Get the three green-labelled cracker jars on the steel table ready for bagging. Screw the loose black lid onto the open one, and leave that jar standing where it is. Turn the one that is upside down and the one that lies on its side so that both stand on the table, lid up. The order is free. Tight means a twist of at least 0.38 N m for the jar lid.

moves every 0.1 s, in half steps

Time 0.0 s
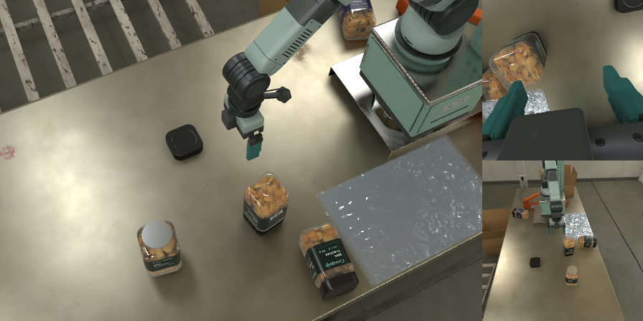C561 R519801435500600500454500589094e576696470

hold
R497506504500500502500
R492514511497500508500
R486528522492500513500
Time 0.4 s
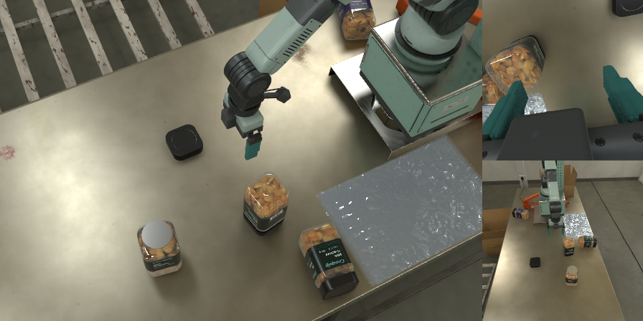C561 R517803437496600498454500589094e576696471

R478544533489500520500
R468560545485500528500
R462574557482500534500
R461578563482500538500
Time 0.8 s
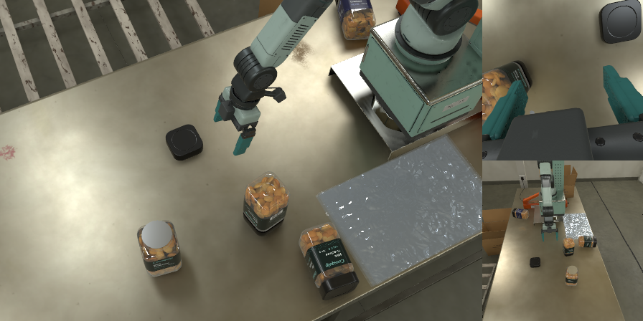C561 R510818447475596487454500589094e572696477

R463578565481500539500
R463578565479500539500
R463578565479500539500
R467576565479500539500
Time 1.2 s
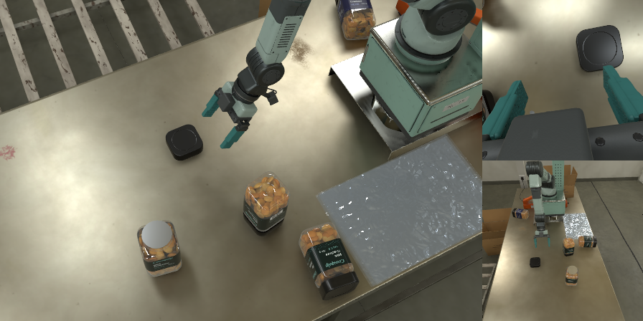C561 R502835461448581473454500589094e558708489

R469576568479500539500
R472568558482500536500
R477562553485500532500
R483542540488500522500
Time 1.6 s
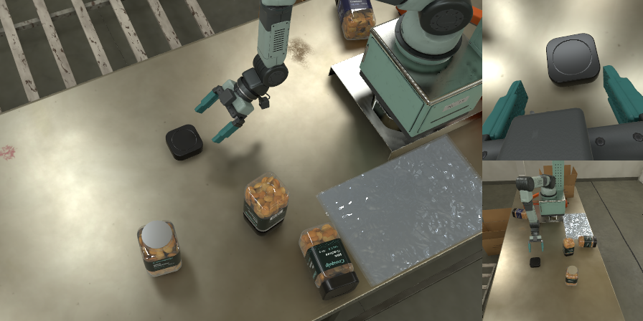C561 R497849474431562464454500589094e545730504

R490528527491500515500
R493516515
hold
R500502500500500502500
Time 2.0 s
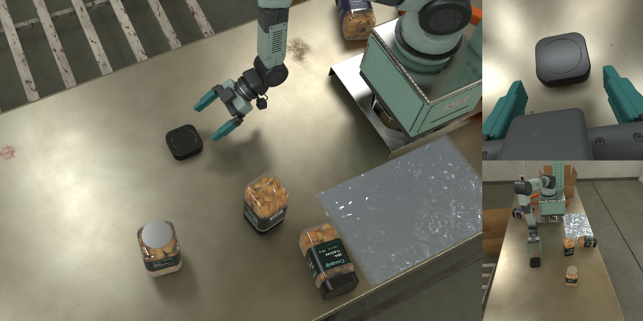C561 R495851476428558462454500589094e543737509

hold
hold
R498500500
R491508494
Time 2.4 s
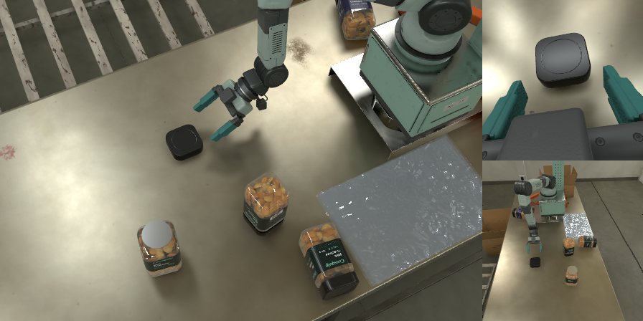C561 R495852476427557462454500589094e543737509

R482516489
R468526483500502498500
R459534479
R459534479
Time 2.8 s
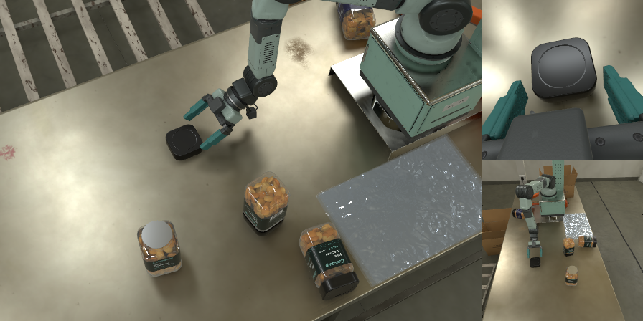C561 R488858472427558463454500589094e542743506

R466528482
R476520488
R485512493
R492506497
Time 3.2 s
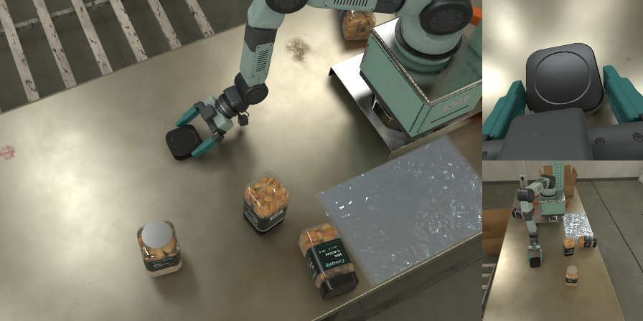C561 R483862470427558463454500589094e541749504

hold
hold
R500500500500500500460
R500498500500500500460
R500500500500500500460
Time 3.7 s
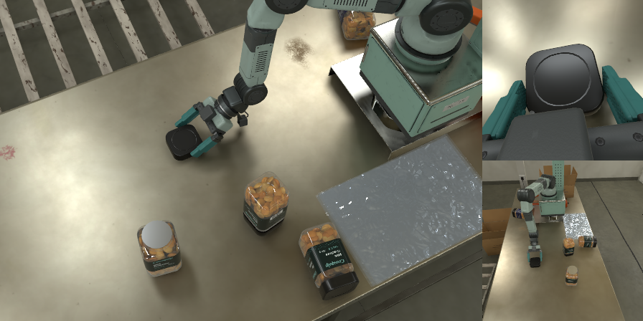C561 R483862470427558463454500589087e541749504

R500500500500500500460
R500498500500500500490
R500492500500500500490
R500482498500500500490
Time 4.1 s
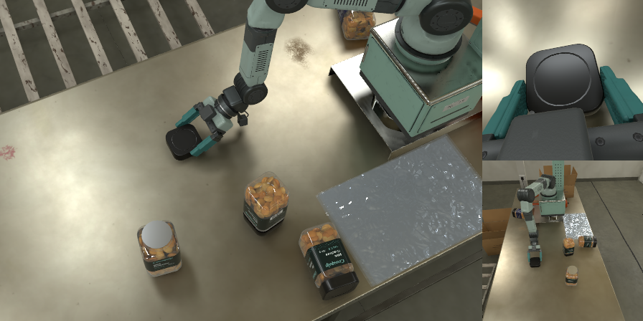C561 R483861470427558463454500589087e541748504

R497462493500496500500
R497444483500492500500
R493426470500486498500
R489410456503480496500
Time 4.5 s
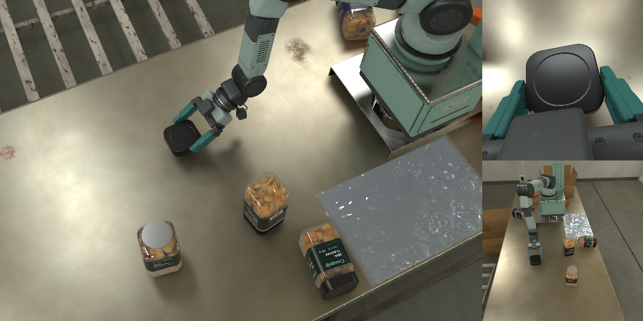C561 R482852467429558460451500587087e543738504

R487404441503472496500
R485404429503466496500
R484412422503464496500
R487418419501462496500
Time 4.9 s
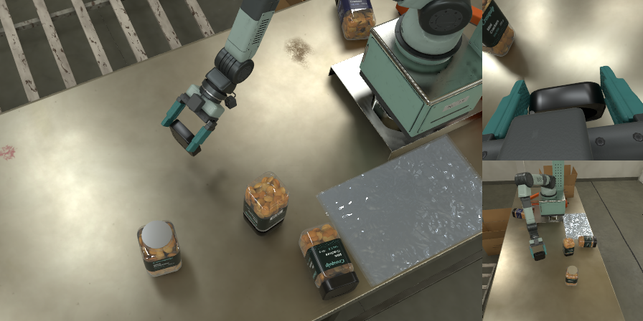C561 R479829451443561445430500572084e548724507

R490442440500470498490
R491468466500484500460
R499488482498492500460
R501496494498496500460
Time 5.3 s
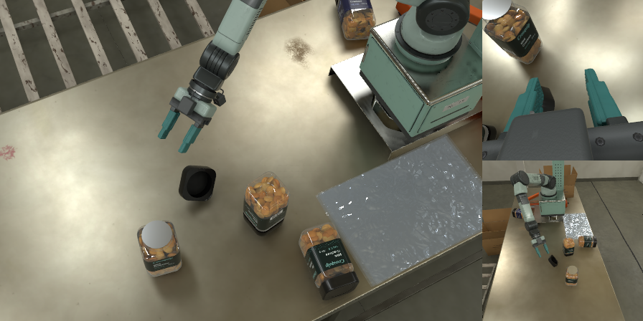C561 R477820441453562437420500560046e548726516

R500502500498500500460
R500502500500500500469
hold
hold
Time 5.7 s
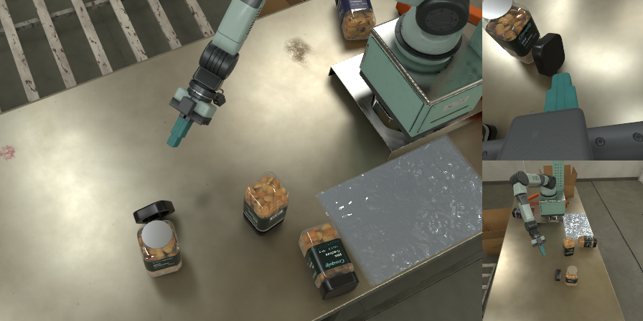C561 R477820441453562437420500560000e547726517

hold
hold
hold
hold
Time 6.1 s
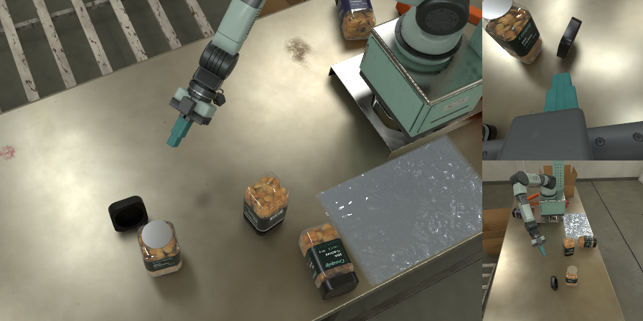C561 R477820441453562437420500560000e547726517

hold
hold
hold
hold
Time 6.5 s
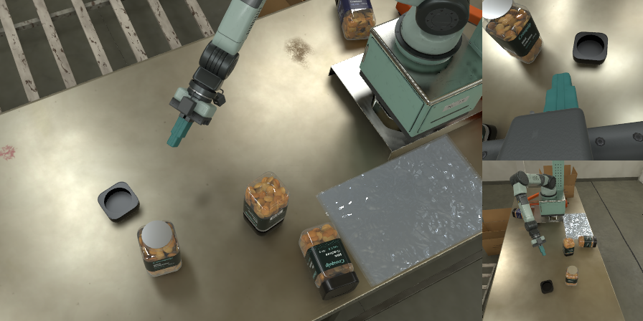C561 R477820441453562437420500560000e547726517

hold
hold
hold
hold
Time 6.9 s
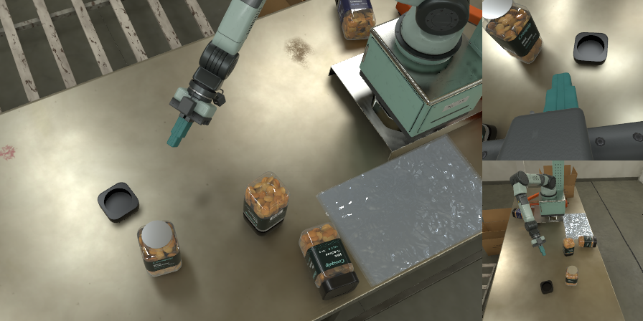C561 R477820441453562437420500560000e547726517

R496504499505494507540
R494510497511486518540
R489518494521476532540
R483526493533464546540
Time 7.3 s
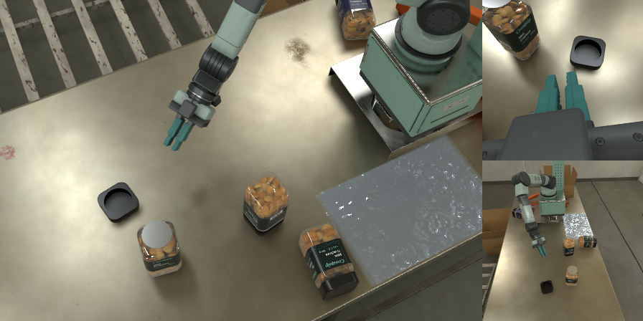C561 R476823441452561437415484550019e547726511

R479532492541456557540
R477536492546452564540
R475538492550450567540
R475538492552452567532
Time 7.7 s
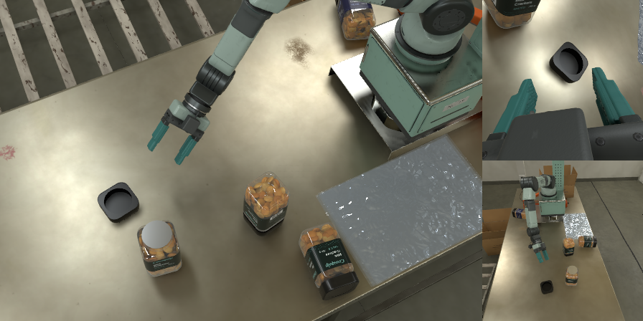C561 R471830439446558439424435506076e546730494

R475538490554452568500
R475538490556452566500
R475538492556456564500
R475538492558456566500
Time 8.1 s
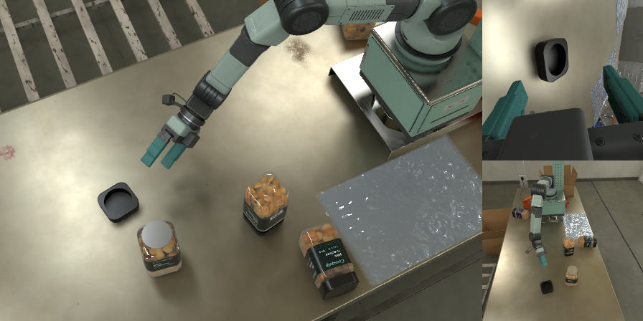C561 R466839437440554441471417453094e547740477

R475538492558456564500
R477538492561458563500
R477540492563458563500
R477538492561460561500
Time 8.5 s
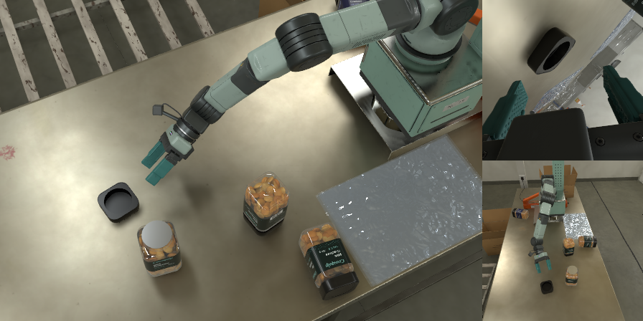C561 R461846435435550443522441422094e550754464

R479536492558464556500
R483530495549472547500
R488522496535480534500
R492514499521488520500
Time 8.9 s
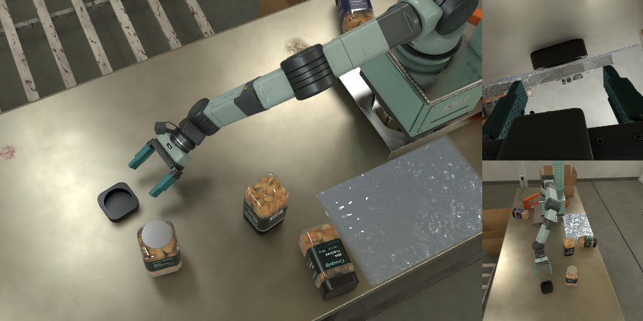C561 R457853433430546445557490419094e554768457

R496508499511494510500
hold
hold
R489506492500502500500
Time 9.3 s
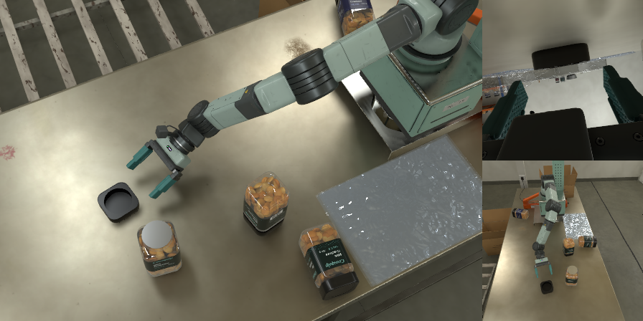C561 R456854433430545445561500421094e554770457

R476514484
R465522478
R460526471
R464524474
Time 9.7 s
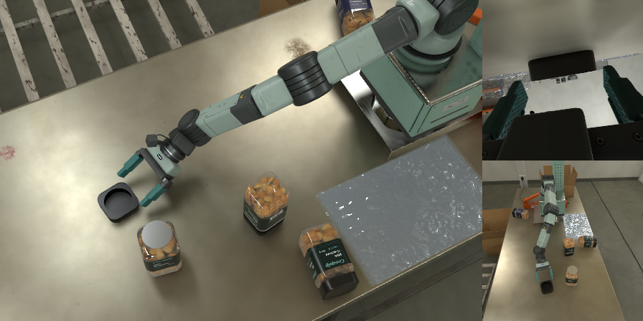C561 R449858428429546446561500421094e553780462

R471520479
R478514484
R486508489
hold
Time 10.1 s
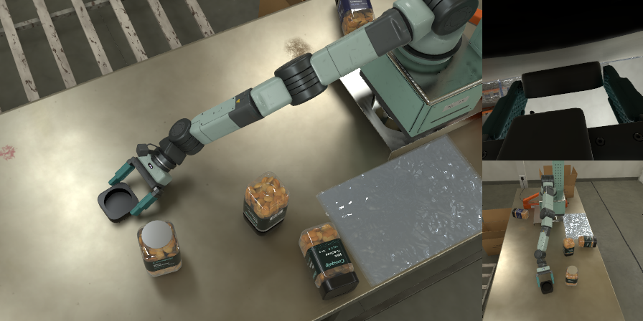C561 R444861424429546446561500420094e553791471

hold
hold
R500500500500500500460
R500500500500500500460
R500500500500500500460
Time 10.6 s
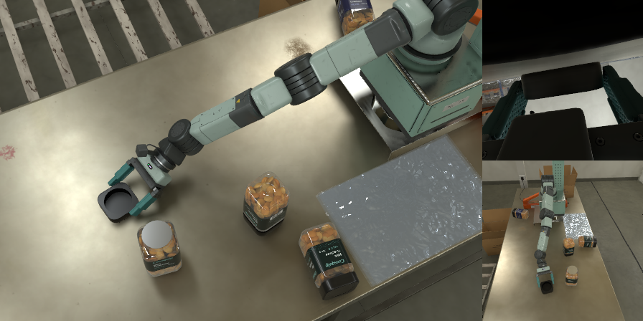C561 R444861424429545446561500420087e553792471

R500500500500500500460
R500500500500500500490
R500494502500500500490
R504488503498500500490
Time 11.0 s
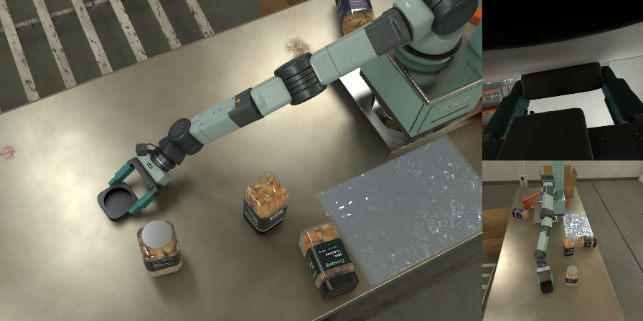C561 R444861425429545446561500420087e553791471

R509480508495502493500
R518474515493506483500
R526472527487510467500
R537474534480514452500
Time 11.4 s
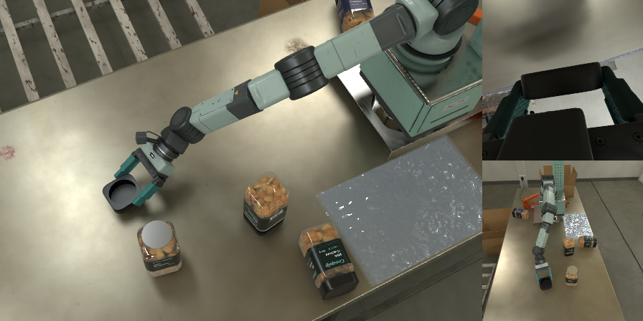C561 R448855429435553446554483418087e551777464

R545480546474522437500
R550484551473526429500
R554484554476532423500
R554486554481536422500
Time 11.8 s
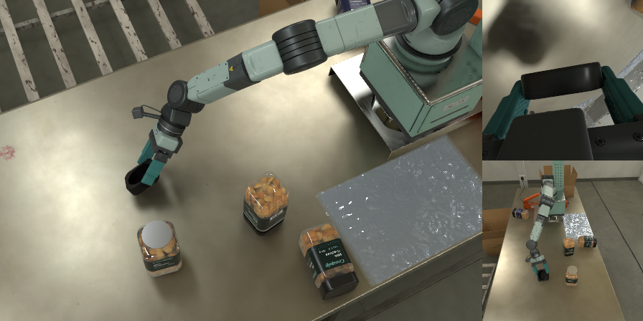C561 R459851439456572446516447417087e548759468

R554486552484538424500
R556486556490542423500
R556484554496544424500
R554482554502546427500
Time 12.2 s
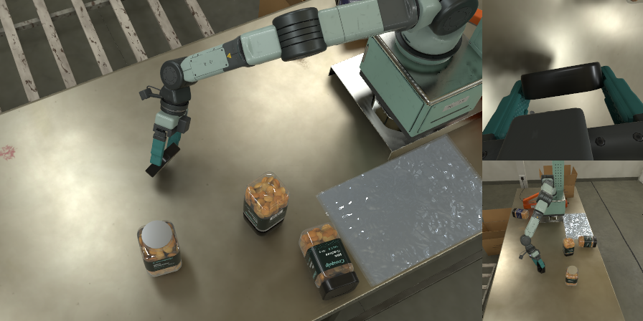C561 R472848451484585450459448425087e547752470

R556482554506548428500
R556484552512548429500
R551492549514546438500
R544502542515538448500
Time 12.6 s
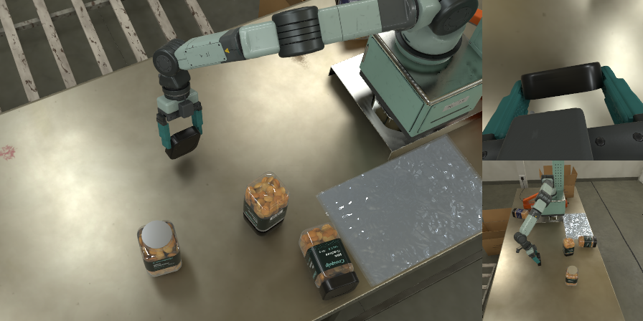C561 R483845461511590458418484445087e547751472

R532512528512526462500
R519518519508518475500
R511520510504508488500
R504518503
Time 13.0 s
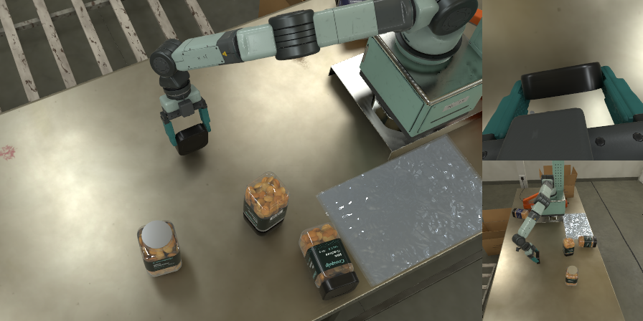C561 R487848465521590461411500454087e545757475

hold
hold
hold
hold
R500504500
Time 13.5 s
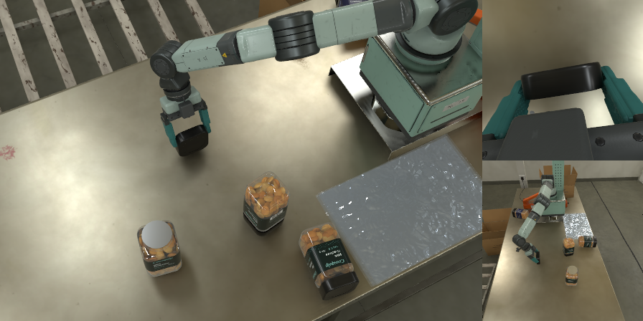C561 R487849465521590461411500454087e545758475

R500508500
R500512500
R500512500500500502500
R500512500
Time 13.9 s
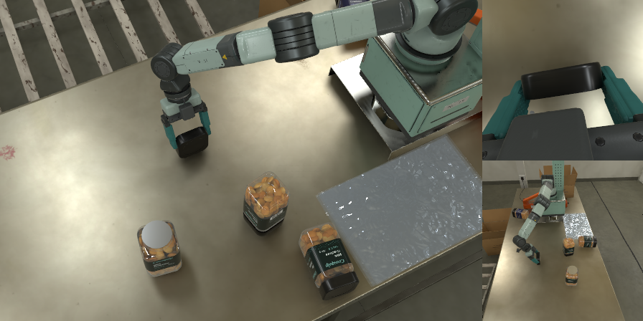C561 R487852465520590461411500454087e545759475

R500508500
hold
R500502502
hold
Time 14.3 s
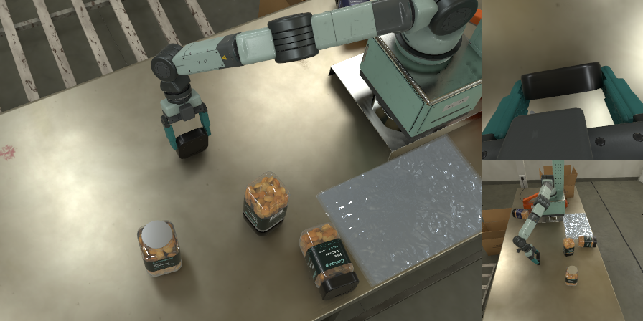C561 R487853465520590461411500454087e545760475

hold
R500502500502500500510
hold
hold
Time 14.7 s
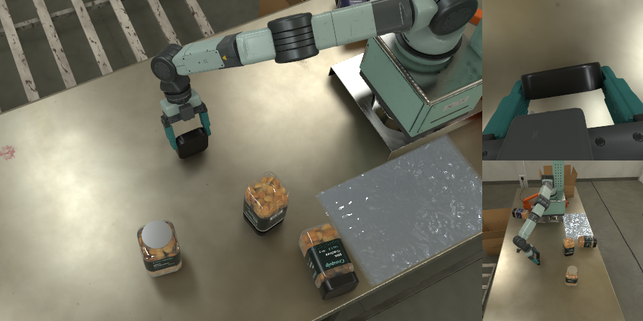C561 R487853465520590461411500454093e545760475

hold
hold
hold
R500496502
R497490504
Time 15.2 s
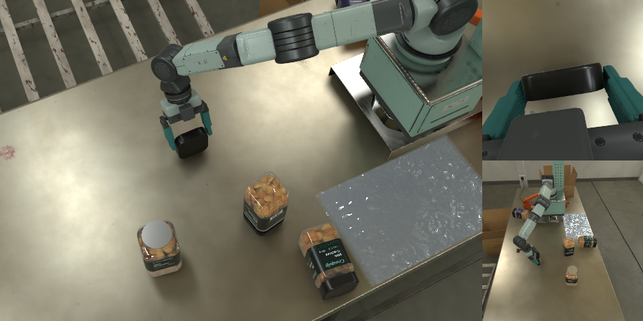C561 R487853465520590461411500454094e545760475

R495482507
R494472513
R493462515504500503500
R494460511511500506500
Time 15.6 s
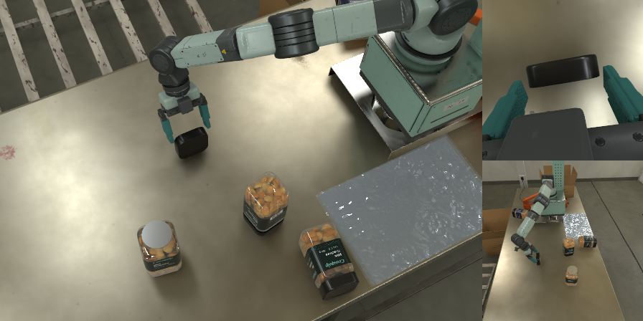C561 R486847467519591462411500454094e545756475

R498466502521500510500
R504476490530500515500
R509482483539500521500
R511488480547500524500
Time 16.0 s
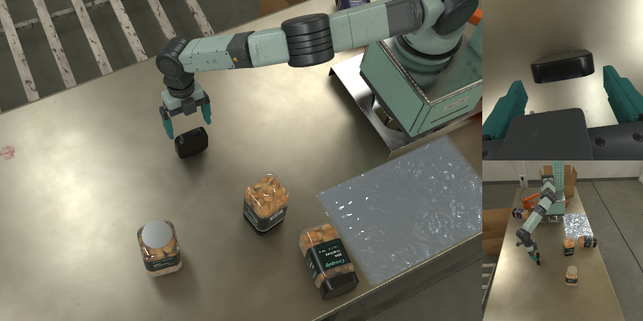C561 R486841466508598483411500454094e553747460

R512494476549500524500
R513498472549498524500
R512502474549498524500
R514504474550500527500
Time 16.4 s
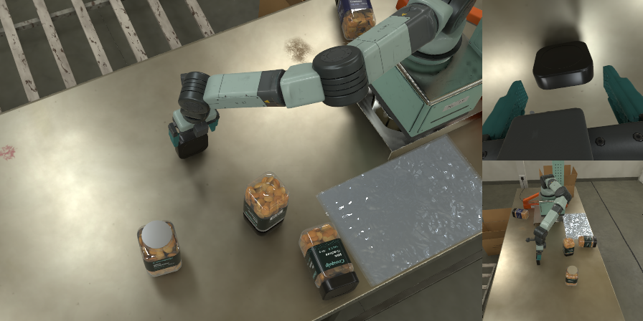C561 R489840461490598519412500453094e569750439

R512506476546500526500
R510506475541498521500
R509506481532500515500
R506506487522500512500
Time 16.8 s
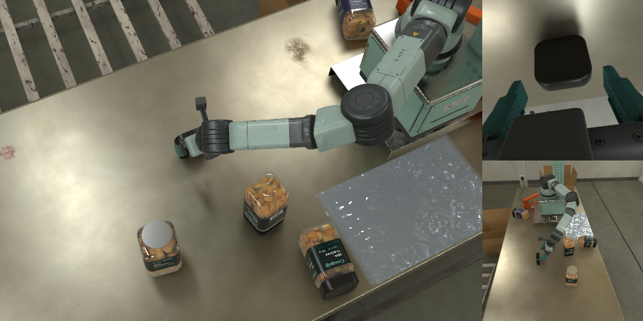C561 R491841455475585547412500453094e583764427

R503504494513500506500
hold
R500500500
hold
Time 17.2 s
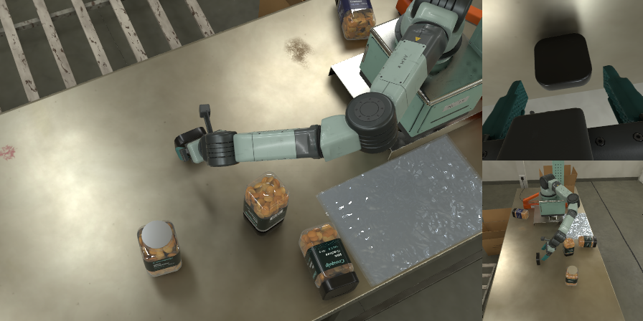C561 R492841455473581552412500453094e585768426

hold
R497510508
R493522515498500500500
R490534523
R486538526498500500500
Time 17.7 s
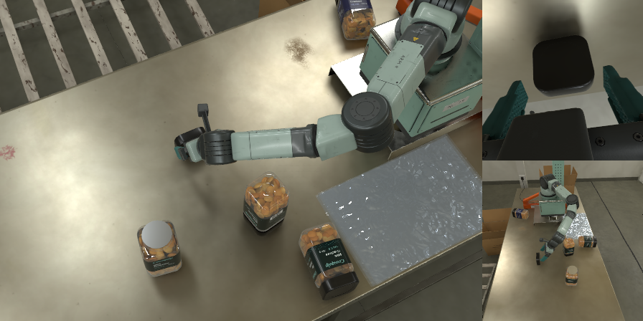C561 R490846458473581551412500453094e583770428

R486540526
R488534522
R493524515
R496516510
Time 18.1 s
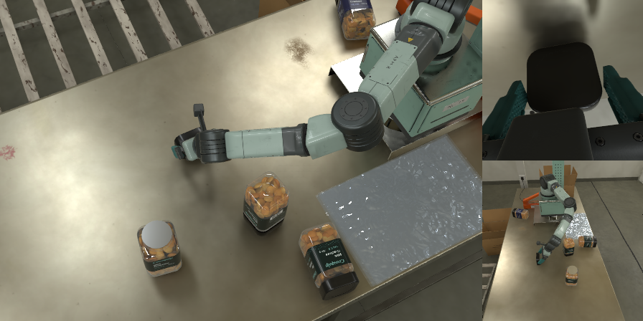C561 R488853463473582551412500453094e579775431

R497506504
hold
R500500500
hold
R500500500500500500460
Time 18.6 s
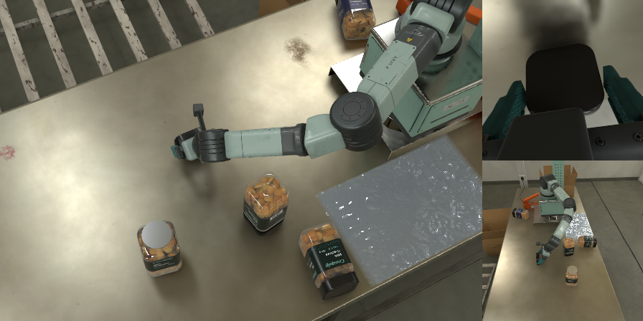C561 R488854463473582551412500453094e579775432

R500500500500500500460
R500500500500500500460
R500500500500500500490
R500498500500500500490
R500492500500500500490
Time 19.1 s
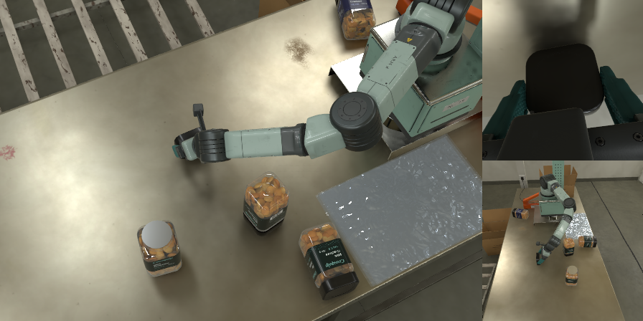C561 R488854463473582551412500453087e579775431

R500482498498502500500
R497464493494502501500
R494446485489502502500
R489428468481504503500
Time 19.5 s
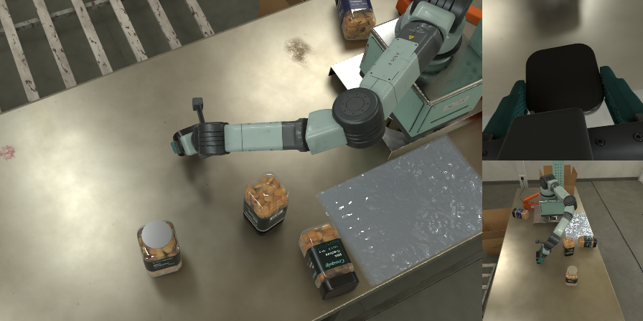C561 R487846461473584547411497454087e579768430

R485418453471506505500
R480412436459510505500
R478416423449512504500
R474418411440516504500
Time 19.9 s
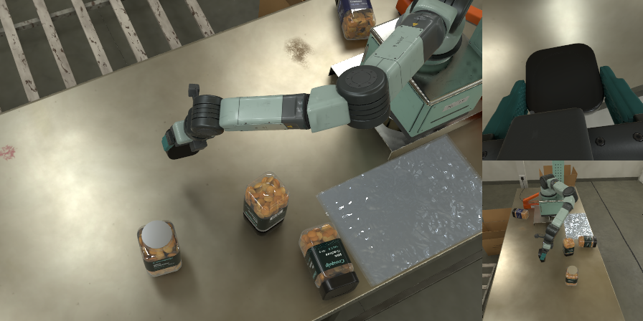C561 R483828448472593523409481464087e577749432

R474424400437518502500
R475434393434516497500
R474442386428518494500
R477456383427518488500
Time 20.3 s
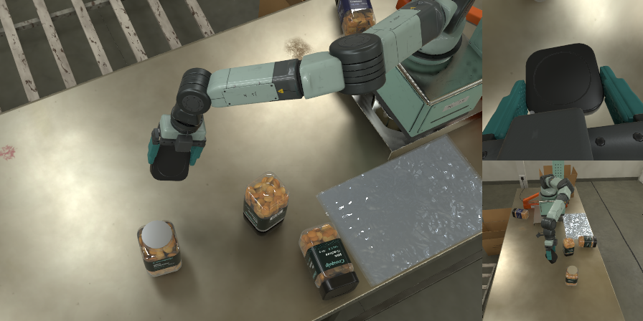C561 R477813424473594478405471490087e571735441

R479466379426516484500
R481482379426514480500
R482500388431512476500
R487520405441510478500
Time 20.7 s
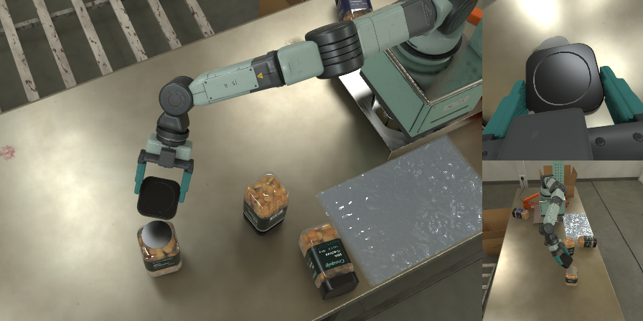C561 R473808398481574435402487513087e561740451

R492534428454506482500
R495542457471504489500
R497544479485502493500
R500534490
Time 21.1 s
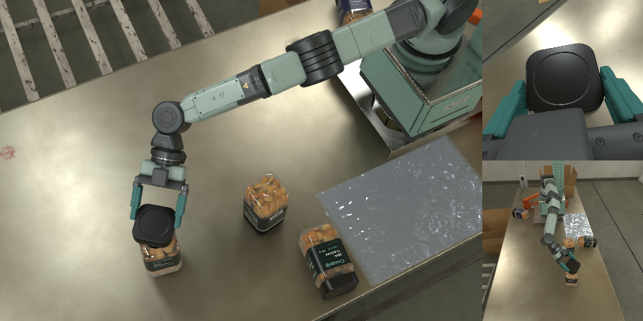C561 R472815388485558420402500518087e554754456

R500522498
R500510500
R500506500
hold
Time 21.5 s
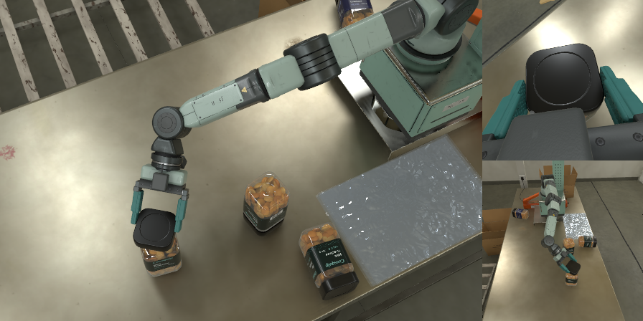C561 R472818387485558420402500518087e554757456

hold
R502506502
R502512502
R502516502
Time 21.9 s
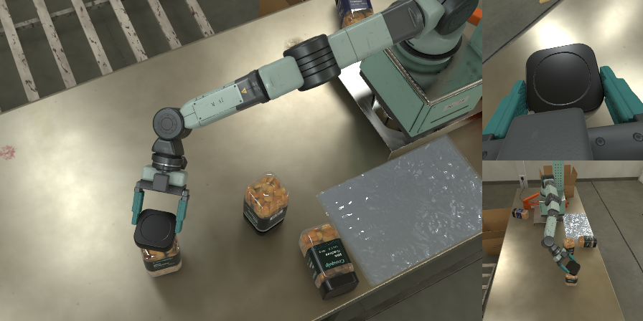C561 R472820387485558420402500518087e554757456

R500520502
R500524500
R500526500
R500526500
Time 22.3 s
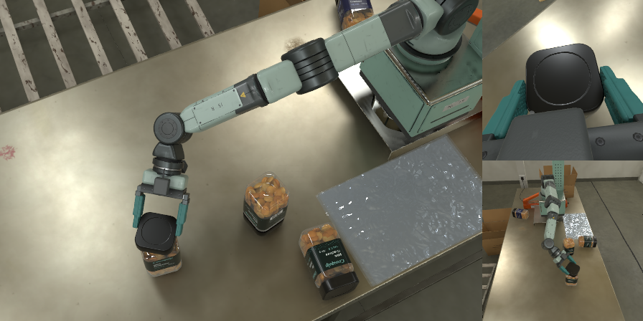C561 R472825388485558420402500518087e553762457

R500526500
R500524498
R500524500500504500500
R502526500500516498500
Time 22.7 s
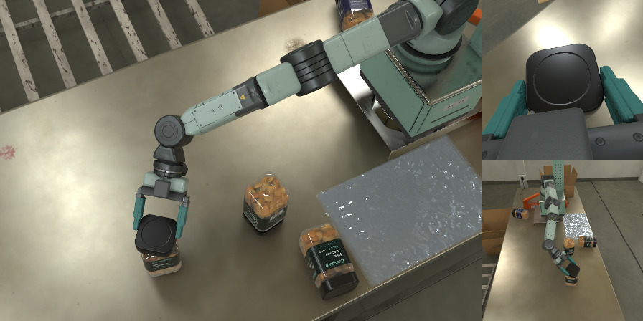C561 R472827387484557419402500519087e553764458

R502526500502532498500
R504526501504546499500
R504526501505552497500
R506524501505560497500
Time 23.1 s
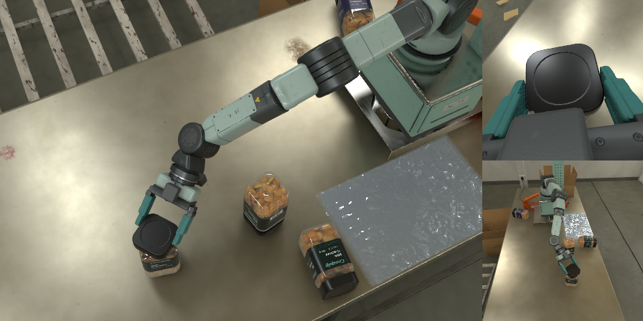C561 R472827387456556429415500552087e561750448

R506526503503566496500e561476437
R508526503503572494500e573500427
R508526503503574494500e577526428
R506526503503574494500e573548437
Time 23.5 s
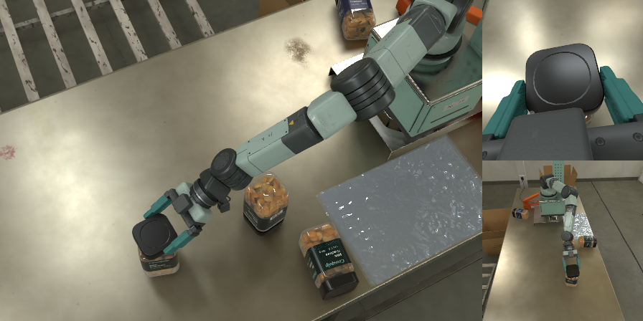C561 R472827386429555457448500585087e577748433

R506526503501570494500e554564456
R508524503501564494500e530570477
R506524503501556494500e500570498
R506524501499548494500e479572515
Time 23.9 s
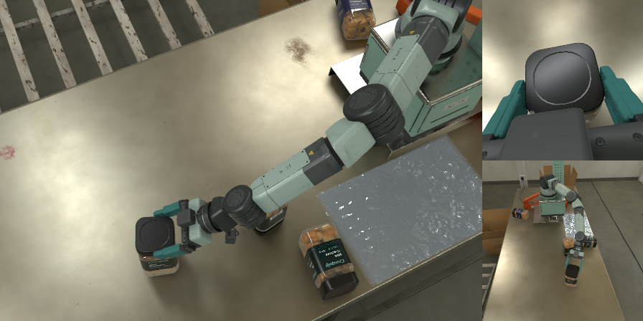C561 R472828386418556495493500600087e585761426

R508524501499538496500e465568527
R508524501499520496500
R506524503499508496500
hold
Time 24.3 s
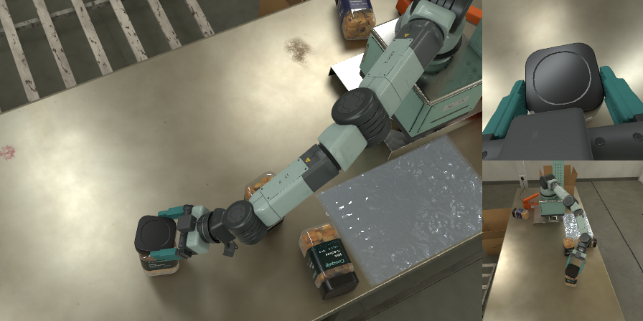C561 R472828386418556509511500599087e580769430

hold
R506518501499500496500
R506510501
R506504501499498496500
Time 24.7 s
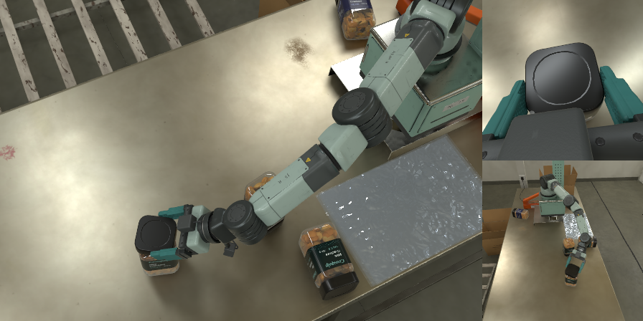C561 R472828386418556509511500599087e580768429

R504500503499492496500
R500498502500476498500
R500498502500458498500
R499498504500438500500
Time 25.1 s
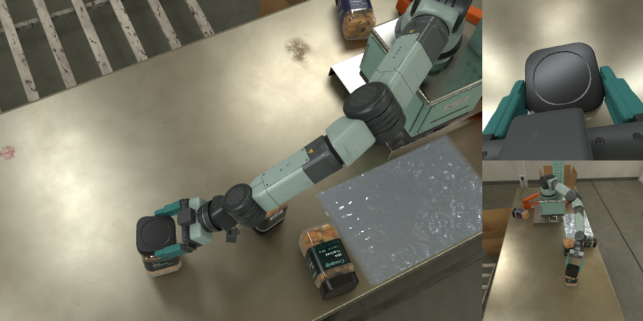C561 R472827386419558490487500599087e584759426

R499498506500424500500
R501500504500422500500
R502500500500426498500e407444586
R500498498500430500500e402468599
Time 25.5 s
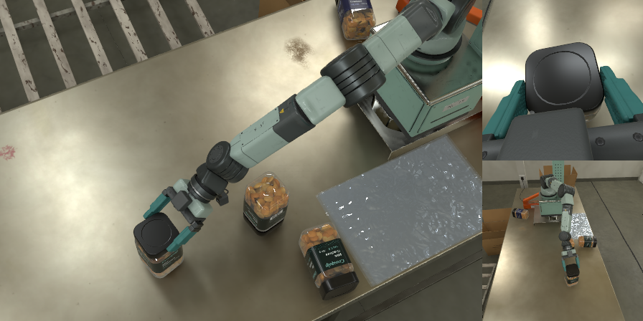C561 R473828387438558448436500577087e571743438

R496496499498432502500e421504584
R493496503498430502500e439540565
R495496503500434500500
R493498505502440502500
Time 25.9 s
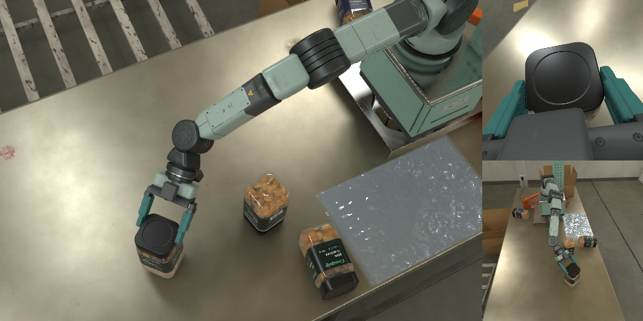C561 R473827387472558423406501535087e557750453

R493500503500454502500
R495510503500474502500
R498516502
R498524502
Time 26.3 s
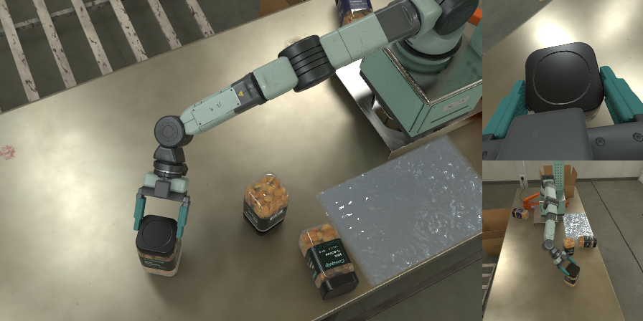C561 R472828387485558420402500518087e552763460

R498526502500508500500
R498526502502524500500
R500526502502542498500
R502526500502558498500
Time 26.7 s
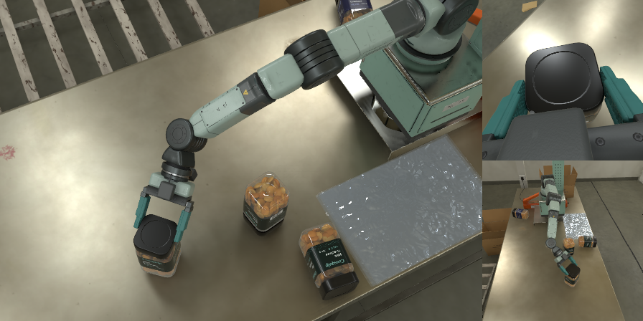C561 R472828387472555421406500533087e555754456

R504526501505568497500e548442441
R506526503505568495500e560468429
R507528505505570493500e577500411
R507528505505574493500e593530404
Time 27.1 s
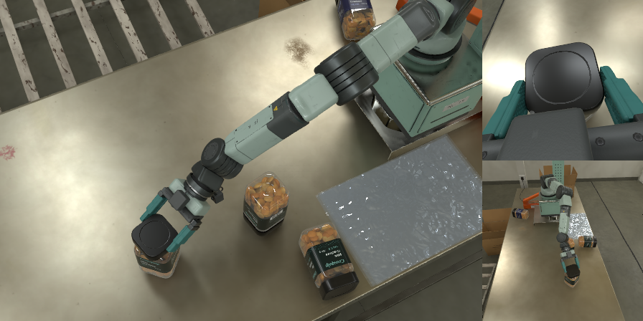C561 R472828386434555449439500579087e569745440

R507528507503580494500
R507526505503582494500
R508526503501576494500
R508526503501564494500
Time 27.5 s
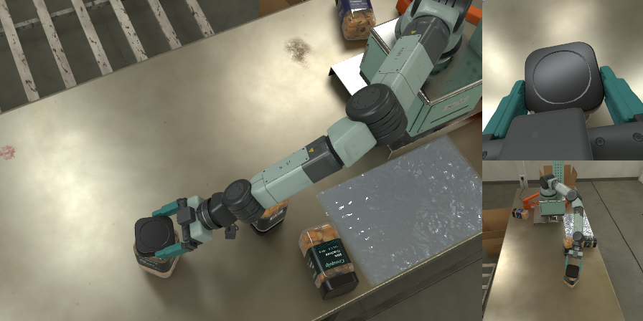C561 R472828386417556493492500600087e586760426

R506526501499550494500
R508520503499534496500
R508512503499514496500
R506504503499502494500
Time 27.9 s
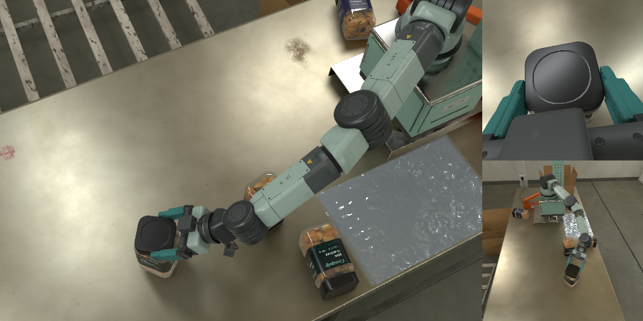C561 R472828386418557509511500599087e581770429

R506498503499498494500
R502496502498484498500
R500496502500466498500
R499496506500446500500
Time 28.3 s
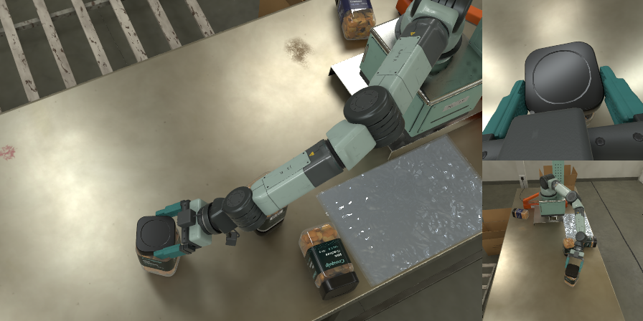C561 R472828386419558493491500600087e585762426

R499498506500430500500
R501498504502426500500
R502498500500432500500e410432580
R500496498500436498500e405456594
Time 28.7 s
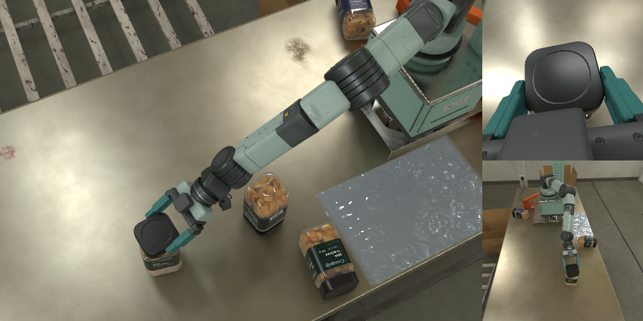C561 R473828387431557457447500585087e573744436

R498496500500438500500e411482597
R496494501498440502500e433512576
R493494503498440500500e453538549
R493496507500440500500e461562538
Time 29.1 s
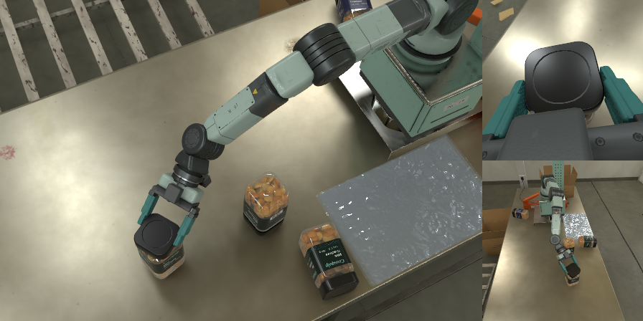C561 R473828387463558427411501546087e558745452

R493498505500444502500e466580537
R493500503500452502500
R495510503502472502500
R498516502500490502500
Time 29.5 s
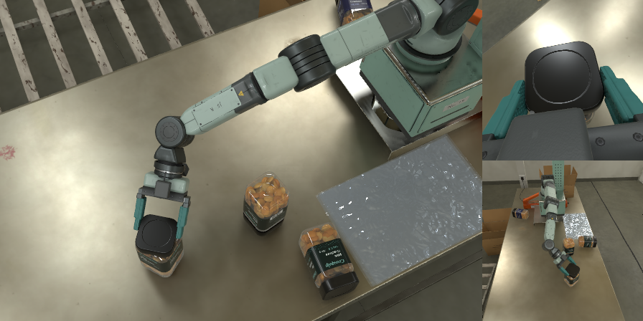C561 R472828387485557420402500519087e552762460

R500520500
R500522502502504500500
R500524502502520500500
R500524500502538498500
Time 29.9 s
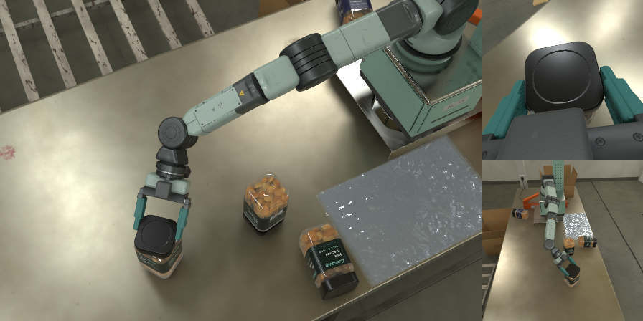C561 R472828387477556420404500527087e553760459

R502522500502556498500
R504522501502566498500
R508524501505566497500e550460441
R510526504505564495500e573494417
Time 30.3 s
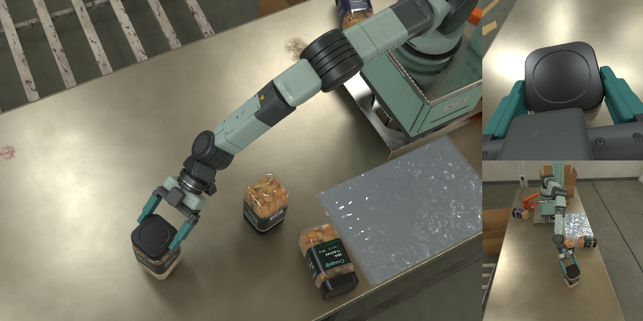C561 R471828386443555439427500568087e562745448

R509526506505568493500e591524402
R509526506503580492500
R509526506503582494500
R510524504501578494500
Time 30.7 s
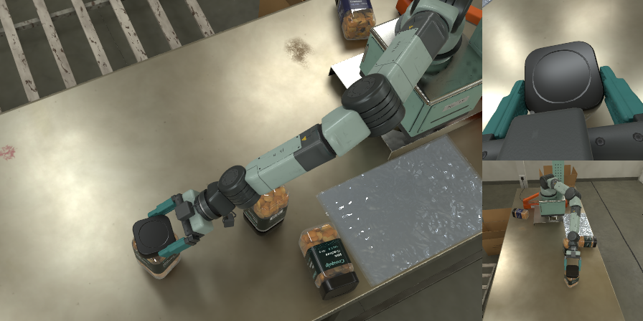C561 R471828386420556479475500597087e583754428

R510524502499566494500
R508524501499556494500
R508524501499540494500
hold
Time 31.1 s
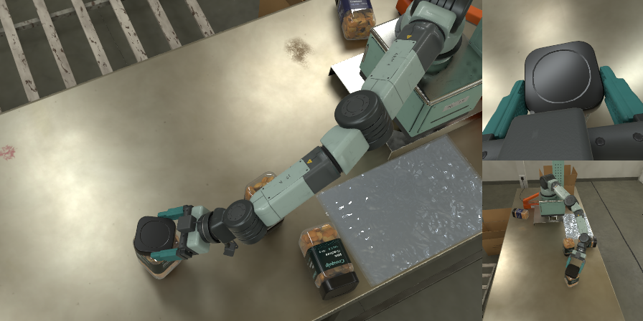C561 R472828386418556509510500599087e582770429

R505524505499506496500
hold
R505524505
R505522505
R505514505
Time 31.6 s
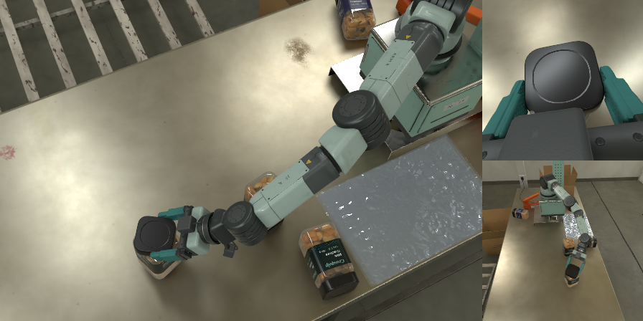C561 R472828386418556509511500599087e581771430

R505508505499500496500
R506502503499498496500
R503498505499490496500
R501498504499472496500
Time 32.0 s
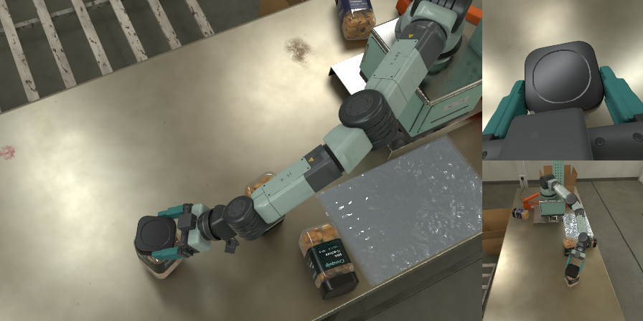C561 R472828386418557503504501600087e583767427

R501498504500456498500
R501498504502446500500
R499500504502436498500
R502502502500438498500e432428554
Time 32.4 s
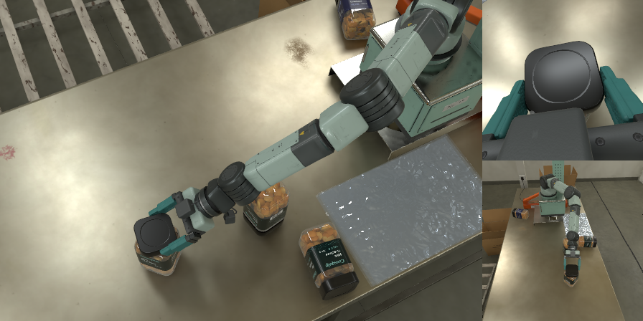C561 R472828387424557469461500592087e582751429

R504512499498462498500
R502522498500486498500
R502530500
R502534500501504496500
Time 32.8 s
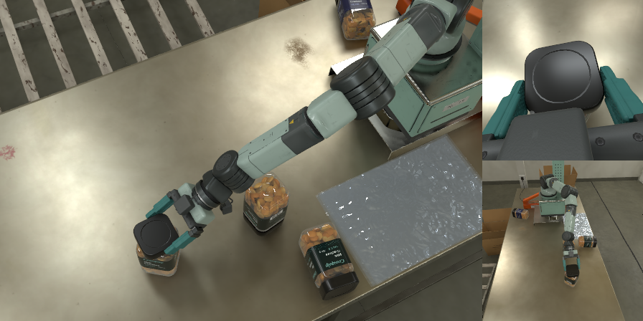C561 R472829387428556459451500587087e576747433

R502536502501518496500
R502534502503532496500
R502530502503544494500
R502528502501550494500
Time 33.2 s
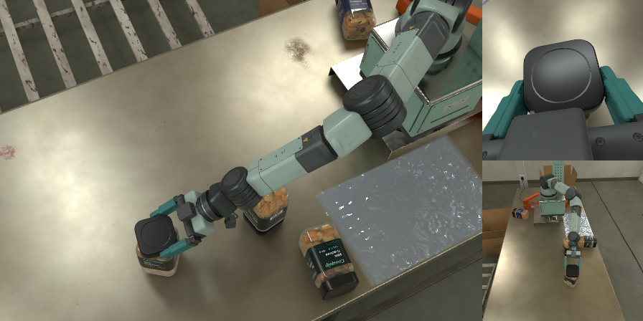C561 R472829386420556479475500597087e583754427

R502528502501552496500
R502528500501548496500
R502528500499542496500
R504522503499530496500
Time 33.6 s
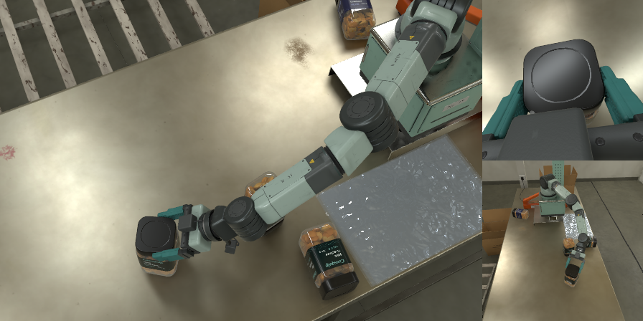C561 R472830386417556504505500600087e584769427

R504512503499514496500
R504502503
R504500503
R502498500
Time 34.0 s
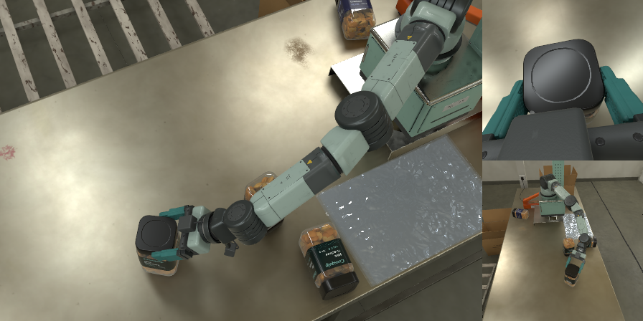C561 R473829386418557509511500599087e582770429

R502498500
hold
hold
hold
R500498500500494500500
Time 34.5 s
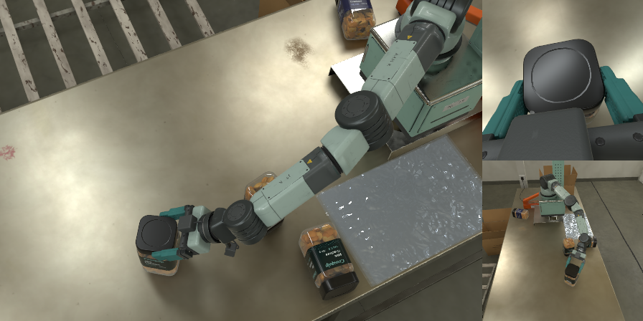C561 R473829386419558509511500599087e582770429

R498498500500476500500
R498498502500458500500
R499498506500442500500
R501500506500428498500
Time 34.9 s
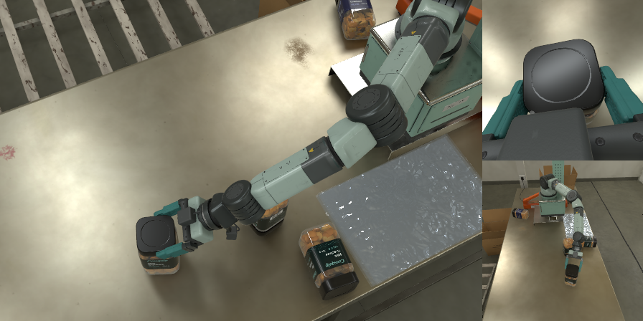C561 R472829387420558485482500598087e585757426

R501500504500426498500
R502500498500434500500e404438590
R503500496500438498500e405468598
R500500502500442498500e404486612
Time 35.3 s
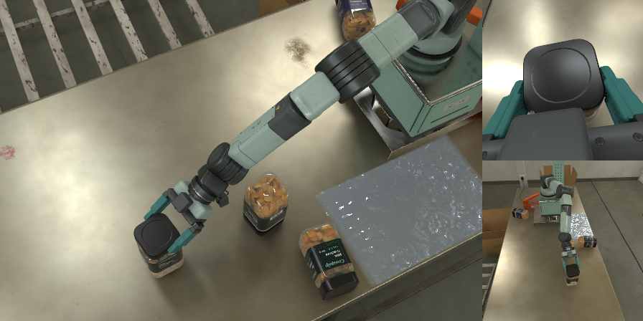C561 R473829387438558447435500576087e566743443

R495496503498446500500e423508597
R493496503498452500500e454528557
R493496505500454502500e475544526
R493498505500452502500
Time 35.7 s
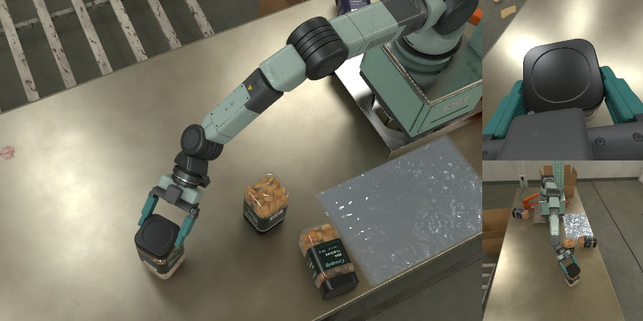C561 R473829387463558427411501545087e555747457

R491496503500452502500
R495504503500462500500
R497516504500478500500
R500522500
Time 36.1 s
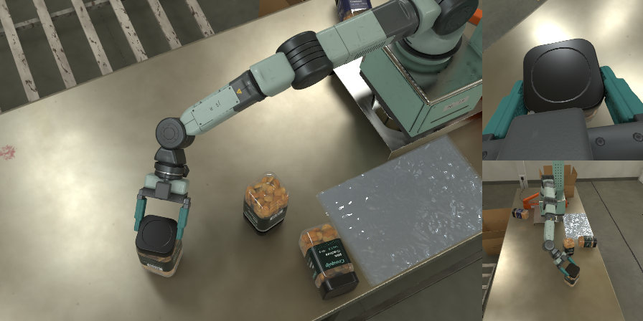C561 R472830388485557420402500519087e551764462

R502530502
R502534502500506500500
R502534502502514498500
R502532502504526499500
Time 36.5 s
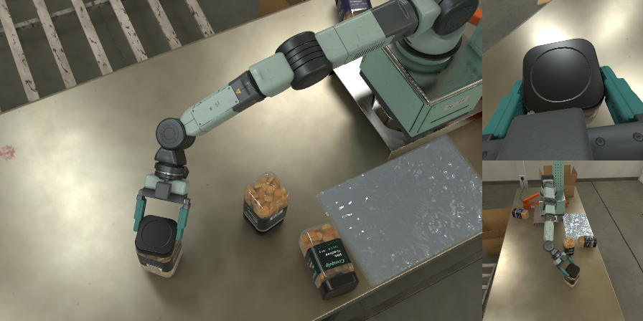C561 R472830387482556419402500522087e551763462

R502530502504534499500
R506530503505538497500
R506530503505542497500
R508530503505546497500
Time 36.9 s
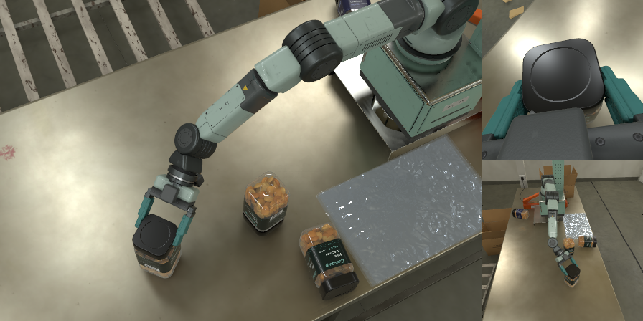C561 R471830387460555426412500547087e554749458

R510530504505548495500
R510532504505548493500e550494431
R509532506505550493500
R511532506505550493500
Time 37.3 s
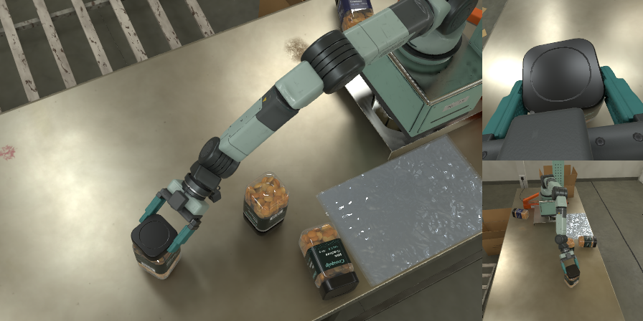C561 R471830386440555441430500571087e564745445

R511532506505552493500
R511532506504548490500
R511532506504544490500
R511532506503538492500
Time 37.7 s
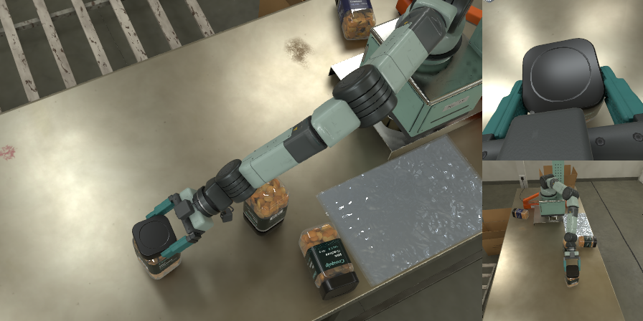C561 R472830386423555468462500592087e580752430

R511532506501532492500
R509526508501524492500
R507516509501514492500
R507504509
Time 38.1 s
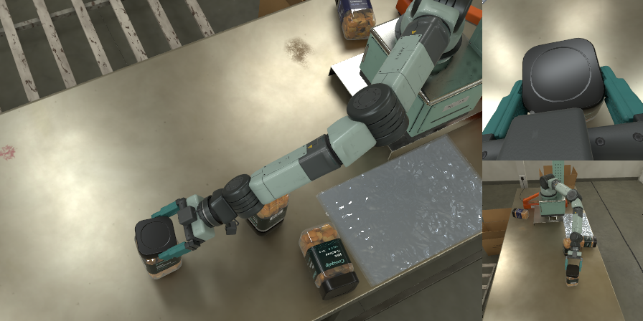C561 R472830386419556481477500597087e586759425

R505498507501502494500
R501494506501490494500
R497496508500468498500
R499498506500450500500
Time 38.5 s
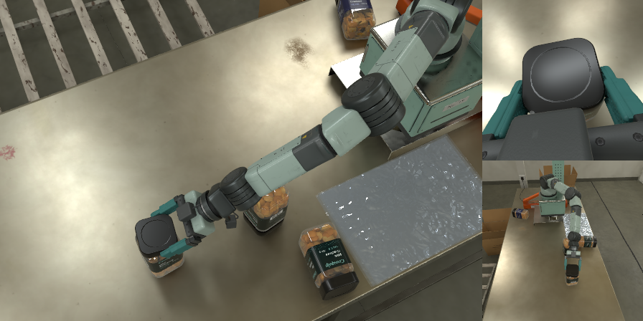C561 R472830387423558473467500594087e581751429

R501498504500446500500e411436583
R502498500500448498500e410458592
R502498500500448498500e410478603
R502498500498452500500
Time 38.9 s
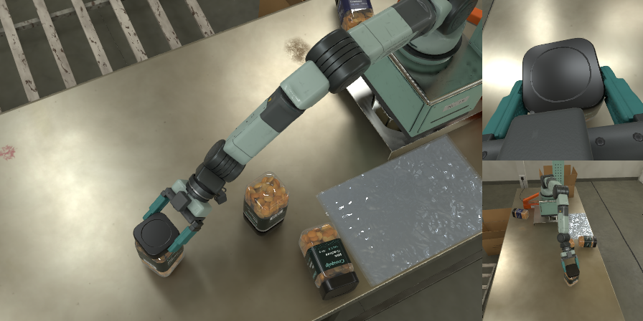C561 R473830387440558445433500574087e562742448

R498496502498458500500e439512585
R496494501498460502500e463522555
R498496502500462502500e482530521
R500502502500464500500e491538505
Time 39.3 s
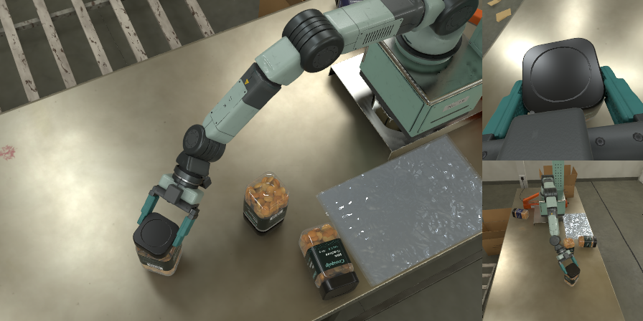C561 R472829387459557429413500550087e553746461

R498500502500460500500
R498500502500458500500
R498500502500462502500
R500504500500476502500
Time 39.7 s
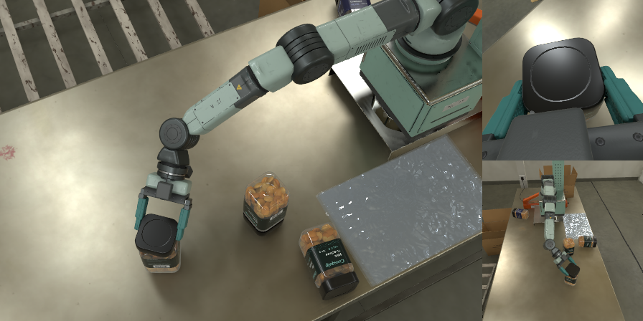C561 R472830388483558420402501522087e550760463

R500504500
R500502500
hold
R498502500
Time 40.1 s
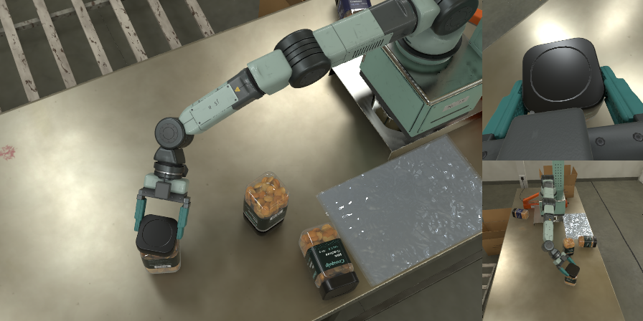C561 R472830388485557419402500518087e550764464

hold
R500502500
hold
hold
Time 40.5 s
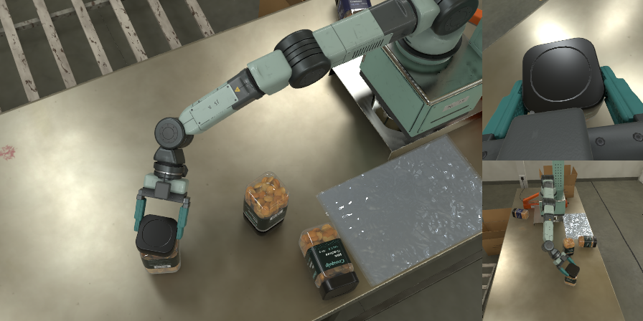C561 R472830388485557419402500518087e550764464

R500510500
R500520500
R502526500
R504532501504502499500
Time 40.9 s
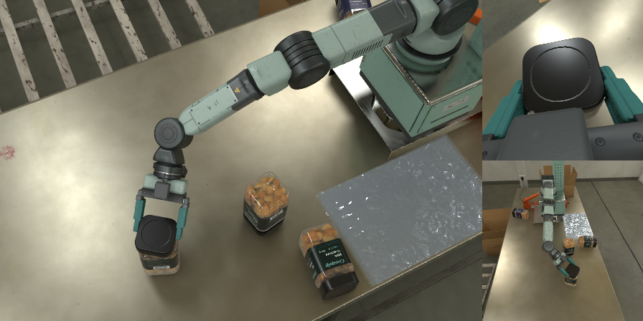C561 R472830388485556419402500518087e550766464

R502532500504514499500
R504532501504528499500
R508532503505540497500
R510532504505548497500
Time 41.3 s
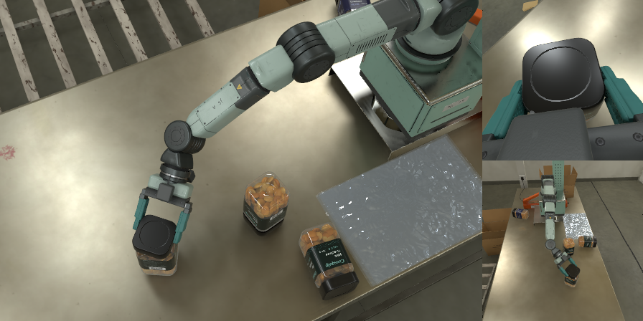C561 R471830387470555422407499536087e551754462

R510532504505546495500
R512532504505540493500
R515534505505536493500
R518534503505534493500
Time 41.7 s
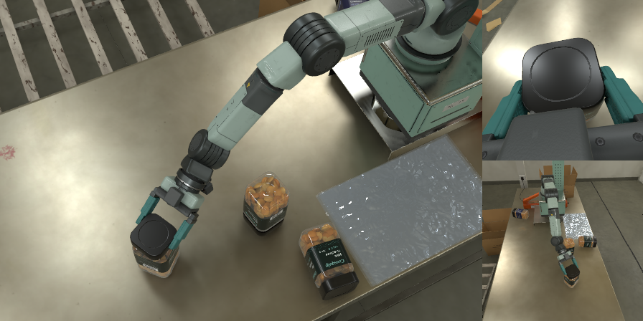C561 R471830387447555435422499562087e555745458

R516530503504530490500
R512518502503516492500
R510508504
R508500503503498492500
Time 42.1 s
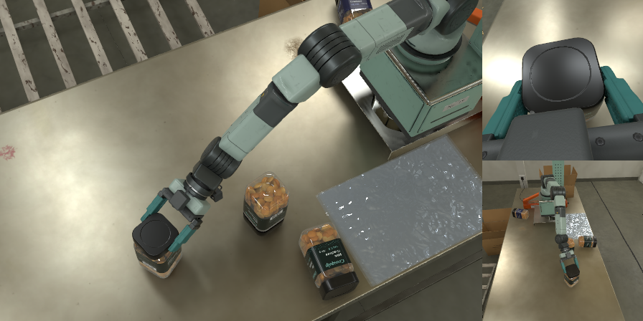C561 R472830387440556443431499572087e560743450

R506496501501494494500
R504498501501484496500
R500498500500474498500e451512575
R498496502498472500500e451522577
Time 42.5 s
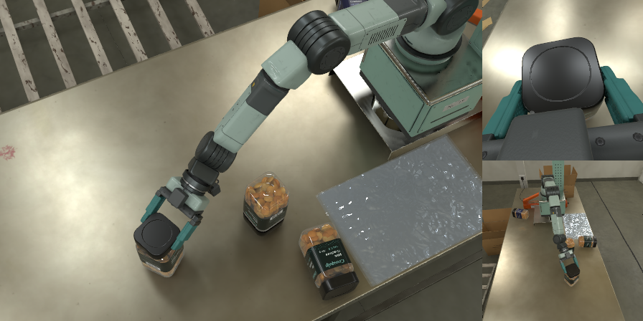C561 R473830387446558439425500566087e554743460

R498496502498472502500e467524555
R496496501498470502500e486524522
R496496499500466500500
R498498498500462500500
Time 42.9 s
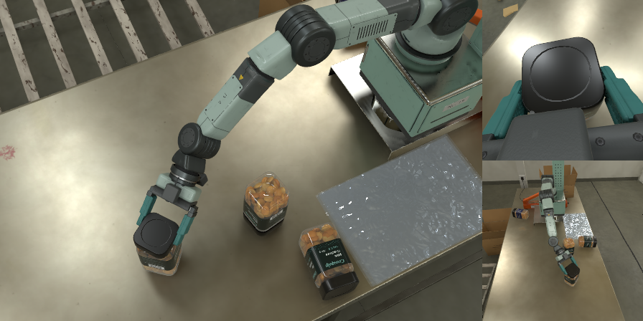C561 R472830388461557428412501547087e550749466

R498498500500458502500
R498500502500458502500
R500504502500474500500
R500506500
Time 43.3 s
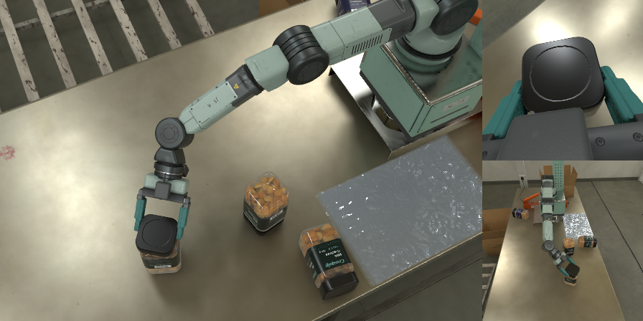C561 R472830388485558420402500518087e549764466

hold
hold
R502504498500500500510
hold
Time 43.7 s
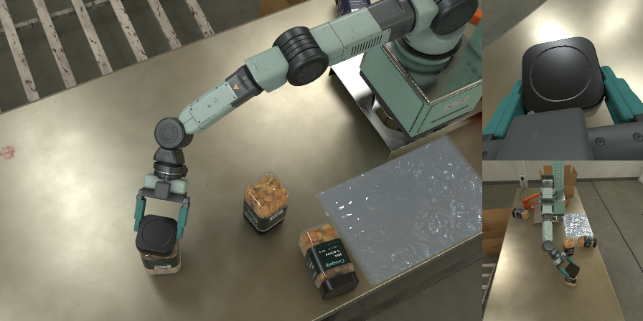C561 R472830388485558420402500518092e549764466

hold
R500502500
R500500500
R498492500
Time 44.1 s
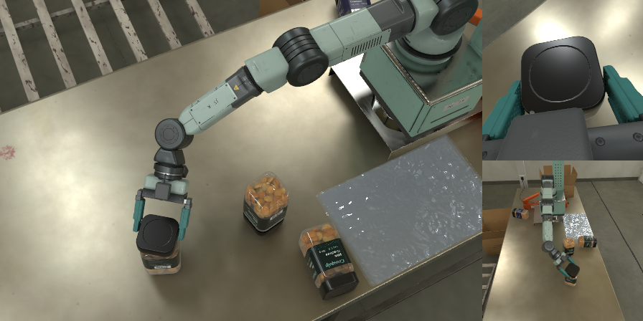C561 R472831388486558420402500518094e549765466

R498484500
R500482500
R500486500
R498490500
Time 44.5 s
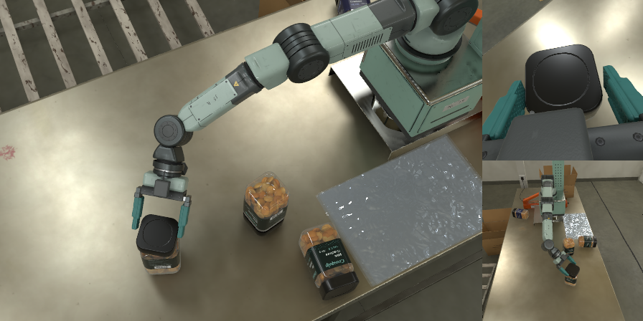C561 R472827388485558420402500518094e549762466

hold
hold
R500500500500500500460
R500500500500500500460
R500500500500500500460
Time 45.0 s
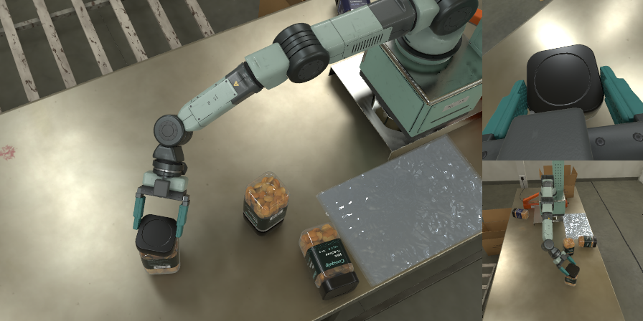C561 R472827388486558420402500518087e549761466

R500500500500500500490
R500500500500500500490
R502504502500500500490
R502510502
R502514502502502500500
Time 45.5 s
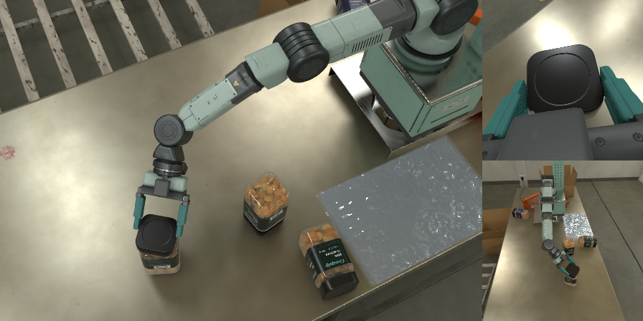C561 R472827388485557419402500518087e549761466

R502518502502504500500
R502518502502518498500
R502518502502534500500
R506518503502538498500
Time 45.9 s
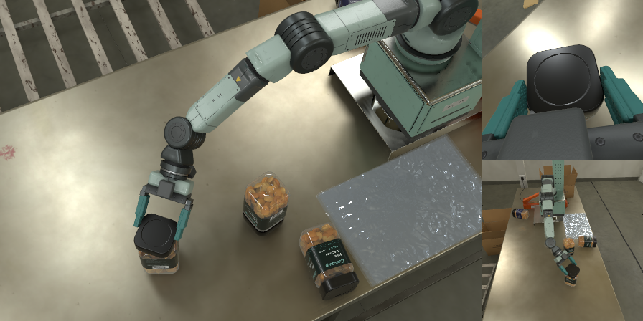C561 R472827388474557422405500531087e549752466

R506518503502534498500
R506518503502530498500
R506516503502528498500
R508518503503528496500
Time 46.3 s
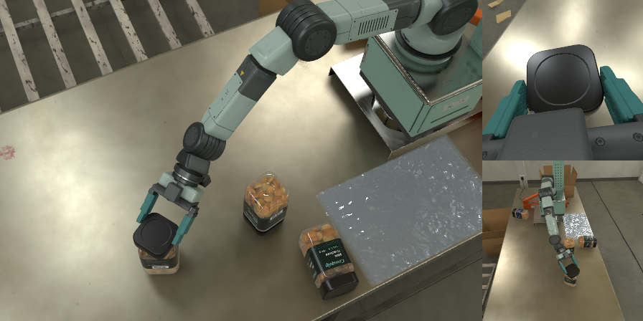C561 R472827388454556431417500555087e550744467

R508520501503528496500
R510520502503526496500
R510520502503526494500
R508520501503528494500e552498421
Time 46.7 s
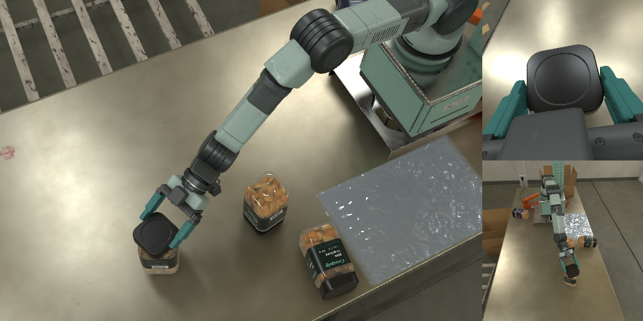C561 R472827388441556442429500571087e556740456

R508520501503530494500
R508520503503534494500
R508522503503546494500
R508522503503560494500
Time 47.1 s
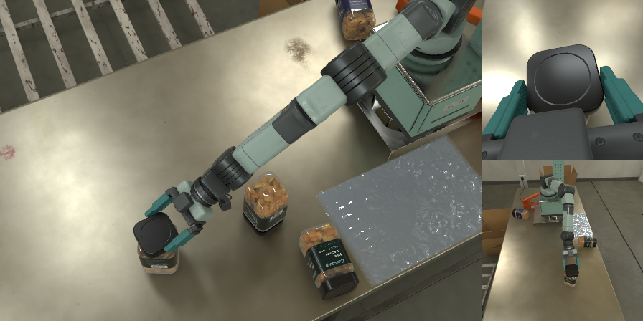C561 R472827388427557463455500589087e571742438

R506522503501566494500
R506522499501568494500
R509520495501564496500
R509520493498552498500
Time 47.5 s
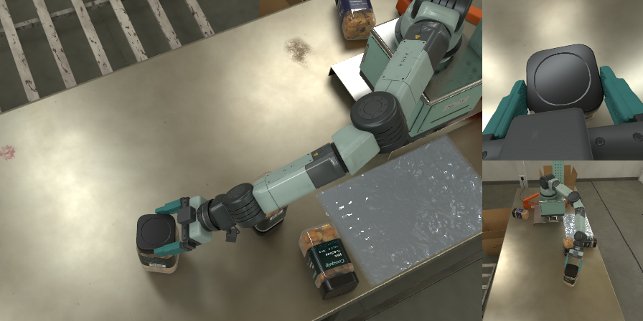C561 R473827387418558501501500600087e588764424

R509522493498534498500
R506522499498514498500
hold
R504522499499500496500
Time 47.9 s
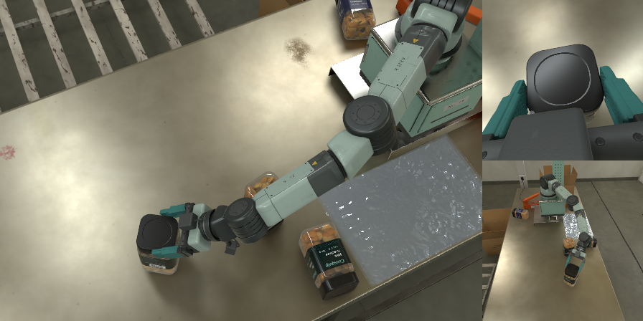C561 R473827387418557510511500599087e585772427

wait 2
R504518499
R502510498498500498500
R500504498
R501498496500496500500
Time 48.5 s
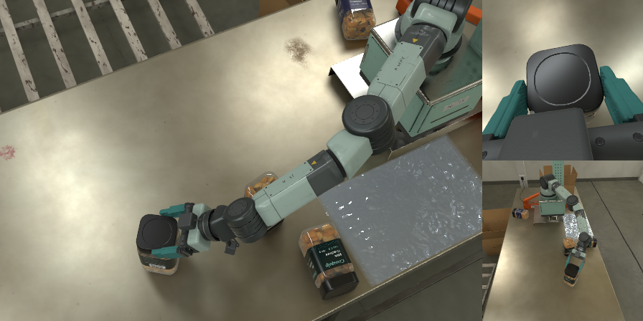C561 R473827387419558509511500599087e585772427

R498494498500482500500
R496494499498462500500
R497496504500448500500
R501500506502444500500
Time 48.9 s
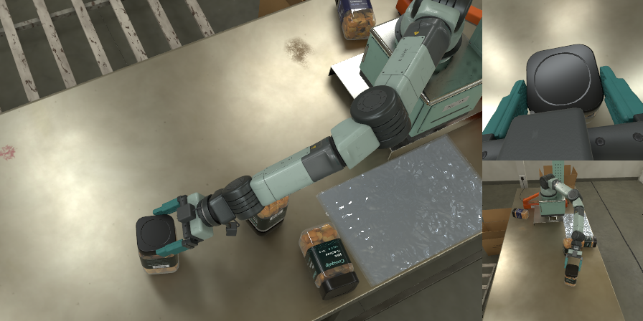C561 R472827387420558484481500598087e588760424

R501500504502440500500e419388564
R502498500500438500500e395406594
R502498498500440498500e390438612
R500500500500444498500e397470619
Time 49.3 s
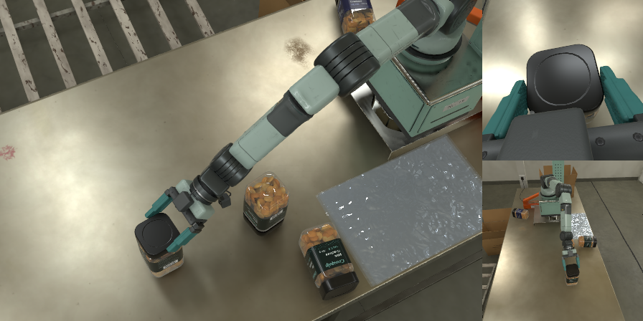C561 R473827387432558455444500583087e568740442

R497502504500458500500e421494598
R499512504500480500500
R501520506500494498500
R503528509
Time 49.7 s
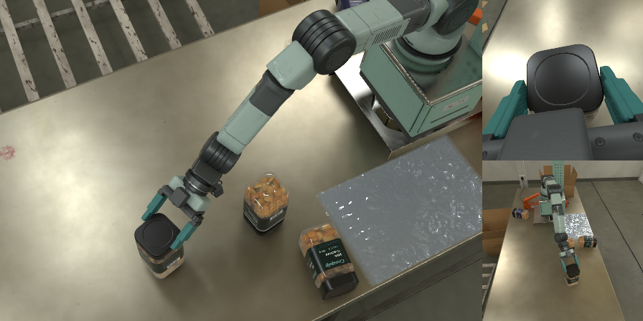C561 R473827387443557441428500570087e557739455

R503532509503508496500
R505534509505520497500
R505534509505532495500
R505534509505540493500
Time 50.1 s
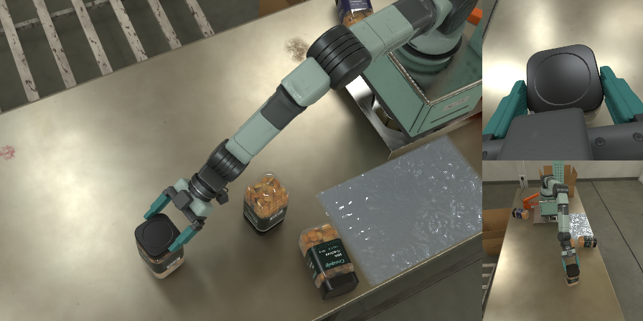C561 R473827387434556451440500580087e564740446

R503534509503546492500
R505534509503552494500
R505532507503552494500
R506530503503548494500
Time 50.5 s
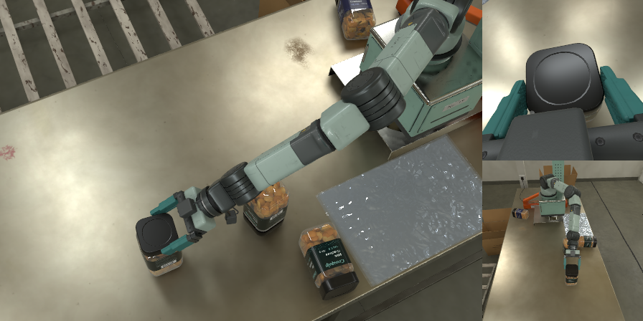C561 R473828388421557477472500596087e582750428

R506528501501542494500
R506528501501536494500
R506520499501524496500
R502510500500512498500
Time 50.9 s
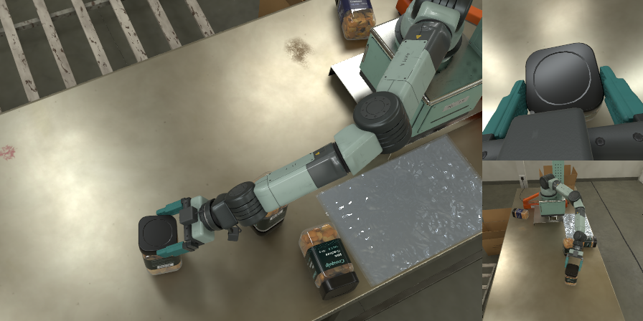C561 R473828387419558494493500600087e589763424

R498502498500502500500
R496494497500498500500
R494492499500484500500
R495494503500462502500
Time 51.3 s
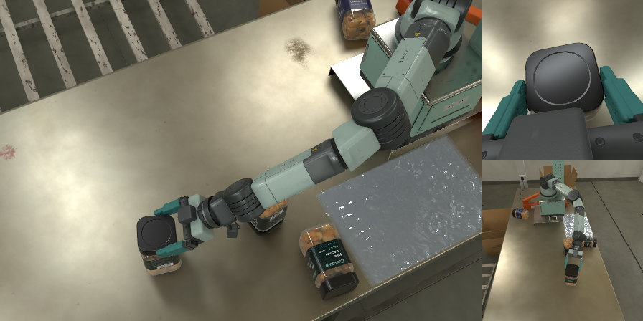C561 R473828387420558487484500599087e588761424

R499498506500448500500
R500498502500442500500e406398580
R500496498500440500500
R503496496500442498500
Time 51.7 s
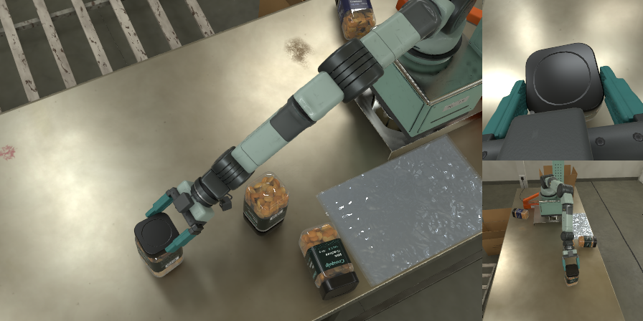C561 R473828388430558458448500586087e570742439

R500494500500454500500
R498494500498470502500
R498496502498480500500
R497500504500484500500
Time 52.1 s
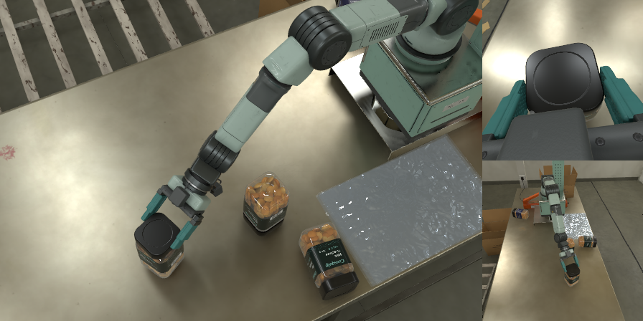C561 R473827387445558440427500568087e556740458

R498500502500486500500
R498500502500484500500
R498498502500484500500e468522556
R500500502498484500500e473526552
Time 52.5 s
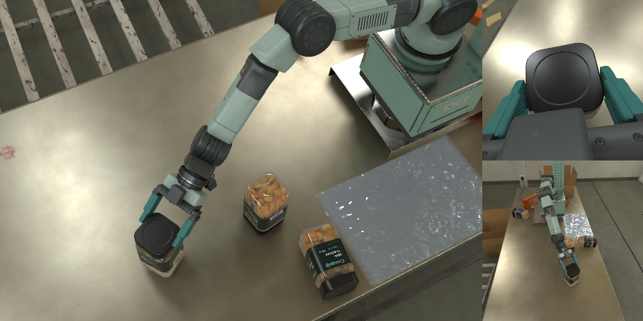C561 R473828387451558435420500560087e549743469

R496496501498484502500e478526547
R493496505498484502500e488518524
R496496501500484502500e500508498
R500500500502484500500e504506488
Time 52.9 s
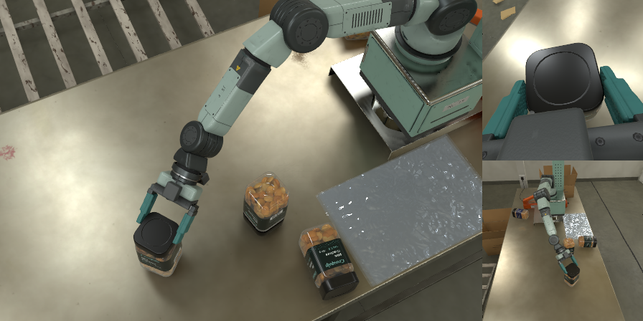C561 R472827387460557428412500548087e546747474

R500500500500484500500
R498500502498474500500
R496498499498460502500
R496498501500458502500
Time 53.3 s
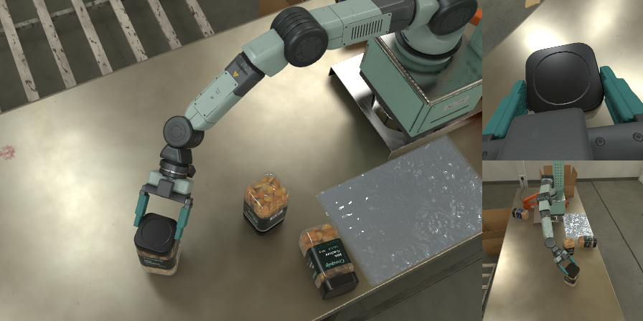C561 R472827388476557422405501530087e547753470

R502504500502472500500
R502506500
hold
hold
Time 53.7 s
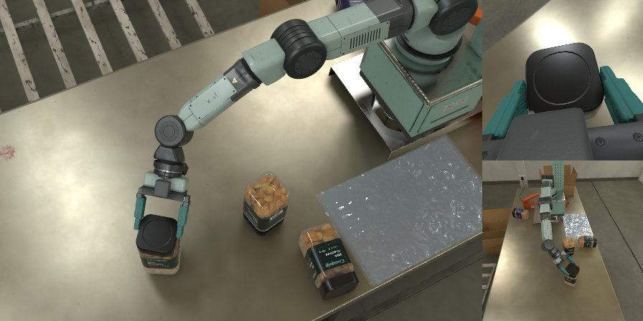C561 R472828388485558420402500518087e548761469

hold
hold
R500498500500500500510
hold
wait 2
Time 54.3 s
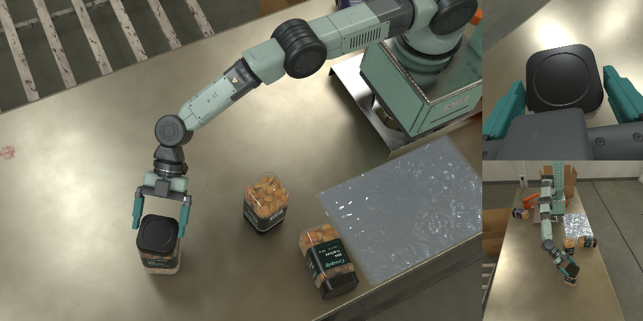C561 R472828388485558420402500518094e548761469

hold
R500496500
R500486500
R498476498500502500500
R499470496500506500500
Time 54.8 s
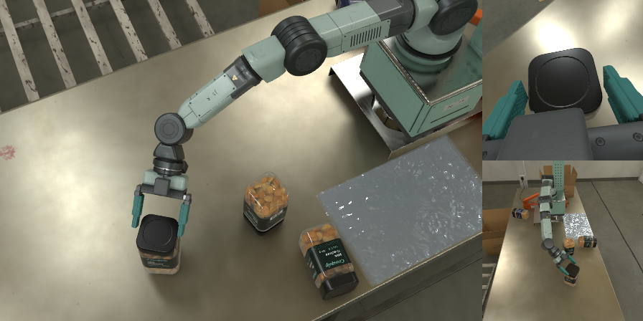C561 R472825388485558420402500519094e548758469

R499476492500514500500
R496482487500522502500
R498492489500520500500
R499496494500516500500
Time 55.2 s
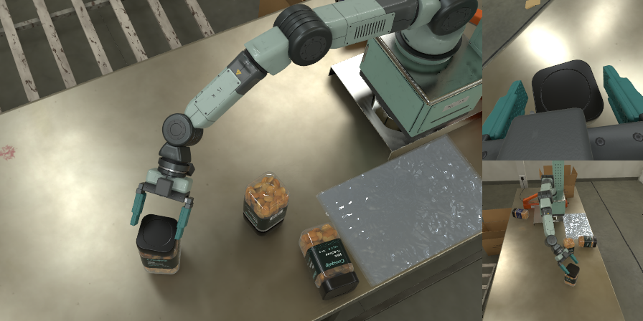C561 R471821386474557422405500532094e549749468

hold
hold
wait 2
R500500500500500500465
hold
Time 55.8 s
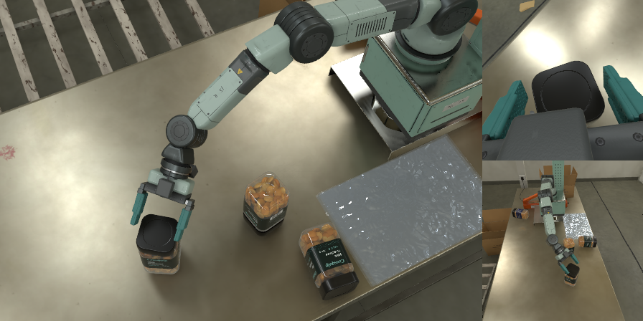C561 R471821385471557423406500535094e549747468

hold
hold
hold
hold
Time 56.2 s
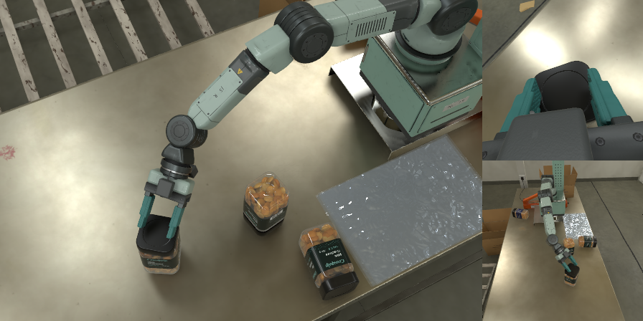C561 R471821385471557423406500535059e549747468

R498504498
R498508498
R500512500
R502512500
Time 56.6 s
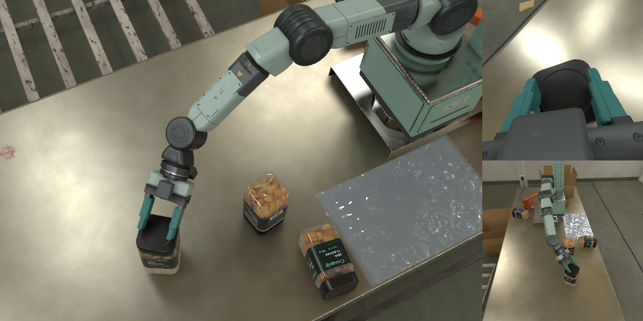C561 R471822385471557423406500535059e549749468

R502514500
R504516503502500498500
R505520505
R506524503504500499500
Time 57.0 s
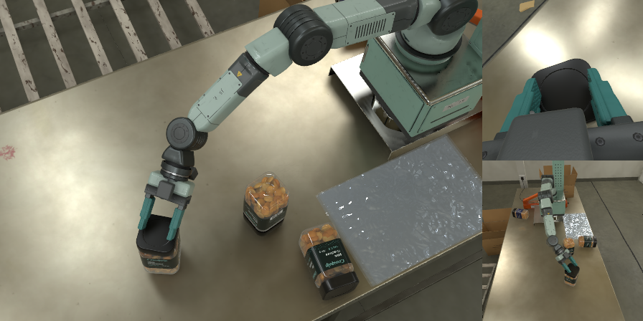C561 R471823385471557423406500535059e549749468

R506526503
hold
hold
R506532503
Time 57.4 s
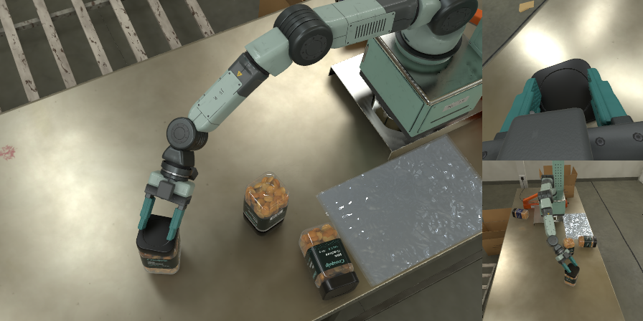C561 R471823385471557423406500535059e549749468

R508534503507502497500
R507536505507508497500
R505536505505516497500
R505536507505526497500
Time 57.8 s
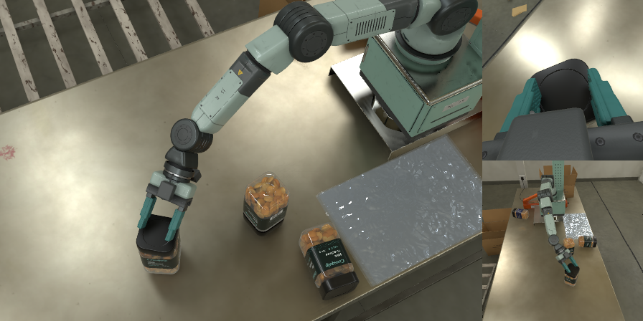C561 R471823385464556426410500544059e549747469

R507536505507528497500
R509536506507524497500
R512542504507516495500e482532538
R511540506507514495500e477552551
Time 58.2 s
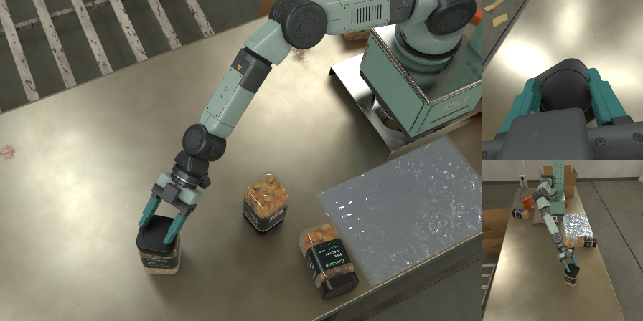C561 R471823385453557433418500557059e546747475

R509536508505510497500e484546538
Re494524509
hold
hold
R510532504
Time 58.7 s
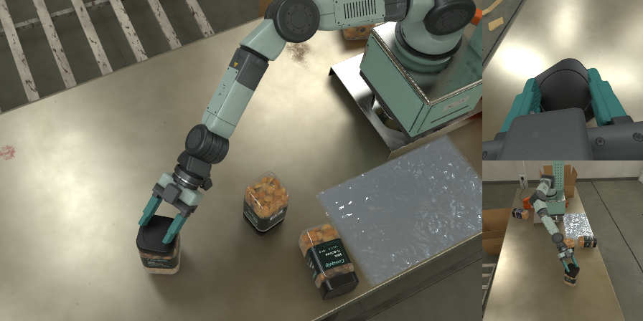C561 R471823385451556434420500560059e544752482

R510526504
R508512503505500497500
R508504501502502498500
R512500500500506500500
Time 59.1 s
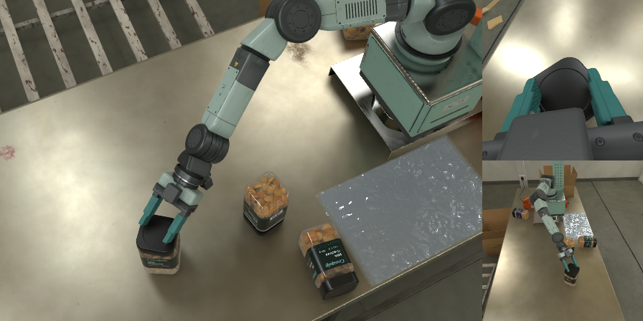C561 R471823386451557434420500560059e544751482

R509488506498514502500
R507482509495522505500e490554551
R507484509493538507500
R507490509492552509500
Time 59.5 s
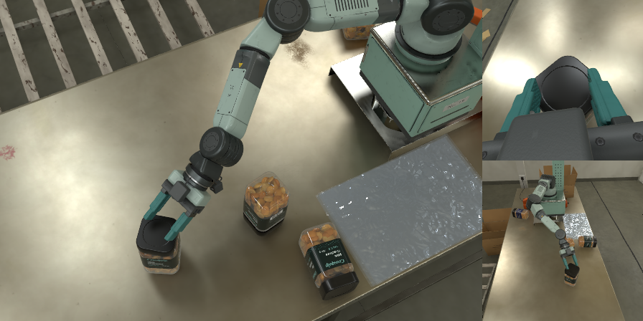C561 R473820387438554443432500574059e541763491

R505492505495560507500
R504496501497564504500
R503502496500564500500e528492393
R503502494500564500500e542476371
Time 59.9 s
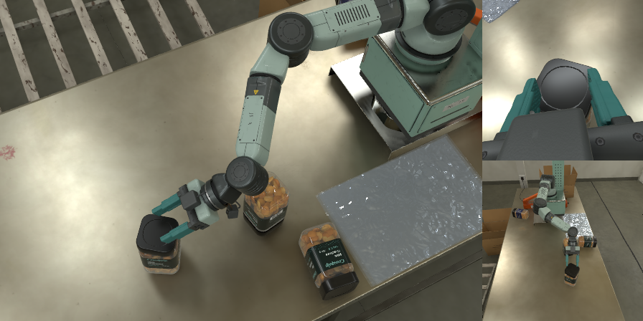C561 R474820388417551476472500596059e545767477

R501496494500564502500e556490367
R501496496500556502500
R505498495500542500500
R504500499502526498500
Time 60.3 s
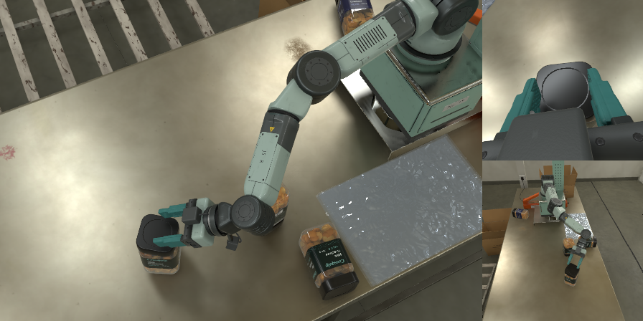C561 R474819387414550511513501599059e557768452

hold
R500500500500502500500
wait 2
R500500500500500500535
hold
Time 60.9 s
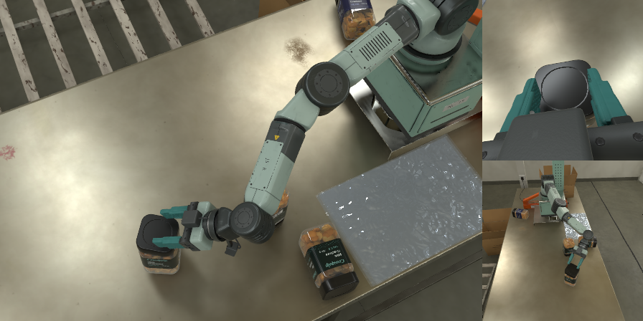C561 R474819387415550515518500598059e561770448

hold
hold
hold
hold
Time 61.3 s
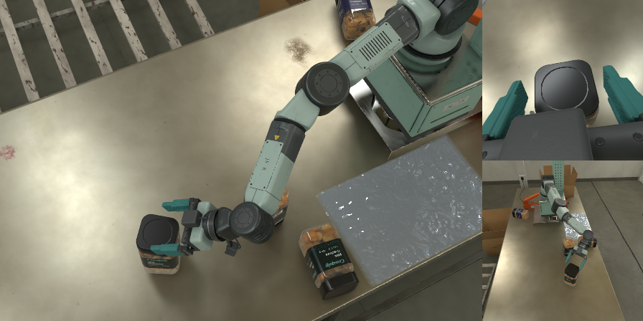C561 R474819387415550515518500598094e561770448

R500502498
R500510498
R500518500
R500528500
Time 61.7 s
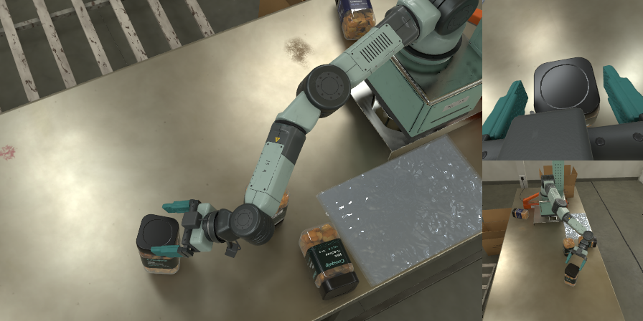C561 R474821387415551515518500598094e561771447

R500534498
R500530498
R500520500
hold
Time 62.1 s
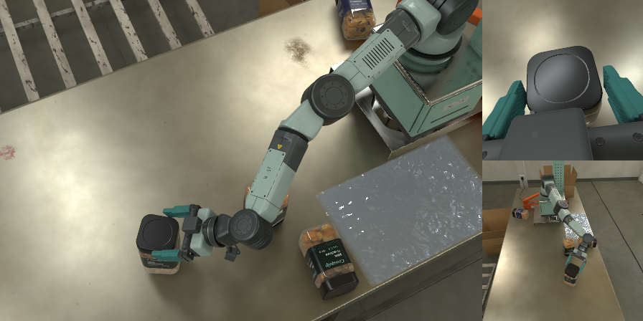C561 R474827387415550515518500598094e564775445

hold
R500500500500500500460
R500500500500500500460
R500500500500500500460
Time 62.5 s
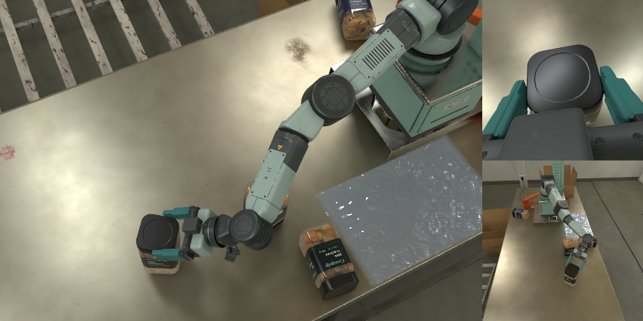C561 R474827387415550515518500598087e564775445

R500500500500500500490
R500500500500500500490
R500498498500496502490
R500498498500490502500
R498496502500476500500
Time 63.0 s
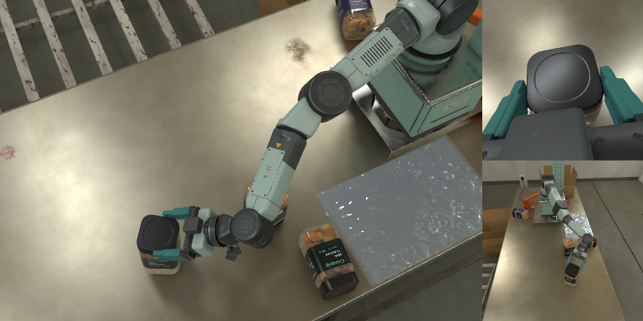C561 R474827386414550512514500599087e562774448

R497496504500460500500
R497496506500450500500
R497498506500442500500
R497498504500438500500
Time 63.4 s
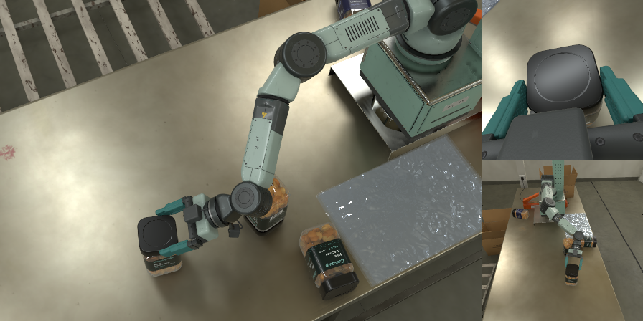C561 R474827387415550486484500599087e548765469

R497498504500438500500
R499498504500442500500
R499500506500448502500
R499500504500460502500e491504545
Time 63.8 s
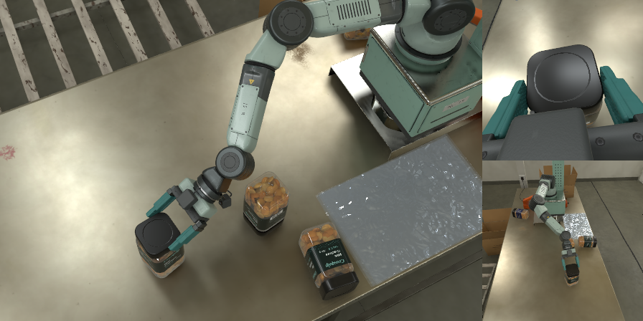C561 R474827388432550447439500579087e542761486

R498502502500480500500e496506522
R496504499500492500500
hold
hold
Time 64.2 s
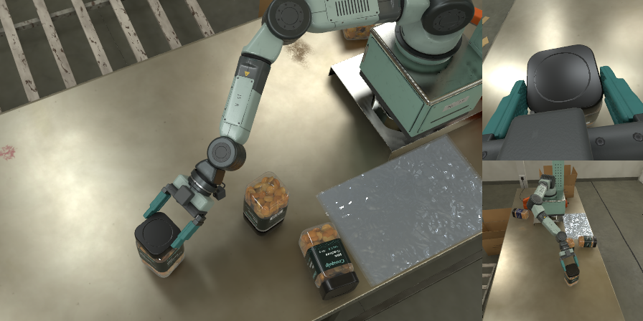C561 R474827388437550440431500573087e542761489

R500504500500500500510
hold
hold
R498502500
hold
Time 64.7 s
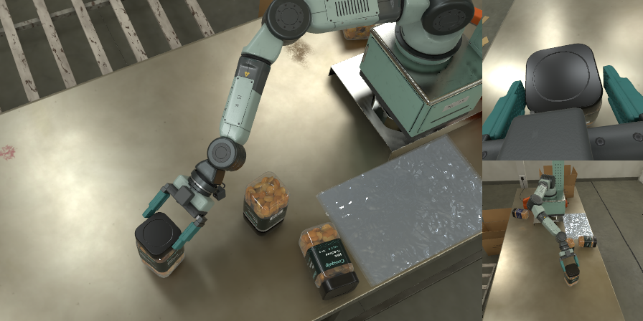C561 R473828388437550440431500572094e542762489

R495500495
R487500490
R479500480
R474500473
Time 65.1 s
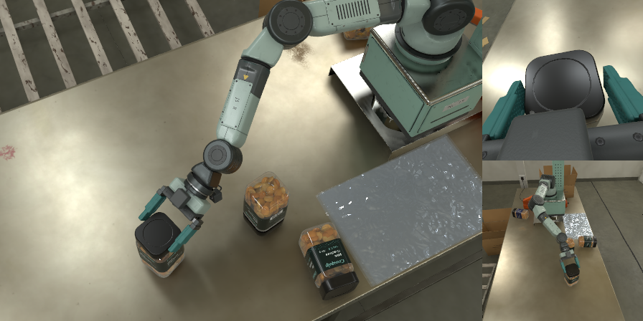C561 R471828386438550440431500572094e542762485

R470500471
R468500470
R468500472
R472502475
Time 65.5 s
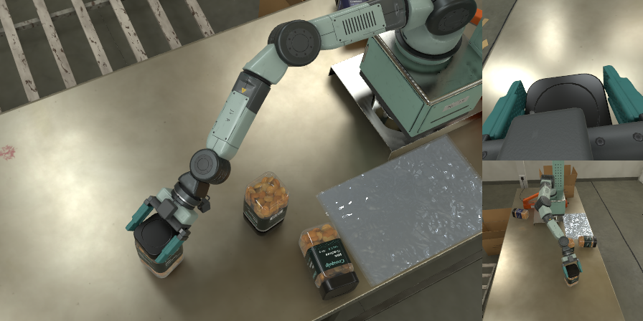C561 R464828379438550440431500572094e546764472

R481506481
R488508486
R495512495
R500514500
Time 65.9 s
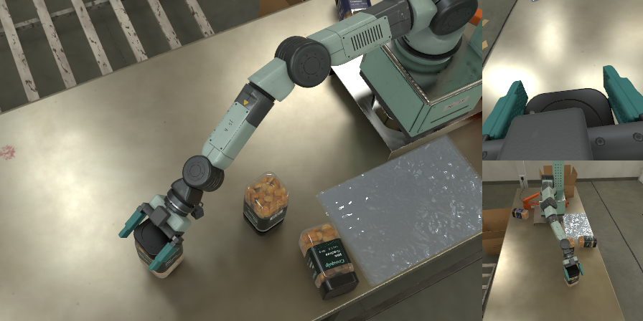C561 R461830376438550440431500572094e550766464

R500514500
R500508500
R500508500
hold
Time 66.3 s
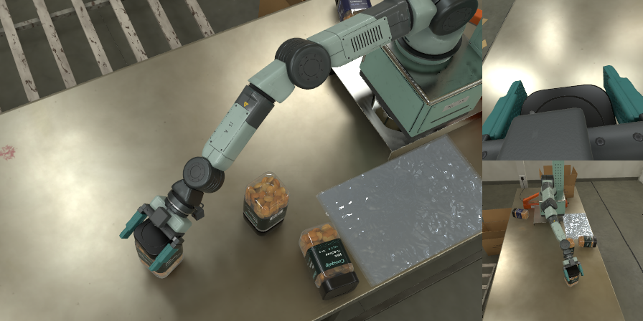C561 R461831376438551441431500573094e550767463

hold
R498506498500500502460
R498506498500500502460
R498506498498500500460
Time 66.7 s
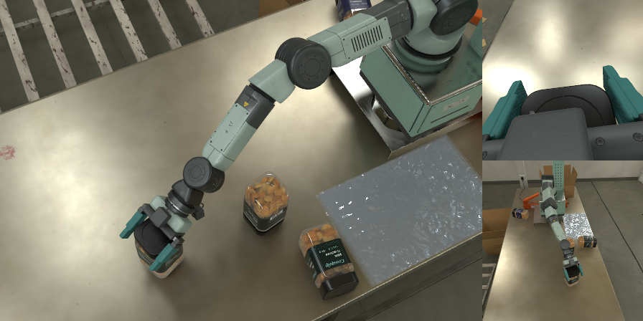C561 R461831377438551441431500573093e550767463

hold
R500506498498500502490
R500512498500500500490
R502518498500500500490
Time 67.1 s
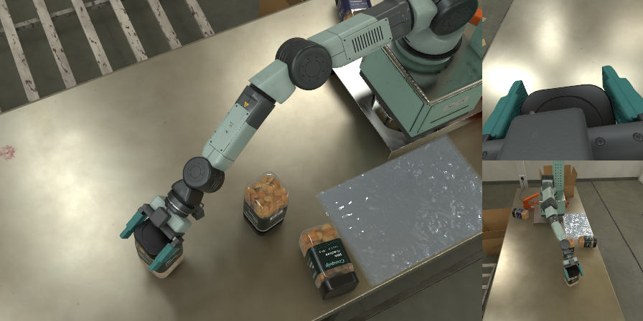C561 R461831377438551441431500573092e551766463

R504524501500500500500
R504530501
R504534499
R504536501500500498500
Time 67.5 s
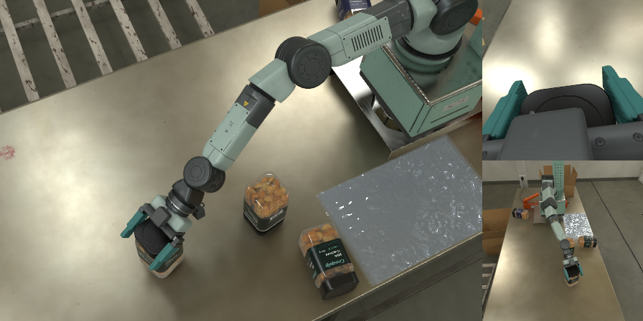C561 R462831377437552442432500573092e550766463

R502536502500508500500
R495534505500520502500
R493534507498528502500
R493532507498534502500
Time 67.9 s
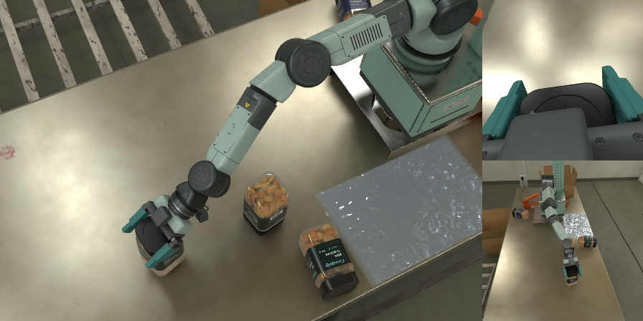C561 R460832380430554453444500583091e550766464

R493530505497532504500
R495530505497528504500
R497530504497518504500
hold
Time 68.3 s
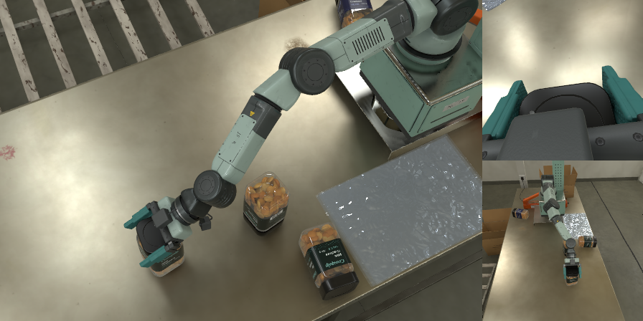C561 R459832381424554464457500590091e553769460

hold
R500530498497504504510
hold
R501530496497502504500
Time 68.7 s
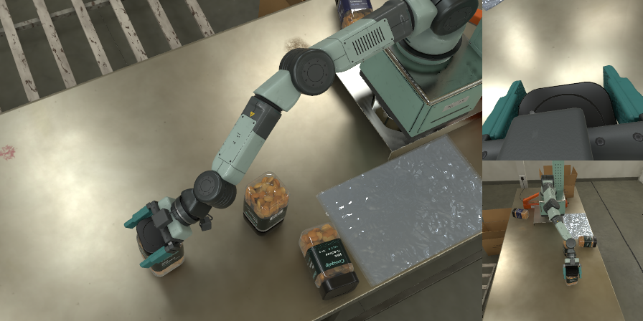C561 R459832381424554465458500591094e553769460

R499522496
R499516496
R499504496
R499492496
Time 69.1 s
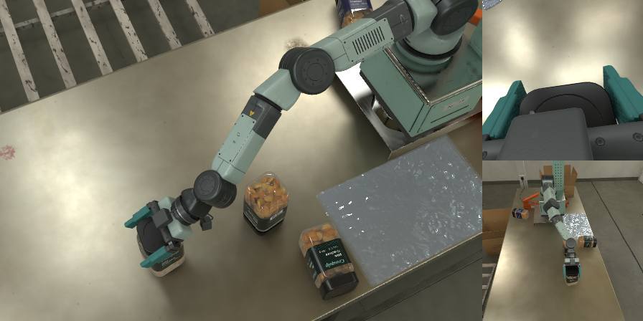C561 R460832381424555465458500591094e553768460

R499478496
R498464498
R502452502
R506448503
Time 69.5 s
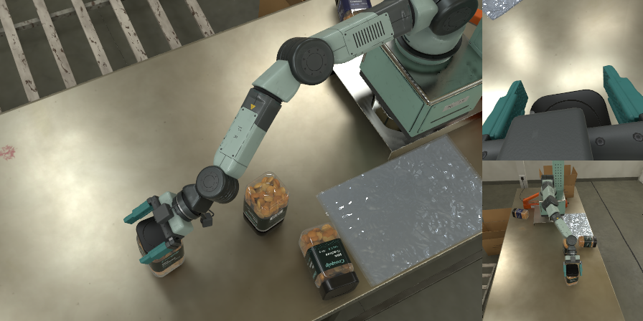C561 R460825381422552465459500591094e551762462

R506458503
R506472503
R504484503
hold
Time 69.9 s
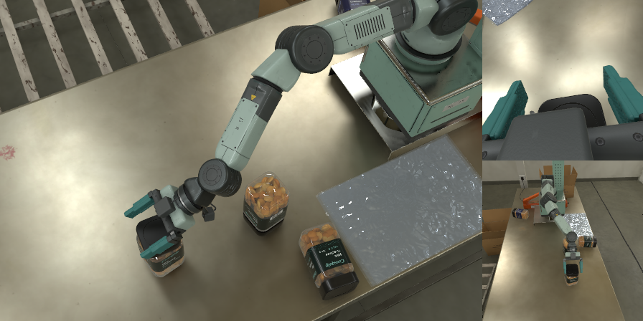C561 R461818382422552465459500591094e550756464

hold
R505494505498494500500
R514486512498484498500
R530480527495470495500
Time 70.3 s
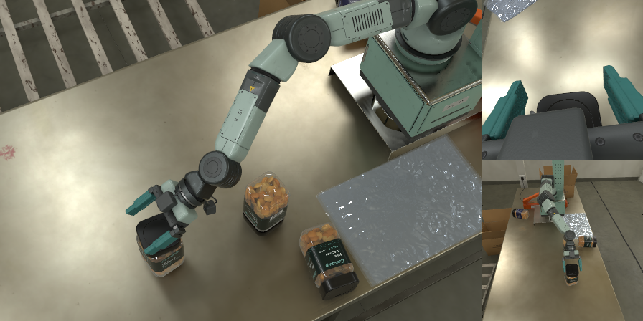C561 R464816383426552458451502587094e548752468

R546480542493454495500
R564486555489438494500
R577492561487428494500
R584498571483424495500
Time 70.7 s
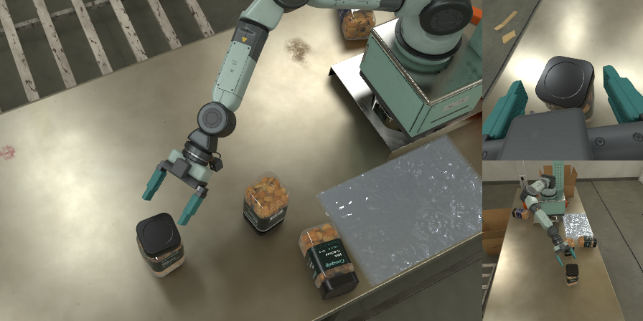C561 R478813396456550425417510555094e541746499

R586506569478424498500e497530617
R588516571475424502500e502522571
R587520573469426503500e501520533
R587534575467428503500e498534502
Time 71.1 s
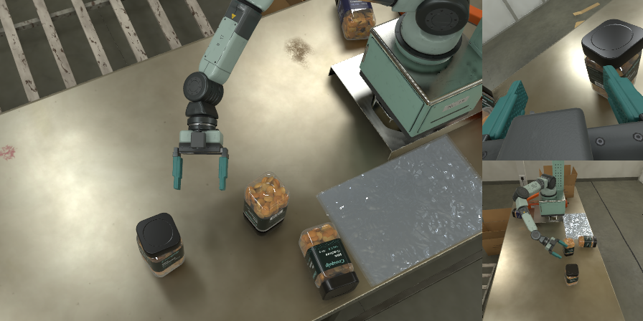C561 R497817412504533406401514501094e541752517

R583542575465432502500e495558481
R583556575465434502500e496582463
R576562567465442502500e500598451
R565564559467450501500e508608449
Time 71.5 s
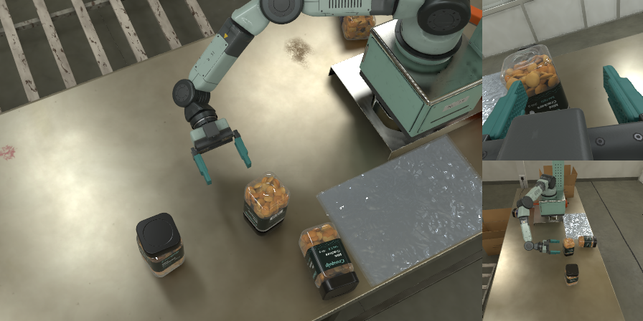C561 R514830428546510412411507454094e541767510

R551556545474462500500
R536546530484474501500
R521532518490486500500e513552468
hold
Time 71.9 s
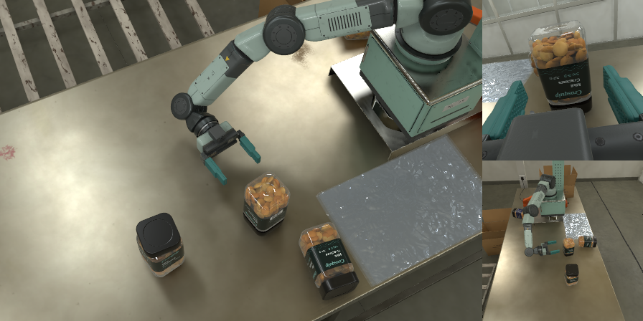C561 R521838434560501420420501440094e544785503

R504504501498498500500
hold
hold
R508500487
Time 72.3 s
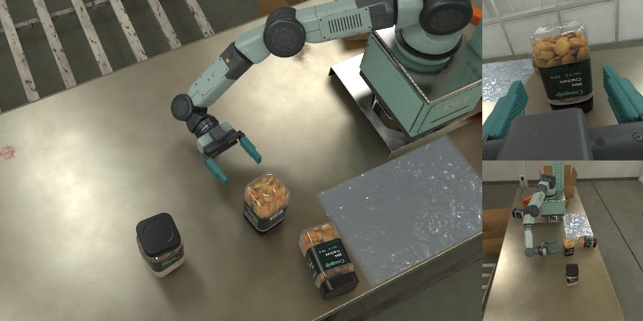C561 R521838434561500420420500439094e544785502

R521502473
R534502453
R545500438
R549500437
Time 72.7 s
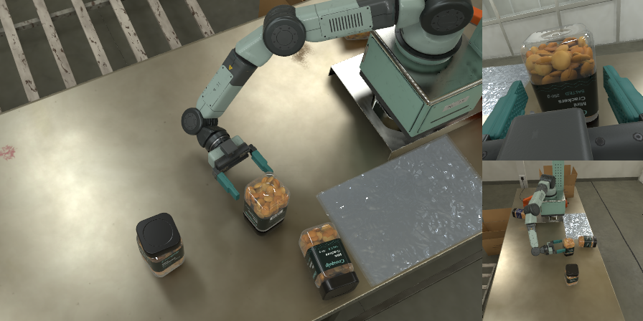C561 R528838424561500420420500439094e543781499

R544500444e496482485
R539500450e498490486
R531500459e500492486
R521500471
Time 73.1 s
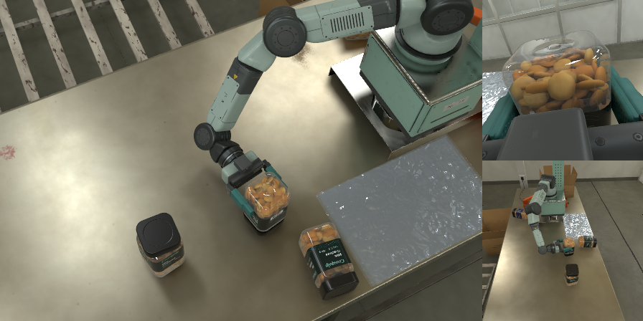C561 R537838412561500420420500439094e543778495

R515500480
R508500489
R503500496
hold
hold
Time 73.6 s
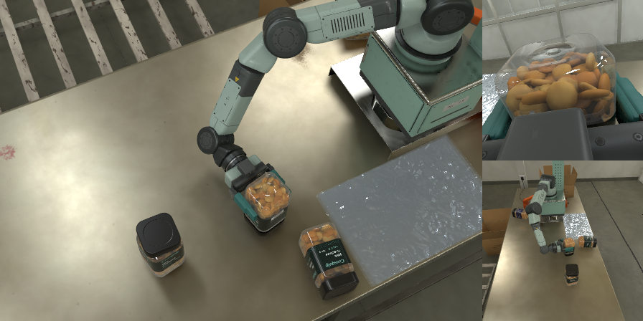C561 R539838410561500420420500439094e543777494

R500500500500500500460
R500500500500500500460
R500500500500500500460
R500500500500500500490
R500500500500500500490
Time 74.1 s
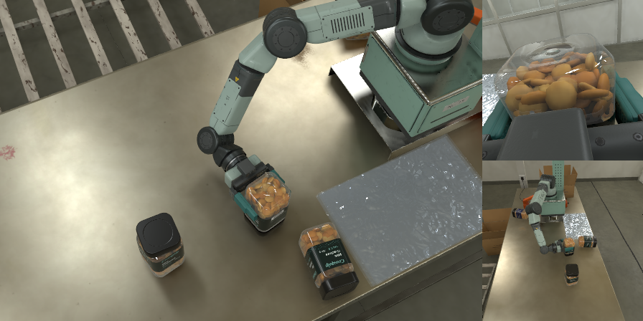C561 R539838410561500420420500439093e543777494

R500492500500500500490
R500486502502500498500
R497478508508504489500
R495476515516510478500
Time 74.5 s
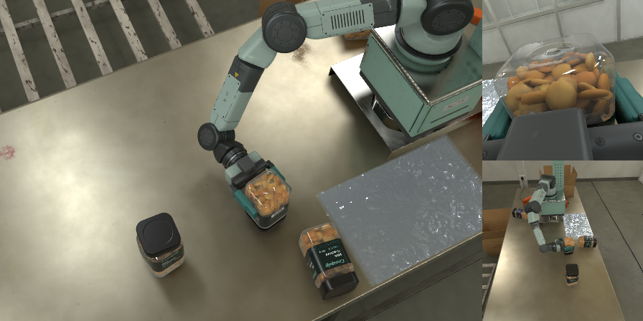C561 R539835411559500419419508442093e542774495

R492482525525516460500
R491492533533520445500e495472544
R489500541538524431500
R489506545537526425500
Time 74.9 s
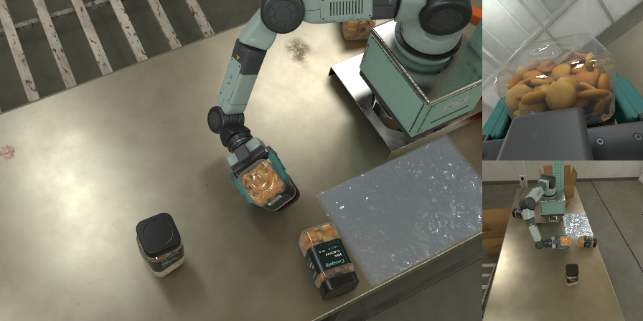C561 R536834419544499410426556463093e541767504

R488508547533528422500
R488510547530528420500e502486547
R489508545524526419500e503490545
R490510547520526414500e503490543
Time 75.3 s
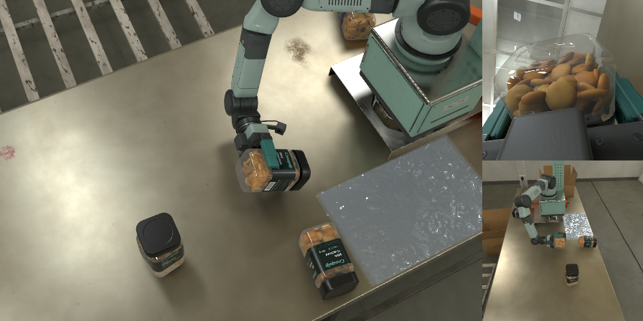C561 R534836429522498403471595492093e541764514

R492510547516526414500e505492541
R492510545512526415500e505494541
R490510547506528414500
R492508549503528411500
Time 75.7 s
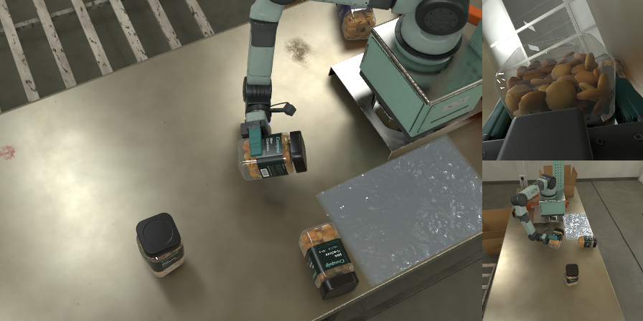C561 R532839440500499400536593499093e542763523

R494508548496528412500
R494508546492526414500
R494510548486528413500
R494510548483528416500
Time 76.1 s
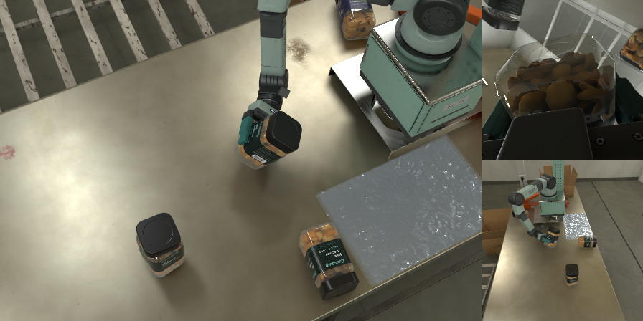C561 R531841449481499402580557483093e544764532

R496516546481524422500e518520548
R498520538479522434500
R497524528484518451500
R499528518489510468500
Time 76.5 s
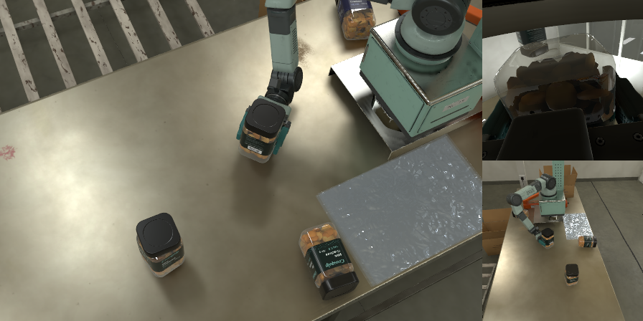C561 R530845458463499407593508463093e548769541

R498524510494506485500
R500518502
R500508500500500500500
hold
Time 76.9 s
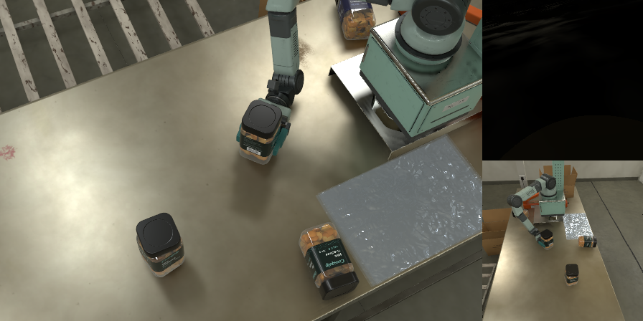C561 R530849459461500408592500461093e549773541

hold
hold
R500502500
R500506500
R500512500
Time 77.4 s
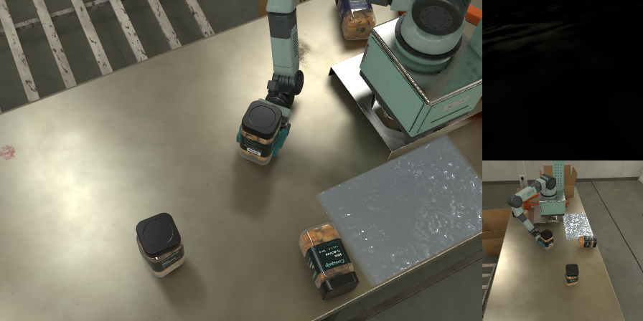C561 R530850459461500408592500461093e549773541

R500516500
R500514500502500500500
R500510500
hold
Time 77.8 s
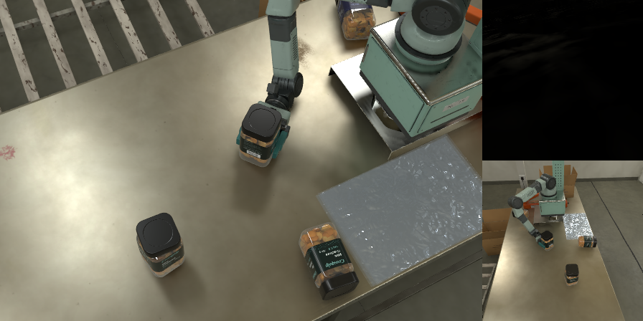C561 R530853459461500408592500461093e549776540

hold
R500502500500500500510
hold
R502500500
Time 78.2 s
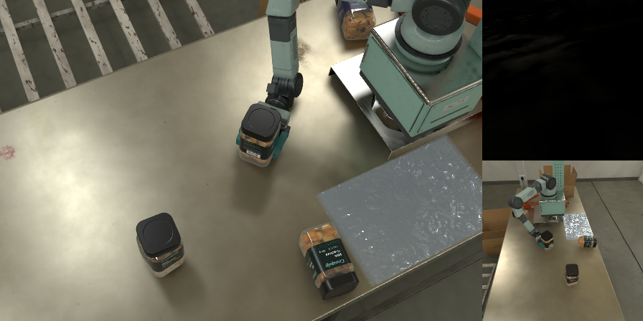C561 R530853459461500408592500461094e549776540

R503496509
R507494519
R515488533
R521482546
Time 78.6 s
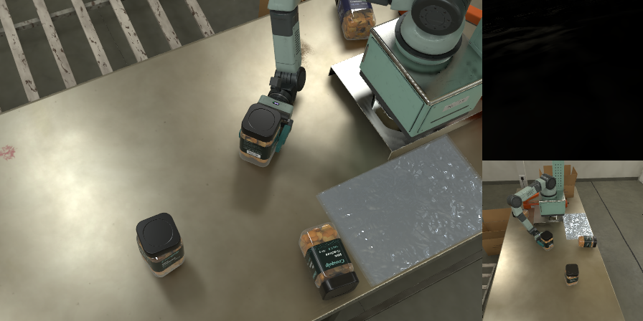C561 R532852463461501408592500461094e550774543

R523472557500500502500
R525464557
R521448546503500505500
R515432529507500507500
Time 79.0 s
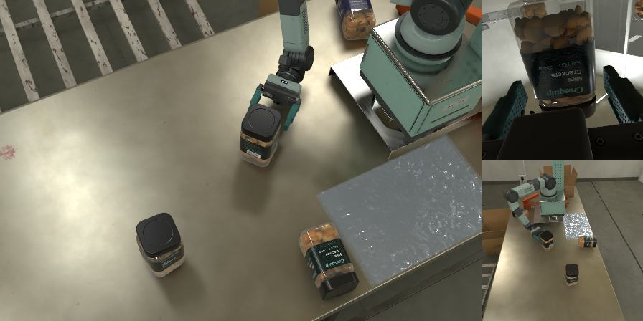C561 R537841476461501408592503461094e553764551

R509414506514500512500
R505402485521498522500
R504402464531496532500
R504402450542494539500
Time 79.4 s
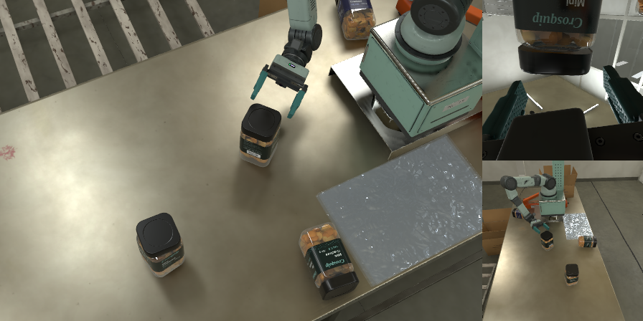C561 R538823472461510409590524464094e554739548

R506414440549492547500
R505424432556486554500
R507436430560482555500
R510444425562476555500
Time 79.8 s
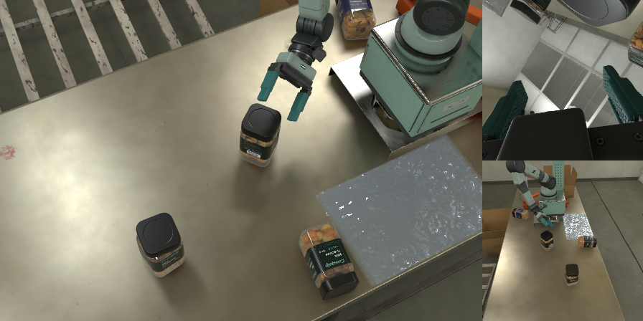C561 R540804456461536415571571497094e560707528

R512456427560472553500
R515462423562466553500
R516472426561462549500
R518476426561458547500
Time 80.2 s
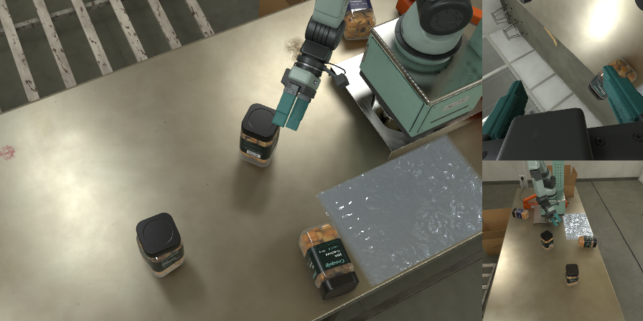C561 R543797439464559427533581549094e577686503

R520482426560456544500
R522488427556452540500
R525492423559446536500
R527498425557442534500
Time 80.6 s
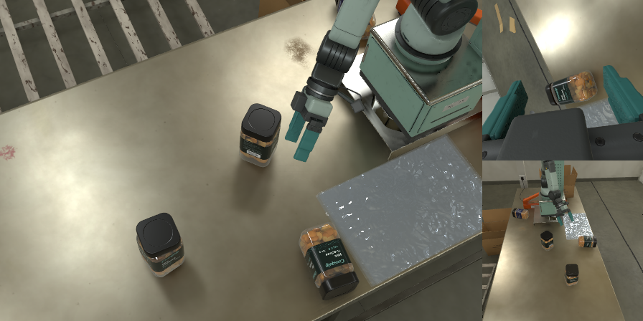C561 R549794423469577445484553583094e593678487

R528504428554440527500
R532508428555438523500
R534514427555432521500
R534520431550432516500
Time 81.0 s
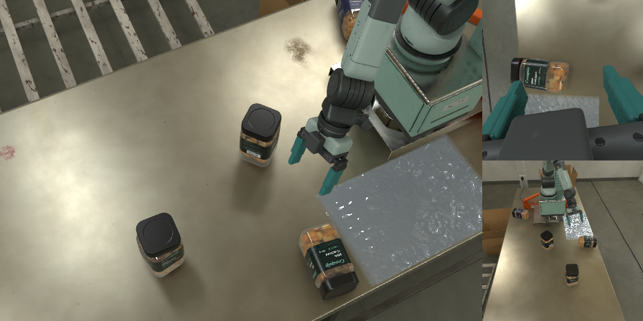C561 R556797407476591466437512576094e594681476

R536526429549430512500
R540532430548428506500
R542542430546426502500
R542552432545426497500e449594419
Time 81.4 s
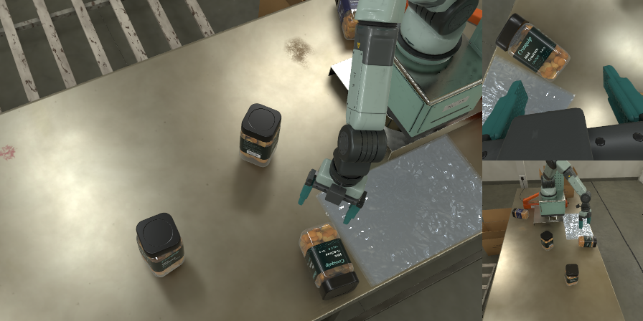C561 R565805391485598490405489530094e582695463

R543564436540430492500
R540576442536434490500
R534590451530442491500
R531598461522452489500
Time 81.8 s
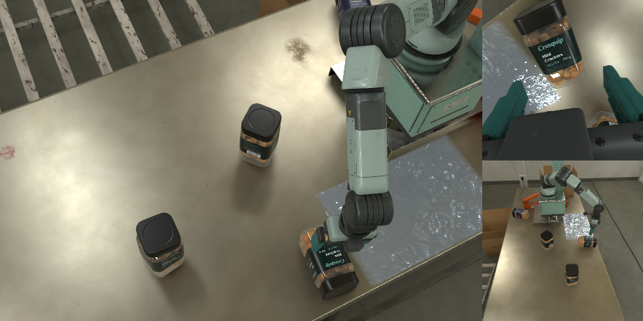C561 R572820380492599509401493485094e576719444

R521594473515468492500
R513582482509480495500
R508558489505488497500
R503538494
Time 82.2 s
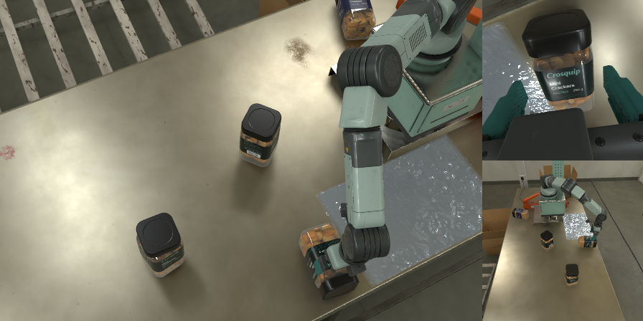C561 R576838375495598517406501467094e578736435

R500518498
hold
hold
hold
R500514502
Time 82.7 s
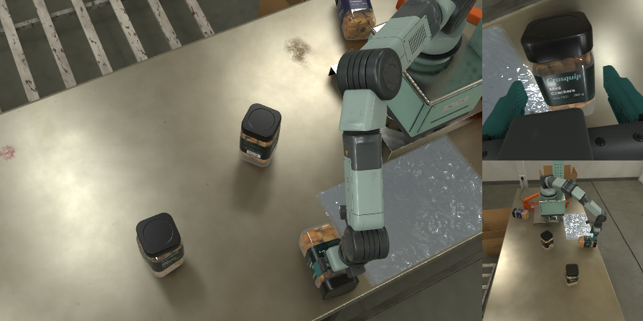C561 R576840375494598516406500467094e578737434

R497534504e492524499
R497554506
R496568510
R496566510
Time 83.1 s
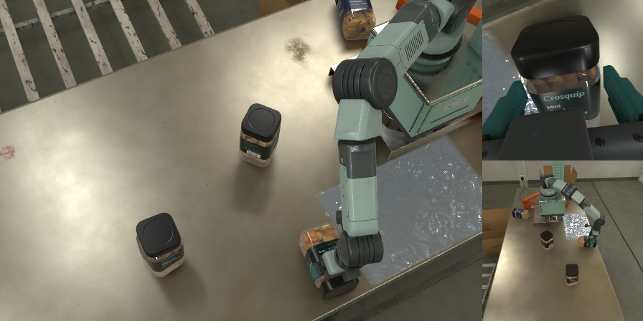C561 R575851377495598516406500467094e577745433

R497554508
R499540506
R497524504
R497512504
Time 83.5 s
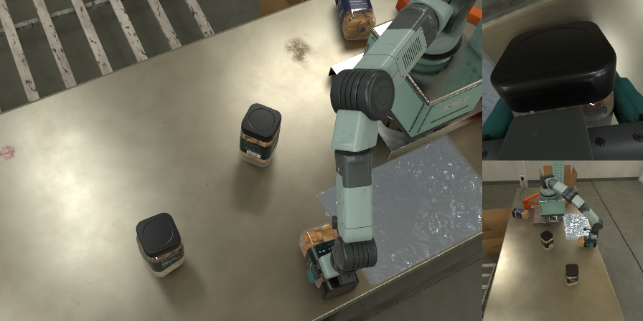C561 R575859378495598516406500467094e577751432

R500504502
hold
hold
R500500500500498500460
R500500500500500500460
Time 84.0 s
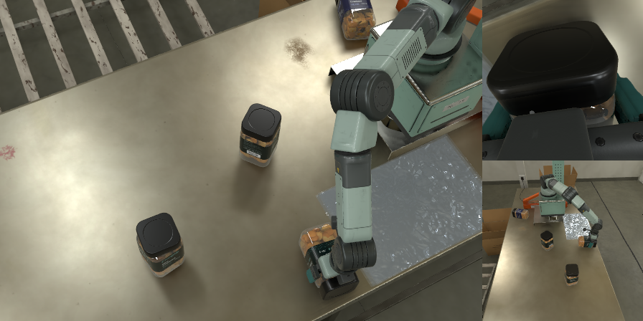C561 R575860378494599516406500467092e577751432

R500500500500500500460
R500500500500500500490
R500496500500500500490
R500488500500500500490
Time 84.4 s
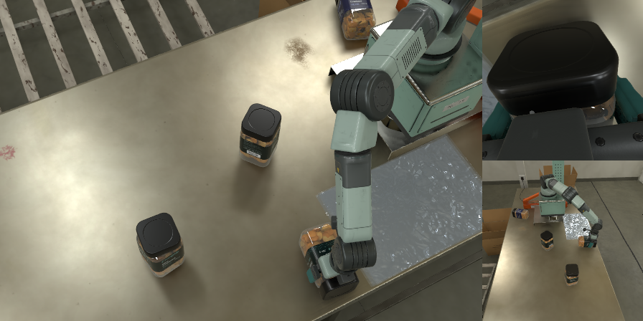C561 R575860378494599516406500467092e577751432

R492474497498500502500
R481458495495502503500
R461444493491506505500
R440438494487508508500e474454532
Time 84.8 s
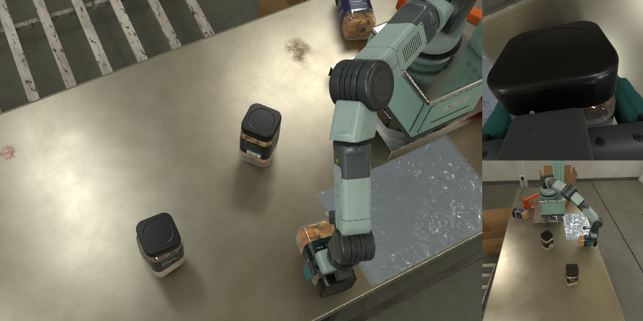C561 R570852377493599512405497469092e575744434

R417442496482510509500
R401452500476512510500
R389456508472514512500
R387460520472514512500
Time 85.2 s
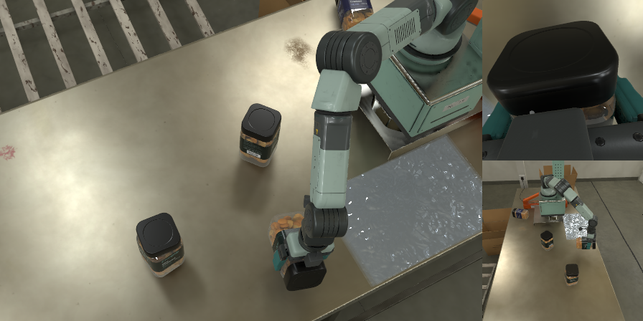C561 R552842377486599498404486477092e567734445

R392466531472512512500
R390468541472514512500
R398472550472514510500e466470569
R405474557470512507500e468472572
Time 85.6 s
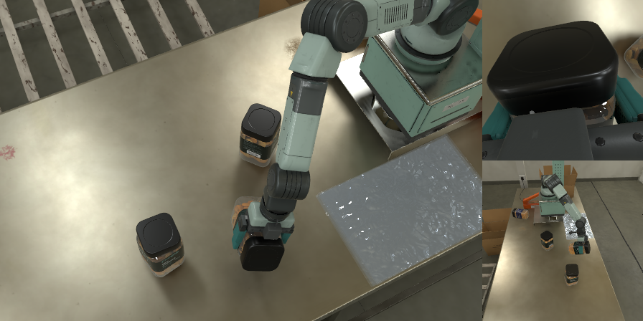C561 R525834386476594476404474494092e560727459

R410476566470512507500e477470567
R415478575470512507500e484468560
R424480581471512505500e497468544
R430482590471510503500e512466516
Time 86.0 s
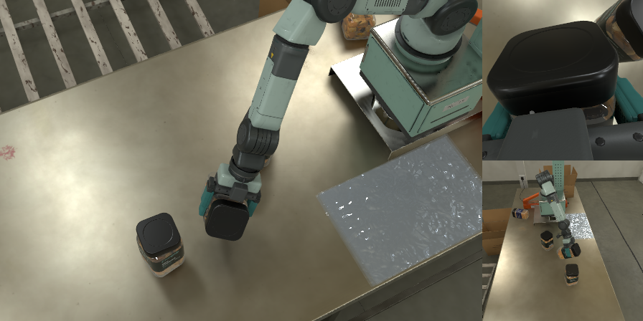C561 R506830402468585457405469510092e556720472

R440484593471510503500e511474510
R445484598469510503500
R453486602469510505500
R462488609469510503500
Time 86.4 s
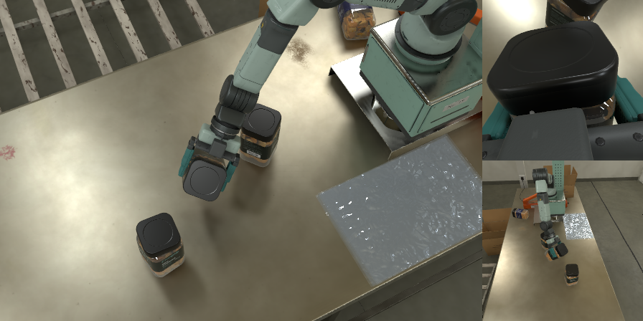C561 R494827424463572441407471523092e555716480

R474490609469508501500
R484492609469506501500
R493494614467506501500
R503496614467506501500
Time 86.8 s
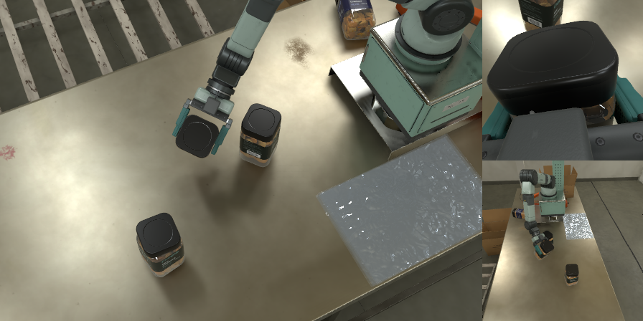C561 R490825448459556428409478535092e550719501

R514498612468504499500
R524500613466504498500
R533502607468504499500
R543508606468502499500
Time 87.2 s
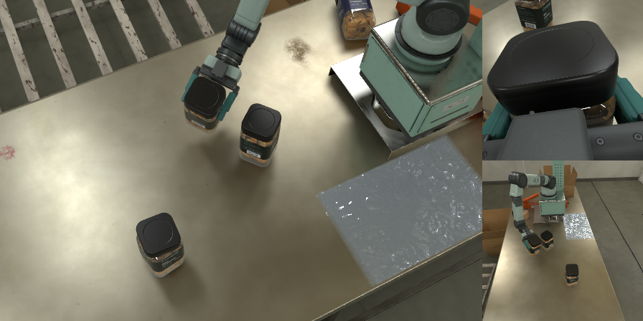C561 R494825470456539419410487542092e548727522

R547516593470500497500
R546528579474502498500
R537536557480500499500
R528540539486500500500
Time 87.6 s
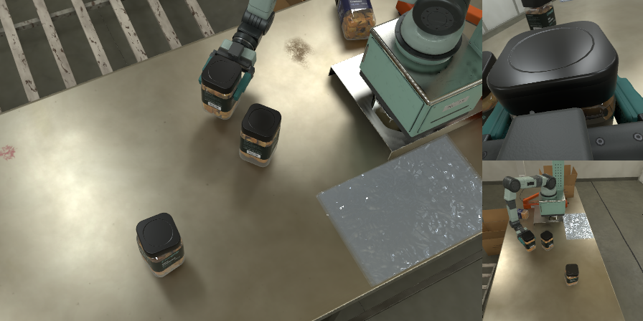C561 R505831490456521413411498545092e549739539

R517536521492500499500
R507526507496500499500
R500514502
R500504500
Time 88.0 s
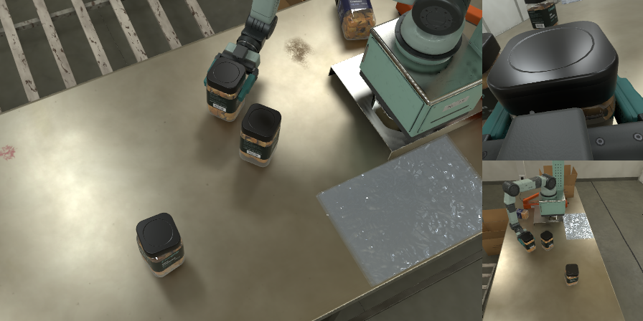C561 R507837493456517412411500545092e549747542

R500500500
hold
hold
R500502500
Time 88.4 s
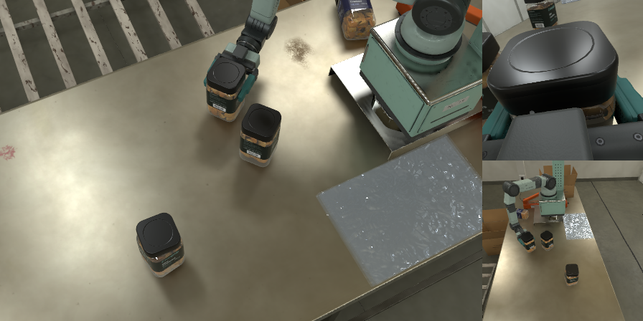C561 R507837493456517412411500545092e549747542

R500508500
R500512500
R500514500502500502500
R500512500
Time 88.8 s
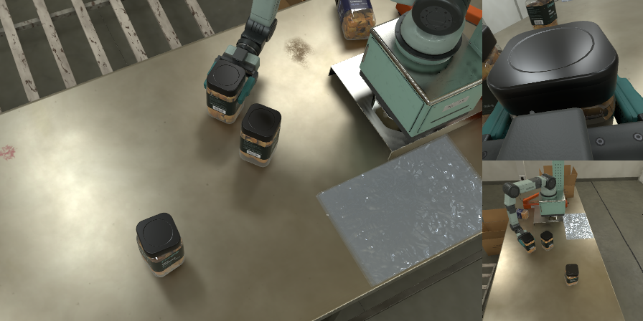C561 R507840493456518412410499545092e549749542

R500510500
hold
hold
R500502500502500500510
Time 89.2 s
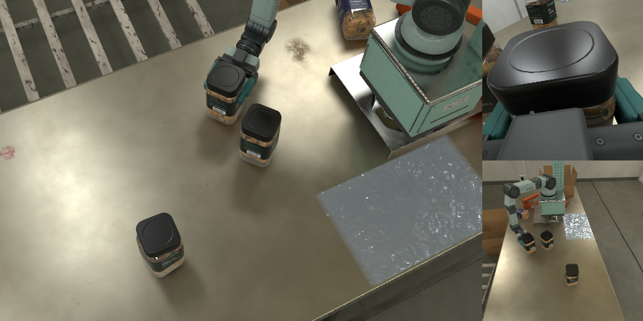C561 R507841493456517412411499545092e549751542

hold
hold
R505496507500500500500
R510490516
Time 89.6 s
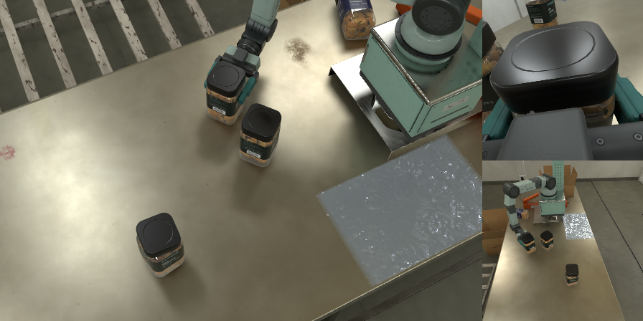C561 R507841494456518412410499545094e549750542

R515482531
R521474542
R526464553500500498500
R529456558503500496500
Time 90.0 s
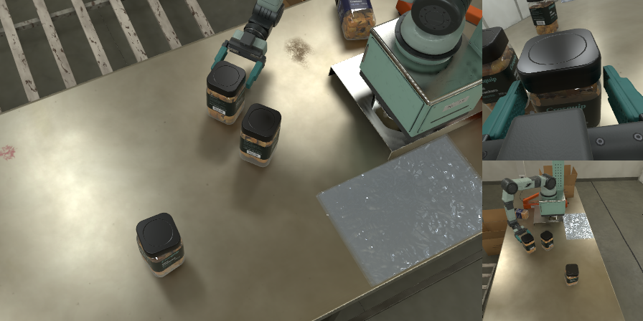C561 R513834504456519412411500545094e552744547

R524444549511500496500
R518430539518498491500
R510414524527498486500
R506404511533500483500
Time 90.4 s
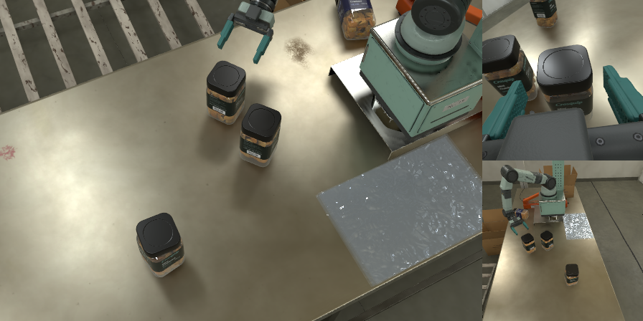C561 R516820511458533415410500544094e558723544

R503408507535500484500
R504422503531498485500
R500442502522498489500
R500464502513500492500
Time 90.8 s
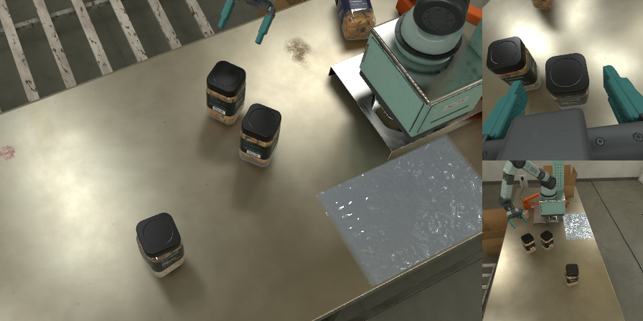C561 R517802513463556426410499544094e568699530

R500482500
hold
hold
hold
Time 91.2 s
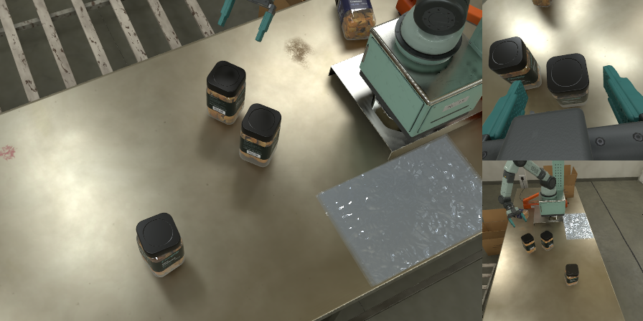C561 R517800512464558427410500544094e569696528

hold
hold
hold
hold
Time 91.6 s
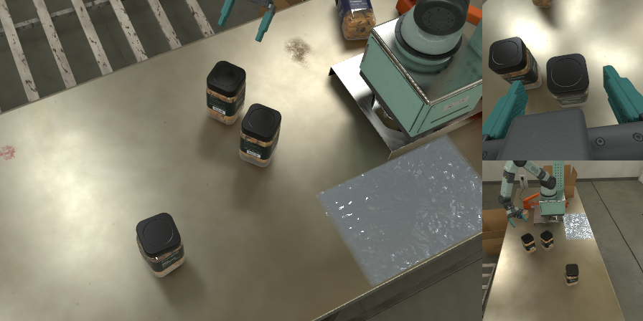C561 R517800512464558427410500544094e569696528

hold
hold
hold
hold
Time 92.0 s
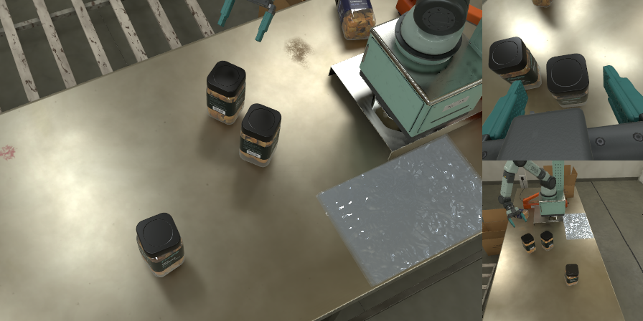C561 R517800512464558427410500544094e569696528

done
